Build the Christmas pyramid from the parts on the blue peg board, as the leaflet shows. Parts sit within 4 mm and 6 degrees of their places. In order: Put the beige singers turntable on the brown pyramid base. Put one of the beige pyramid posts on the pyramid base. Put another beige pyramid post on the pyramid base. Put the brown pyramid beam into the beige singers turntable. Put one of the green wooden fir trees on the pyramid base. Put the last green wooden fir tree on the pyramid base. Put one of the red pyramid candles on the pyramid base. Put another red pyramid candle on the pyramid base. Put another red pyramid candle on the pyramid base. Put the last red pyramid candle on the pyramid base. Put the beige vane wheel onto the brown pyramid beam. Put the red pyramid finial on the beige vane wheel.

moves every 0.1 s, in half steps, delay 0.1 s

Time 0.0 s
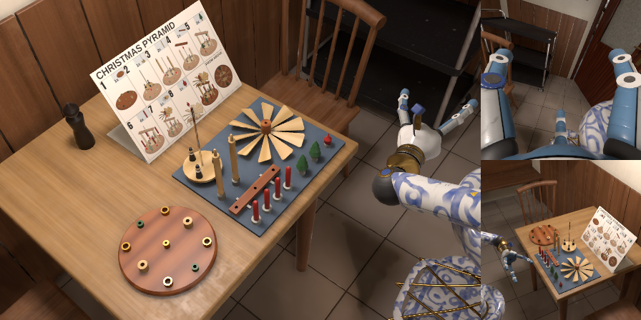C551 R596701445556510582578528443142t500418647i571541647m429541647e612655345

hold
Rt500506500i495497500m505497500
R500498500t500512500i490494500m510494500
Rt500511500i490494500m510494500
Rt500509499i491495499m509495499
Rt500506500i491495500m509495500
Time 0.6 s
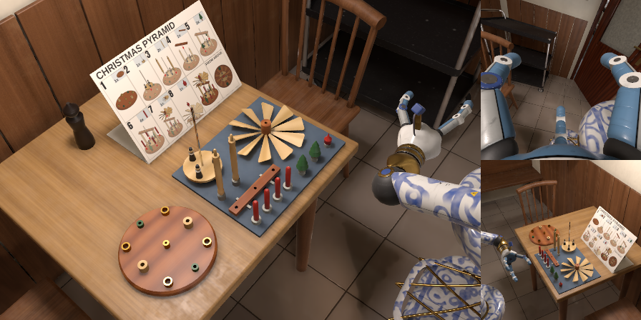C551 R596701445556510582578528443121t500431647i559534647m441534647e612655345

Rt500505500i490495500m510495500
Rt500506500i490494500m510494500
Rt500507500i490494500m510494500
Rt500508500i490494500m510494500 B502503500
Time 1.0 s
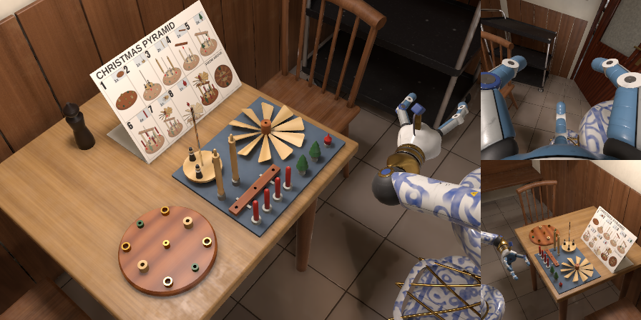C551 R596701445556510582578528443094t500440647i546526647m454526647e612655345

Rt500508500i490494500m510494500 B506510500
Rt500508500i490494500m510494500 B512519500
Rt500508500i490494500m510494500 B518527500
Rt500508500i489494500m511494500 B523535500
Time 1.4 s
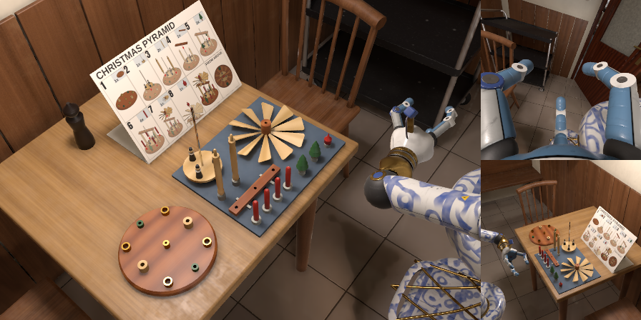C551 R587701441556510582578528443069t500451647i534519647m466519647e604655342

Rt500511500i490494500m510494500 B527542500
Rt500512500i495497500m505497500 B530548500
Rt500512500i496498500m504498500 B534553500
Rt500509500i499499500m501499500 B536556500
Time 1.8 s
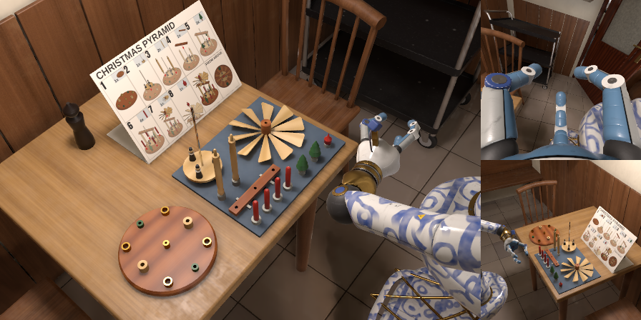C551 R564701431556510582578528443048t500465647i526515647m474515647e583655333

Rt500505498i491495497m509495497 B538558500
Rt500501500i499500500m501500500 B538560500
Rt500502499i498499499m502499499 B538560500
Rt500510498i491495496m509495496 B537558500
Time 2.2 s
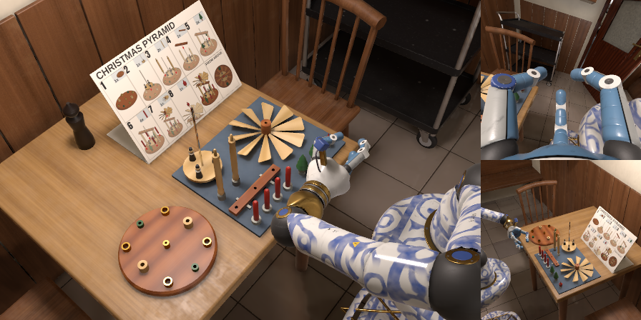C551 R540701421556509582578528443041t500468646i523513646m477513646e556655321

Rt500502501i502501501m498501501 B535554501
Rt500500502 B532550501
Rt500497501 B528544500
B524538500
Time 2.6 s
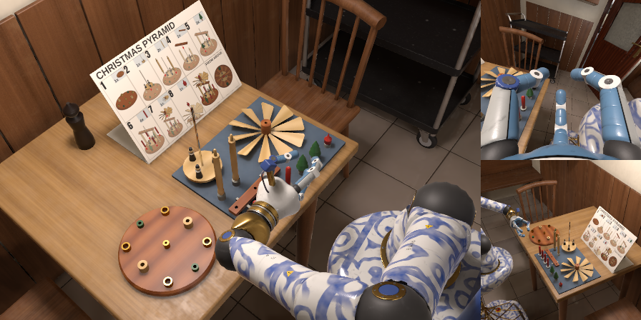C551 R517701411556509582578528443040t500471647i524514647m476514647e533655311

B520530500
B514522500
B508513500
hold
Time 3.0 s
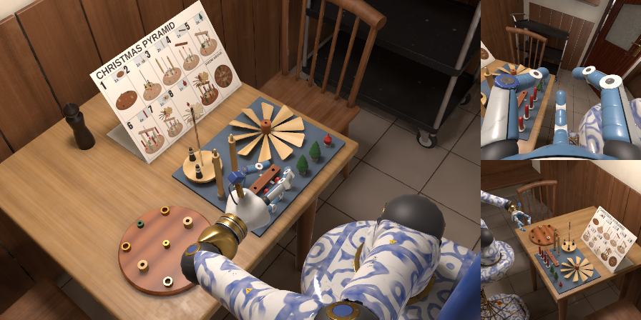C551 R506701406556509582578528443041t500471646i524514647m476514647e522655307

hold
hold
hold
hold
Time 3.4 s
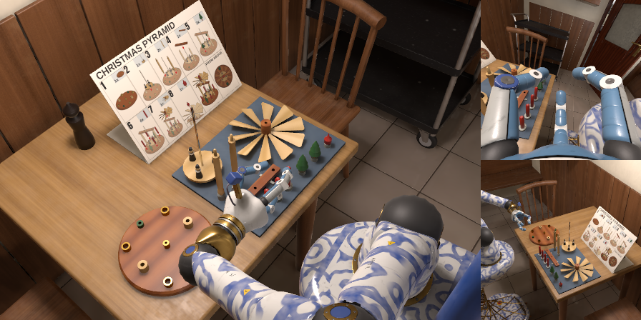C551 R506701406556509582578528444041t500471646i524514647m476514647e522655306

R500498500499500502500
R493494497500498506500
R483486495498496514500
R473474491497496523500e521462513
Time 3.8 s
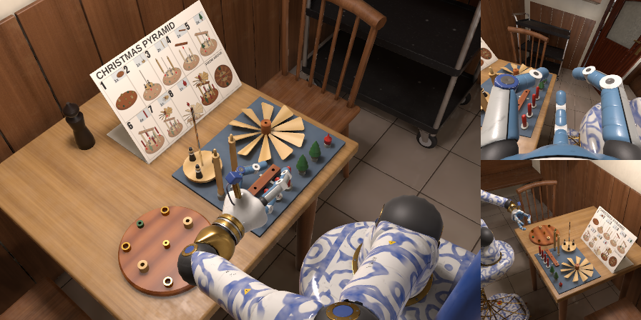C551 R504699406554514583577533444041t500471646i524514647m476514647e524653307

R465462490495496533500e528446520
R457450489494494541500e537436526
R454438490493496549500e545430532
R454426492490498556500e553422544
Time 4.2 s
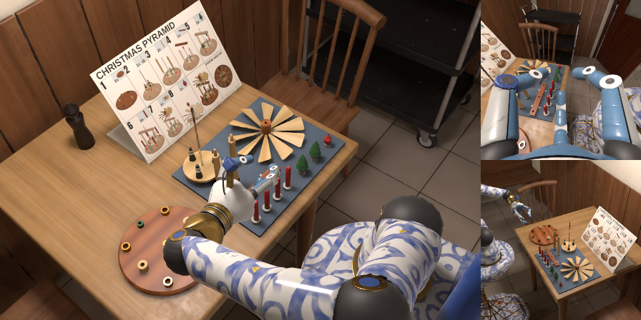C551 R496691403546532583567549445041t500471646i524514647m476514647e531640312

R456414497487502564500e561418558
R459404505483506571500e565414573
R464398518480514580500e567418589
R469396533473524586500e567422606
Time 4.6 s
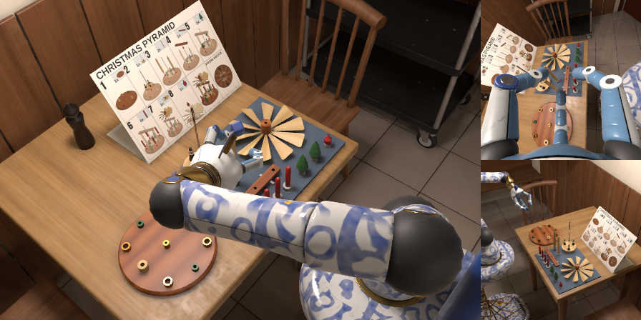C551 R485670404522564573526569432041t500471646i524514647m476514647e545622327

R475400550465536589500e562432621
R477412571458548591500e552442636
R478432590452558584500e535458649
R474458608446566573500e515474656
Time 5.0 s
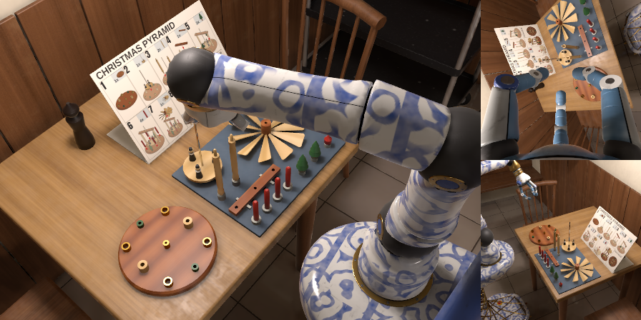C551 R479654419495589545460539417041t500471646i524514647m476514647e556610355

R471492622445572559500
R467524627447576545500e471508648
R463554625449576533500e454524637
R457580614455574520500e436536618
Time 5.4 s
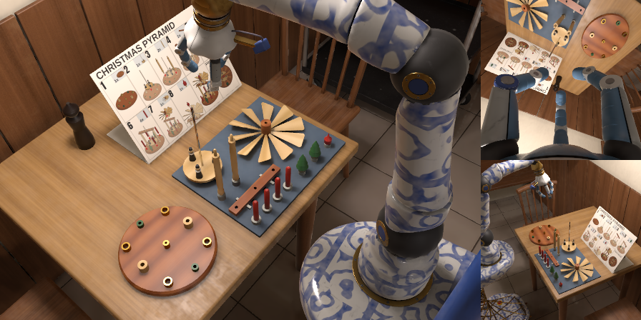C551 R472659440484597517419498441041t500471646i524514647m476514647e551611387

R459596604462572508500e427546602
R459604589470568500500e422552584
R462606571478560495500e423554565
R467600558487554490500e426554547
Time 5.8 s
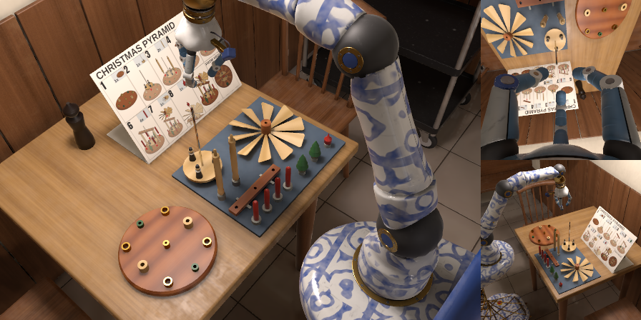C551 R464681459488599501401489489041t500471646i524514647m476514647e534622406

R471592544494546489500e432552533
R474580532498538490500e441548521
R479564524499530491500e452540512
R485546515501522492500e463528506
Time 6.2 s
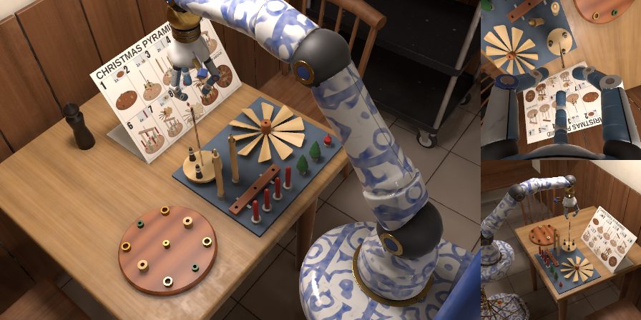C551 R458699466498600499402498519041t500471646i524514647m476514647e521633412

R490530509502514494500e476518501
R496516505
R499504502502502501500
hold
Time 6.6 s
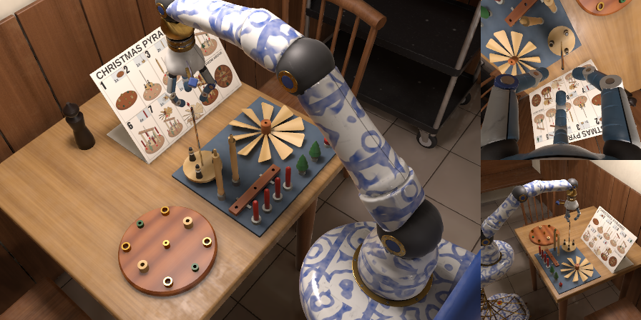C551 R457702467500600500403500524041t500471646i524514647m476514647e518635412

hold
hold
R498530490496500498500t500504501i496497500m504497500
R496560483494502498500i495497500m505497500
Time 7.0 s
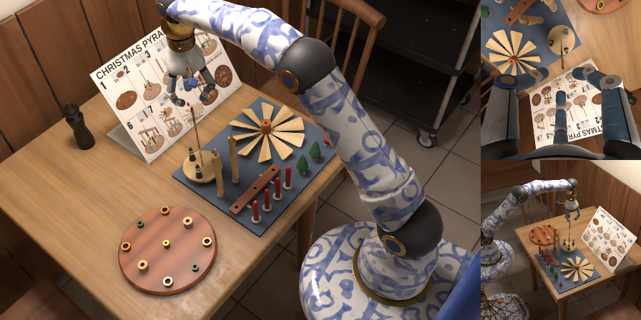C551 R457704466500600499403500524040t500472646i524514647m476514647e518635412

R496582488t500505500i495497500m505497500
R498586495498500499500t500506500i495497500m505497500
R500590500t500506500i495497500m505497500
R499590502t500506500i495497500m505497500
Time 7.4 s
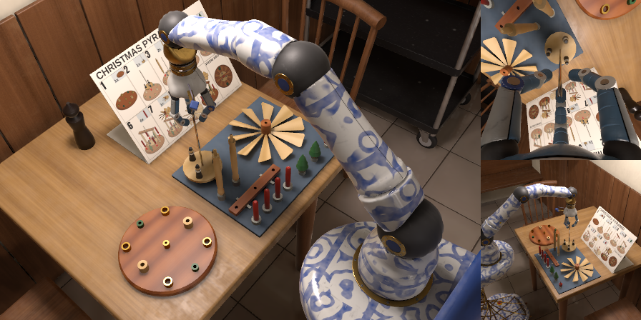C551 R457722465501600497403502525025t500479647i518510647m482510647e515639414

R500574500t500506500i495497500m505497500
R500552500t500506500i495497500m505497500
R500528500t500506500i494497500m506497500
Rt500506499i494497499m506497499
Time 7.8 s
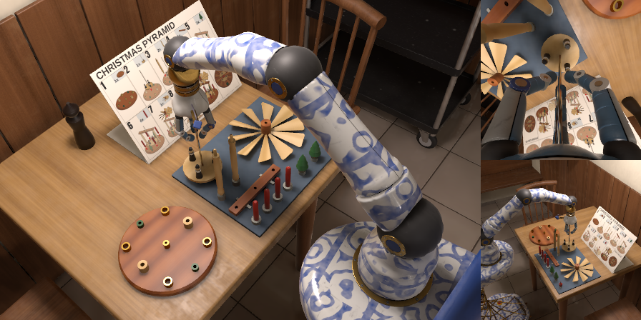C551 R457734465501600497403502525009t500487647i511506647m489506647e513642416

Rt500506499i494497499m506497499
Rt500503500i495497500m505497500
Rt500500499i496497500m500499500
Rt500504498i497498498m504497497
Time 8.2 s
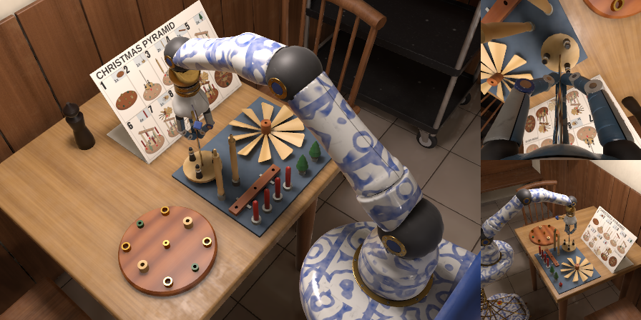C551 R457734465501600498403501525003t500489647i507504647m492504647e513642416

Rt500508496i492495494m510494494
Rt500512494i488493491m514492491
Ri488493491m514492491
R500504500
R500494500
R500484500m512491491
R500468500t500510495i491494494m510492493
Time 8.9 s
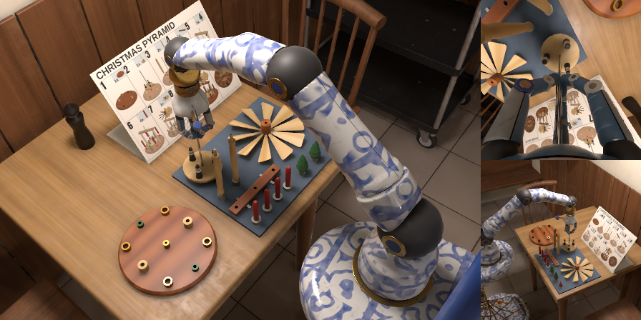C551 R457733465501600497403502525001t500490646i506503646m493505647e514641415

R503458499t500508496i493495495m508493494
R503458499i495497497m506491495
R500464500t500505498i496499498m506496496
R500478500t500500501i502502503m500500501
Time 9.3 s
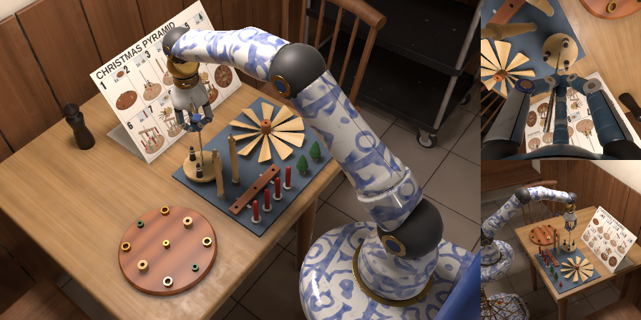C551 R457724465501600497403501525000t500492646i505502644m494502646e515639414

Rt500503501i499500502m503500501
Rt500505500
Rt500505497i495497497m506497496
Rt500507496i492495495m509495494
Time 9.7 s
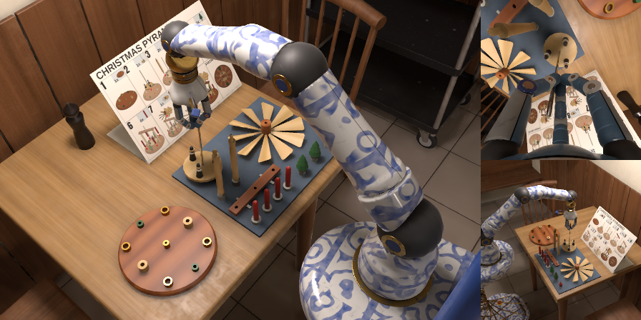C551 R457723465501600497403502525000t500492647i506503647m493503647e515639414

R500502500t500502497i497498497m504498496
R500504500t500493499i506503499m495504499
R500508500t500487500i512507500m489508500
R500514500m489507501
R500522500m492505501
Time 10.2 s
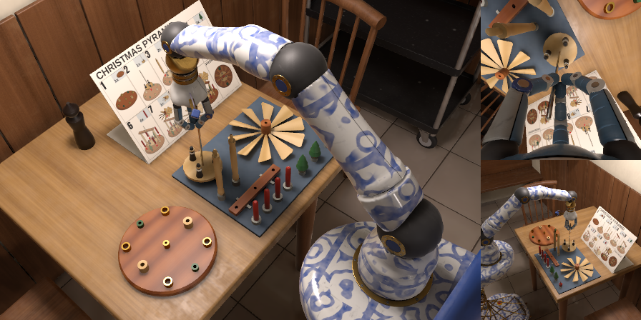C551 R457725465501600497403502525015t500483646i513507646m488507646e515639414

R501528498
R501528498t500499500
R500524500
R500518500
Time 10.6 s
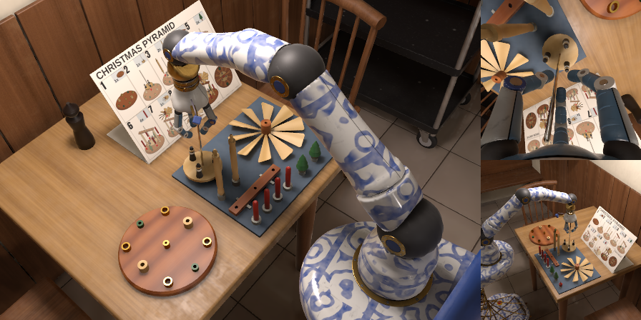C551 R457731464501600497403502525026t500479647i518510647m482510647e514641415

R500510500
R500504500
hold
hold
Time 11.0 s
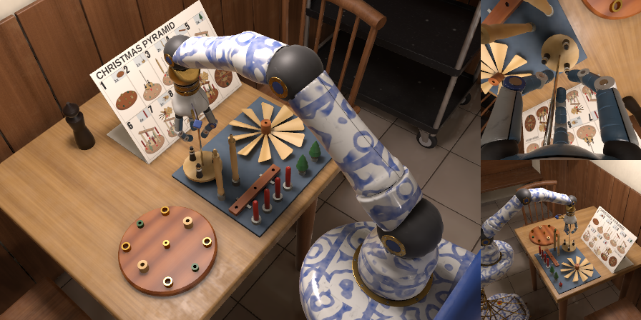C551 R457732464501600497403502525026t500479647i518510647m482510647e514641415

hold
R507500505t500505500i495497500m504498500
R513500510
Rt500505500m504497500
Rt500505500i495497500m504497500
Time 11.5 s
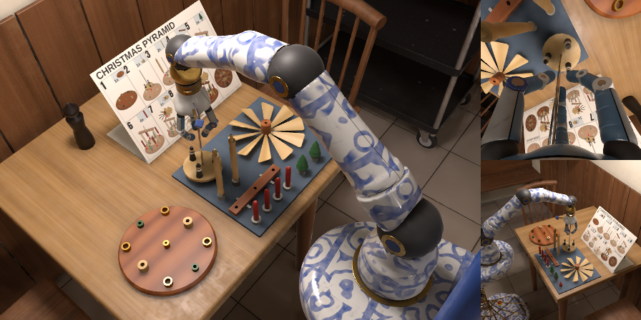C551 R459732466501600497403501525017t500484647i514508647m485509647e515641416

R500500500t500505500m504497500
Rt500502499i496498498m503498498
Rt500506497i492495496m508496496
R499500497t500501500i499500500m501500500
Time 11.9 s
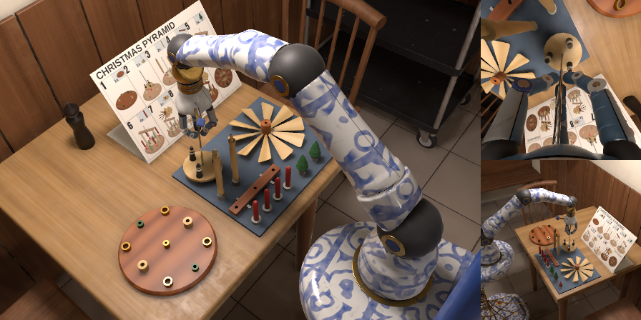C551 R459733466501600497403502525007t500488646i509505646m489506646e515641416

R495500496i502501501
R494498493t500500499i498499499m501500500
R494500493t500506497i492496496m508496496
R496500494t500507497i491495495m509495495
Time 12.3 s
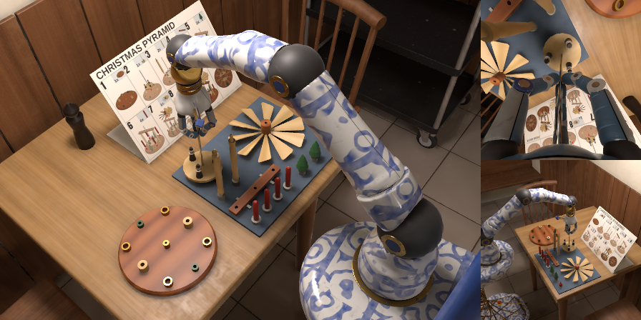C551 R458733465501600497403502525003t500490645i507504645m491505646e514641415

R497504497i492495495
R498508499t500505498i493496496m507496496
R500508500t500503498i495497497m505497497
Rt500502499i496498498m504498498
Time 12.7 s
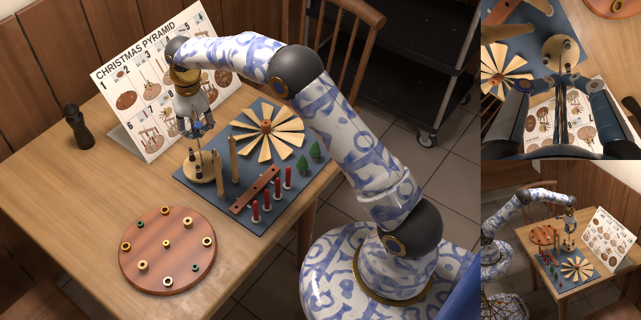C551 R457733464501600498403501525002t500491645i507504645m492505645e514641415

Ri497498499m503498499
R500506500m504498498
Rt500504498i495497497m506497497
Rt500508496i490494494m511494494
Ri489494494
Rt500508496m511494494
R502502501
R502494501
R500484500
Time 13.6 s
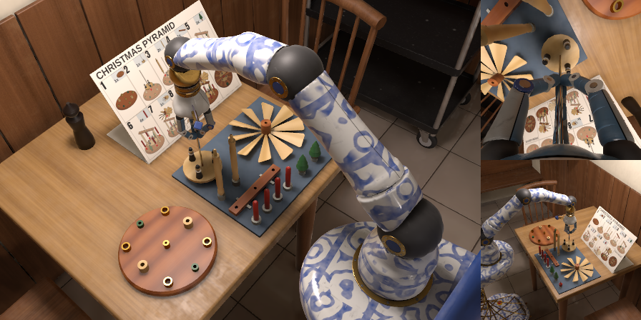C551 R457733464501600497403502525001t500491645i506503645m492505645e514641415

R500468500
R500460500
R500458500
R500462500
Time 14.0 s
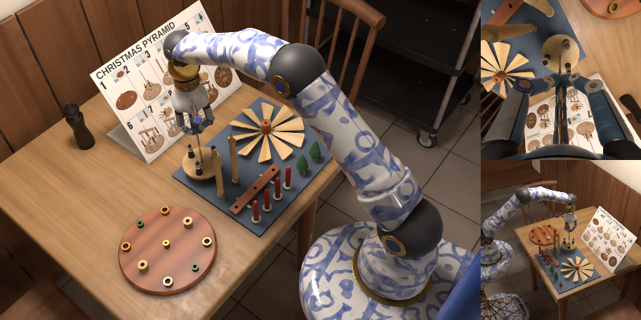C551 R457727464501600497403502525001t500491645i506503645m492505645e515639414

R501476498
hold
Ri490495493m510493493
hold
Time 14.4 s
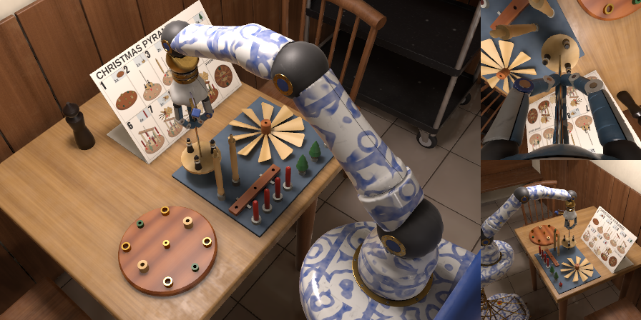C551 R457723464501600497403502525001t500491645i506503645m492505645e516638414

R500498496
R492496473
R482490445
R473486419500502500500
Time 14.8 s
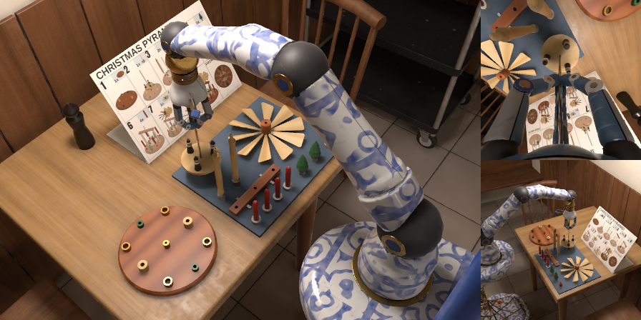C551 R455722459501600498403502525001t500491645i506503645m491504645e516636411

R468484404
R466484399498502499500
R466484399498502499500
R468484400
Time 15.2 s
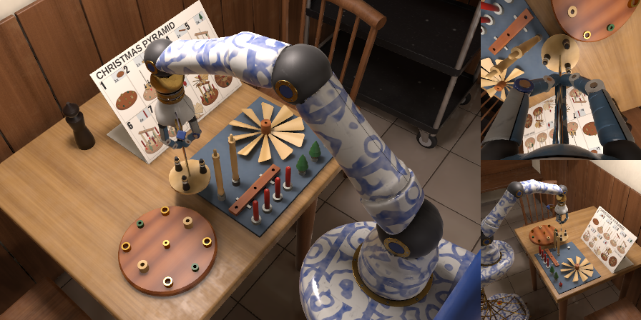C551 R450720441501600498403502526001t500491645i506503645m492504645e515630401

R467484397500502500500
R466484399499504502500
R468486400
R469494407498502499500
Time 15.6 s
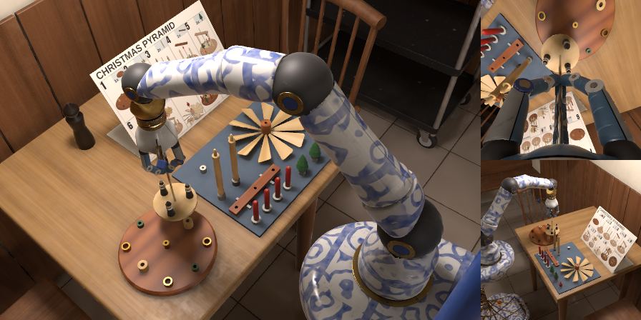C551 R443717420501600498404501528001t500491645i506503645m492504645e514627391

R473508415
R480530444
R490542472
R497532492
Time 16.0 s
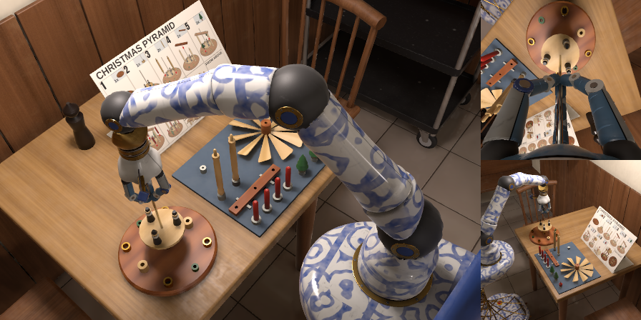C551 R438722404502600498404502528001t500491645i506503645m492504645e511629387

hold
hold
hold
R503506503
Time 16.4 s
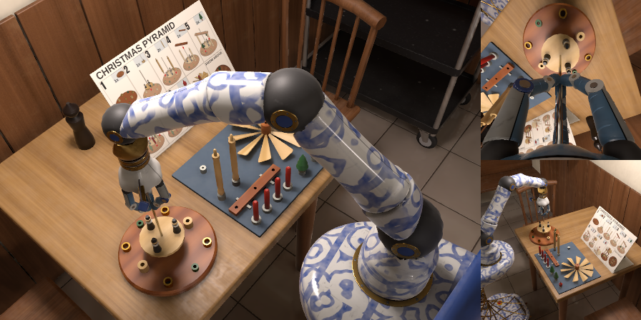C551 R438723404501600497404502528001t500491645i506503645m492504645e510629387

R505512504t500509495i490495494m510494494
R505514504
R501512503
R500508500
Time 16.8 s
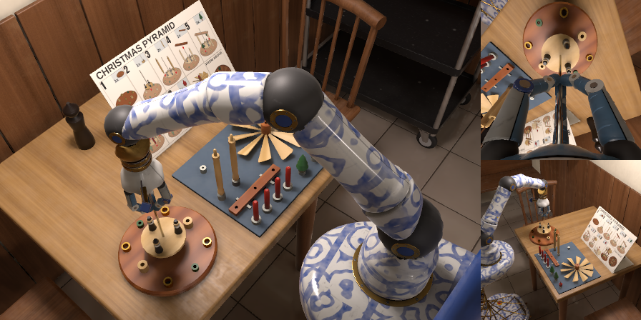C551 R438726405501600497404502528001t500491645i506503645m492505645e510630388

R500506500
hold
hold
hold
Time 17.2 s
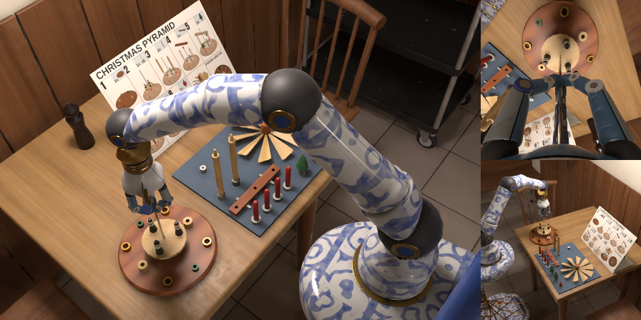C551 R438727405501600497404502528001t500491645i506503645m492505645e509630388

R500506500
R500514500
R500516500
R500512500
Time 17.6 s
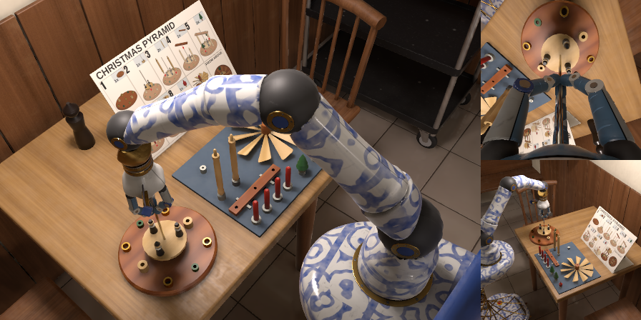C551 R438729405501600497404502528001t500491645i506503645m492505645e509631388

hold
R502502501
hold
hold
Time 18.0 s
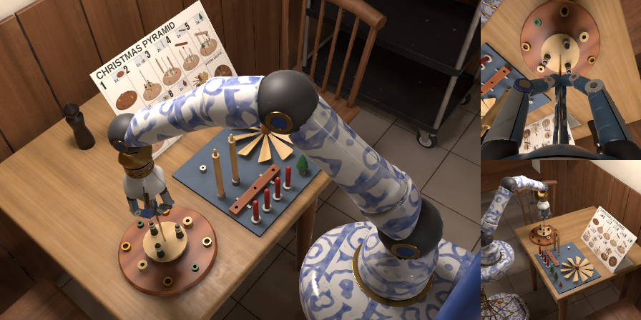C551 R438730405501600497404502528001t500491645i506503645m491505645e508631388

Rt499507497i493497496m507495496
R500498500t500502499i497499499m503498499
R500496500t500499500i501500500m499500500
Rt500499500i501500500m499501500
R500494500t500498499i501501499m499501499
R500486500t500498499i502501499m498501499
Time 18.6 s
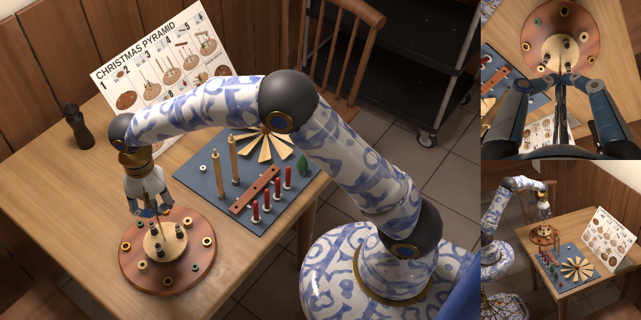C551 R438730405501600497404502528005t500489645i508504645m490506646e509631388

R500460500t500494500i506504500m495503500
R503432499t500488501i512507501m490506501
R503406499t500484501i516509501m486508501
R502394501t500484501i516509501m485508501
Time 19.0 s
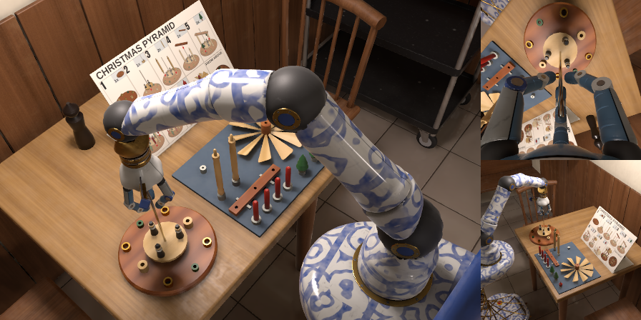C551 R438714405501600498404502528034t500474646i521512646m479512646e513627387

R506392507500502500500t500489501m490506501
R516402518500504500500i506504501
R540438545500508500500
R560482568499510497500
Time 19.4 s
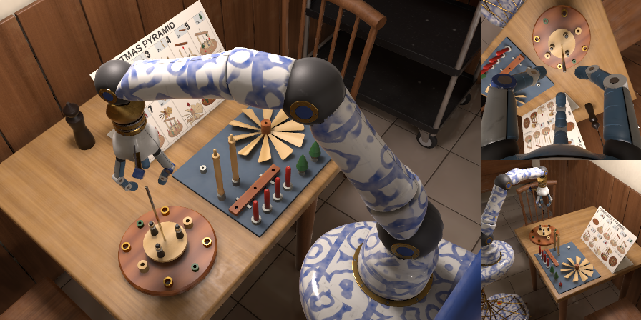C551 R444698411500600498405501532051t500466647i529517647m471517647e519623386

R569520579499512497500
R566540575500512500500
R564550574502512501500
R566552575503514499500
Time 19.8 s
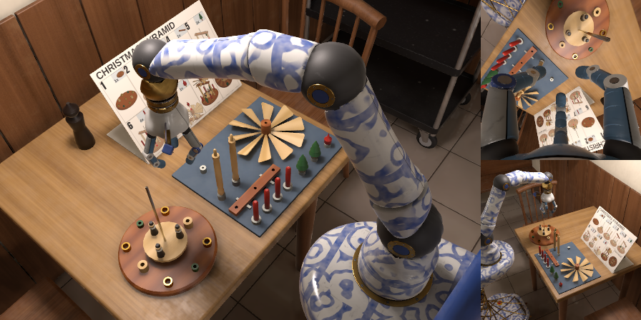C551 R456705425500600497408501539051t500466647i529517647m471517647e526620390

R564552574501514498500
R561550571501512498500
R550542558502510501500
R537530541502508501500
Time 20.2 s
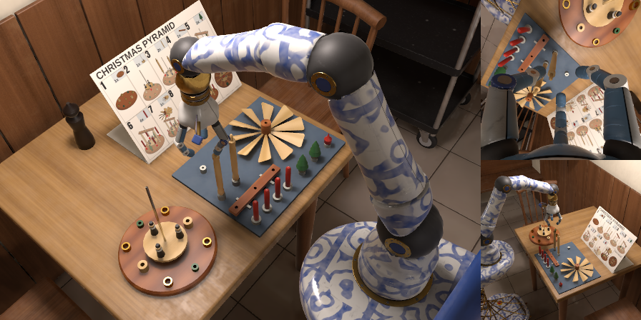C551 R468715439500600498412501547051t500466647i529517647m471517647e528620395

R521514522
hold
R500500500
hold
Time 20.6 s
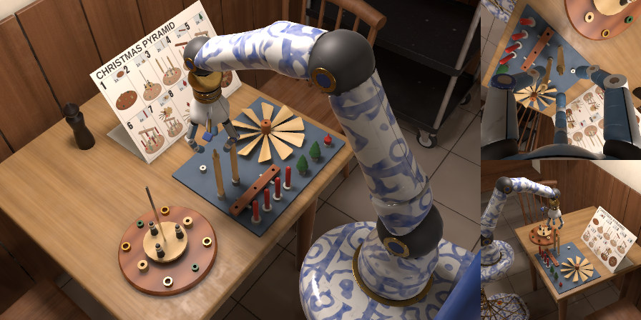C551 R471717442500600498413501549051t500466647i529517647m471517647e529620396

R500506500t500503500i498498500m503498500
R500530500t500509500i493496500m508495500
R500558500501498498500t500513500i490494500m511494500
R498576499t500513500i489494500m511494500
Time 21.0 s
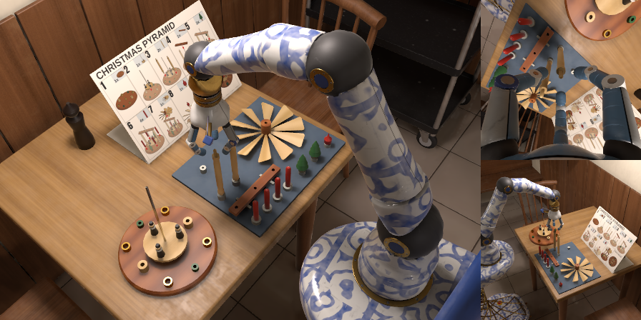C551 R471723442501600498413502549037t500475647i523513647m478513647e527622398

R498582499t500513500i489494500m511494500
R500584500t500506500i493496500m505497500
R499580502t500505499i495497499m505497499
R500566500t500504498i495497497m506497497
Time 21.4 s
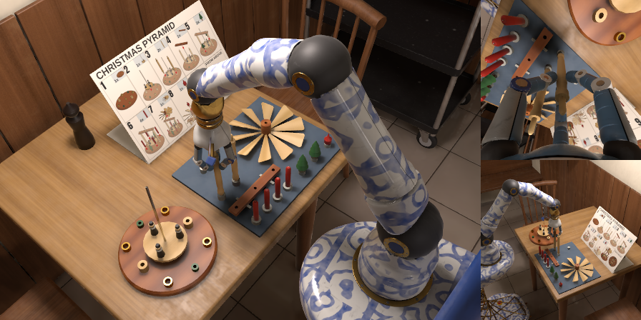C551 R471741442501600498412502548016t500485647i514508647m486508647e520628402

R500546500t500511495i487493493m514492492
R500524500t500517491i481489487m521488486
Rt500518490i479488486m522487485
Rt500519489i478487485m523486485
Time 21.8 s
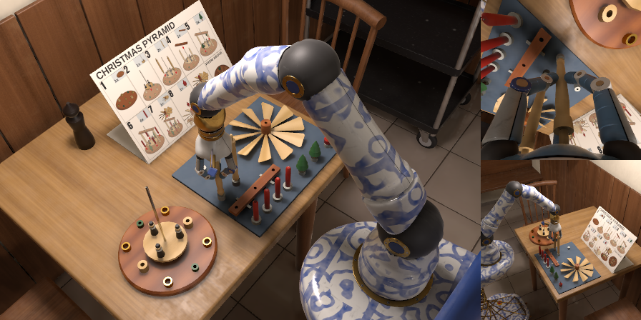C551 R471746442501600499412501548011t500487646i512507645m488507645e518630404

Rt500520488i476486483m524485483
Rt500521488i475485483m525485482
Rt500521487i475485482
Rm525484481
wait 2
Rt500522487i474485481m526484481
R500496500
R500484500
R502468501
R502456501
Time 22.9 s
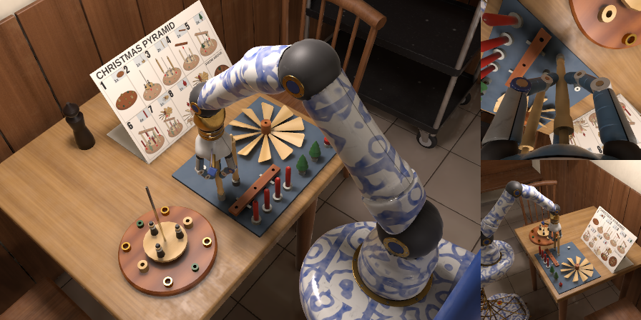C551 R471744442501600498412502548011t500488646i512507645m488507645e520628403

R500456500
R500464500
R500478500
Rt500521487i475485482m525484481
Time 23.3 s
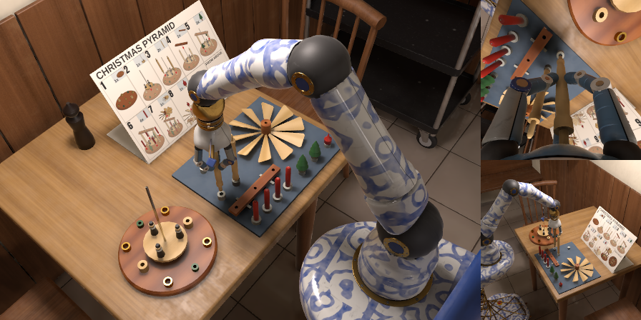C551 R471736442501600499412501548011t500488646i512507645m488507645e522626401

R500498500
hold
R497498497
R481492479
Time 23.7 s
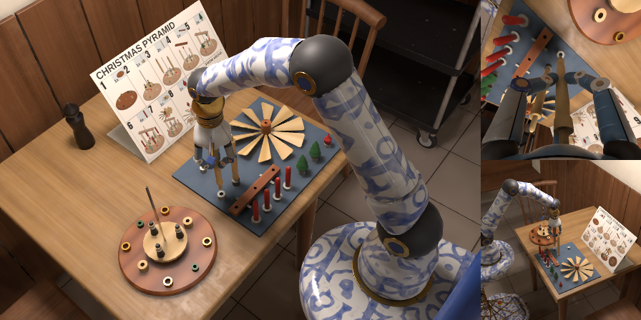C551 R471736442501600498412502548011t500488646i512507645m488507645e522625401

R460484455
R444476436501500503500
R436472426
R434478425
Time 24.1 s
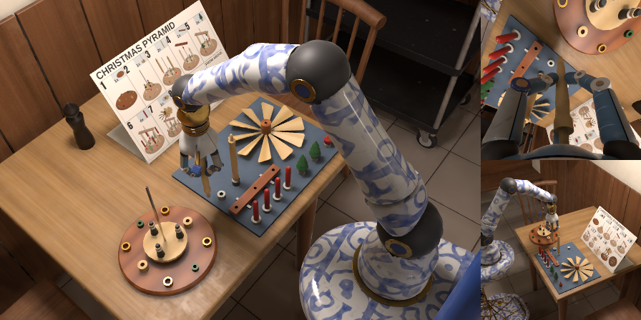C551 R461731430500600499412500548011t500488646i512507645m488507645e520625395

R439494429499500502500
R457520452
R480540476
R492532492
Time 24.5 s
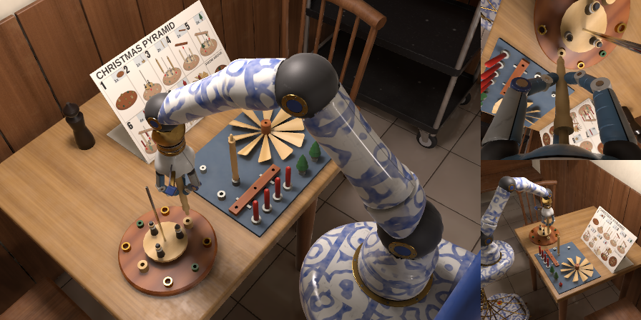C551 R452734420500600499413500548011t500488646i512507645m488507645e514627392

R498512499
hold
hold
R500504500
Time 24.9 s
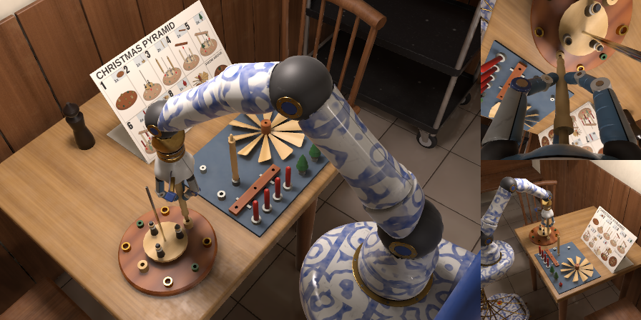C551 R451736420499600499412500548011t500488646i512507645m488507645e514628392

R502508501
R502512501
R501512503
R499518502
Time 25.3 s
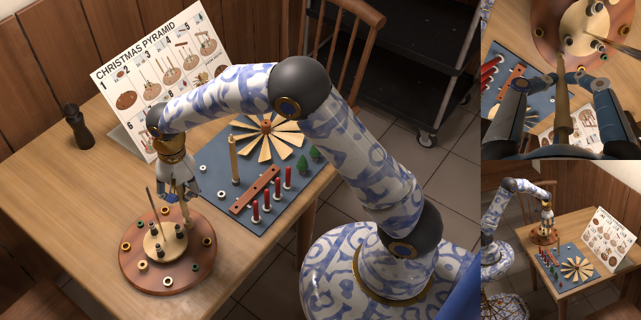C551 R451738420499600499412500548011t500488646i512507645m488507645e513629393

R500526500
R500526500
R500522500
hold
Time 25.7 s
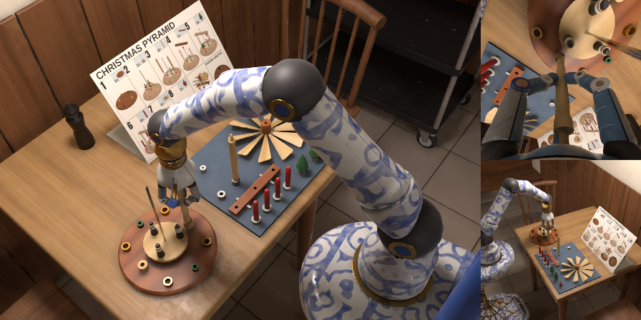C551 R451744420499600499412500548011t500488646i512507645m488507645e511631394

R500504500
hold
Rt500522487i475484482m525483482
Rt500517490i481488487m519487487
R500500500t500506497i493496496m507495496
R500498500t500499500i500501500m500501500
Rt500499500i501501500m499501500
R500498500t500499500i501501500m499501500
R500494500t500498500i501501500m499501500
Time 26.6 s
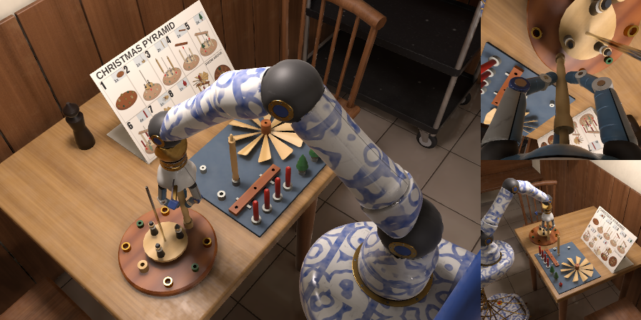C551 R451743420499600499413500548016t500485646i514509646m486509646e511631394

R500486500t500494500i505502500m495502500
R500464500t500488500i510505500m490505500
R502438501t500484500i514508500m486508500
R503414499
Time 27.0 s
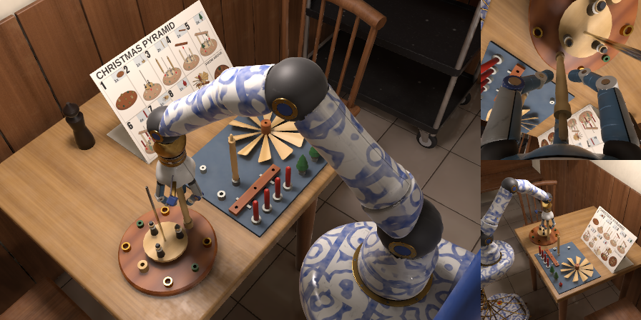C551 R451736420499600499412500548037t500473646i523513646m478513646e514628392

R503400499t500493500
R504396500i503501501
R512400503500502500500
R537420515501506498500
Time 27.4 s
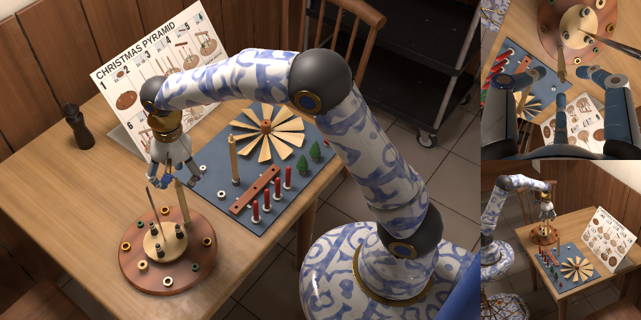C551 R452715420498600499413499549052t500466646i530517647m471517646e522621389

R560444532499508497500
R568472556499510497500
R559494577499510497500
R552510589499510497500
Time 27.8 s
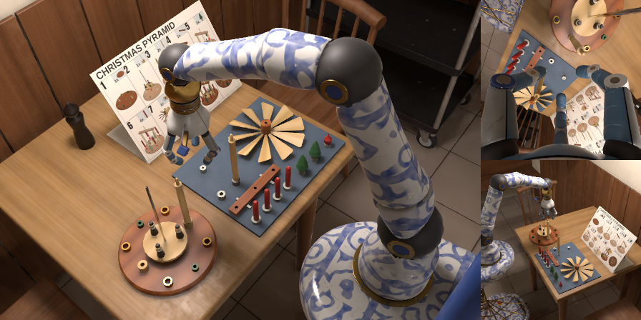C551 R465708431499600499416500555052t500466646i530517647m471517646e530618390

R549518590499512497500
R553526585501512498500
R555534575501510498500
R547534559500508500500
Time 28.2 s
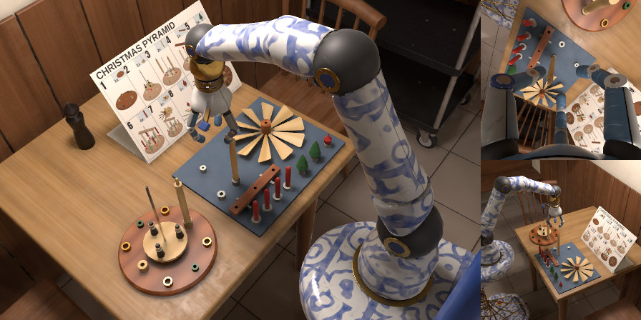C551 R477714450500600498421501562052t500466646i530517647m471517646e530620397

R537528541500506500500
R522516520
hold
R500498500
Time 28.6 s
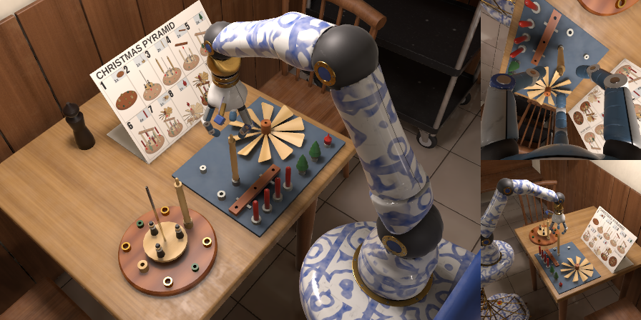C551 R481717453500600498422501563052t500466646i530517647m471517646e531621399

hold
R499504502t500502501i497499500m501499501
R500530500t500508501i492496500m506496501
R497558501t500512500i489494500m510494500
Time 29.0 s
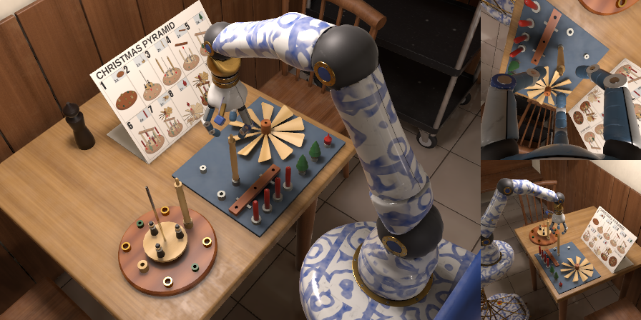C551 R481719454500600498422501563047t500469647i527516647m472516647e530621400

R497578501t500513500i489494500m511493500
R500584500t500513500i489493500m511493500
R500584500t500504499i495497499m506497499
R500580500t500509496i489494495m511494495
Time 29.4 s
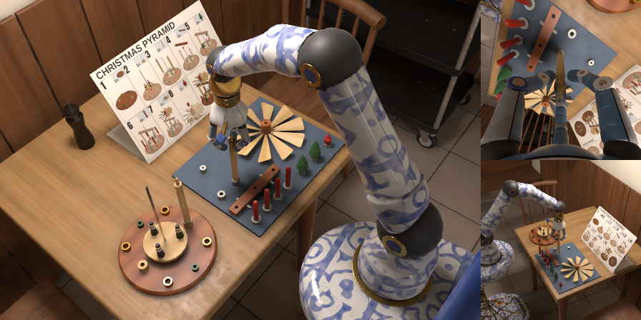C551 R480736454501600498422502563018t500484647i515509647m485509647e525626405

R500566500t500503500i497499500m503499500
R500548500t500504499i495497498m505497498
R500526500t500513493i483490489m517489489
R500510500t500522486i471484478m529483478
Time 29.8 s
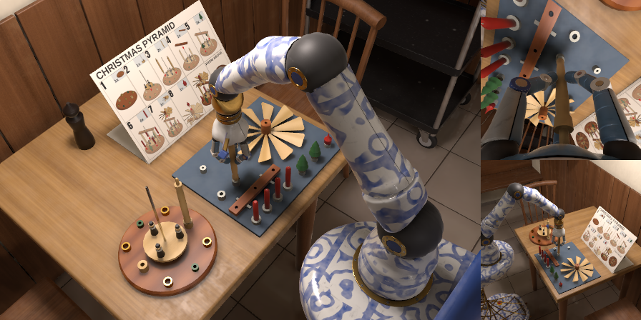C551 R480746454500600498422502563013t500486646i513507646m487508646e521630408

Rt500522486i471484478m529483478
Rt500522486i471484477m529483477
Rt500522485i470484476m530482476
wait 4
R500500500
R500492500
R500480500501502498500
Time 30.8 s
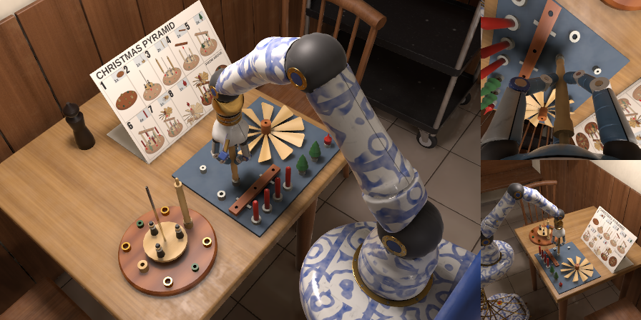C551 R481746454500600498422501563011t500487645i512506645m488507645e522630408

R500464500i470485477
R501458498500500500500
R500458500
R500464500
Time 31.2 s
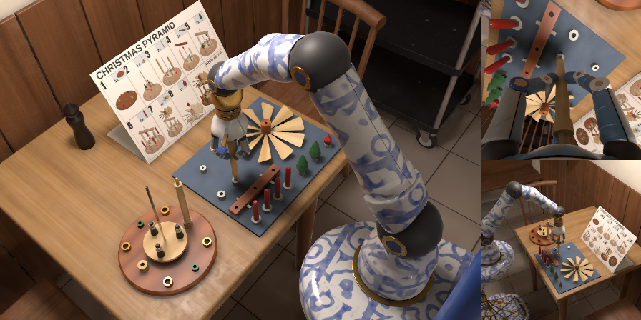C551 R481739454501600499423501563011t500487645i512506645m488507645e524627405

R500476500
hold
hold
hold
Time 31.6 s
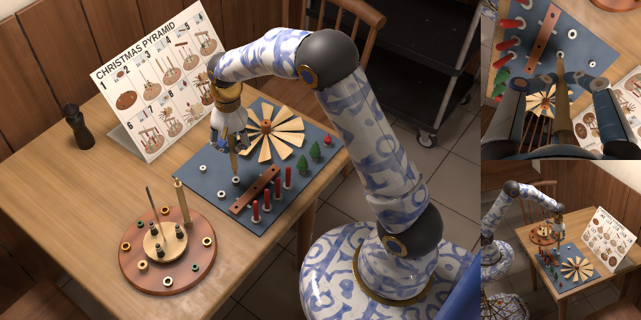C551 R480735454501600499423501563011t500487645i512506645m488507645e525626405

R476492486
R450482470t500522486i470486476
R429474457
R420470452
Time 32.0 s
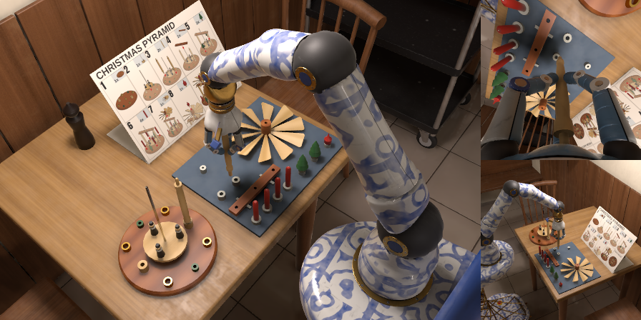C551 R472732448501600499423502563011t500487645i511507645m487507645e522626402

R415468449
R415468449499500502500
R415468449
R416470448i471484477m531484475
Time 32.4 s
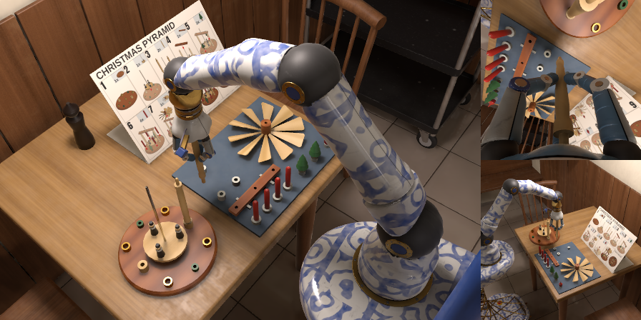C551 R456727439501600499423501563011t500487645i511508645m487506645e515629397

R414468447501500503500
R415468449
R415468449
R416472448
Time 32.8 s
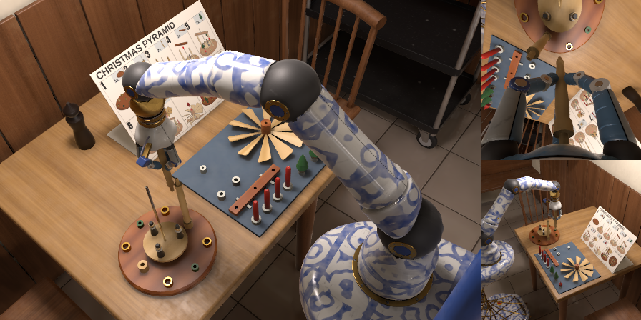C551 R438720429500600499423501564011t500487645i511507645m487506645e507634394

R421476439
R431486430
R456504419501498503500i472484477m532485475
R479522409
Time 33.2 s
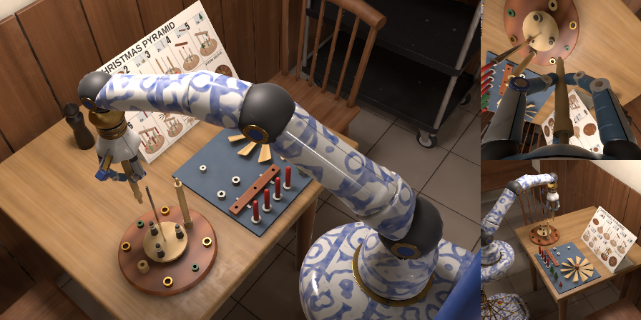C551 R422716415500600499423501563011t500487645i511507645m487506645e499641388

R504534406
R519544413499500502500e514470450
R524552426e513478458
R520558441
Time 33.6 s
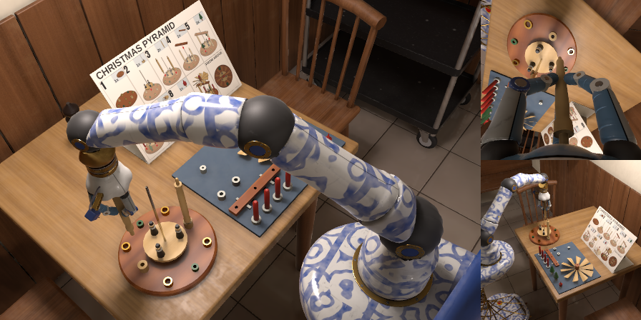C551 R424724396499600500422499563011t500487645i511507645m487507645e501636379

R513560464
R504552484
R502532494
R501512498
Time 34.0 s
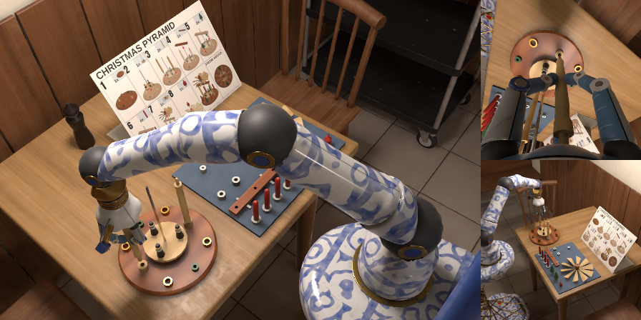C551 R426736390499600500422499563011t500487645i511507645m487507645e499638377

Ri472483477m533486474
hold
hold
R499502502
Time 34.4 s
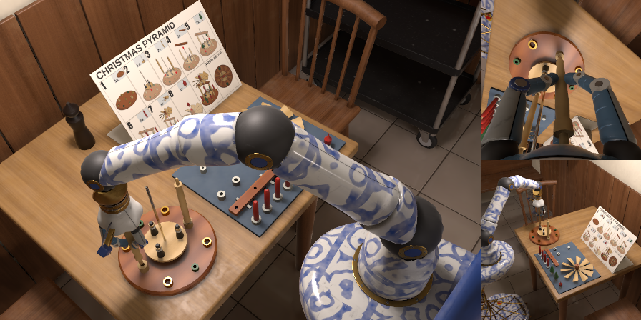C551 R426736390499600500422499563011t500487645i511507645m487507645e499638377

R499506502
R499510502
R502512501
R502520501
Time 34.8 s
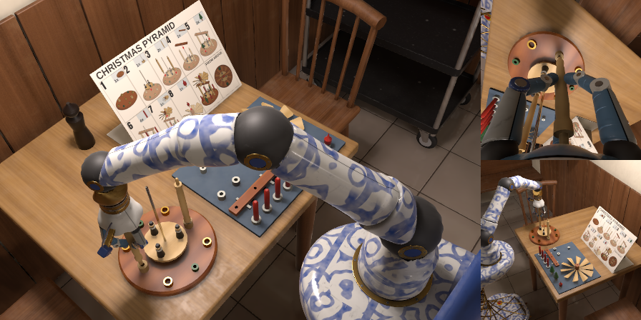C551 R426738390499600500422499563011t500487645i511507645m487507645e499639377

R500526500
R497526501
R500520500
R500510500
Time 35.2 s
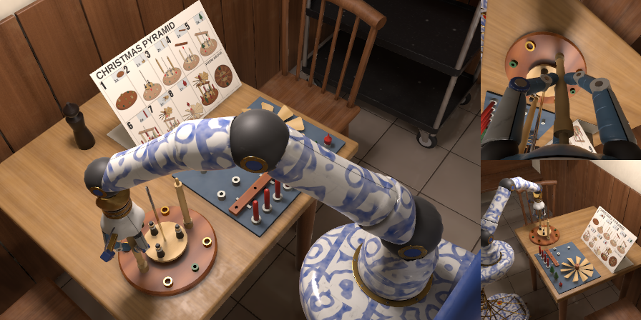C551 R426743390499600500422500563011t500487645i511507645m487507645e497641377

R500504500
hold
hold
R500502500
R500504500
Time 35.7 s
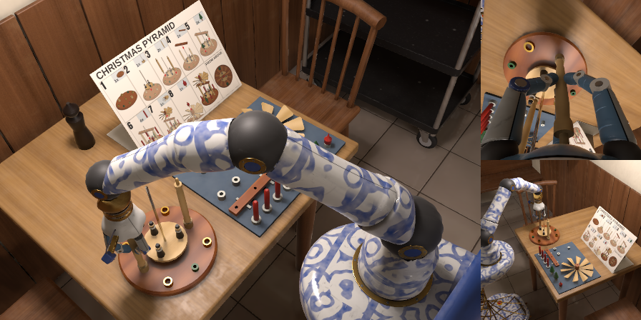C551 R426744390499600500422499563011t500487645i511507645m487507645e497641377

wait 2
Rt499517490i478487484m526488482
R500500500t500506497i492495496m510496495
R500498500t500499500i501500500m500501500
Rt500499500i501501500m499501500
R500496500t500499500i501501500m499501500
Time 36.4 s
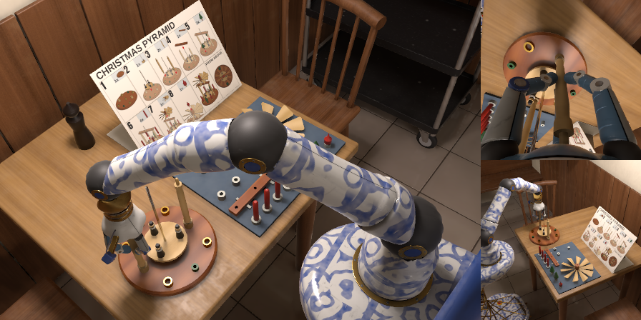C551 R426744390499600500422499563015t500485646i513508646m486508646e497641377

R500486500t500498499i501501499m499501499
R500460500t500494500i505503500m496503500
R502430501t500488500i511506500m490506500
R503406499t500483501i515508501m486508501
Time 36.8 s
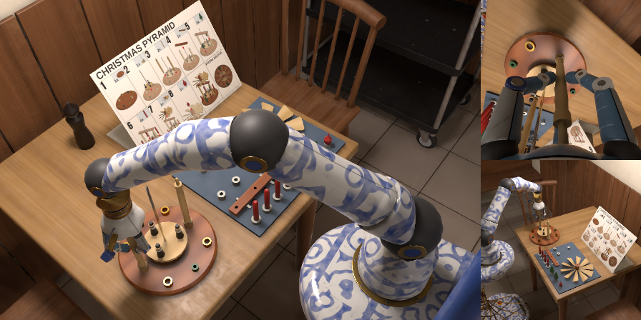C551 R426738390499600500422499563023t500481645i516510646m483510646e500638377

R503392499t500485501i514507501m487507501
R507388505i509505501
R510390517m496503500
R520408545
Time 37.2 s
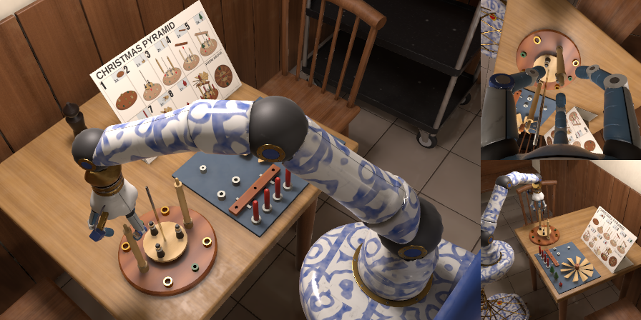C551 R427716391498600500422499563055t500464646i531518647m469517647e506631377

R530428573
R537442589
R541448595501502498500
R547460595
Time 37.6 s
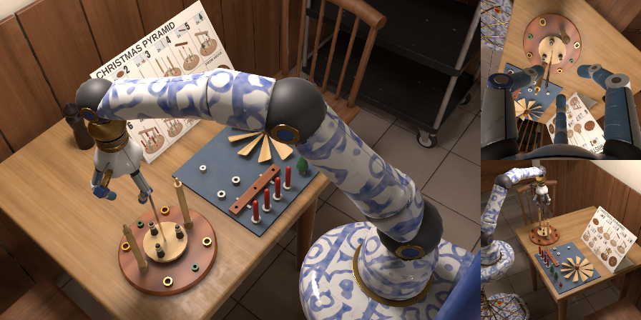C551 R433701406498600500422499563057t500463646i531518647m468519647e512627383

R552474593
R562500586
R567526578
R570554561501500498500
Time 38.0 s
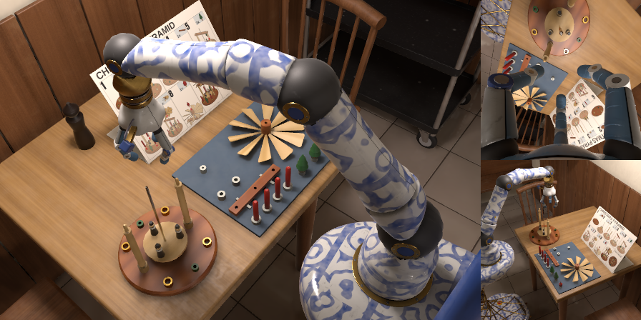C551 R445698425499600500423499563057t500463646i531518647m468519647e519624389

R570572546
R566584534501502498500
R564586529
R563588526
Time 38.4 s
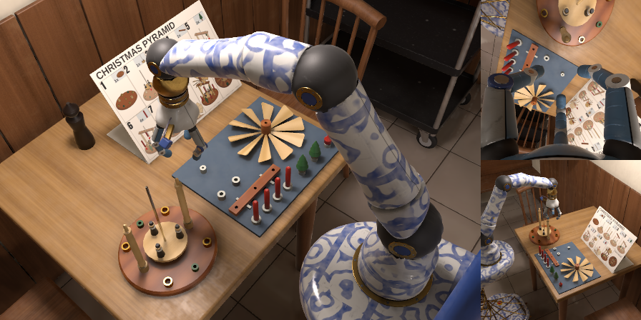C551 R459714434500600499423500564057t500463646i531518647m468519647e523622392

R565588527
R564590524501500498500
R564590524
R563588526
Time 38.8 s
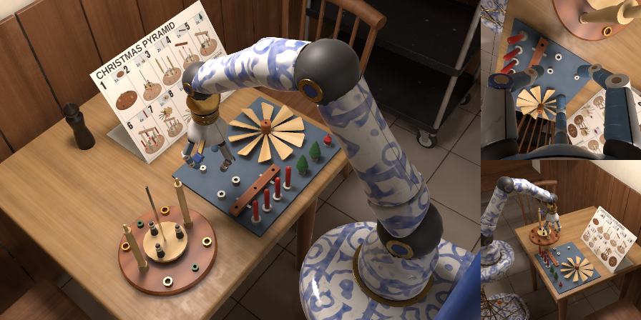C551 R473733439500600499423501564057t500463646i531518647m468519647e523623396

R565588527
R565588527
R561584525
R552570520
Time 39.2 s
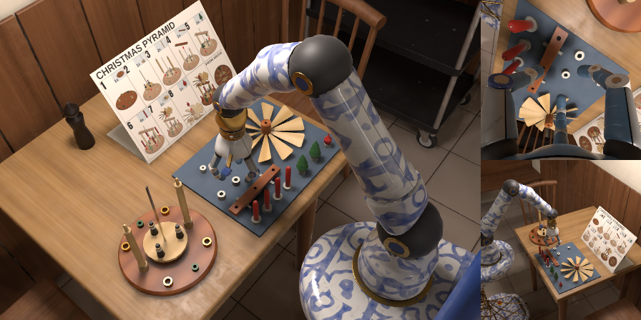C551 R486752444500600499423501564057t500463646i531518647m468519647e522628405

R538550514
R520526508501500498500
hold
hold
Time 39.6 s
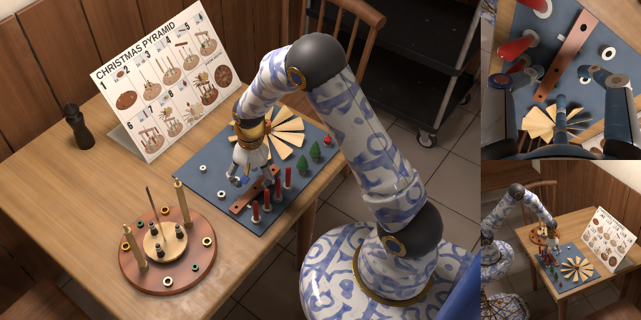C551 R493760447501600499423501564057t500463646i531518647m468519647e521631409

hold
hold
R500520500497502501500t500502500i497498500m502498500
R501540498t500505500i495497500m504497500
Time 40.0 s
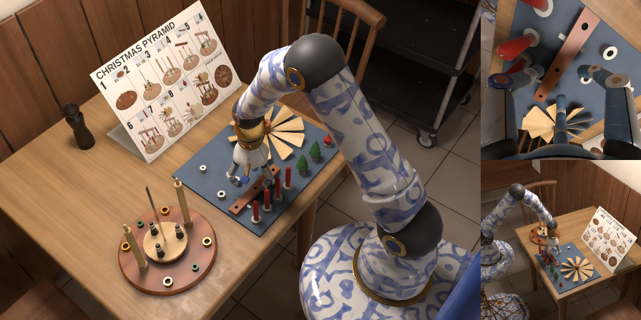C551 R493762447501600499424501564057t500464646i531518647m469518647e521632410

R500544500497500501500
R500534500t500504500i495497500m504498500
R500518500t500504500i495497500m504498500
R500506500t500504500i495497500m504498500
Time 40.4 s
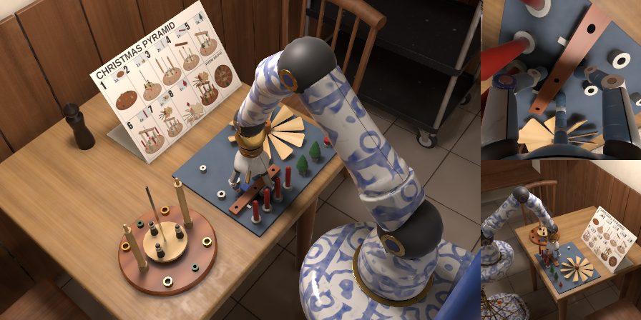C551 R493769447500600498424502564044t500470646i525514647m473515646e519636414

Rt500504500i495497500m504498500
Rt500504500i495497500m504498500
Rt500502500i495497500m504498500
Rt500499500i500499499m504498500
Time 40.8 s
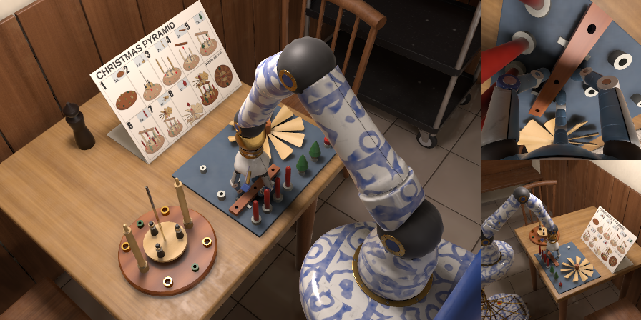C551 R493769447500600498424502564035t500473647i520512647m478513647e519636414

Rm504497500
Rm504497500
Rm504497500
R500498500m505497500
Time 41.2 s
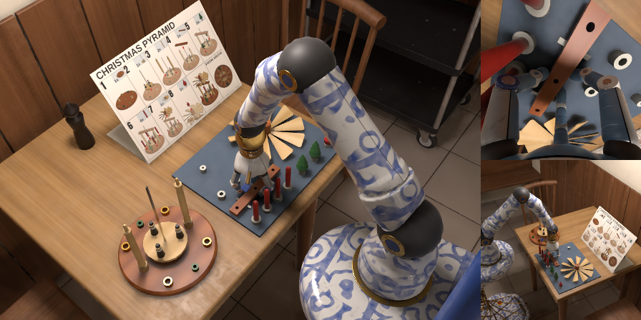C551 R493769447500600498424502564034t500471647i521512646m482511647e519636414

R500490500m505496500
R500478500m505496500
R500464500t500504499i497498499m504497498
R500454500t500508497i492496497m506495495
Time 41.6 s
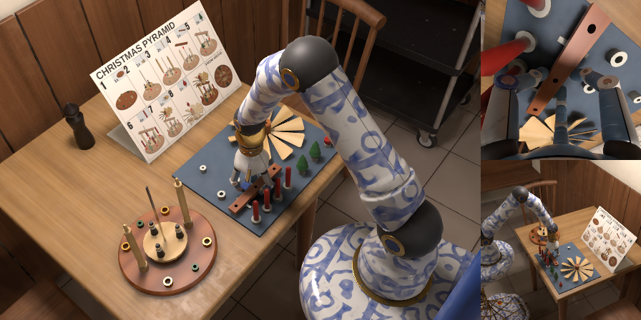C551 R493765447500600498424502564031t500471647i521511646m486509648e520634412

R500456500t500509497m506495495
R501466498t500509497
R501482498i499496499m503494498
Rt500508498m502493499
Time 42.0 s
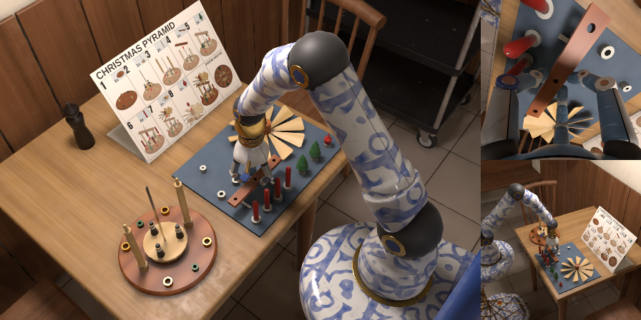C551 R493758447500600498424501564025t500472646i515510644m489510645e523630409

hold
hold
R486482486i500496500m501493498
R473462471
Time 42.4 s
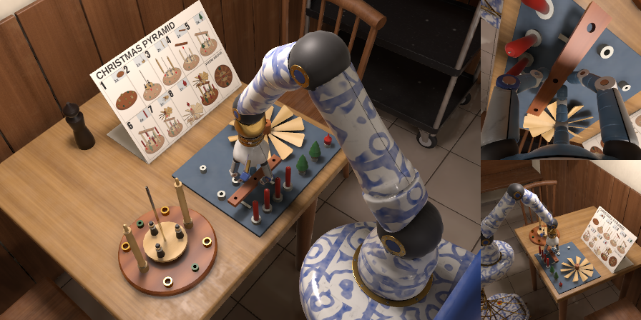C551 R492757446500600498424502564025t500472647i516510645m489509646e523629408

R461444458
R455434451
R451430447498500499500i501496499m500492498
R449428446
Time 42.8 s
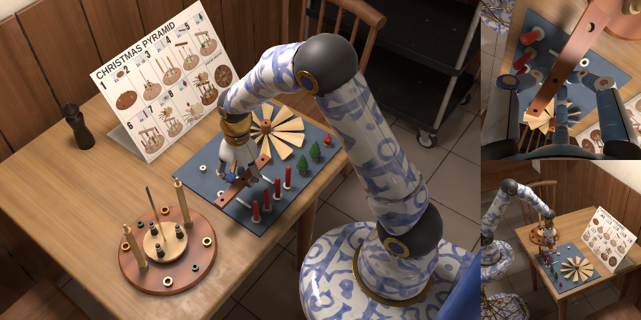C551 R483744436500600498423502564025t500471647i516510645m488509646e525623398

R447428445497500501500
R447428445
R449426446
R449428446
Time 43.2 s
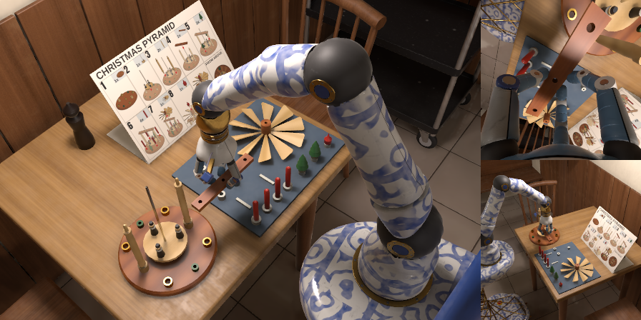C551 R472728425500600497423502564025t500471647i516509645m488508646e527619389

R446428447497500501500
R442430452
R438430457
R434432462498500499500
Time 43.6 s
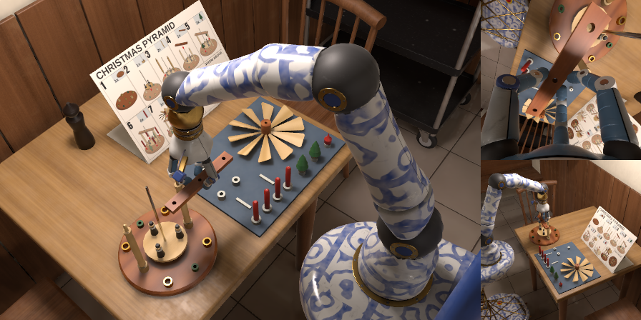C551 R460713415500600497423502564025t500471647i516509645m488508646e527618384

R427434467
R422438474
R423446477497498501500
R428460481
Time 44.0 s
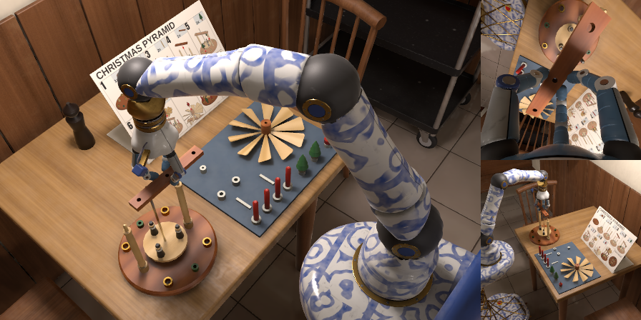C551 R444700408500600496423503564025t500471647i516509645m488508646e519622384

R449498487t500510496i502496500m500494498
R470530494
R490530498
hold
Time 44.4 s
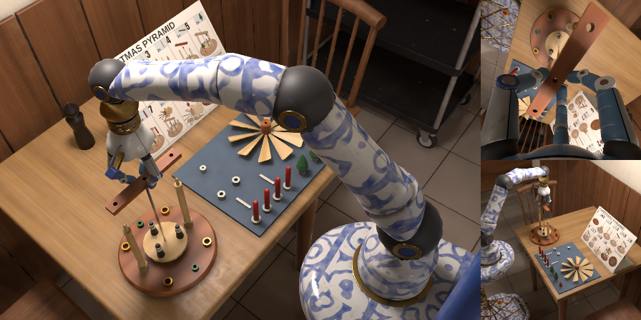C551 R436703407500600495423503564025t500471647i516509645m488508645e513626385

hold
hold
R499506502497500501500
R498510504496500500500
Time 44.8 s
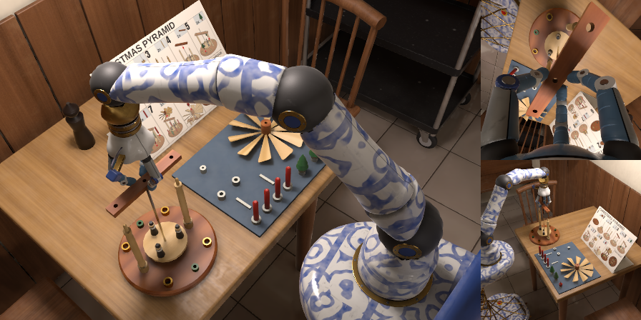C551 R436703407500600495423503564025t500471647i516509645m488508645e513626385

R499512502
R498514499
R498524499499500502500
R500536500
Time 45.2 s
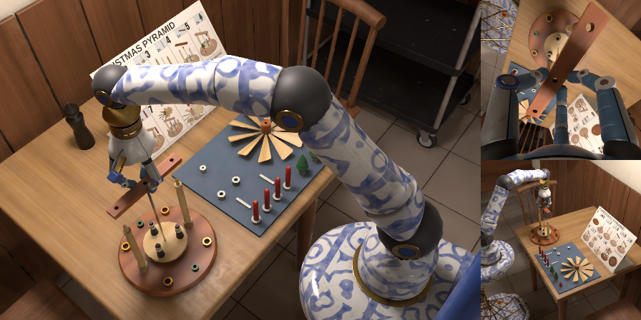C551 R436708407499600493423504564025t500471647i516509645m488508645e512627386

R502544501
R500542500
R500532500
R500520500
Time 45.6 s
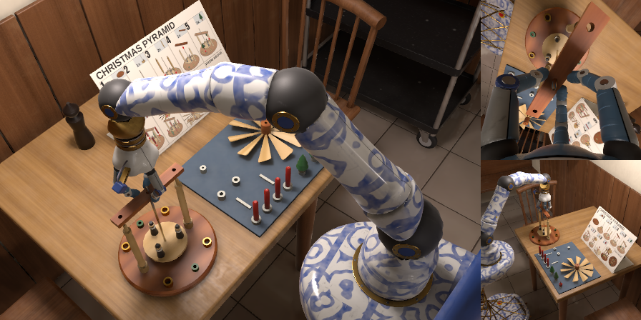C551 R436715407499600493423504564026t500471647i516509645m488508645e511629386

hold
R500502500
hold
hold
R500502500
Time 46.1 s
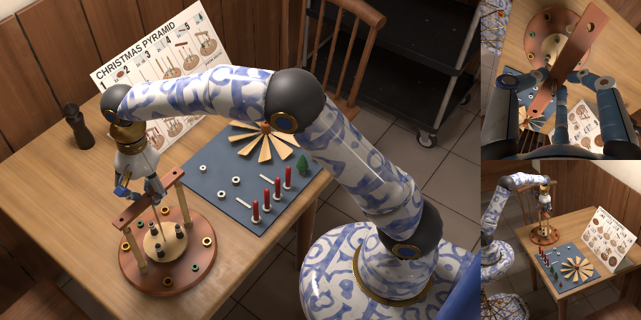C551 R436717407499600493423504564026t500471647i516509645m488508645e511629386

R502506501
R502510501
R500514500
R500520500
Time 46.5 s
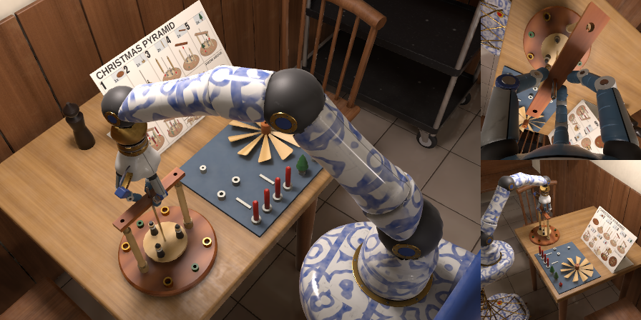C551 R436719407499600493423504564026t500471647i516509645m488508645e510629386

R500526500
R500526500
R500520500
R500510500
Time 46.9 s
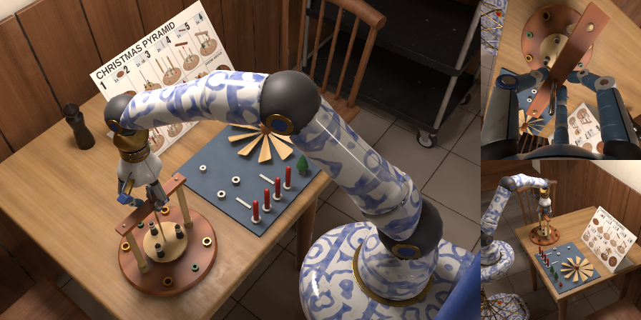C551 R436724407499600493423504564025t500471647i516509645m488508645e509631387

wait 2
Rt500505499i500498500m500497500
Rt500500501i499500500m501500500
R500498500t500499500i501500500m499500500
R500498500t500499499i502501500m498501500
R500494500t500498499i503501500m497501500
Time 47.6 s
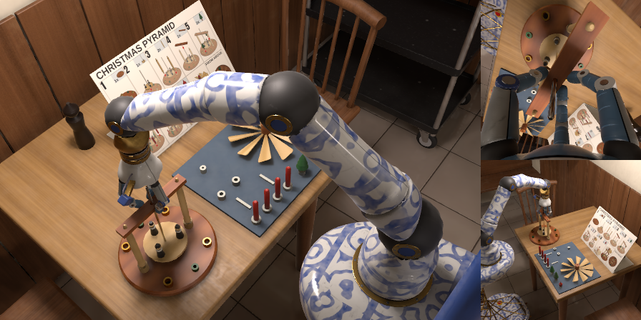C551 R436724407499600493423504564029t500469647i517510645m487510645e509631387

R502486501t500498500i504501500m496501500
R502462501t500496500i507504501m490504501
R502434501t500498500i507504501m489505501
R504410502t500500499i506504501m490504501
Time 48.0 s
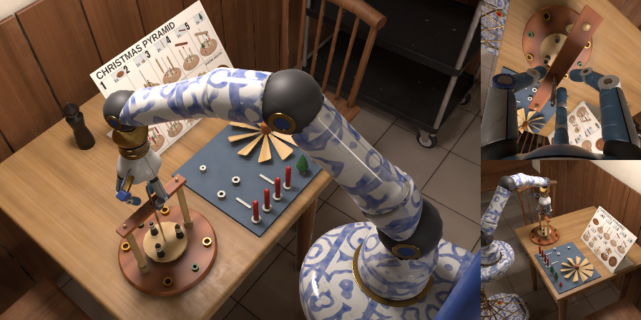C551 R437716407499600493423504564041t500466647i523513646m479513646e511628386

R508402506t500503500
R530426521501504498500m497501500
R554462538501510498500
R572502550501514498500
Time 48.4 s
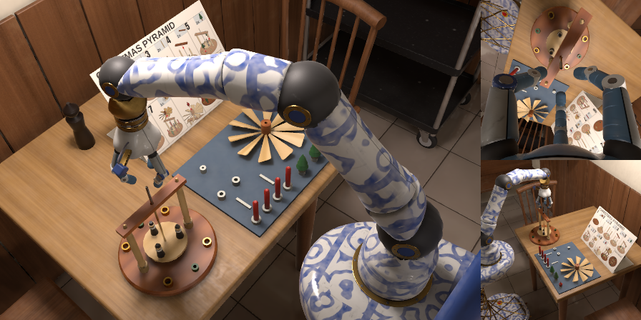C551 R444701412499600494426503567046t500469647i526515646m473515646e518623386

R582528553501514498500
R585540557501514498500
R585542557501514498500
R585542557501516498500
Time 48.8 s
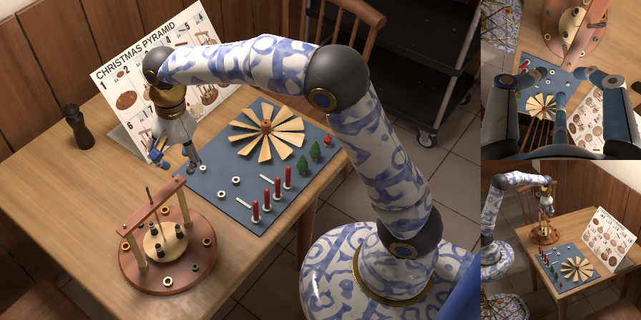C551 R462710424499600494433504575046t500469647i526515646m473515646e527619387

R584544554501516498500
R584542554501514498500
R585542557503514497500
R585542557503514497500
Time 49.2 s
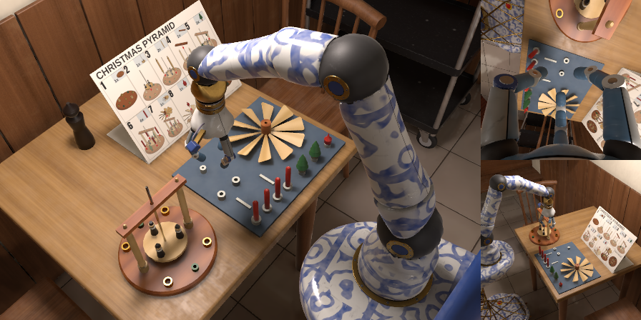C551 R477718434499600495441503581046t500469647i526515646m473515646e533617390

R585542555501514498500e509498515
R585542555501514498500
R583542556503516499500
R585542557503516499500
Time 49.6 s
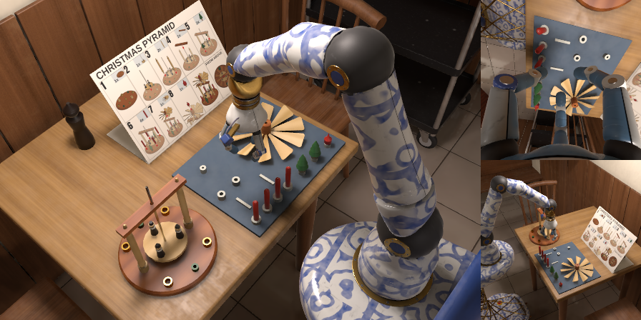C551 R495727446499600496450503587046t500469647i526515646m473515646e535617394

R585542555503514499500
R585542555503514497500
R584542554503514497500
R585542555501514498500
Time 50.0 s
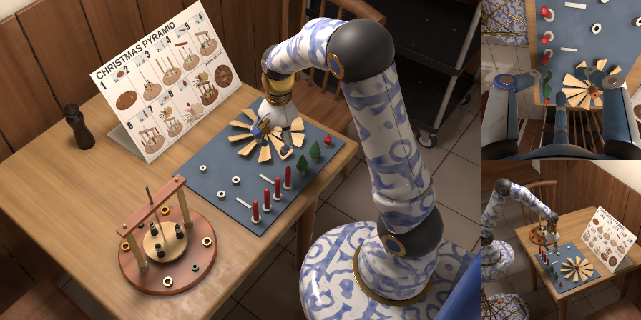C551 R513736457500600497459503591046t500469647i526515646m473515646e536619402

R585542555501516498500
R583542556503516499500
R577538549503514499500
R562530539503510499500
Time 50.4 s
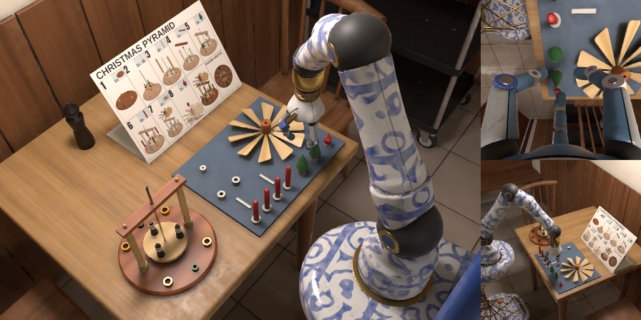C551 R532745470500600497471503596046t500469647i526515646m473515646e538624413

R541520526503506499500
R520510515
R507502505
hold
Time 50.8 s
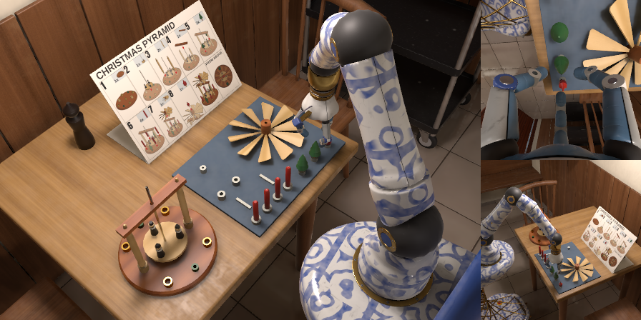C551 R536747472500600498472502596046t500469647i526515646m473515646e540626416

hold
hold
hold
R498532499t500506500i496498500m505498500
R497560501t500511500i491495500m509495500
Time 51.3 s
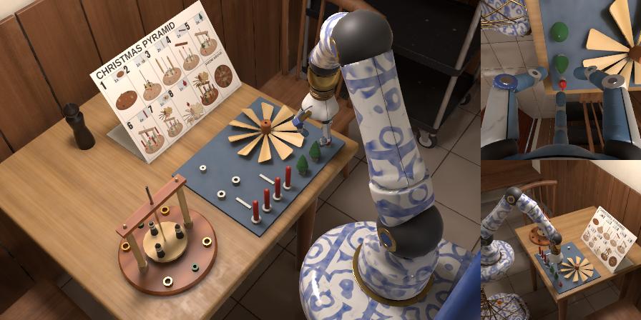C551 R536748472500600499472501596045t500469647i526515646m473515646e539627418

R497564503t500512500i491494500m510494500
R499546502t500505500i493496500
R500526500t500507497i492495496m509495496
Rt500502500i499499500m501499500
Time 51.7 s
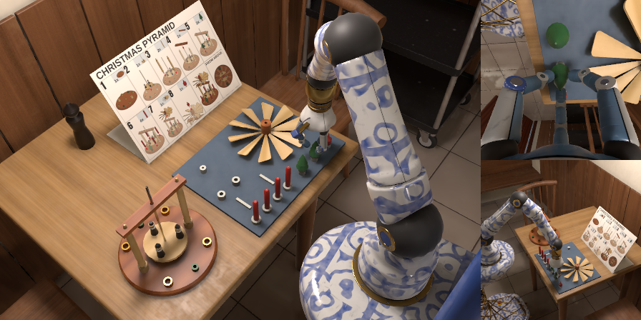C551 R535759472500600498472502596023t500480647i517510646m483510646e538632423

Rt500504499i496498499m504498499
Rt500514494i484491492m517490491
Rt500523487i472484481m528484480
Rt500524485i470483478m530483477
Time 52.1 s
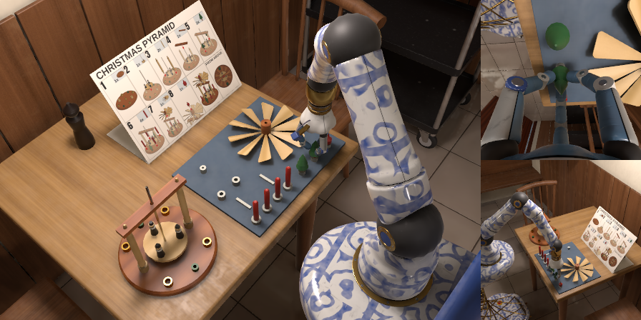C551 R535760472500600498472502596019t500483646i515509646m485509646e538632423

Rt500523487i472484480m527484480
Rt500521488
hold
R500498500
R500490500
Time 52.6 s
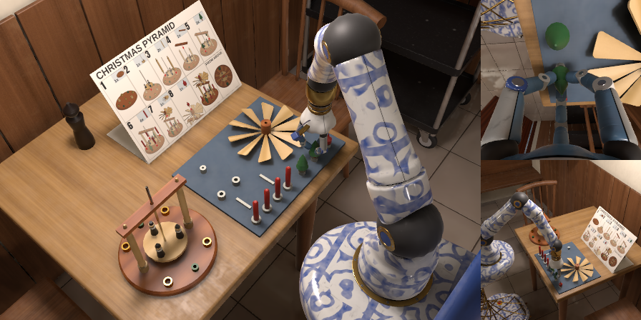C551 R535760472500600498472502596018t500484645i515509645m486509645e538632423

R500478500
R501464498
R501454498
R498458499i473485480m526484481
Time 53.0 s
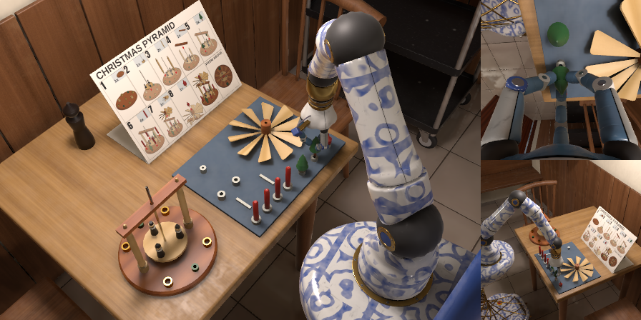C551 R535753472500600499472501596018t500484645i515509645m486509645e539629419

R498468499
R500482500
hold
hold
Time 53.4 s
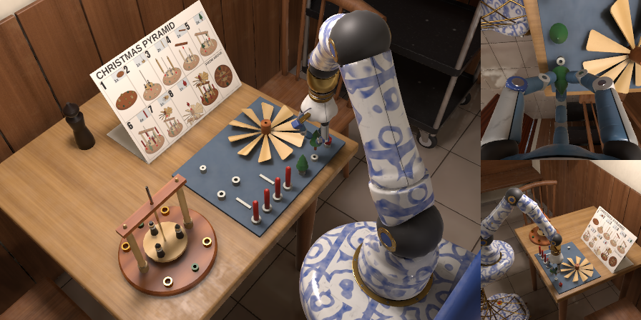C551 R535749472500600498472502596018t500484645i515509645m486509645e539627417

hold
R471498492
R440496482
R416494474
R406494470
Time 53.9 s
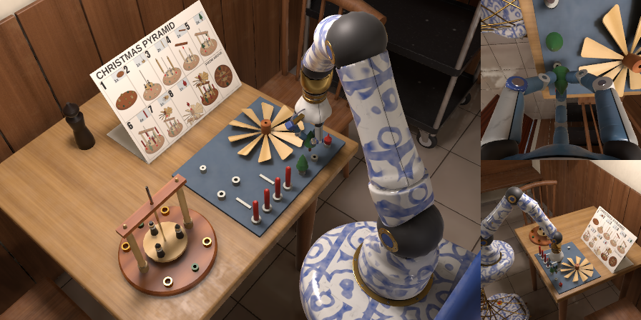C551 R527748470500600498472502596018t500484645i515509645m486509645e535626414

R401494467
R397494466
R396496468499500502500
R398496469
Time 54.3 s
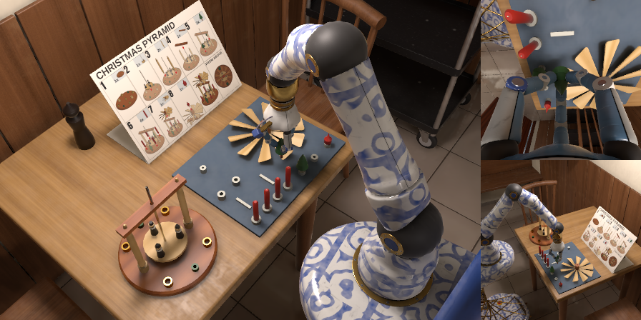C551 R507747463501600499472502596017t500484645i515509645m486509645e526627409

R401494467
R399494467
R399494467501502503500
R398494469
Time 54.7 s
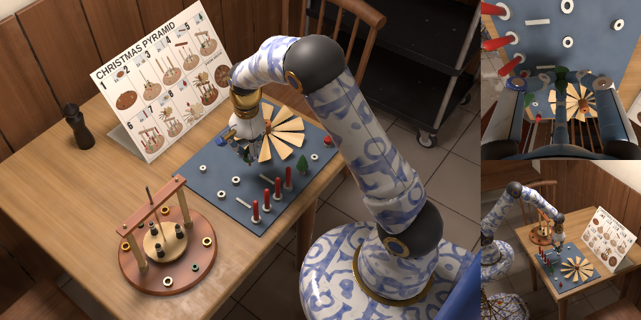C551 R485746456501600498473502596017t500484645i515509645m486509645e517631404

R399494467
R399496467
R401494467i472485480m526483480
R402494466
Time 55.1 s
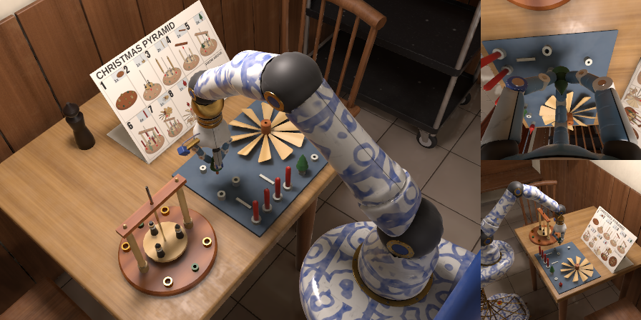C551 R462745449500600499473501596017t500484645i515509645m486509645e508636400

R401494463
R402496459
R408496451
R413496444
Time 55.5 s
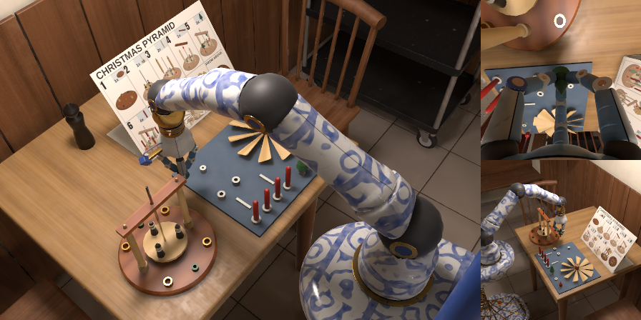C551 R441744440501600499473501596017t500484645i514509645m486508645e499644397

R419498434500500504500
R425502430
R433510431
R444522438
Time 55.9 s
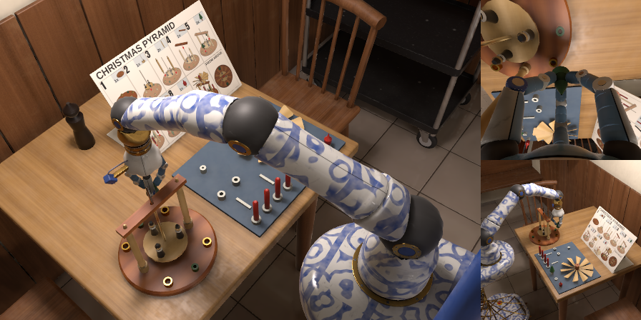C551 R427744428499600499474500596017t500484645i514509645m486508645e492651391

R461538458
R480546481
R494532493
hold
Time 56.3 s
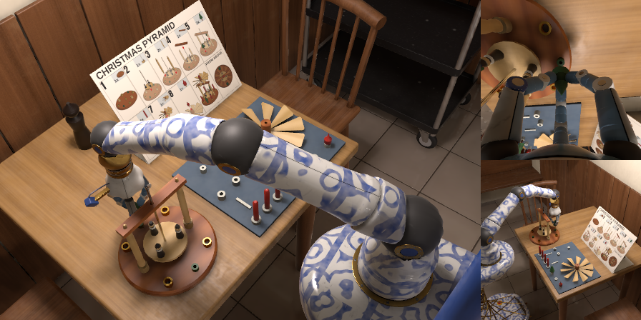C551 R420752421499600499474500596017t500484645i514509645m486508645e488658389

hold
R499500502
R499500502
hold
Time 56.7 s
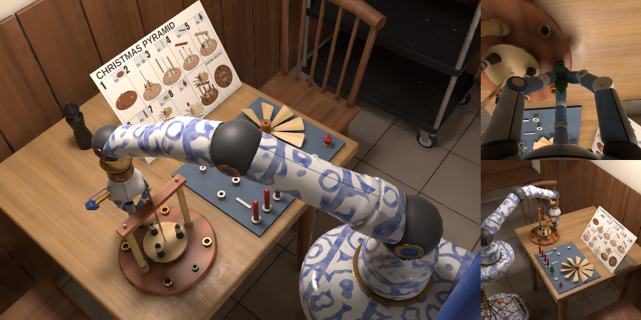C551 R420753421499600499473500596017t500484645i514509645m486508645e489658389

R502502501
R499508502
R499512502
R500512500
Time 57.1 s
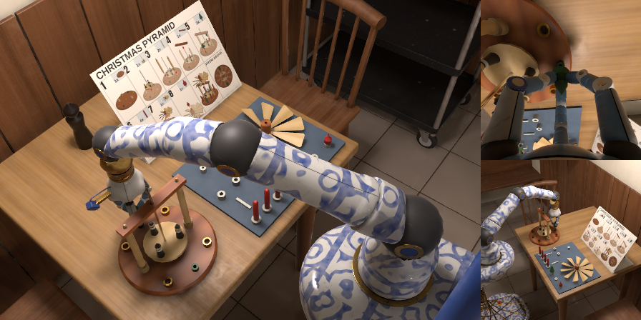C551 R420754421499600499473500596017t500484645i514509645m486508645e488658389

R500514500
R500516500
R500514500
R500510500
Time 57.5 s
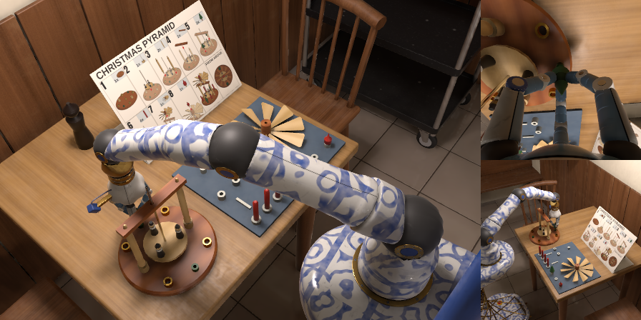C551 R420757421499600499473500596017t500484645i514509645m486508645e488660389

R500506500
hold
hold
Rt500511495i485491492m515491492
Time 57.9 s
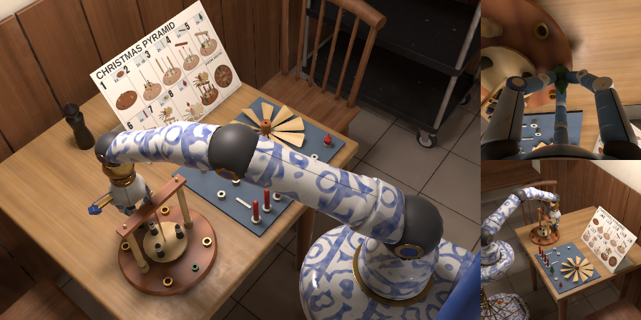C551 R420758421499600499473500596017t500484645i514509645m486508645e488660389

R500500500t500499500i499500500m501500500
Ri501500500m499500500
R500498500t500499500i501501500m499501500
R500496500t500499499i501501499m499501499
R500488500t500498500i501501500m498501500
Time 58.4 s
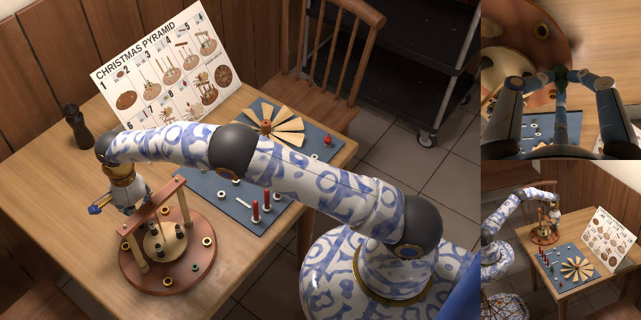C551 R420757421499600499473500596023t500481646i517510646m484510646e488660389

R502460501t500491500i507504500m492504500
R505434504t500490501i509505501m490505501e513470490
R520424519t500492501
R538430538i505503501
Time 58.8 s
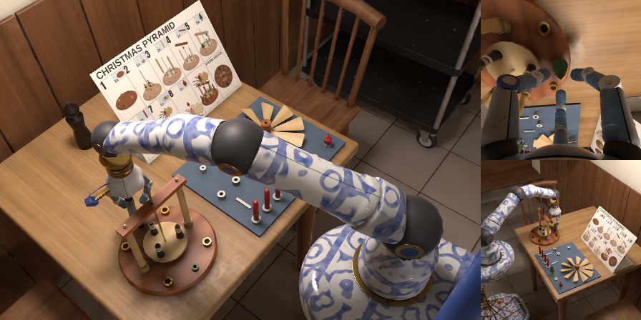C551 R421746422498600500473500596041t500471646i524514646m475514646e490654388

R559456561t500498500
R573484576m499501500
R578498582
R580500583501500498500
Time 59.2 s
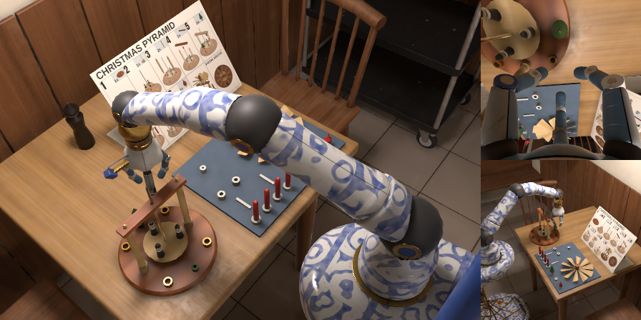C551 R435740437498600499473500596046t500469646i527515647m473515646e498645394

R583502578
R587502571
R595504559499500497500
R601504549
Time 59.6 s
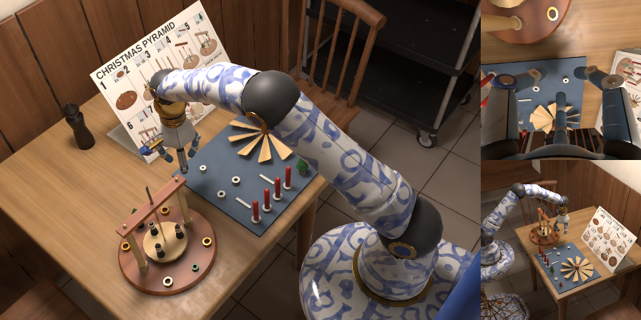C551 R454741452499600499473501596046t500469646i527516647m473515646e506640401

R606506537
R610508528501500498500
R612510518
R610510511
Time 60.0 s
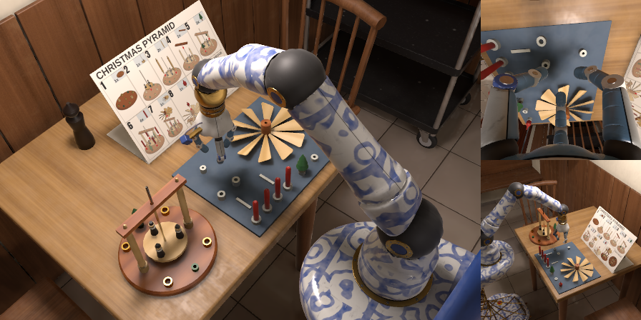C551 R476743458499600499473500596046t500469646i527516647m473515646e516632404

R611510509500500496500
R612510507
R614512508
R614510508
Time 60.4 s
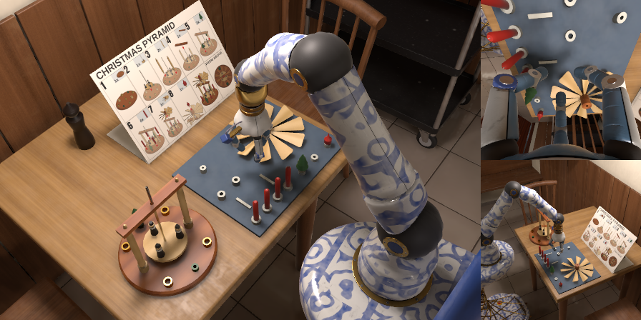C551 R500745459500600499473501596046t500469646i527516647m473515646e525626406

R612510507
R608510506
R589508505
R566506503
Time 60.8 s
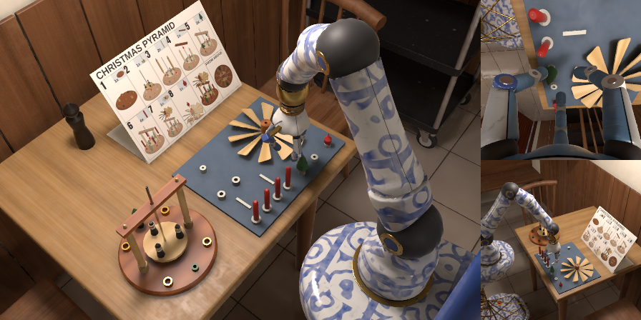C551 R523747461500600499473501596046t500469646i527516647m473515646e535623408

R533504503
hold
R500500500501500498500
hold
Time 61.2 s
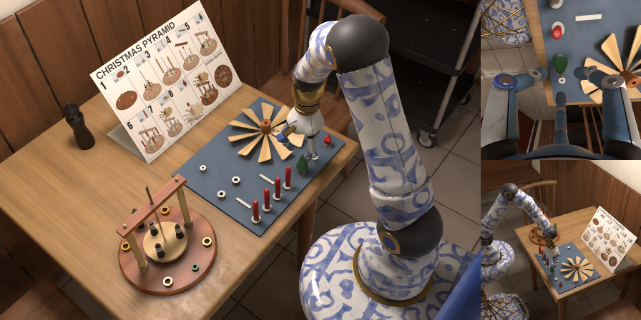C551 R526747461500600499473501596046t500469646i527516647m473515646e536623409

hold
R500530500t500502500i497498500m502499500
R500560500t500508500i492495500m507496500
R499564502t500511500i489493500m510494500
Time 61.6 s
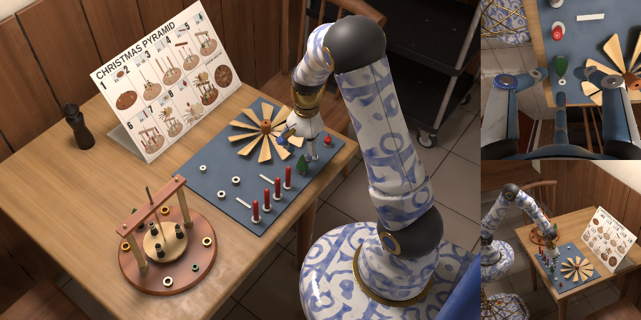C551 R526754461501600499473501596040t500472646i524514647m475514646e534626413

R500546500t500512500i490494499m510494500
R501524498t500505500i494497499m504497500
Rt500504500i497498500m504498500
Rt500508496i488493494m512494494
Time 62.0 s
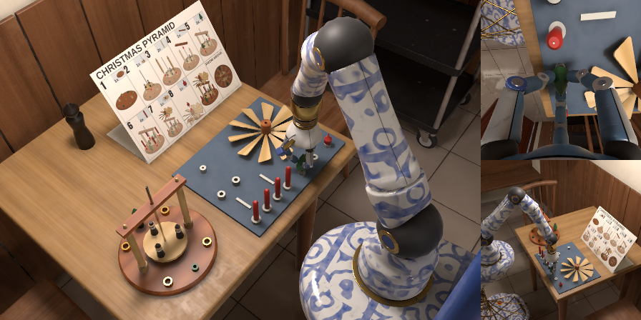C551 R526760461501600499473501596022t500482647i516509647m483510647e533629416

Rt500517491i478487486m523487486
Rt500520488i474485481m526485482
R500500500t500518490i476487483m523486484
Ri476487484
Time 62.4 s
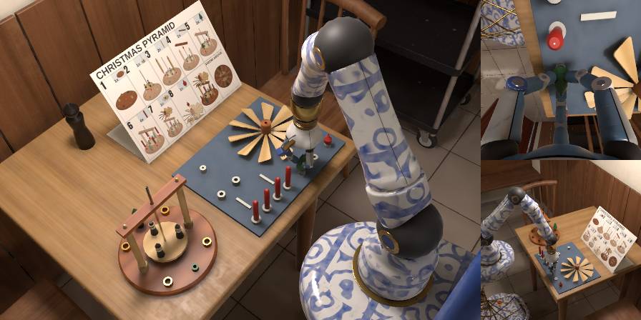C551 R526760461501600499473501596018t500483646i515508646m485509646e533629416

Rt500518490i475486483m524485484
Rt500519489i474486482m525485483
R500498500
R500490500
R500478500
R500464500i473486481m525484482
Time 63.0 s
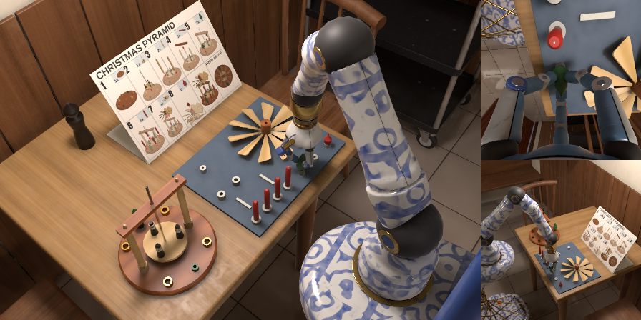C551 R526758461501600499473501596018t500484645i515508646m485509646e534628415

R500454500
R500456500t500520489
R500466500
R500482500
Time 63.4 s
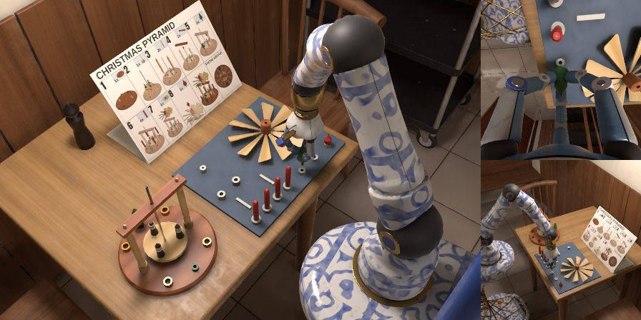C551 R526749461500600500473501596018t500484645i514508646m485509646e536624410

hold
hold
hold
R478488491
R451478482
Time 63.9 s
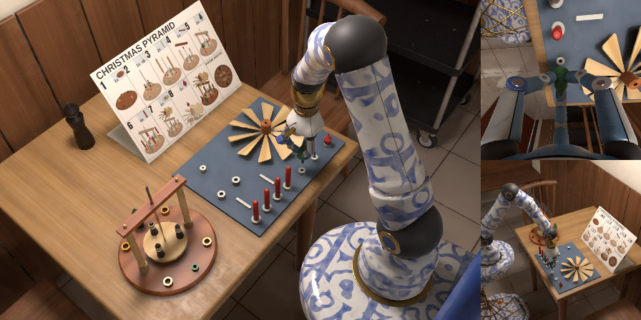C551 R524748460501600499473501596018t500484645i514508646m485509646e536623408

R428468470
R418466464
R415466454
R416472446
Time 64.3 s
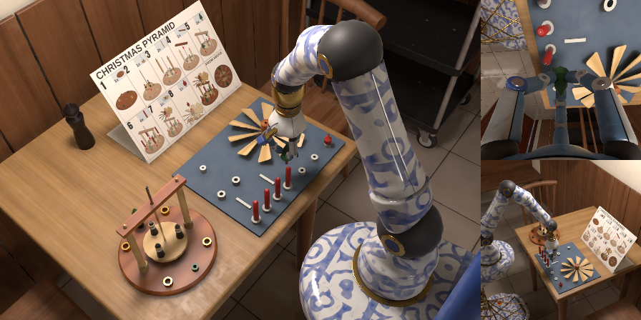C551 R510742454501600500473501596018t500484645i514508646m485509646e532621400

R418480438
R422488433
R427494426
R432500420e479496461
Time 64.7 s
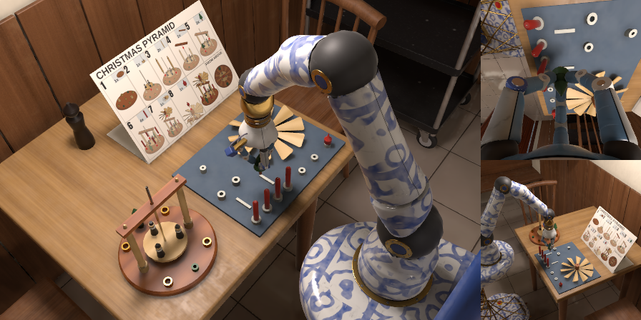C551 R494738441502600500473500596018t500484645i514508646m485509646e528619392

R437504417e479498461
R440508415499500502500e480500464
R441510413e482504466
R441510413e480506466
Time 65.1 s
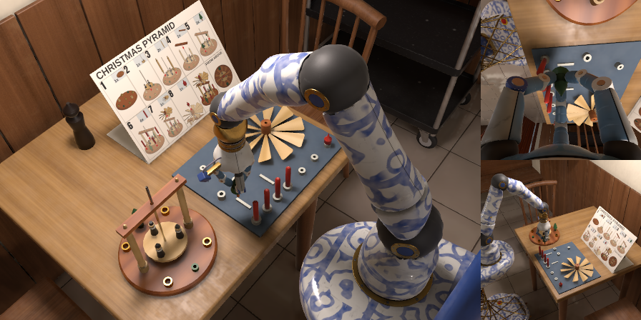C551 R481739424501600500473500596018t500484645i514508646m485509646e524619384

R441510413e477508467
R443510413e475510466
R443510413e473512465
R442512415e473514465
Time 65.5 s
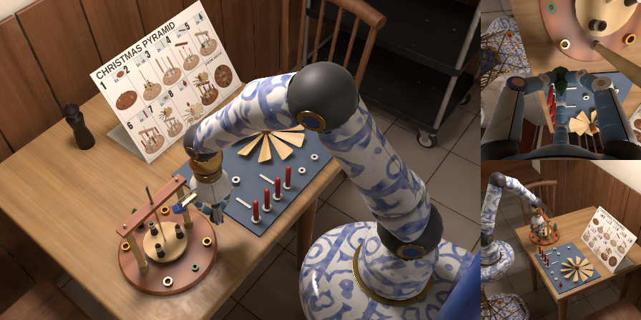C551 R469741405501600501473500596018t500484645i514508646m485509646e518622376

R448522422e469520470
R456532434e465524475
R470542457e466524484
R486546481e469524496
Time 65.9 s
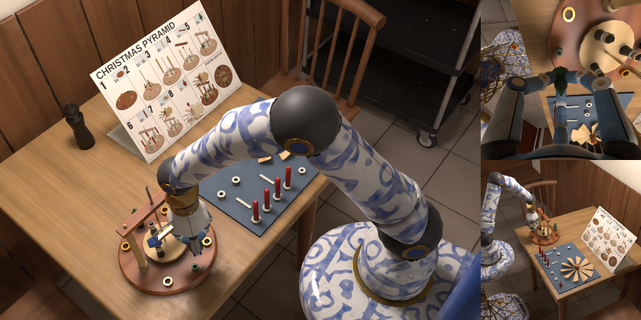C551 R459747390502600501473500596018t500484645i514508646m485509646e511626371

R496532494e482514501
Re495504502
R500500500
R499498502499498502500
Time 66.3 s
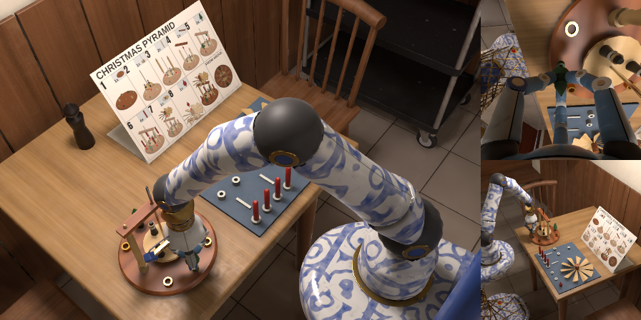C551 R458752389501600501473500596018t500484645i514508646m485509646e508629371

hold
hold
R501504503
R502508505
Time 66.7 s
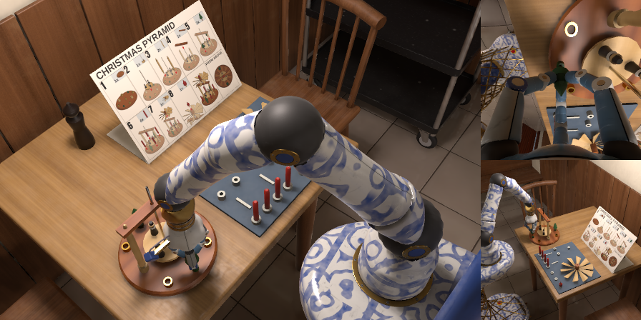C551 R458753389501600500472500596018t500484645i514508646m485509646e508628371

R503510503
R502512501
R500514500
R500516500
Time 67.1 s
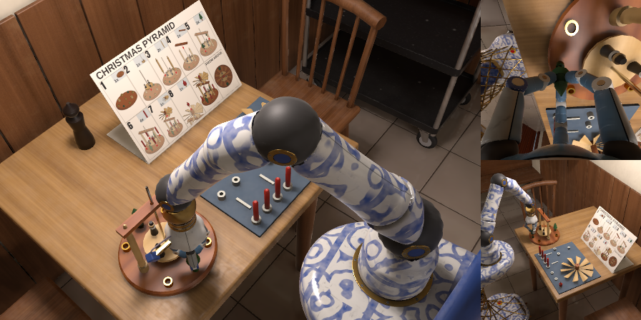C551 R458755389501600500472500596018t500484645i514508646m485509646e507630372

R500514500
R500510500
R500506500
hold
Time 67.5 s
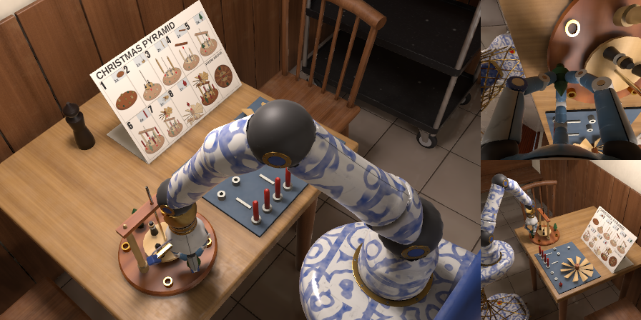C551 R458757389501600500472500596018t500484645i514508646m485509646e506631372

Rt500519489i472487481m525483482
hold
Rt500515493i478490487m519487488
R500500500t500505498i492496497m507496497
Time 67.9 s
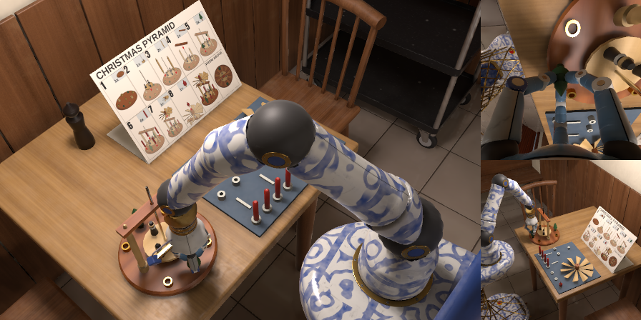C551 R458757389501600500472500596019t500483646i514508646m484509646e506631372

Rt500499500i501500500m500501500
R500498500t500499500i501500500m499501500
Rt500499500i501501500
R500496500t500498499i501501499m499501499
R500486500t500494500i505503500m496502500
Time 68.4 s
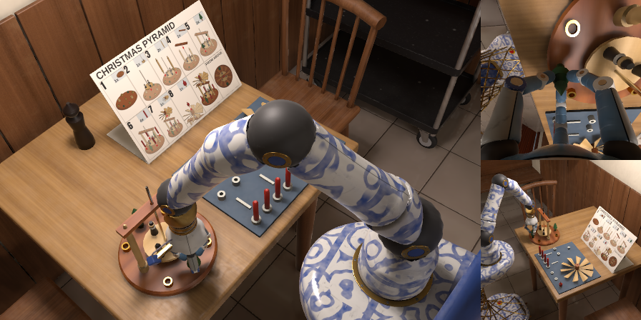C551 R458757389501600500472500596024t500481646i517509646m482510646e506631372

R500460500t500494500i506503500m495503500
R505436504t500496501m496502501
R520426519500502500500
R537430537500504500500t500499500i501501500
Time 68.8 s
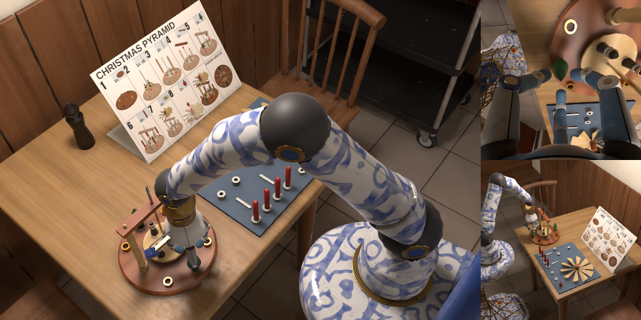C551 R459746391500600500473500596035t500475646i522512646m478513647e513625372

R556456558501506498500t500499500
R571484573499508497500
R579500581499508497500
R580504583501506498500
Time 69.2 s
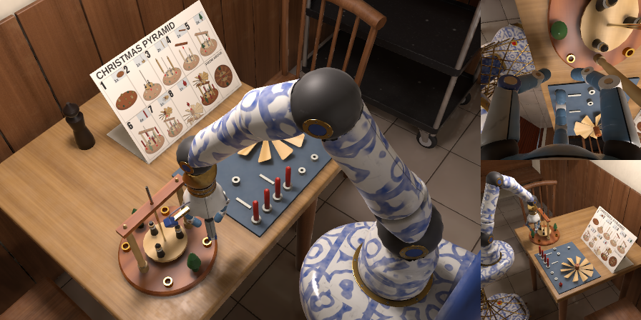C551 R473740405500600500477501597036t500474646i523513646m478513647e523619377

R579506581501506498500
R579508581501508498500
R579508581500508500500
R579508581500506500500
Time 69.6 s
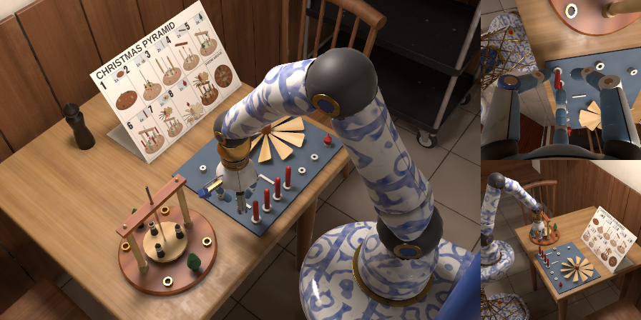C551 R489742422500600499482501598036t500474646i523513646m478513647e528617385

R579508581501506498500
R578508582501508498500
R579508581501508498500
R576506577501506498500
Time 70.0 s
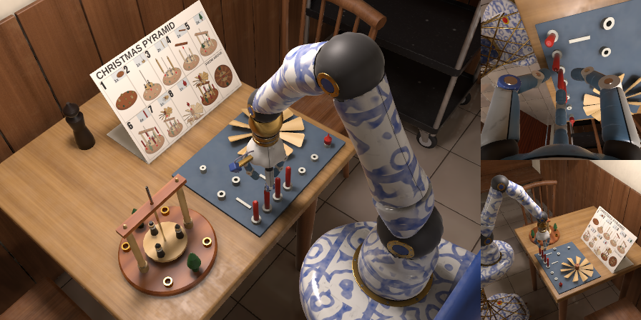C551 R508743440500600499488502599036t500474646i523513646m478513647e532618393

R563504563503506499500
R546504545
R525502523
hold
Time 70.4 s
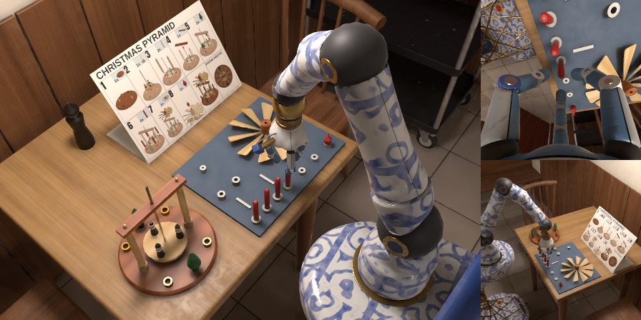C551 R516744448500600499490501599036t500474646i523513646m478513647e534619399

hold
R500500500
R500504500t500502500i498499500m503498500
R500522500t500508500i493496500m507495500
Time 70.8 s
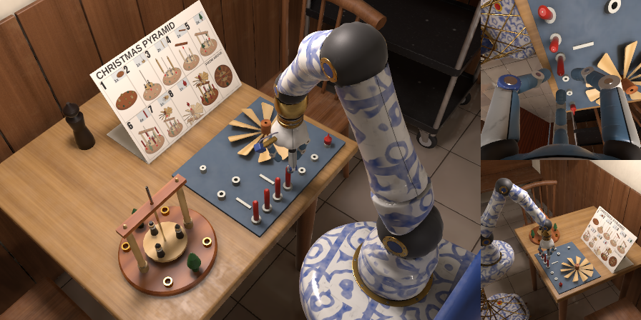C551 R516745449501600500490500599033t500475646i522512646m479512647e533619399

R500540500t500511500i490494500m511494500
R500544500t500511500i490494500m507496500
R500536500t500506497i491495496m510495495
R500520500t500501500i498499500m502499500
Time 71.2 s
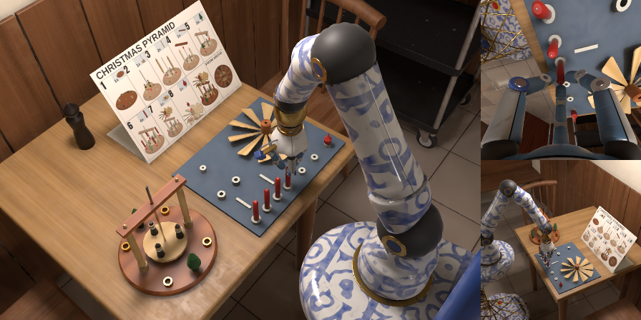C551 R516752448501600499490501599012t500486646i512507646m488507646e530623404

Rt500502500i497498499m503498499
R500502500t500512495i486492493m513492493
Rt500521488i475486482m524485482
Rt500523486i473484479m527484479
Rt500520488i476486482m524486482
Rt500518489i478486483m523486483
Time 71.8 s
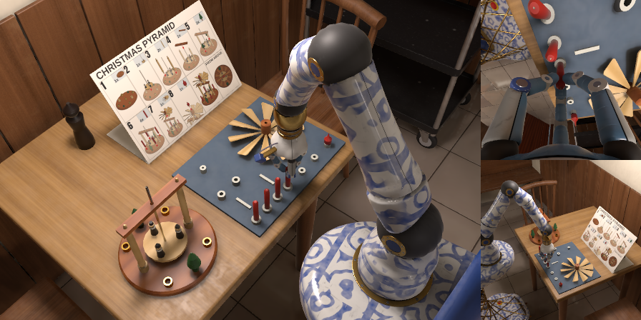C551 R516754448501600500490501599008t500488645i510506645m490506645e530623405

R500498500t500518490i479487484m521487484
R500488500t500517490i479487485m521487485
R500478500i480487485m520487485
R500464500
R501456498i480487486m520487486
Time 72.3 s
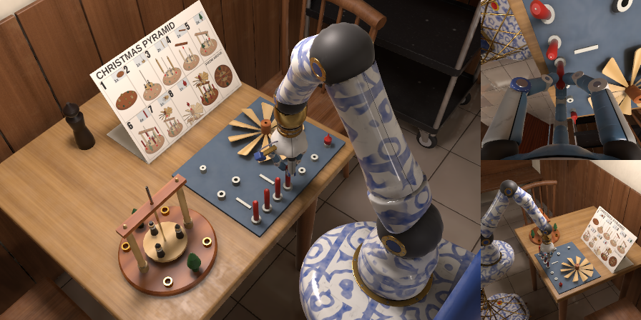C551 R516750448501600500490500599008t500488645i510506645m490506645e531621402

R501456498
R500466500
R499482502
hold
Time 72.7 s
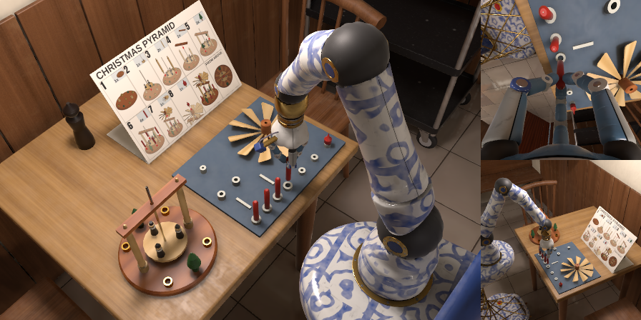C551 R516742448500600500490500599008t500488645i510506645m490506645e534618398

hold
hold
R469494496498502499500
R434486492
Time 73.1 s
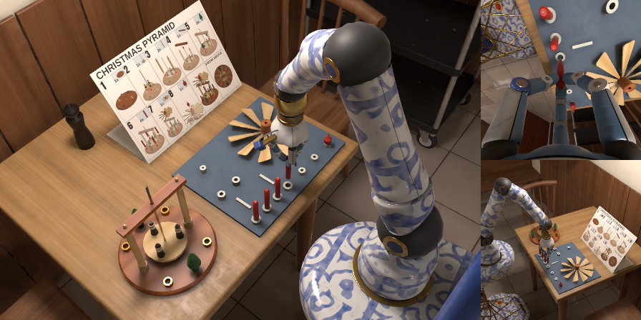C551 R514742448501600499491501600008t500488645i510506645m490506645e534619398

R406482491500502500500
R395480491i481487486m519487486
R392480490500504500500
R390480489
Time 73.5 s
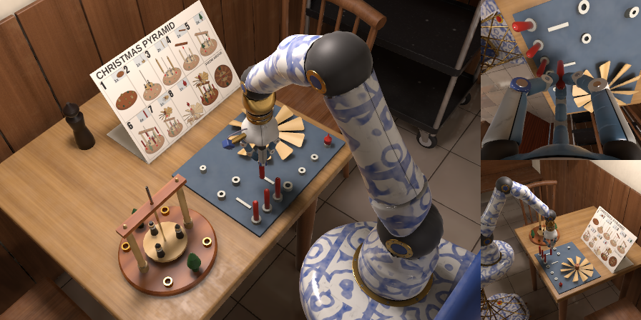C551 R493738447502600499492501600008t500488645i510506645m490506645e525622395

R392480490499504502500e451524488
R391480491
R392480490501502503500
R392480490501502503500
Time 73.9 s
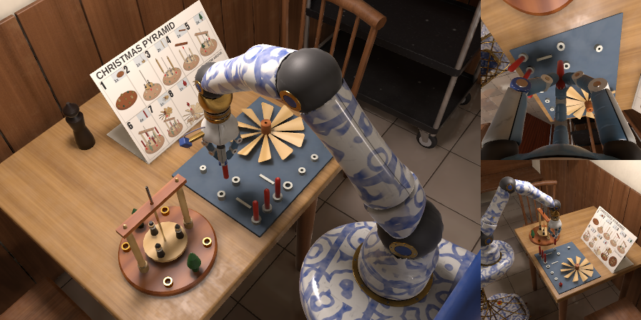C551 R470734445502600499495501600008t500488645i510506645m490506645e515627393

R392480488499504502500
R391486485
R398500470500502500500
R407516453501504503500
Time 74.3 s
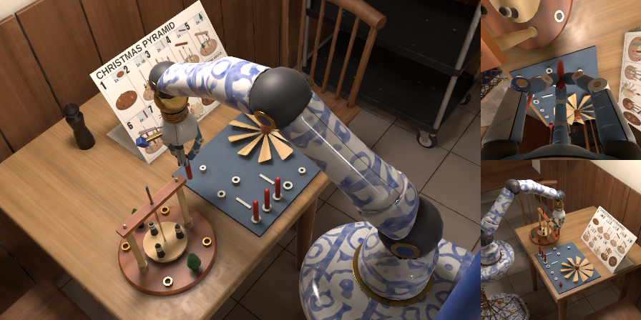C551 R447731441502600499497502600008t500488645i510506645m490506645e504637393

R427536446
R448552448501502503500i481486486
R470562464
R485558483
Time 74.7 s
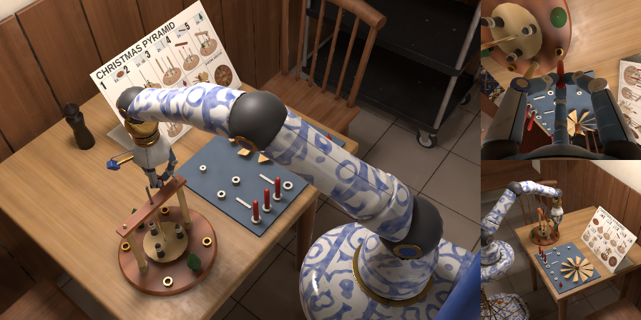C551 R436741431501600499499501600008t500488645i510505645m490506645e497645390

R495536496
Rm518486487
hold
hold
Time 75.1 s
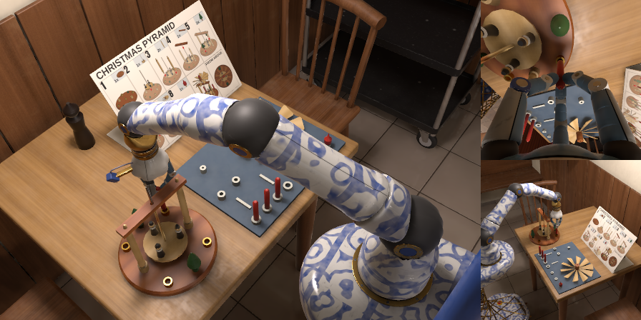C551 R435746430501600499499501600008t500488645i510505645m490506645e495647390

R502502501
R502506501
R500510500
R500512500
R500516500
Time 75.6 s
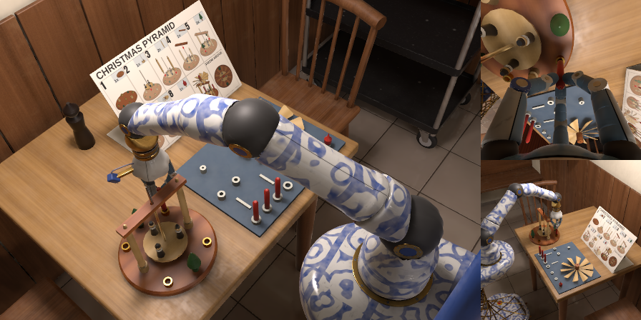C551 R435748430501600499499501600008t500488645i510505645m490506645e495647390

R502518501
R500516500
R500512500
Ri482486486
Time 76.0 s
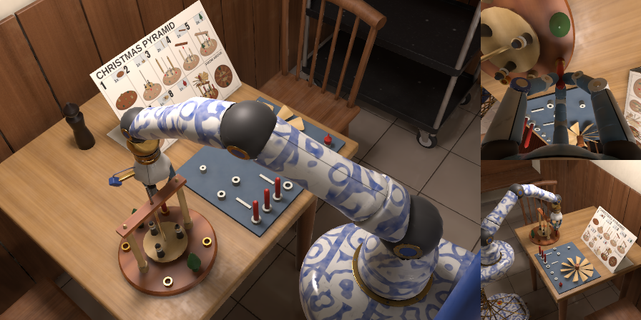C551 R435751430501600499499501600008t500488645i510505645m490506645e494649391

hold
R501500498
hold
R500500500t500514493i486489490m514489491
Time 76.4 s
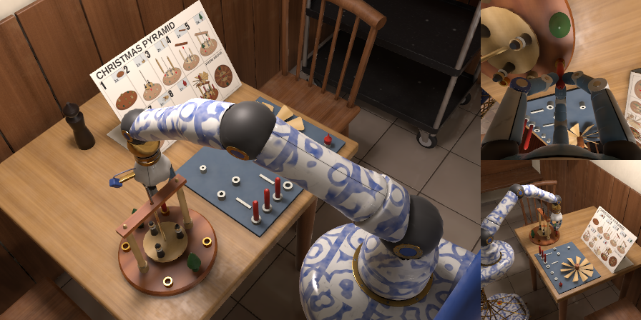C551 R435752430501600499499501600008t500487646i510505645m490506646e494649391

Rt500505498i495496497m505496497
R500498500t500499500i501500500m499500500
Ri501501500m499501500
R500498500t500499500i501501500m499501500
R500494500t500498499i502501499m498501499
R502486501t500494500i506503500m494503500
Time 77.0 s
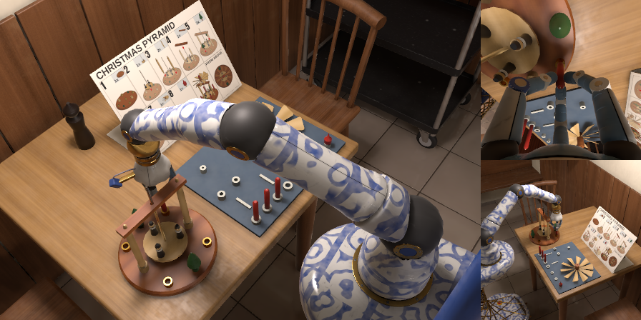C551 R435751430501600499499501600014t500485646i512507646m487507646e494649391

R502462501t500489500i509505500m491505500
R503436503t500492501i508505501m492505501
R512416514500494500500
R525410528500490500500i503502501
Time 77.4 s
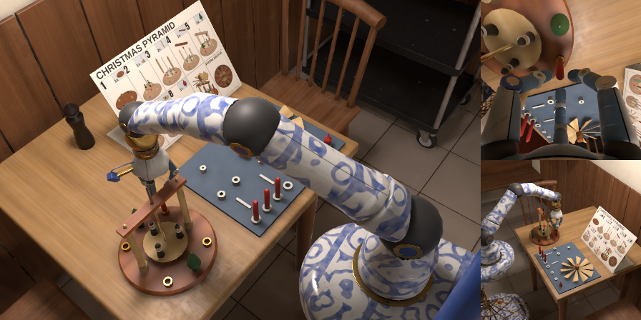C551 R435742431500600499498501600032t500475646i520511646m480512646e498643390

R540414540501484498500t500499500
R551424543499480497500m499501500
R569450537499478497500
R586478527500478500500
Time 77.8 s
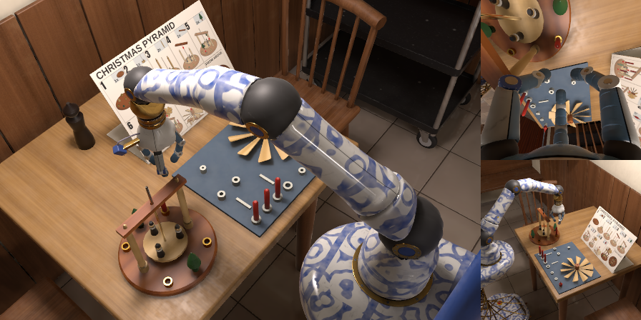C551 R444725439501600499486501599035t500474647i522512647m478513646e507634393

R596506514500478500500
R597526506501478498500
R595536501501480498500
R594538498499480497500
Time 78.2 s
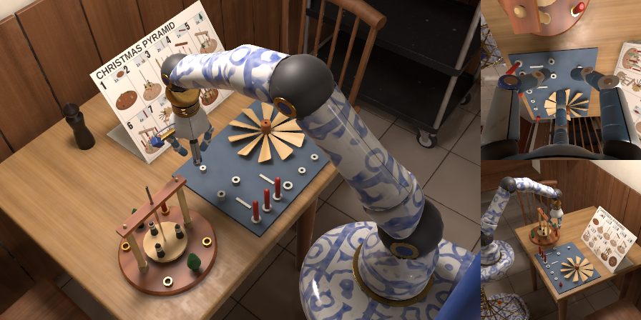C551 R464727441500600500470501595036t500474647i522512647m478513646e518625392

R597536497499482497500
R597536497501482498500
R597536497501480498500
R596538499501480498500
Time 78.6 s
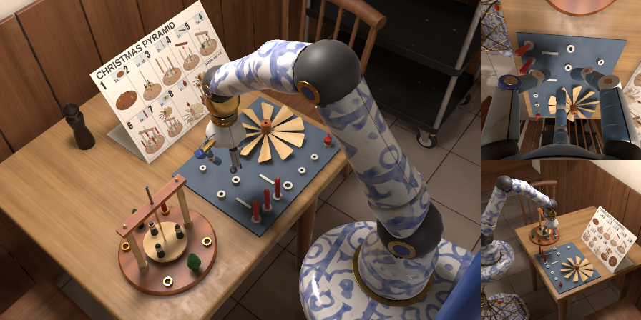C551 R487736440501600500455501589036t500474647i522512647m478513646e527620393

R593538500499482497500
R590534498499482497500
R574526498500486500500
R555520499500490500500
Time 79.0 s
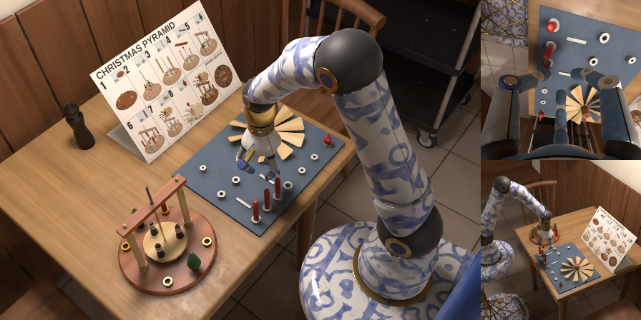C551 R504742440501600499445501583036t500474647i522512647m478513646e533618395

R529510499501494498500
hold
hold
hold
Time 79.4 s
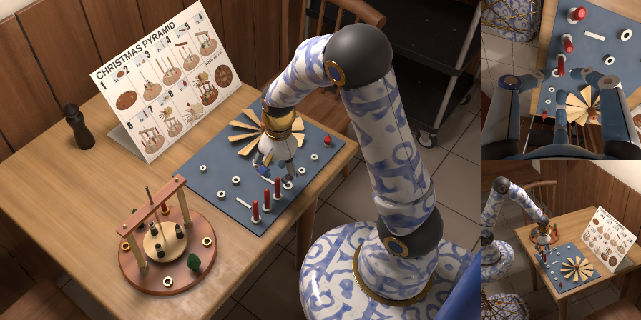C551 R509744440501600500442501581036t500474647i522512647m478513646e534618396

R499522502t500503500i497499500m502499500
R499544502t500508500i492496500m507496500
R499546502t500512500i489494500m510494500
R500536500t500511500i491495500m510494500
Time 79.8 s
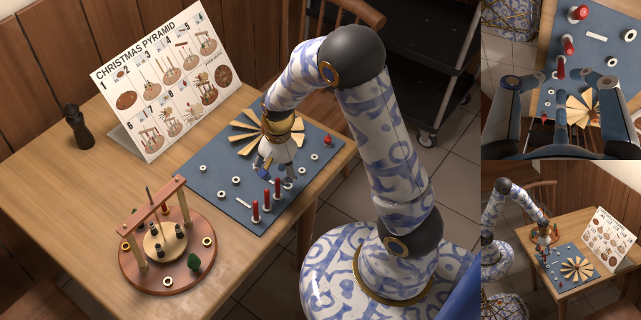C551 R509750440502600499442501581026t500479647i518510647m481511647e530621400

R500520500t500507497i491495495m508495496
Rt500501500i498499500m501499500
Rt500504499i494497498m505497498
Rt500512495i486492492m515492492
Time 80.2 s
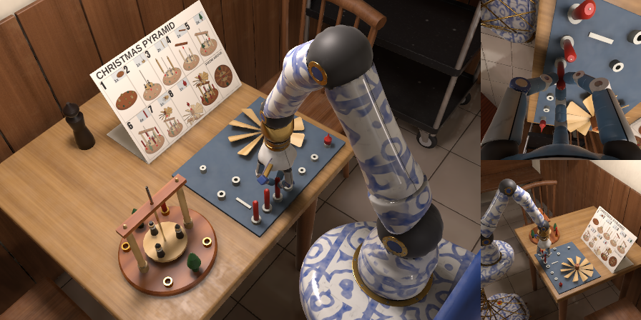C551 R509753440501600500442501581012t500486646i512507646m487507646e529622401

Rt500520488i475486482m525486482
hold
Rt500516491i479487485m521488486
R500498500t500515492i480488486m520489487
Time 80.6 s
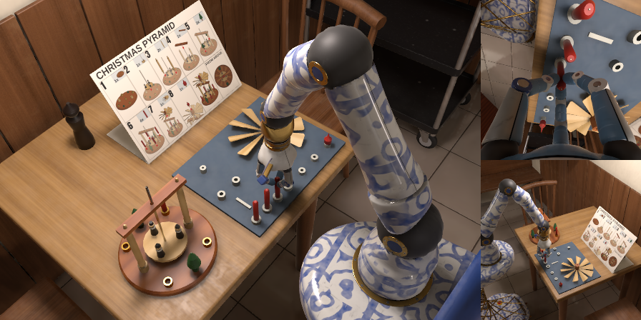C551 R509753440501600500442501581008t500489645i510506646m489506645e529622401

R500488500t500514493i480488487
R500478500i481489487m519490488
R500464500t500514493i482489488m518490489
R503456499t500513493i482490489
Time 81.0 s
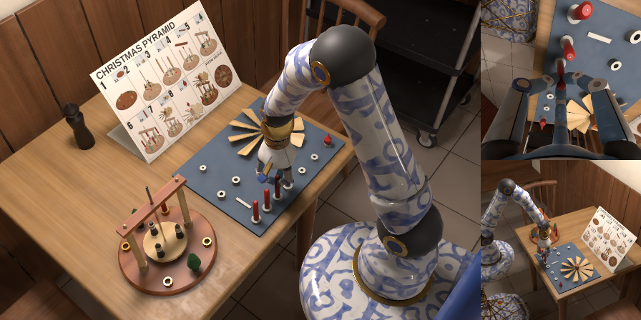C551 R508749440501600500442501581008t500489646i510506646m489506646e531620399

R502456501t500512493i483490489m517491490
R500466500t500512494i484491490m516492491
R500482500t500511494i485491491m515492491
hold
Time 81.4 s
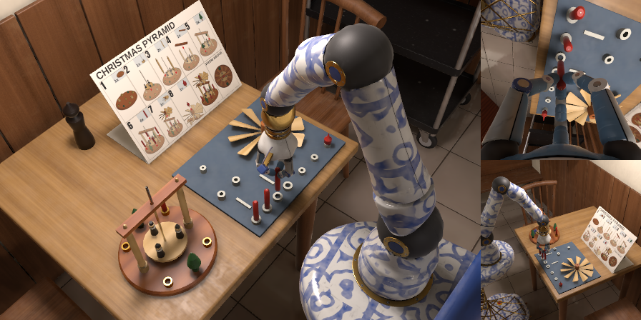C551 R509742440501600500442501581008t500489646i510506646m489507646e535617395

hold
hold
R467498486t500510495m514492492
R432498470i486492492
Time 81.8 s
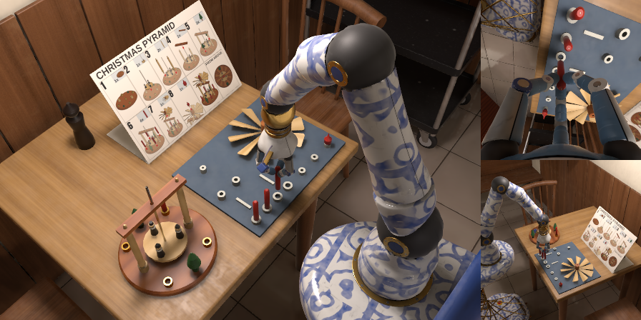C551 R507742439501600500442501581009t500489646i511506646m489506646e534617394

R411496454m514493492
R406494446499500502500
R405490437
R410490430e468506463
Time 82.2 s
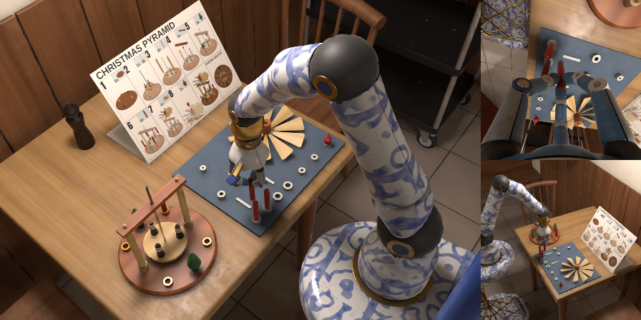C551 R487741428501600500442501581009t500489646i511506646m489507646e527619389

R417486424
R419486423
R426492424
R432504429
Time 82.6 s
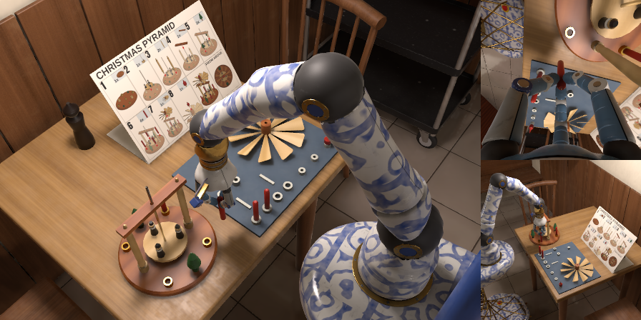C551 R471739412502600500442501581009t500489646i511506646m489507646e521620382

R454528450
R477544477
R492534492498500504500
hold
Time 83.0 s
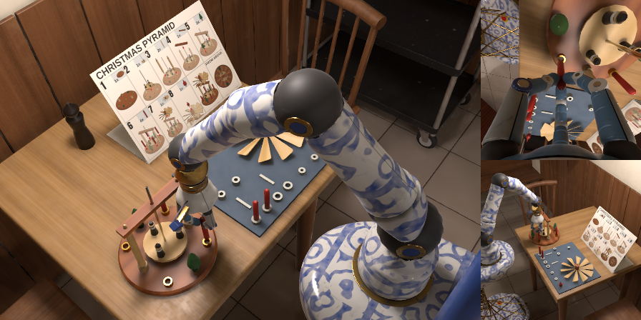C551 R464745406501600500442501581009t500489646i511506646m489507646e515624380

hold
hold
hold
hold
R499500497508500497500
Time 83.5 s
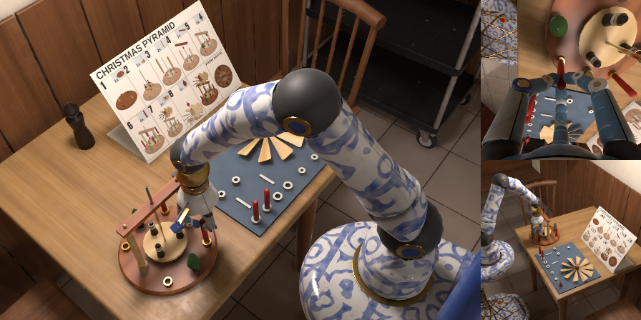C551 R464745405500600500442500581009t500489646i511506646m489507646e515624380

R497498497513500495500
hold
R500498500504500500500
Rt500509495i486493492m513493493
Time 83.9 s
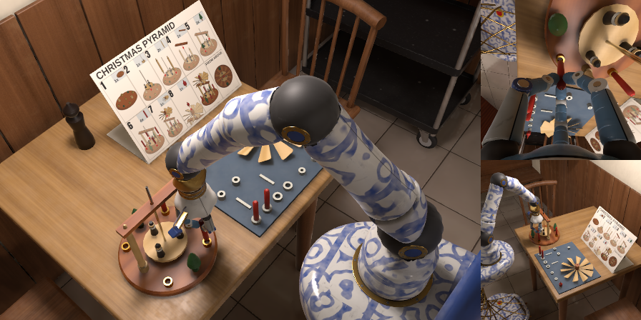C551 R464745405502600506442496581009t500489646i511506646m489507646e514624377

hold
hold
R503502503493500501500
R503504503490500502500t500510495i486492492m514493492
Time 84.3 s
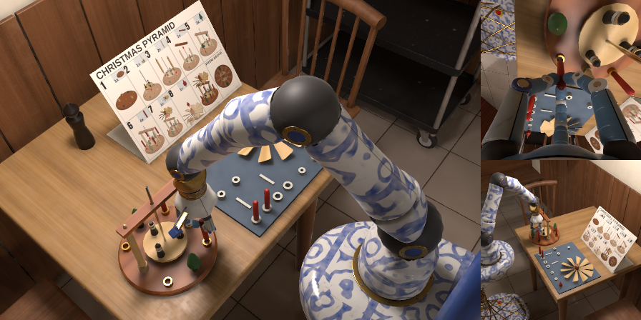C551 R464745405502600505442497581009t500489646i510506646m489507646e514624378

R502502505492500503500
hold
R500500500
hold
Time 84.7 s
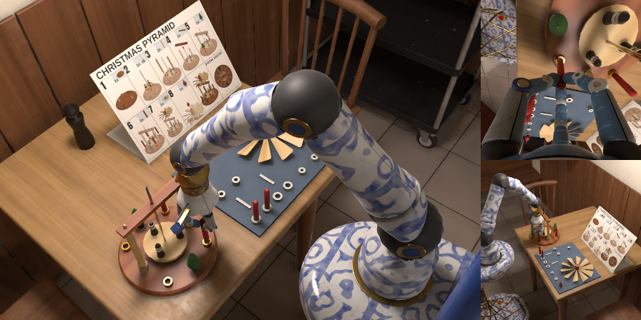C551 R464746406501600501442499581009t500489646i511506646m489507646e515624380

hold
R500502500
R500506500
R500510500
R500512500
R500516500
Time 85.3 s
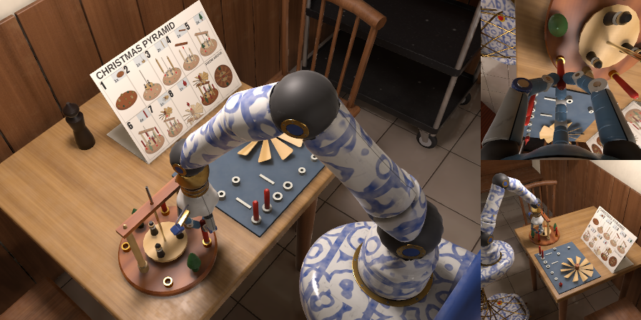C551 R464747406501600501442499581009t500489646i511506646m489507646e514625380

R500518500
R500516500
R500512500
R500506500
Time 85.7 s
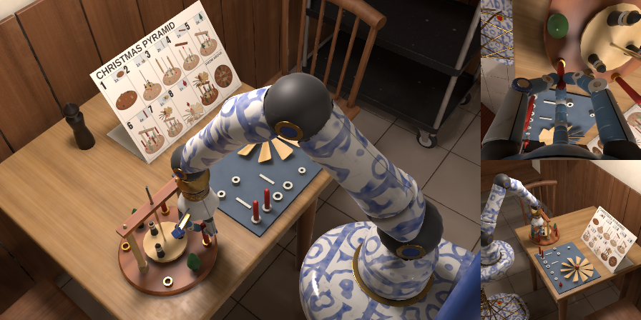C551 R464751406501600501442499581009t500489646i511506646m489507646e512627381

R500502500
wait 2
R500500500t500505497i492496496m508497496
Rt500499500i499500500m501500500
R500498500i501500500m499500500
Rt500499500i501501500m499501500
R500496500t500498500i502501500m498501500
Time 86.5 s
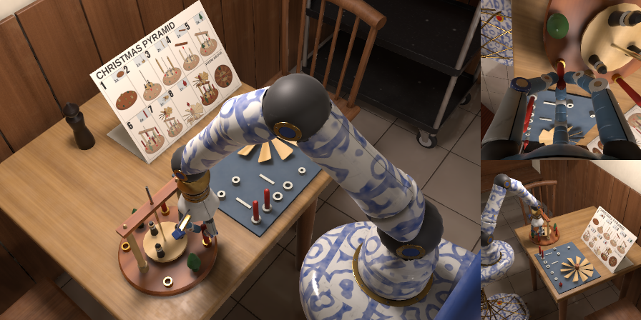C551 R464751406501600501442499581013t500487646i512507647m487507646e512626381

R500486500t500497500m498501500
R502462501t500491500i508504500m493504500
R507442503t500489500i509505500m492505500
R531444519
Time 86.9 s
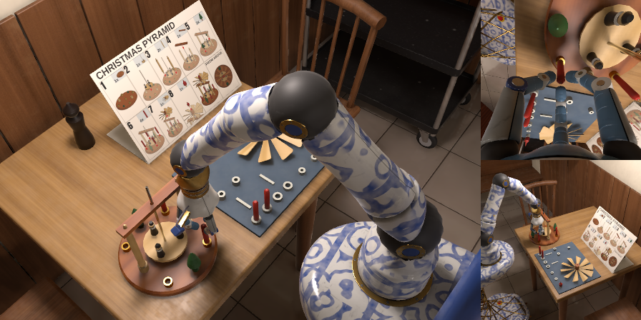C551 R465744406500600501442499581027t500478646i518510647m482511646e516623379

R557462539498500499500
R575488553
R582506558
R582514558499500497500
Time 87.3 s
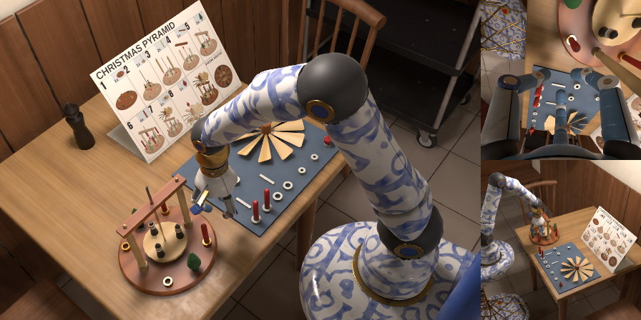C551 R481741417500600500442500581035t500474646i522513647m478513646e525618383

R584514559
R582514558498500499500
R579514555
R564512544
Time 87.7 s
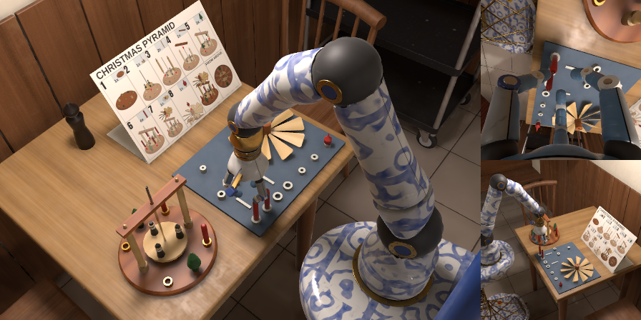C551 R496743427500600499441501581035t500474646i522513647m478513646e531617390

R546508530
R524502516501500498500
hold
R500500500
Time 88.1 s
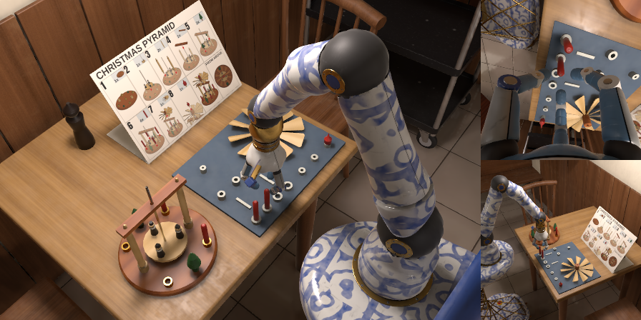C551 R502744431501600499441501581035t500474646i522513647m478513646e532617392

hold
R500504500t500502501i497498500m502499501
R500522500t500507501i492496500m507496501
R500540500t500511500i489494500m510494500
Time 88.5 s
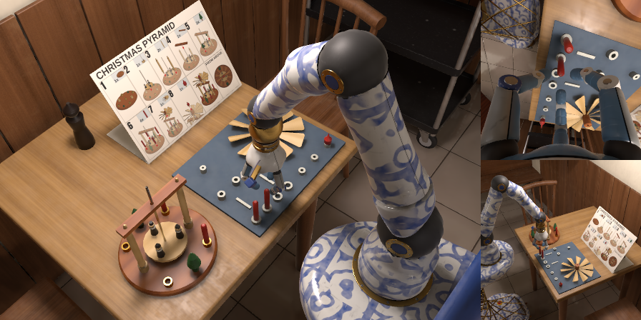C551 R502746431501600499441501581030t500477647i519511647m480512647e531618393

R499544502t500505499i497498499m504498499
R500536500t500509496i489494494m511493494
R500520500t500502500i497498500m503498500
Rt500502501m502499501
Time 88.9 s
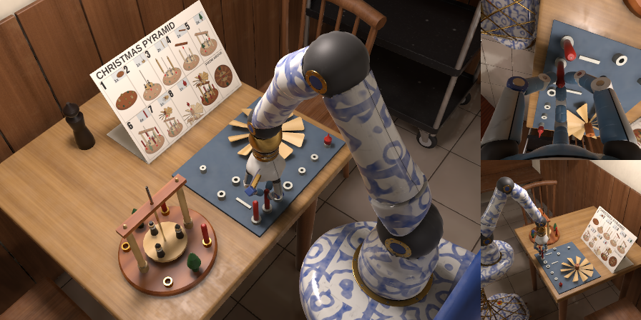C551 R502753431501600499441502581012t500485646i511507646m488507646e527621397

Rt500504498i494497497m506496497
Rt500515491i481489486m520489486
Rt500521486i474485477m527485478
Rt500521486i474485478m526485478
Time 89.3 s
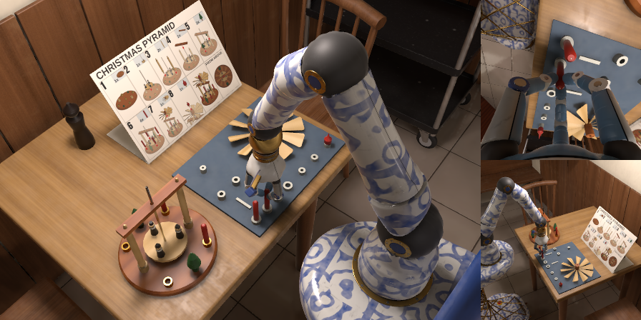C551 R502753431501600499441501581008t500487645i509506644m490506645e527621397

R500500500t500521486m526484478
R500498500i475484478
R500490500t500521487
R501478498
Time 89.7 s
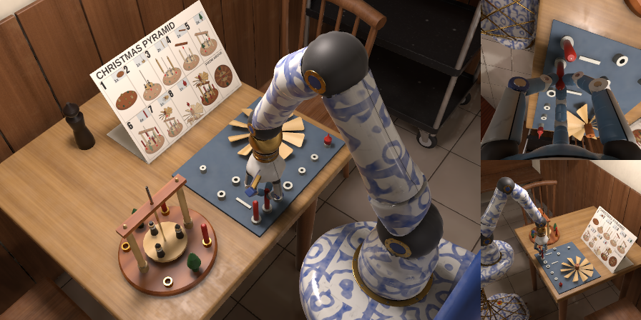C551 R502753431501600499441502581007t500487644i509506644m490506644e527621396

R501464498
R500454500
R500458500
R500466500
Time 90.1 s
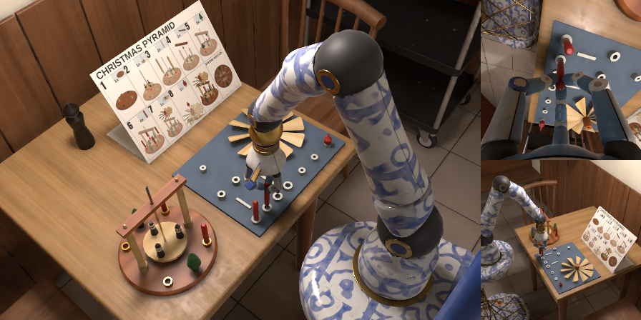C551 R502744431501600499441501581007t500487644i509506644m490506644e532617392

R500482500
hold
hold
R495488465
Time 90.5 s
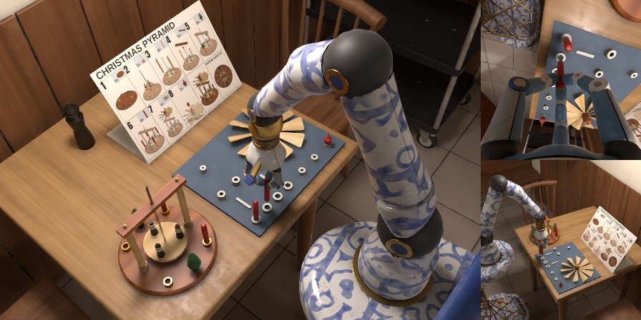C551 R502742431501600499441501581007t500487644i509506644m490506644e533616391

R488478430
R475476409
R459480407498500499500
R441488413
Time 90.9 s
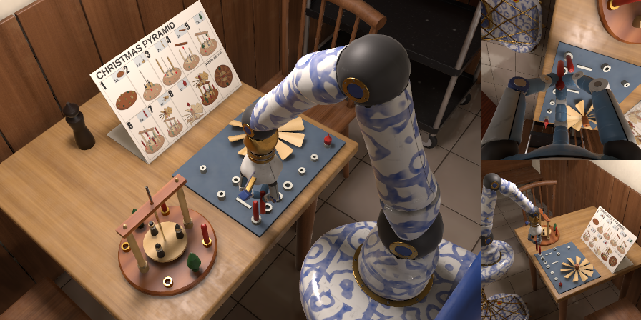C551 R497738415501600499441501581007t500487644i509506644m490506644e538613382

R427494420
R420498426498500499500
R418498427
R417500429
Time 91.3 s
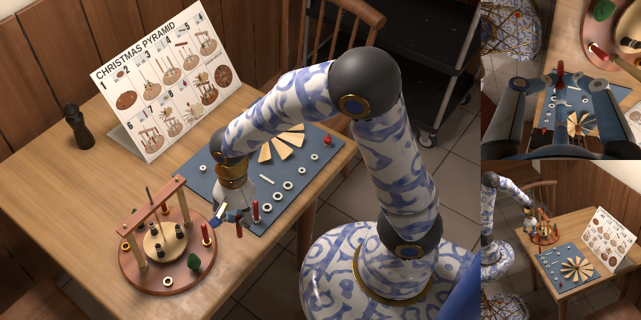C551 R481737399502600499441502581007t500487644i509506644m490506644e531615377

R417500429497500501500i475483478
R419500429
R418500431e454524470
R413500442
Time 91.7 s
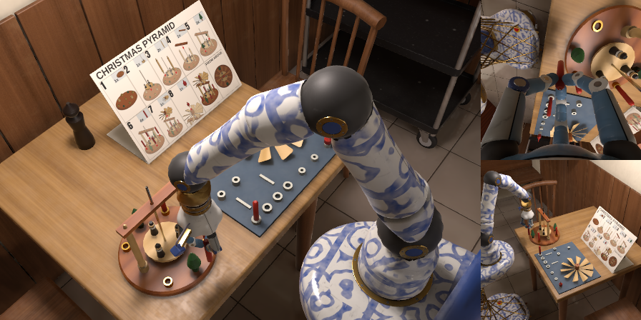C551 R464737384503600499442503581007t500487644i509506644m490506644e521619372

R407500457
R409510484
R420524504500500500500
R448538511
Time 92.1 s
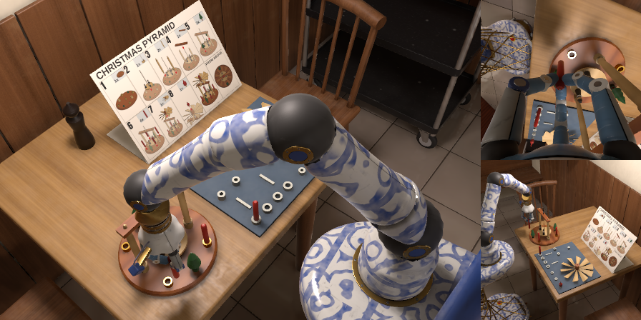C551 R445740379504600499442503581007t500487644i509506644m490506644e508628370

R477546508
R496532505
hold
hold
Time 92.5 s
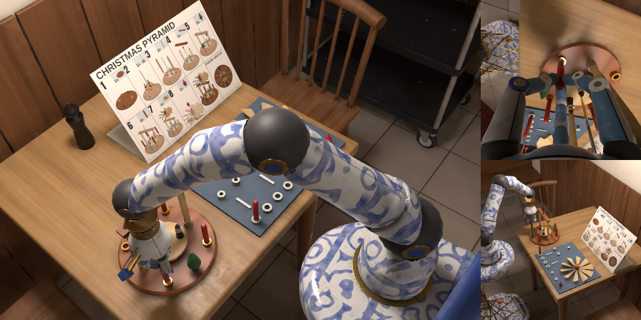C551 R442746380503600499442503581007t500487644i509506644m490506644e504633370

hold
R499504502
R498508504
R499512502
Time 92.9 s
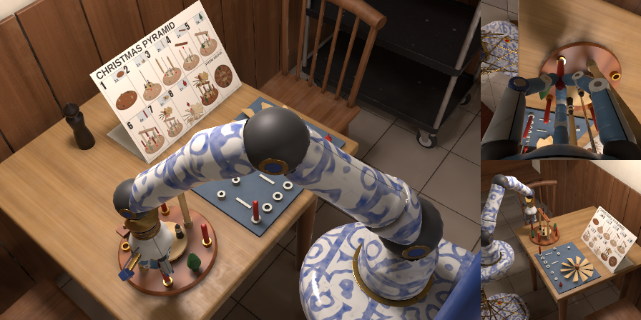C551 R442747380503600499442503581007t500487644i509506644m490506644e503633371

R500512500
R500514500i475482478
R500516500
R500516500
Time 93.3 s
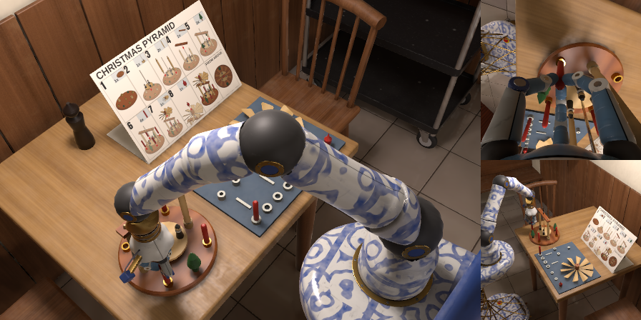C551 R442750380503600499442503581007t500487644i509505644m490506644e502634371

R500514500
hold
hold
hold
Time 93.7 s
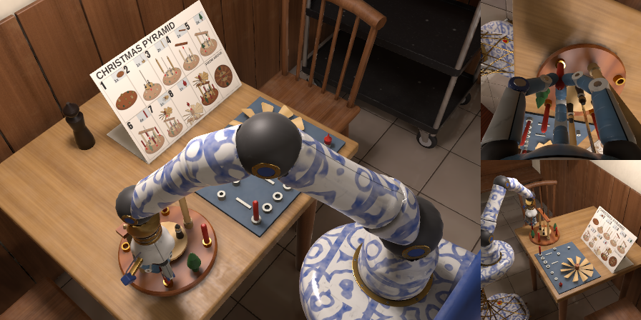C551 R442752380503600499442503581007t500487644i509505644m490506644e501635371

Rt500516491i481486484m520487485
Rt500506498i493495496m507495496
R500498500t500499500i500501500m500501500
Ri501501500m499501500
R500494500t500499499m499501499
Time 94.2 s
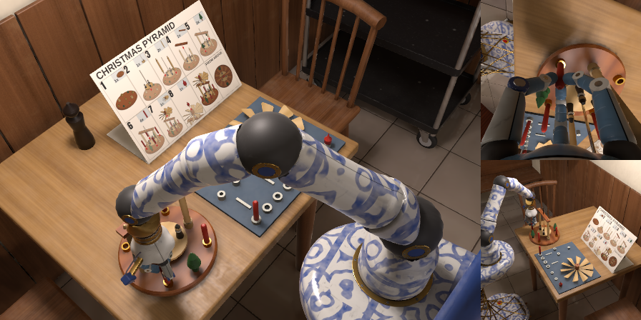C551 R442752380503600499442503581012t500485645i511507645m489507645e501635371

R502486501t500498499i501500499m499501499
R502462501t500494500i506503500m494503500
R507438503t500490501i511506501m491505501
R535436510500508500500t500492502m491505502
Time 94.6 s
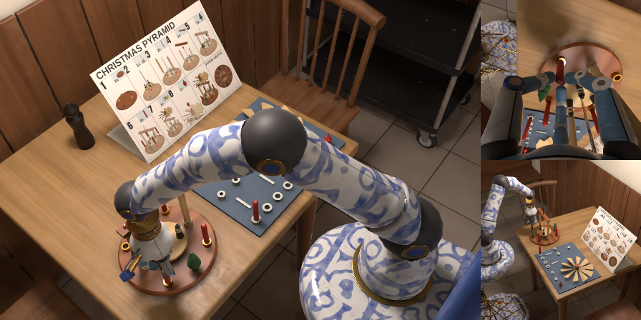C551 R443742381502600499442502581028t500477645i518511645m482511645e505631371

R568452519500516500500i506503502
R589474526500520500500
R596492534500522500500i501501501
R596504546500522500500
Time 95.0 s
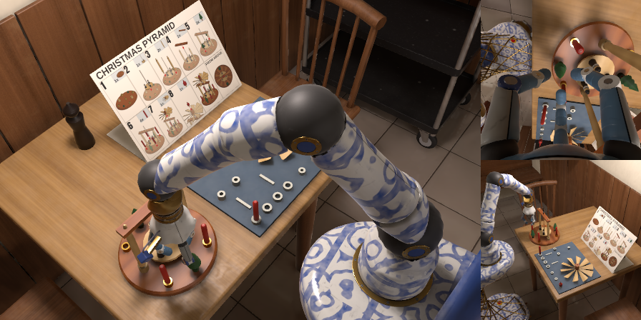C551 R459738386501600499453502588035t500474646i522513647m478513646e518621372

R590508559500524500500
R581512571500524500500
R572514577501524498500
R568514582501522498500
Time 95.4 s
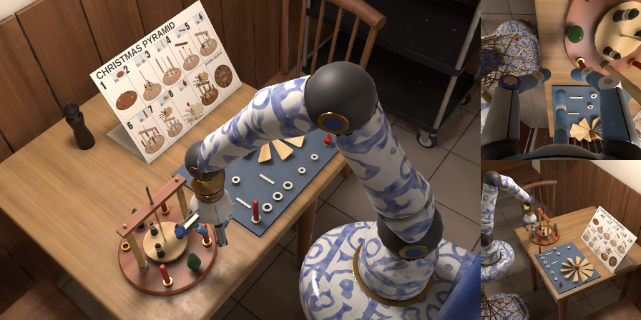C551 R477740399500600498468502595035t500474646i522513647m478513646e526617377

R567514584501522498500
R565516583500522500500
R562514580502522501500
R550512566503518499500
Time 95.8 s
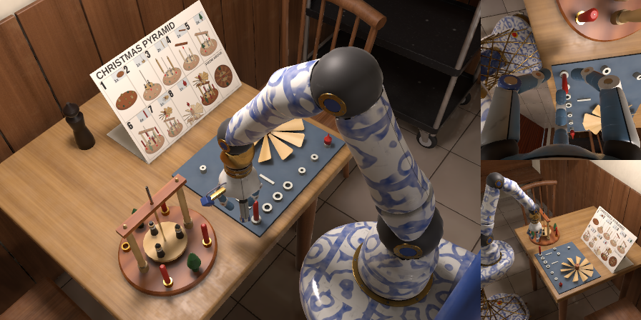C551 R490743417500600498484502599035t500474646i522513647m478513646e529617384

R536508548503512499500
R518504525
R508500508500502500500
hold
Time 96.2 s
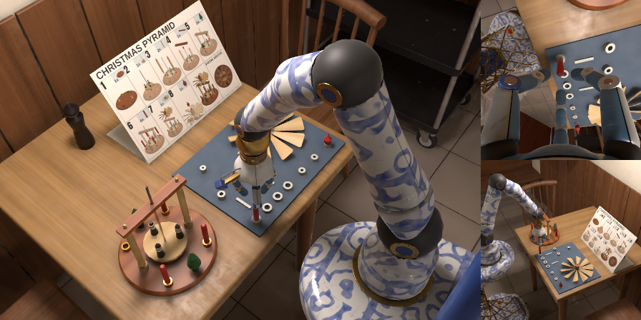C551 R495744423500600498490501599035t500474646i522513647m478513646e529617387

hold
R498522499t500502500i498498500m501499501
R498544499t500508500i493496500m506496501
R498548499t500511500i489494500m510494500
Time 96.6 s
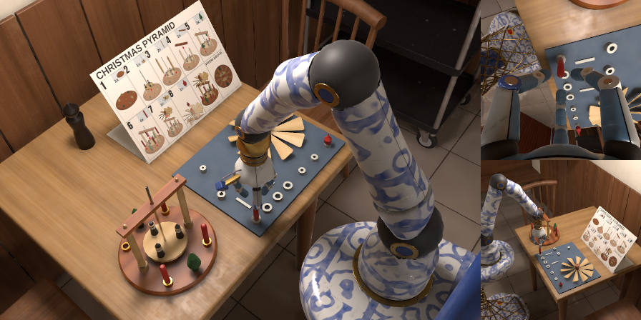C551 R495748423500600498490501599031t500477646i520512647m479512647e526619388

R500536500i492496500m508495500
R502520501t500507497i490494495m510494495
Rt500501500i498499500m502499500
R500500500t500502499i496497498m504498498
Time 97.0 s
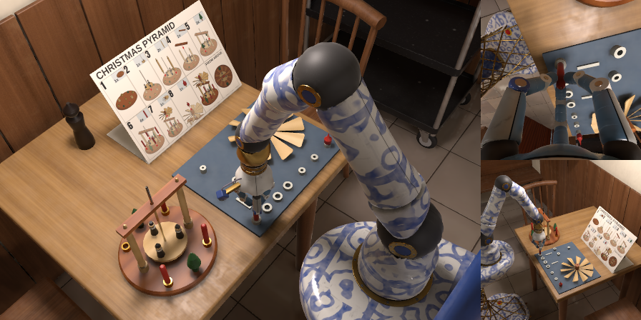C551 R495754423500600499490501599012t500486645i511507646m488507646e523621391

Rt500512494i485491491m516491491
Rt500522487i473485480m527485480
Rt500524485i471484476m529483476
Rt500523486i472484477m528484477
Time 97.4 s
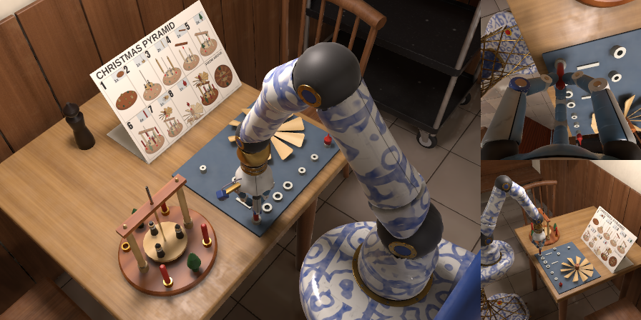C551 R495753423500600499490501599008t500488645i510506645m490506645e523621391

R500498500t500522486i473485478m527484478
R500488500t500521487i474485479m526484479
R500478500
R502464501
R500454500
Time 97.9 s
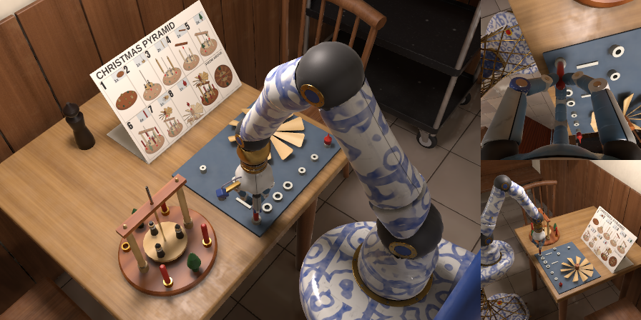C551 R495750423500600499490501599008t500488645i510506645m490506645e526619389

R501456498t500520488i475485480m525484480
R501468498
R500482500
hold
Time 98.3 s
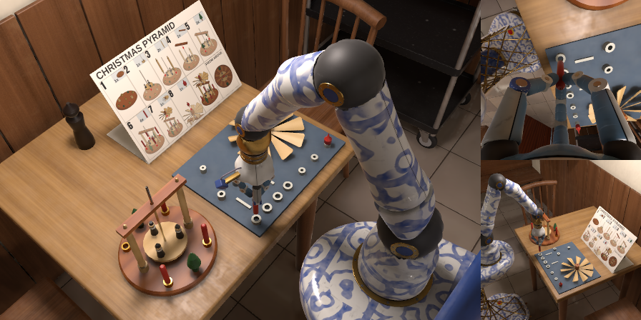C551 R495742423499600499490501599008t500488645i510506645m490506645e531616386

hold
hold
R476484505
R450466512
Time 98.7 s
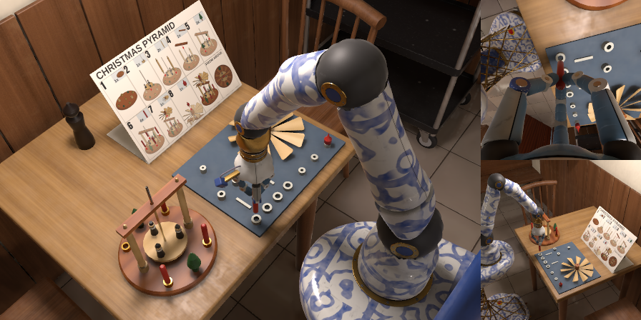C551 R493741423500600499490501599008t500488645i510506645m490506645e530616386

R428452518
R418446520
R415444523
R413442522500500500500
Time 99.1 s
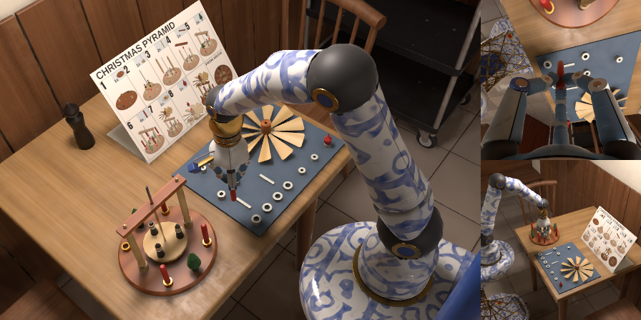C551 R477730427500600499490501599008t500488645i510506645m490506645e526619385

R414442520
R412444520
R407454520
R404468517
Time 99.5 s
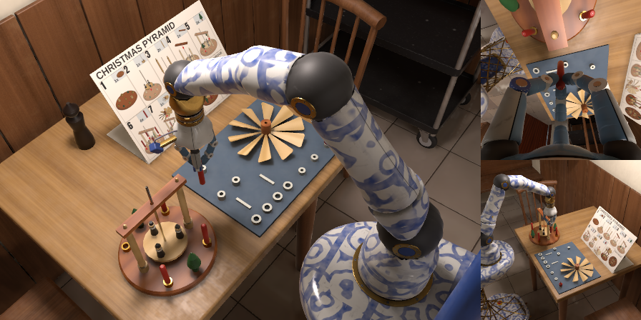C551 R458719432501600499490501599008t500488645i510505645m490506645e517624387

R402494507500500500500
R404520492
R412538468
R422544444
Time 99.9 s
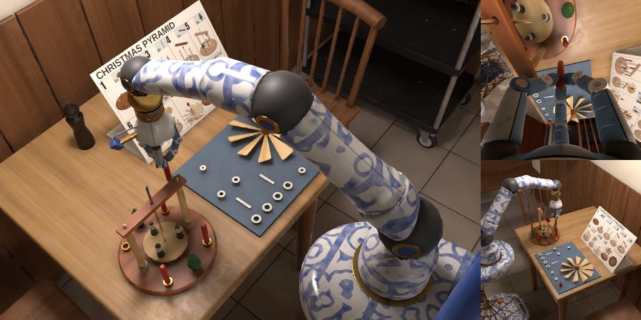C551 R438721430502600498490502599008t500488645i510505645m490506645e504636390

R430544430
R431544426
R432546429
R434546429i475486481
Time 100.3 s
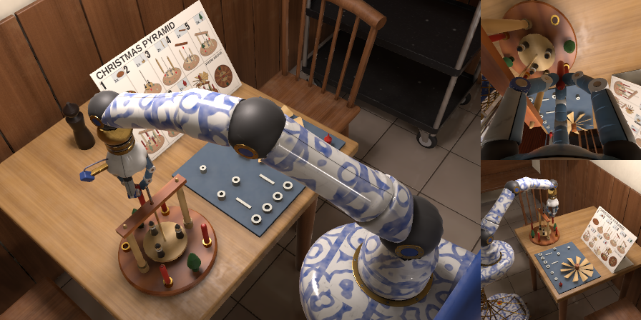C551 R424731415502600499490501599008t500488645i510505645m490506645e495645385

R444550438
R454556448
R472558469
R485554485
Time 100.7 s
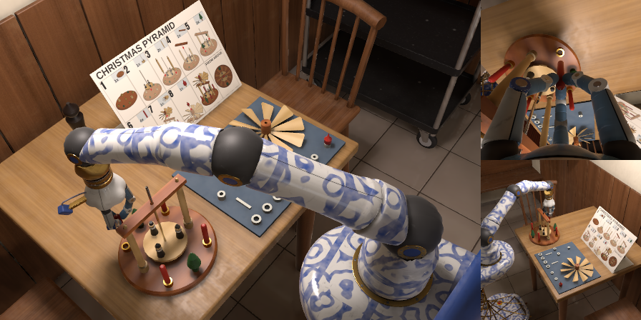C551 R414742405502600499490501599008t500488645i510506645m490506645e488656381

R495532496
R500512500
hold
hold
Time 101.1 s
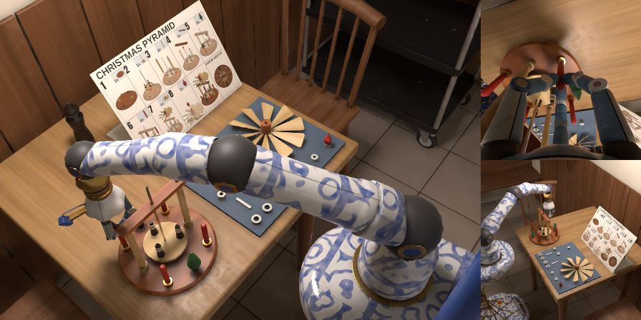C551 R413747404501600499490501599008t500488645i510506645m490506645e487658381

R500498500
hold
Rm524483480
R500498500
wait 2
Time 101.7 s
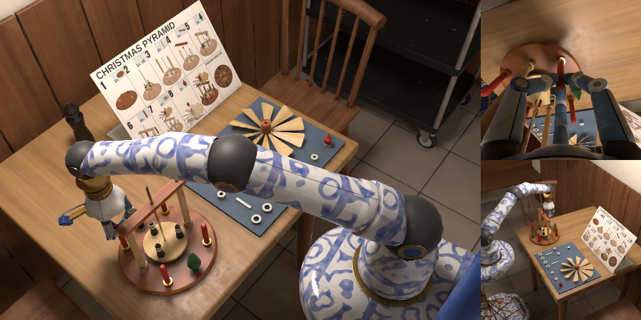C551 R413746404501600499490501599008t500488645i509506645m490506645e487658381

hold
R500502500
R500506500
R500510500
R500514500
R500516500
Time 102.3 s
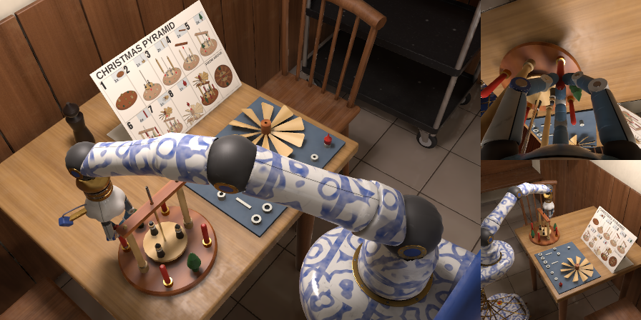C551 R413748404501600499490501599008t500488645i509506645m490506645e486659381

R500516500
R500516500
R500512500
R500506500
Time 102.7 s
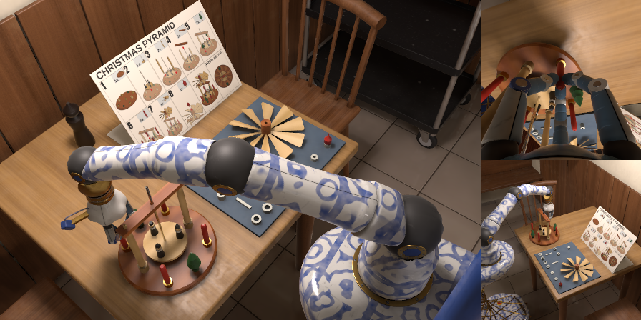C551 R413751404501600499490501599008t500488645i509506645m490506645e486661381

R500502500
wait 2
R500498500t500516491i481489487m519487486
Rt500505497i493496496m507495496
R500498500t500499500i501500500m499500500
R500496500t500499500i501501500m499501500
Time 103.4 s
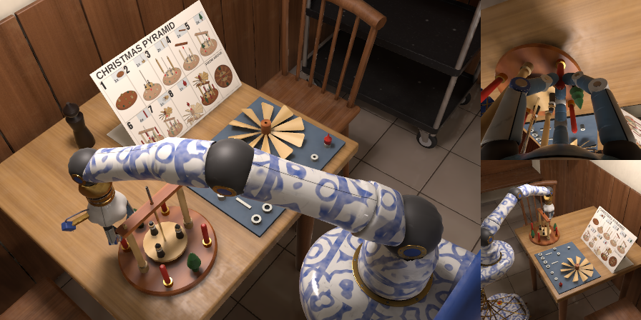C551 R413752404501600499490501599009t500487645i510506645m489506645e486661382

R500494500t500499500i501501500m499501500
R502486501t500498500i501501500m499501500
R501460503t500494500i506503500m495503500
R505436509t500488500i511506500m489506500
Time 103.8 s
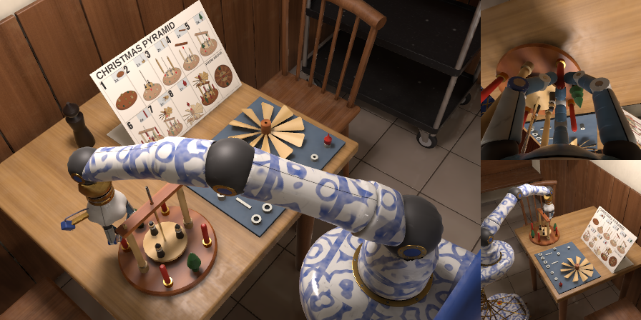C551 R413748404501600499490501599016t500483646i513508646m486508646e487659381

R517436537t500483501i516509501m485509501
R529454571t500488501e515476526
R539478594t500493501
R543494600m497502500
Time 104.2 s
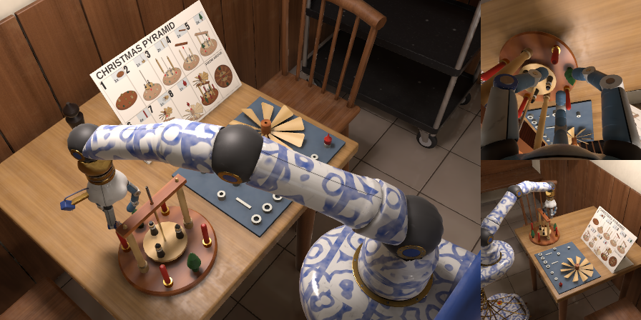C551 R418738417500600499490501599049t500467647i528516647m472516647e490653386

R550502599t500499500
R556504595
R565506590
R571510584
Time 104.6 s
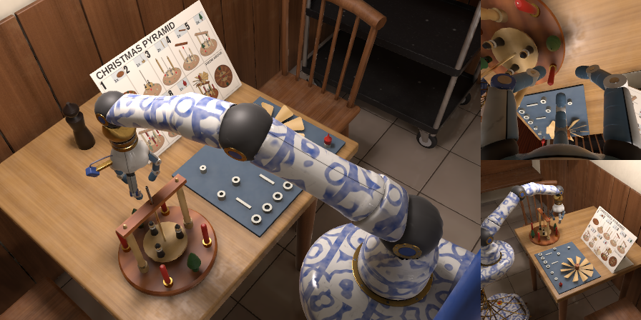C551 R428739434500600498490502599051t500466647i529517647m471517647e495650396

R578512578503500499500
R583516571
R584516569
R584516569
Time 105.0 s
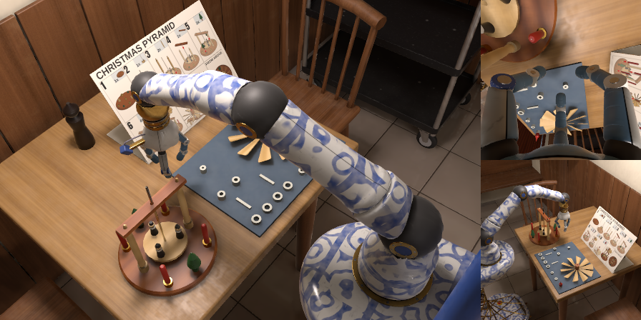C551 R444742450500600499490501599051t500466647i529517647m471517647e501645403

R584514569
R586516568
R586516570
R586516570501500498500
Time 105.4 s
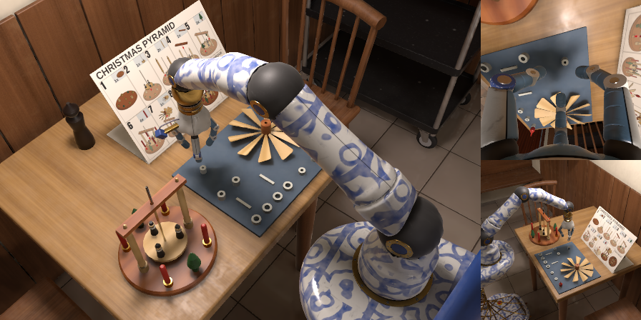C551 R462745465500600499490501599051t500466647i529517647m471517647e508643411

R586516568
R586516568
R585514568
R584514569
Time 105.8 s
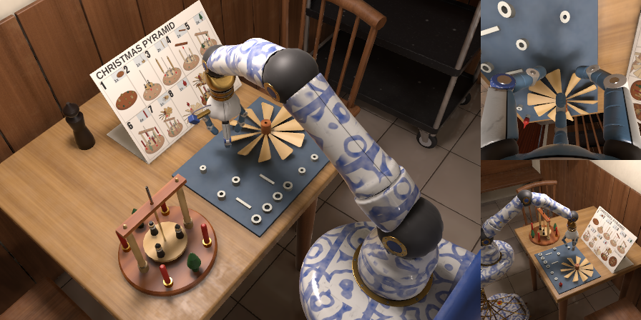C551 R480749479501600499490501599051t500466647i529517647m471517647e515644420

R585516568
R583516567
R566512554
R549508538
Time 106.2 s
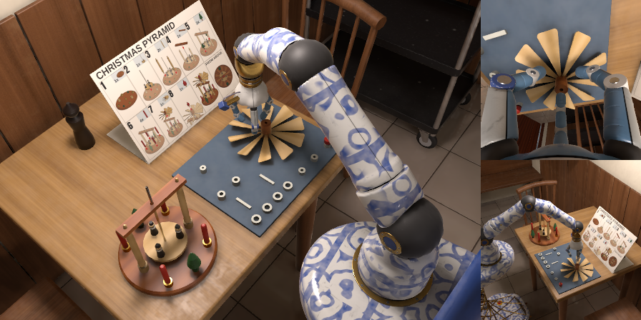C551 R497752493501600499490501599051t500466647i529517647m471517647e522648429

R525504519
R508500508
hold
hold
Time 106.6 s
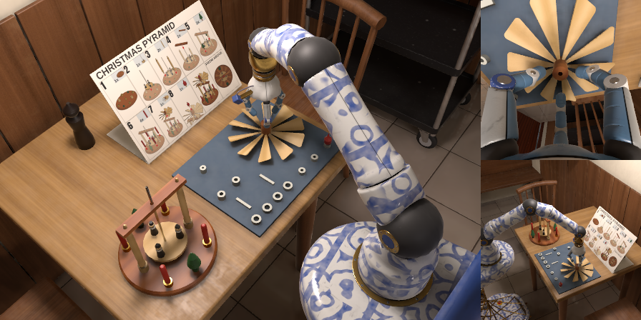C551 R502753497501600499490501599051t500466647i529517647m471517647e524649431

hold
R500522500t500503500i497499500m502499500
R503542499t500508500i493496500m507496500
R502546501t500512500i490494500m510494500
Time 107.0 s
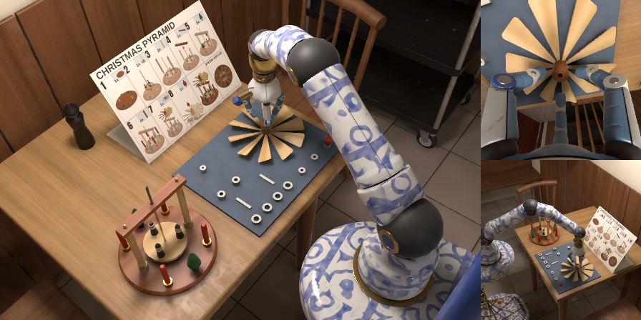C551 R502757497501600499490501599046t500470647i526515647m473516647e523651432

R500534500t500504500i498499500m503499500
R498520499t500508497i490494496m510494496
Rt500502500i498499500m502499500
R500500500t500503501i497498501m503498501
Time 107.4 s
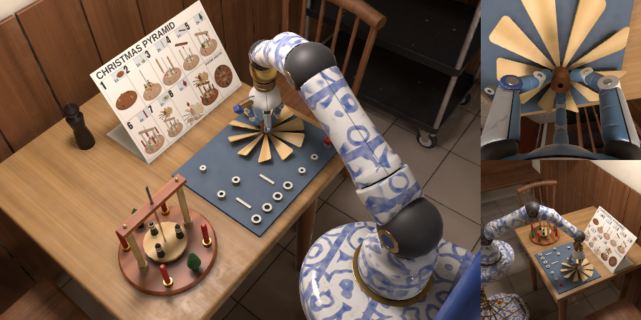C551 R502762497501600499490501599027t500478645i518511645m481511645e523654433

Rt500504499i494497498m506496498
Rt500515493i481489489m519489489
Rt500520488i475485482m526485482
Rt500516491i479488486m521488486
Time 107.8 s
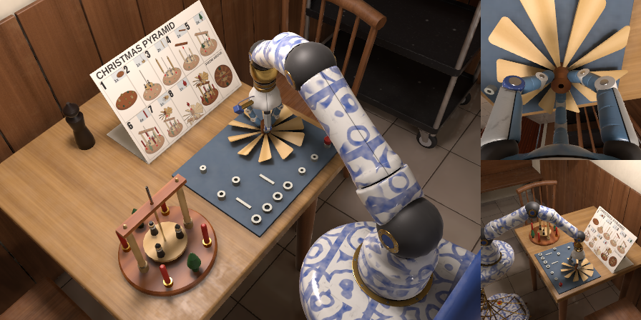C551 R502762497501600499490501599023t500481645i516509645m483510645e523653433

R500498500t500512494i483491491m517490490
R500488500t500510495i486493493m515491492
R501476498t500512494i484492491m516491490
R501458498t500513494m517490490
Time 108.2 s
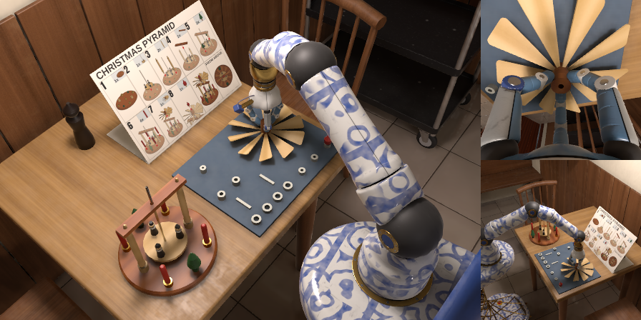C551 R502760497501600499490501599023t500480645i517509645m483510645e523652432

R500448500i483491490
R500450500i482491490m518490490
R500462500
R502480501
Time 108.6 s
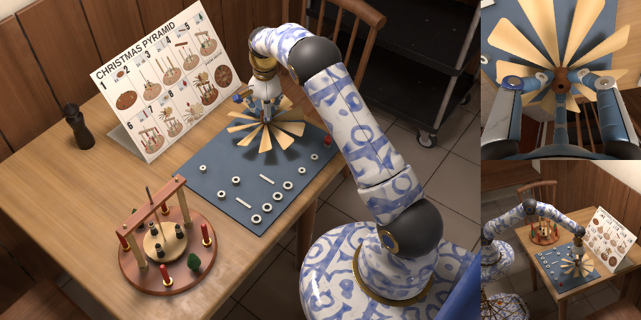C551 R502750497500600499490501599023t500480645i517509645m483510645e524647430

hold
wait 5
R500500500
hold
hold
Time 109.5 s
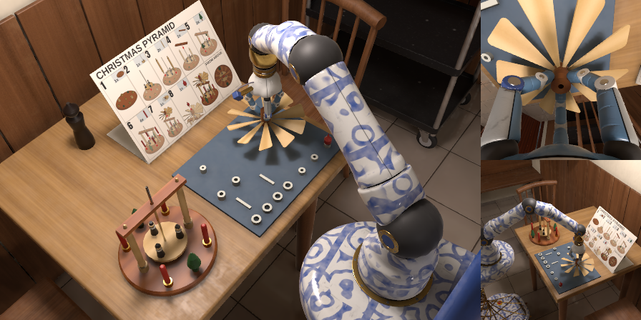C551 R502749497501600499490501599023t500480645i517509645m483510645e524647430

R487482479
R472462458
R458444439t500515493i481490489m519489489
R454436433500502500500
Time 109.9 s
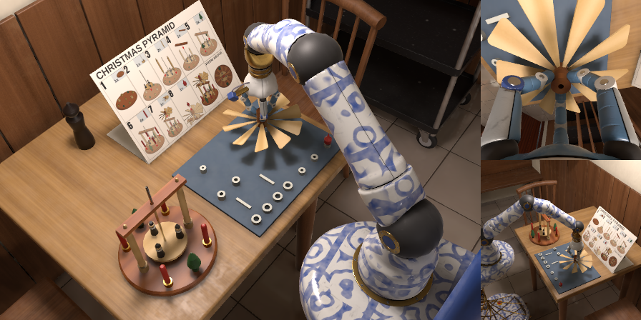C551 R497743490501600499490501599023t500480645i516509645m483510645e523641423

R451434430t500517491i478489486m522487486
R450434427t500519490i476487484m525486484
R450434427t500520489i474487483m526485482
R449432429t500521489
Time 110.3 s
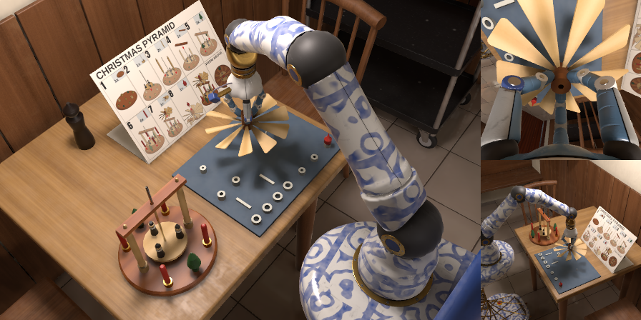C551 R487729475501600500491500600023t500481645i516509644m483510645e522631410

R449432429498502499500
R450434427
R450434427
R451434430
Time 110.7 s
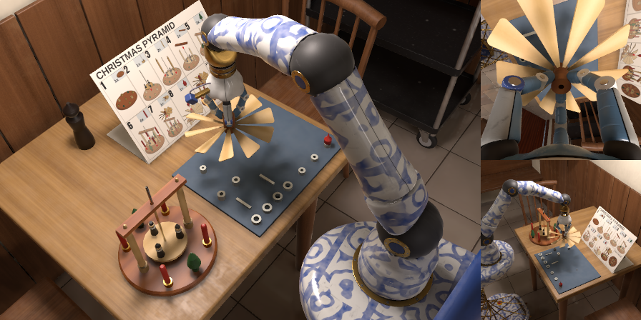C551 R476715460501600500491500600022t500481645i516509645m483510645e523624400

R451434430
R449434429
R450432427
R452434428497502501500
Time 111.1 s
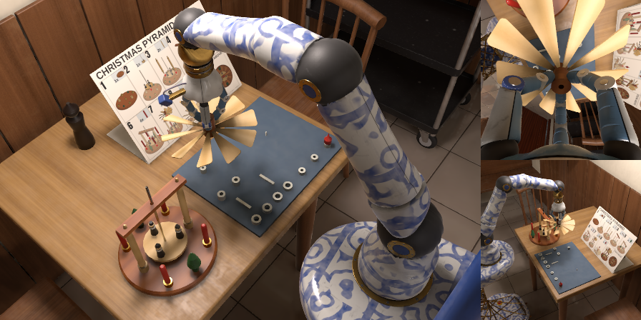C551 R466701445501600500491500600022t500481645i516509645m483510645e524621391

R452436428
R448440426
R445450423
R442462420
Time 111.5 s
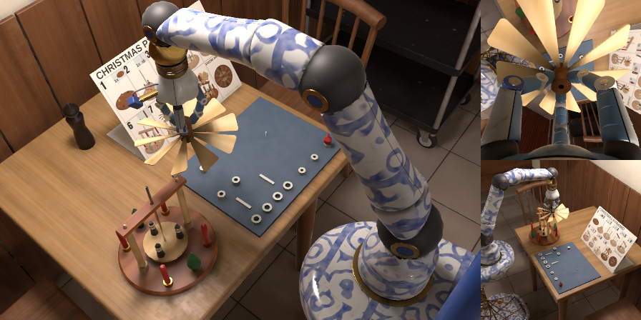C551 R455688429501600499492501600022t500481645i516509645m483510645e523620386

R440476415500502500500
R438490414t500514493i481490489m520488488e470514468
R443506418t500512494i483492490m518489489
R450520427
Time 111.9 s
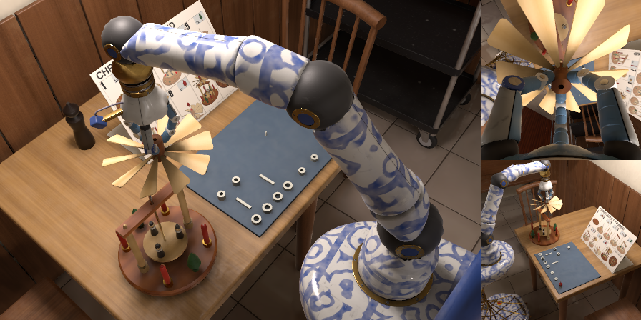C551 R443686412501600500493500600023t500481645i516509645m483510645e517623380

R467536454t500513494i482491490
R483546478
R494534493t500515492i480490488m521488487
Rt500518491i477488486m524486485
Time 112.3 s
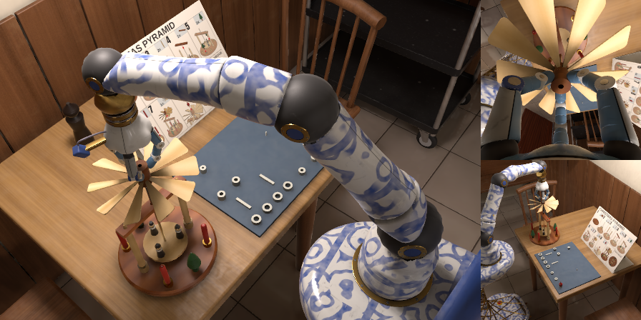C551 R438694405501600500493500600023t500480645i516509645m483509645e514625378

Rt500517492i479489487m522487486
Rt500514494i482491490m519489489
R500500500
R500504500t500514493
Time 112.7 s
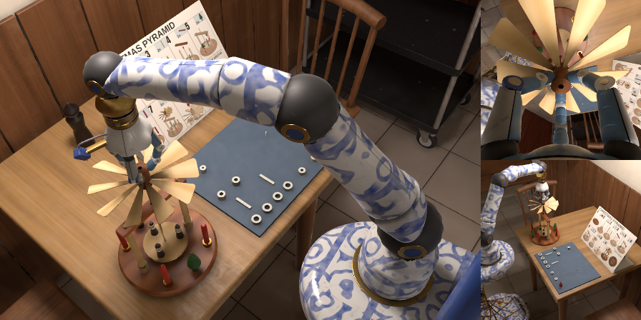C551 R438694405501600500493500600023t500480645i516509645m483509645e514624378

R501508498
R500512500i483492491m518489490
R500512500t500513494
R500514500
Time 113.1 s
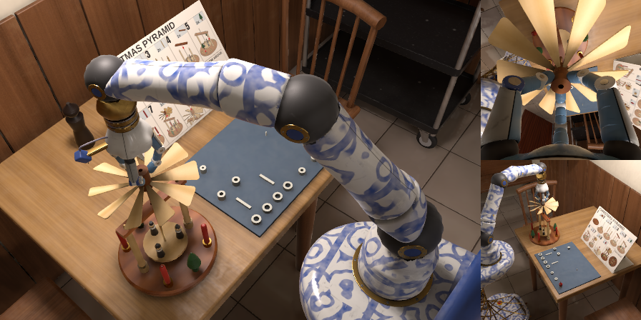C551 R438696405501600500493500600023t500480645i516509645m483509645e514625378

R500518500
R500524500
R500526500
R500522500
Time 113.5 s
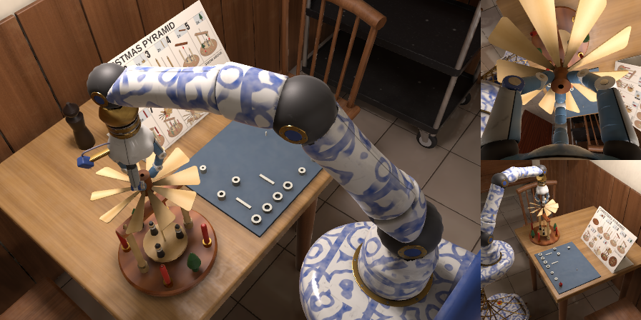C551 R438701405501600500493500600023t500480645i516509645m483509645e513625378

R502516501
R502508501i484492492m518490490
hold
Rt500515493i482490490m520489488
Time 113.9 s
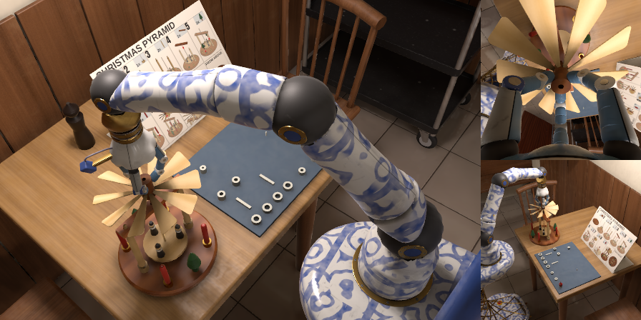C551 R438703405501600500493500600023t500480645i516509645m483510645e513625378

Rt500517491i479489487m523487485
Rt500514493i482491490m519489489
Rt500505498i494497497m506496497
R500500500t500499500i500501500m499500500
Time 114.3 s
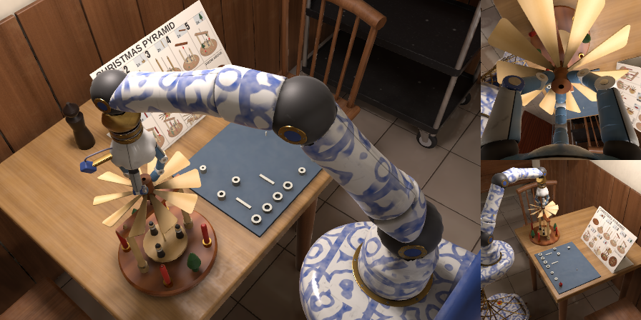C551 R438703405501600500493500600024t500480645i517510645m482510645e513625378

Rt500498500i501501500m499500500
R500498500t500498500i501501500m499501500
R500494500t500498500i502501500m498501500
R500486500t500494500i506503500m495503500
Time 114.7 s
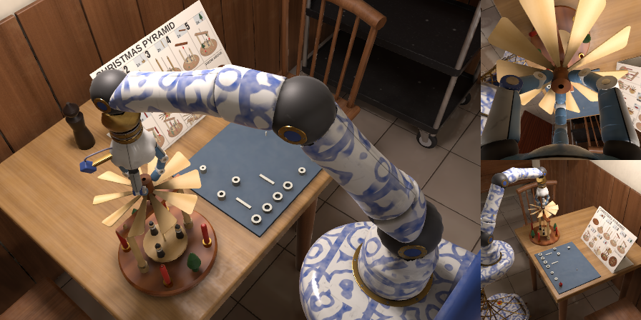C551 R438702405501600500493500600030t500477645i519511645m480511645e513625378

R503460503t500493501i507504501m494504501
R510438508
R537442526t500497501m497502501
R563462546i502501501
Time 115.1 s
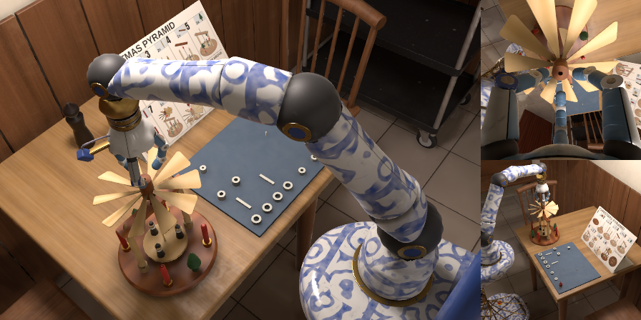C551 R441693407501600500493500600043t500471646i525514646m475515646e517623378

R581480560
R586496564
R586508564t500499500
R584518563
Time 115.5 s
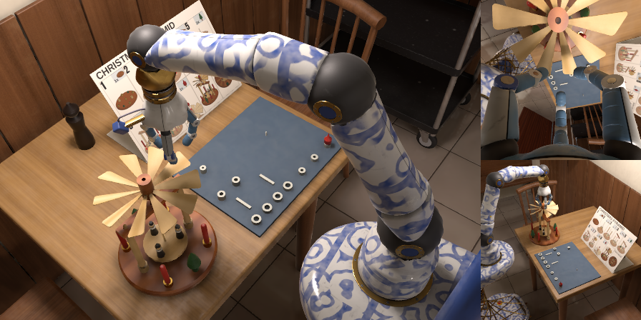C551 R458691420500600499493501600044t500470646i526515647m474515646e529616381

R582528562501498498500
R581538562
R578546558
R575552555
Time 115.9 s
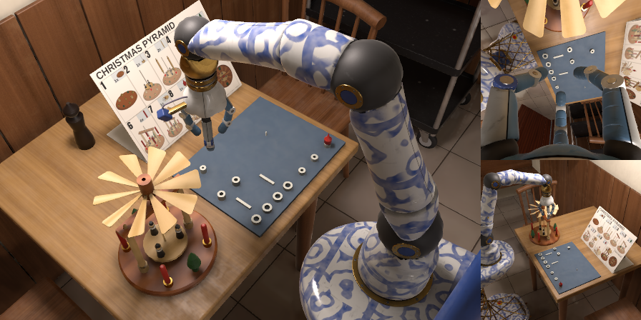C551 R475699433501600499492501600045t500469646i526515647m474515646e536614383

R573556554
R573556554
R574558557
R574558557500498500500
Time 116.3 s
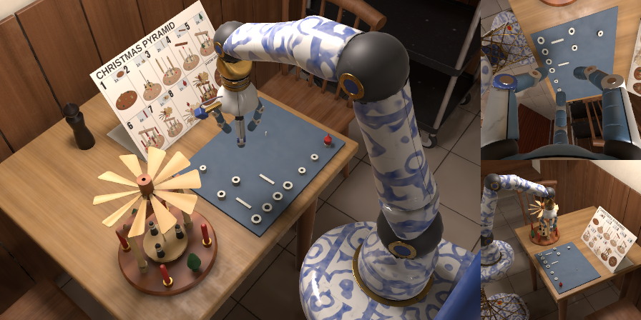C551 R491711444501600499492501600045t500469646i526515647m474515646e537614387

R573558554
R573556554
R573556554503500499500
R572556556
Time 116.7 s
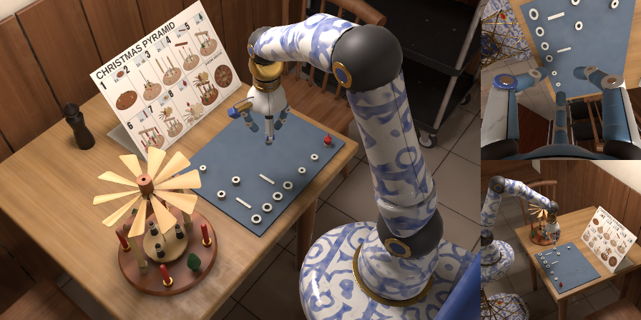C551 R506723456500600499491501600045t500469646i526515647m474515646e536616395

R573558554
R575558555
R575556555501498498500
R575556555
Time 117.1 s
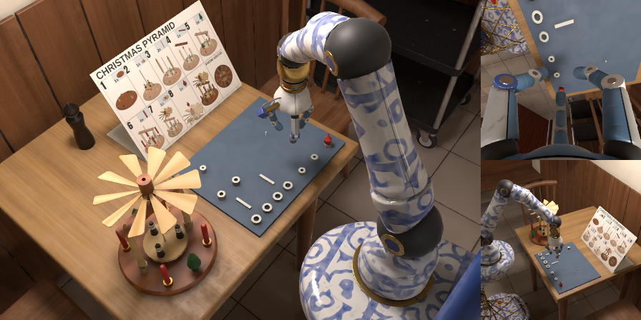C551 R522735467501600499491501600045t500469646i526515647m474515646e536621406

R573558554
R575558555
R573556554
R568552550
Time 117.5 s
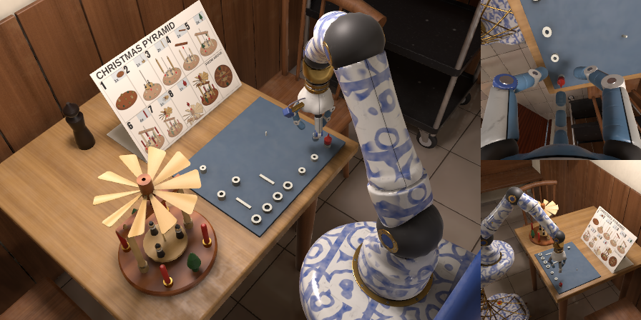C551 R537748478501600498490502600045t500469646i526515647m474515646e538629420

R555542540
R539528527
R520514515
hold
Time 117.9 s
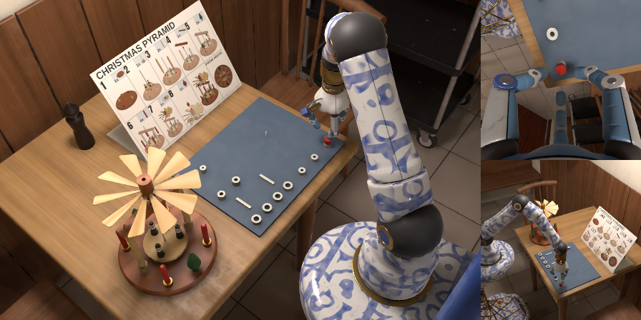C551 R546754485500600498490502600045t500469646i526515647m474515646e541634427

R500500500
hold
R500504500t500502500i497499500m502499500
R498528499t500508500i492496500m507496500
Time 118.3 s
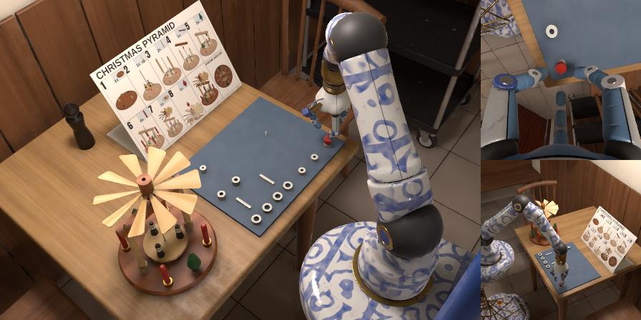C551 R546755485501600499490501600044t500470646i526515647m474515646e541635427

R498554499500498500500t500511500i489494500m510494500
R498556499t500511500i489494500m510494500
R500544500t500502499i496497498m504498498
R500522500t500511495i485491492m514492492
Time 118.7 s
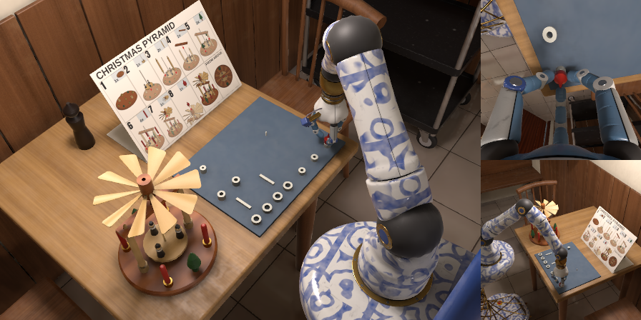C551 R545765485501600499489501599020t500481646i515509647m484509646e541640432

R500508500t500504500i498498500m503498500
Rt500501500i497499499m502499500
Rt500511495i485491491m515492492
Rt500520488i473484479m527485480
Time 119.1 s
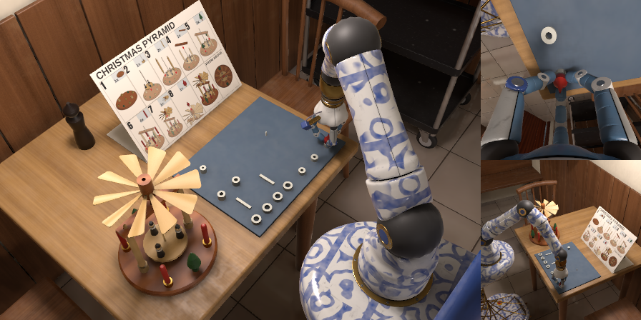C551 R545766485501600499490501599017t500482646i513508645m486508646e541641433

Rt500523485i471483476m529483476
Rt500523486i471484477m528483477
Rt500522487m528484478
hold
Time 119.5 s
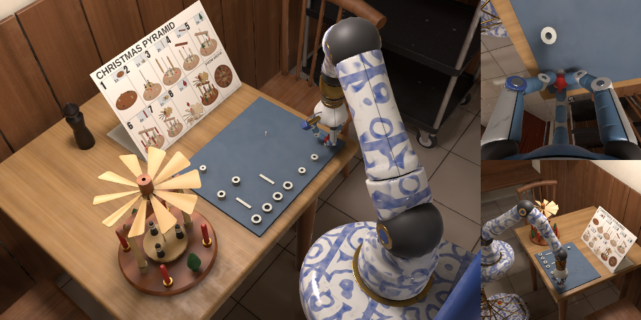C551 R545766485501600499490501599015t500484645i512507645m487508645e541641433

R500496500
R500488500
R500478500
R500464500
R501456498
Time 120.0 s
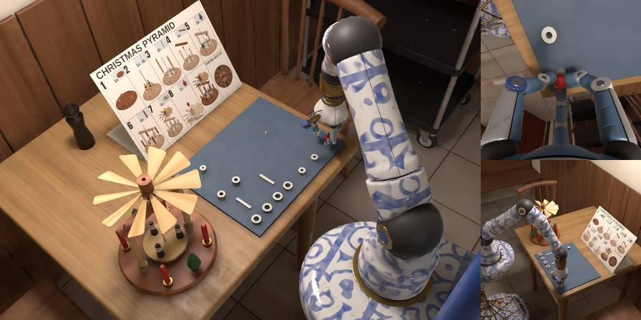C551 R545763485500600499490501599015t500484645i512507645m487508645e541638431

R501458498
R500466500
R500480500
R500494500
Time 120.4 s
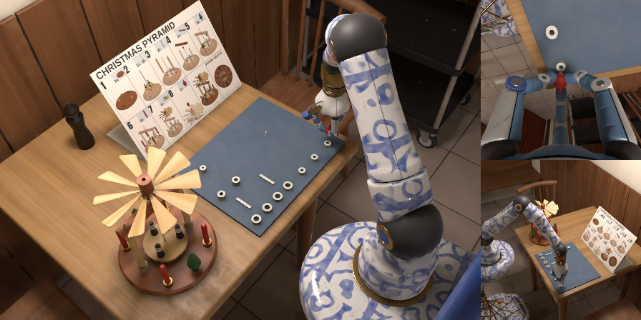C551 R545755485500600499489501599015t500484645i512507645m487508645e541634427

R500500500
hold
R497496497
R480482485
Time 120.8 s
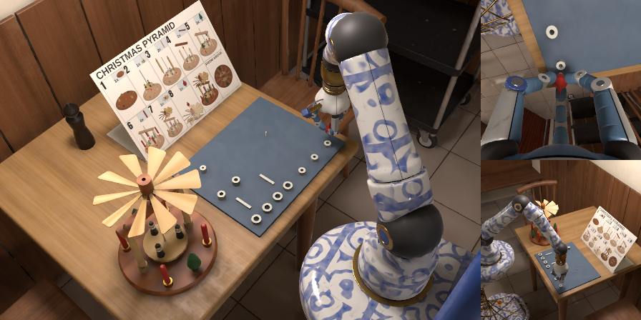C551 R545755484501600499490501599015t500484645i512507645m487508645e541634427

R462466471
R443450459
R434442451
R426436448
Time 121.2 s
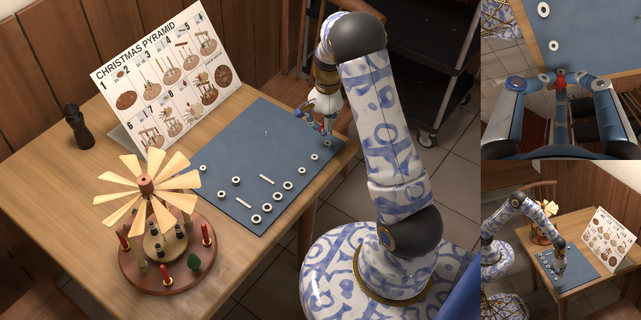C551 R535745477501600499489501599015t500484645i512507645m487508645e538627417

R429436447
R429436447497502501500i471485478m528483478
R427436446
R426438448
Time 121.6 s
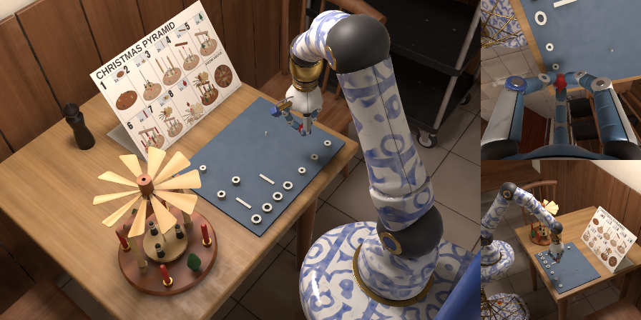C551 R521733467501600499490501600015t500484645i512507645m487508645e537620403

R428438449
R429436447496500498500
R429436447
R428436449
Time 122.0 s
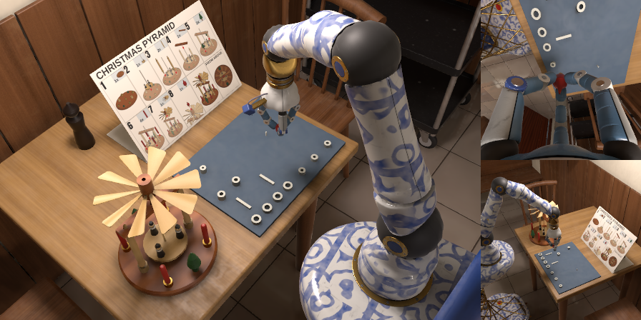C551 R507720456502600499490502600015t500484645i512507645m487508645e538616393

R429438447497500501500
R429438447
R429436447
R429436447
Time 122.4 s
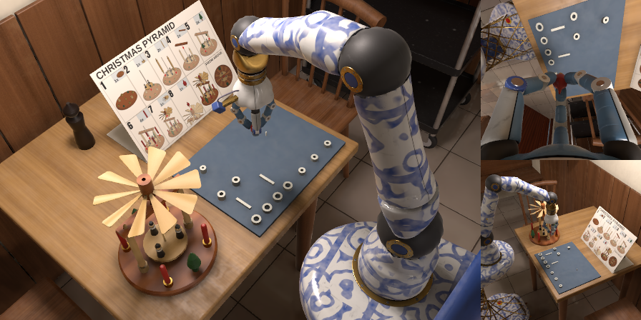C551 R490705443501600498490502600015t500484645i512507645m487508645e539614387

R429438447
R429438447
R428440449497500501500
R425446445
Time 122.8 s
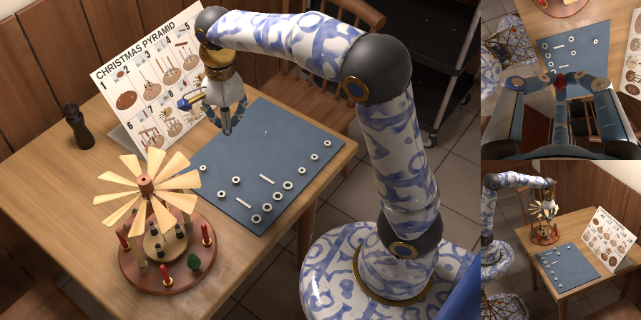C551 R477693434502600498490502599015t500484645i512507645m487508645e536614383

R422454444
R419464440498500499500e453516489
R416474437
R414486436
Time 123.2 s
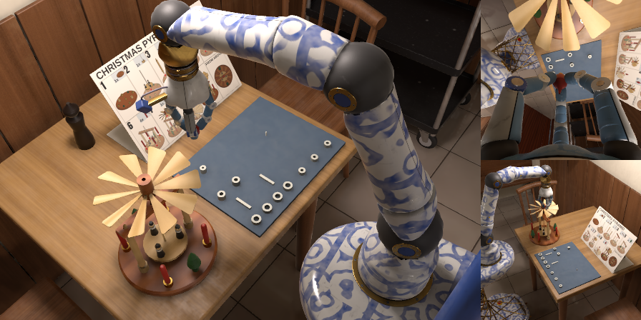C551 R460684422502600497490503599015t500484645i512507645m487508645e527617381

R415496439497500501500
R419510440
R429522447
R452538465
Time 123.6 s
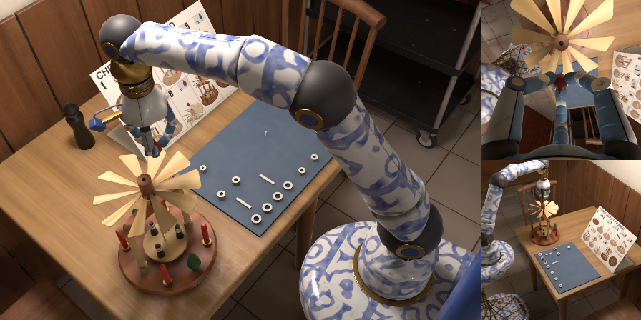C551 R441685407503600496491504599015t500484645i512507645m487508645e516624380

R476548484
R493534497
hold
hold
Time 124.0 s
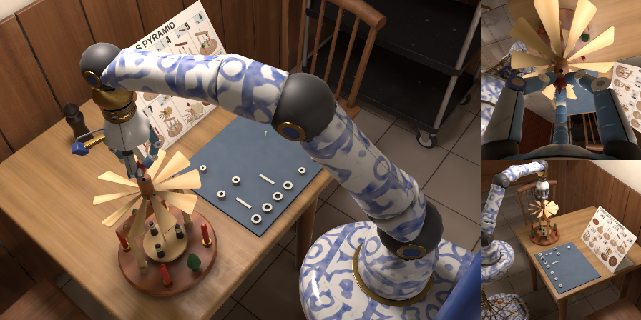C551 R438692405502600496490504599015t500484645i512507645m487508645e513625379

R502500501
hold
hold
R500502500
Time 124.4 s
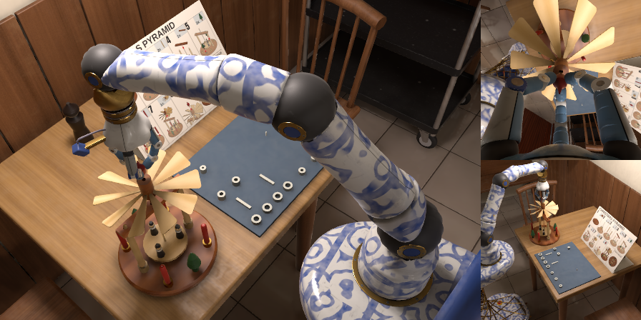C551 R438692405502600496490504599015t500484645i512507645m487508645e513625379

R500506500
R500510500
R500512500
R500516500
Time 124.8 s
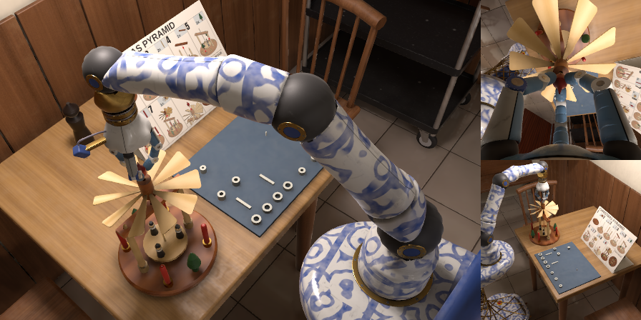C551 R438694405502600496490504599015t500484645i512507645m487508645e513625379

R500518500
R500516500m529484477
R500512500
R500508500
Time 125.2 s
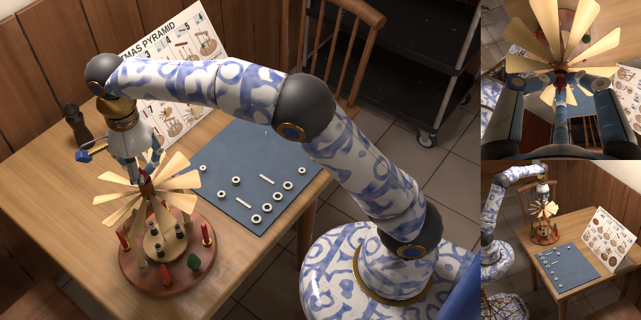C551 R438697405502600496490504599015t500484645i512507645m487508645e513625379

hold
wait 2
R500498500t500511494i484492491m516491490
R500496500t500499500i499500500m501500500
Ri501500500m499500500
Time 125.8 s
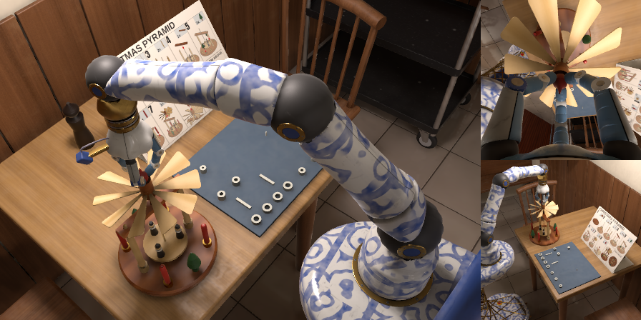C551 R438697405502600496490504599016t500483645i513508645m486508645e513625379

Rt500499500i501501500m499501500
R500494500t500499499i501501499m499501499
R500486500t500498500i502501500m499501500
R502464501t500490501i510506501m491505501
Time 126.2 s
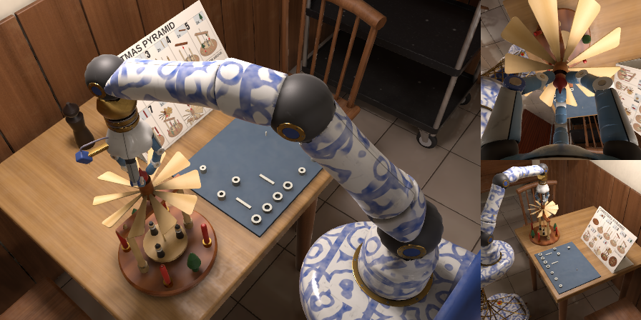C551 R438696405502600496490504599021t500480645i515509645m484510645e513625379

R504442502t500484501i515508501m486508501
R511428500502500510500t500485501i515508501m485508501
R519430497506500522500
R529446493509500530500i505503500
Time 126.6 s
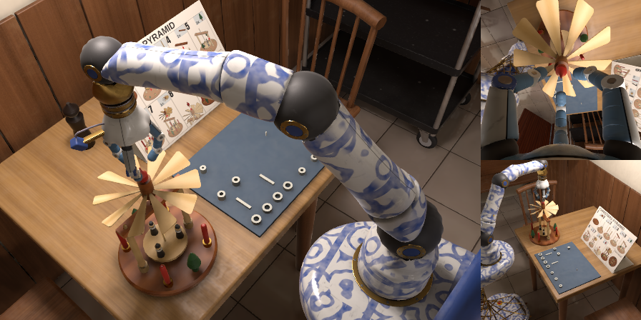C551 R439685405497600498490502599053t500465646i529517646m471517646e520621378

R532464492510500532500t500498500
R532478492510500534500
R534484490510500534500
R534486490510500534500
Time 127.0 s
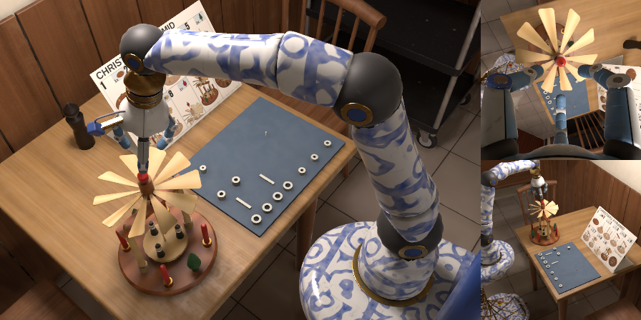C551 R444678404473596504491493599059t500462646i532519646m468518646e541611374

R532486490510500534500
R532488492510500534500
R534488492510500534500
R532488492510500532500
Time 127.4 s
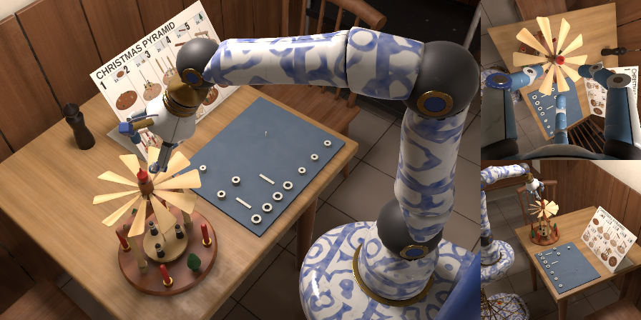C551 R451675402450586511494484598059t500462646i532519646m468518646e562608372

R530488491509500530500
R522492494506500522500
R514494497504500517500
R510496498504500512500
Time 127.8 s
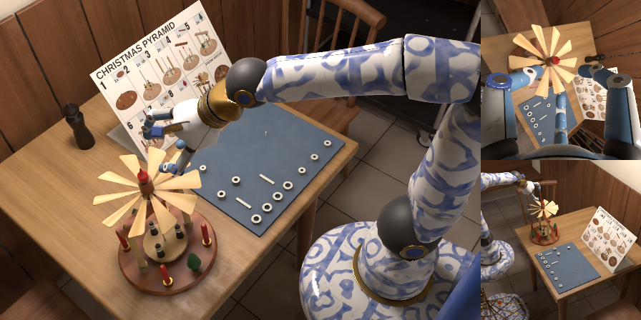C551 R456672401434574516498477597059t500462646i532519646m468518646e575609371

R509498495502500510500
R506498496
R502500501501500503500
hold
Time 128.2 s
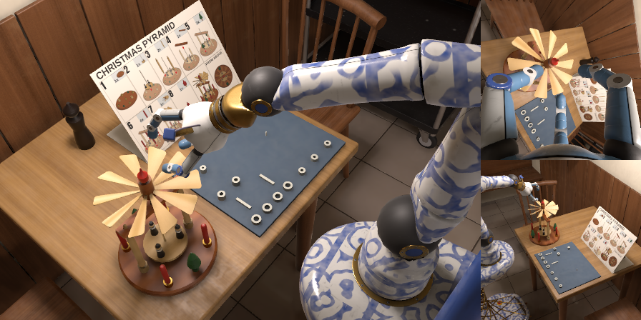C551 R457672400430569517499476597059t500462646i532519646m468518646e579610371

hold
R500498500
hold
hold
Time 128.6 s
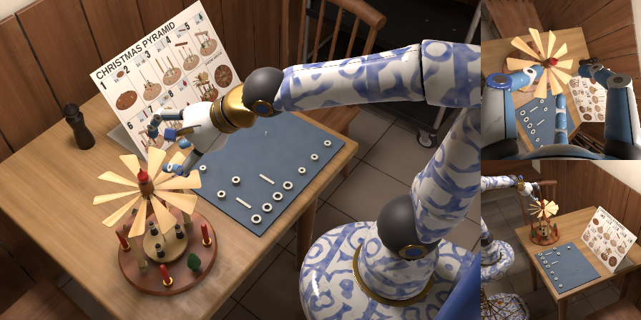C551 R457672400429569517499475597059t500462646i532519646m468518646e579610371

hold
hold
hold
hold
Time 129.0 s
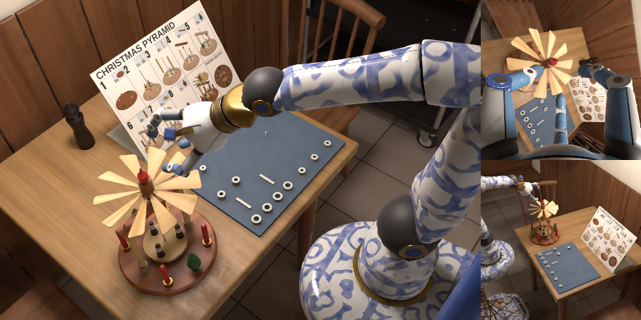C551 R457672400429569517499475597059t500462646i532519646m468518646e579610371

hold
hold
hold
hold
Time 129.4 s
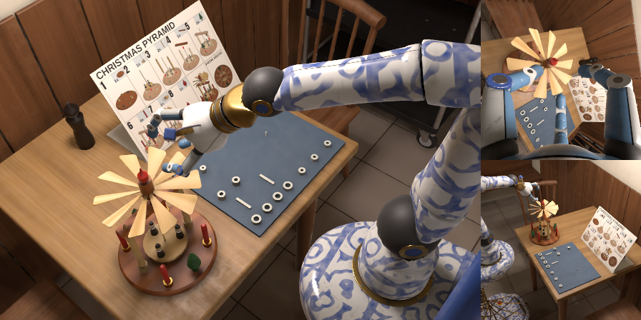C551 R457672400429569517499475597059t500462646i532519646m468518646e579610371

done
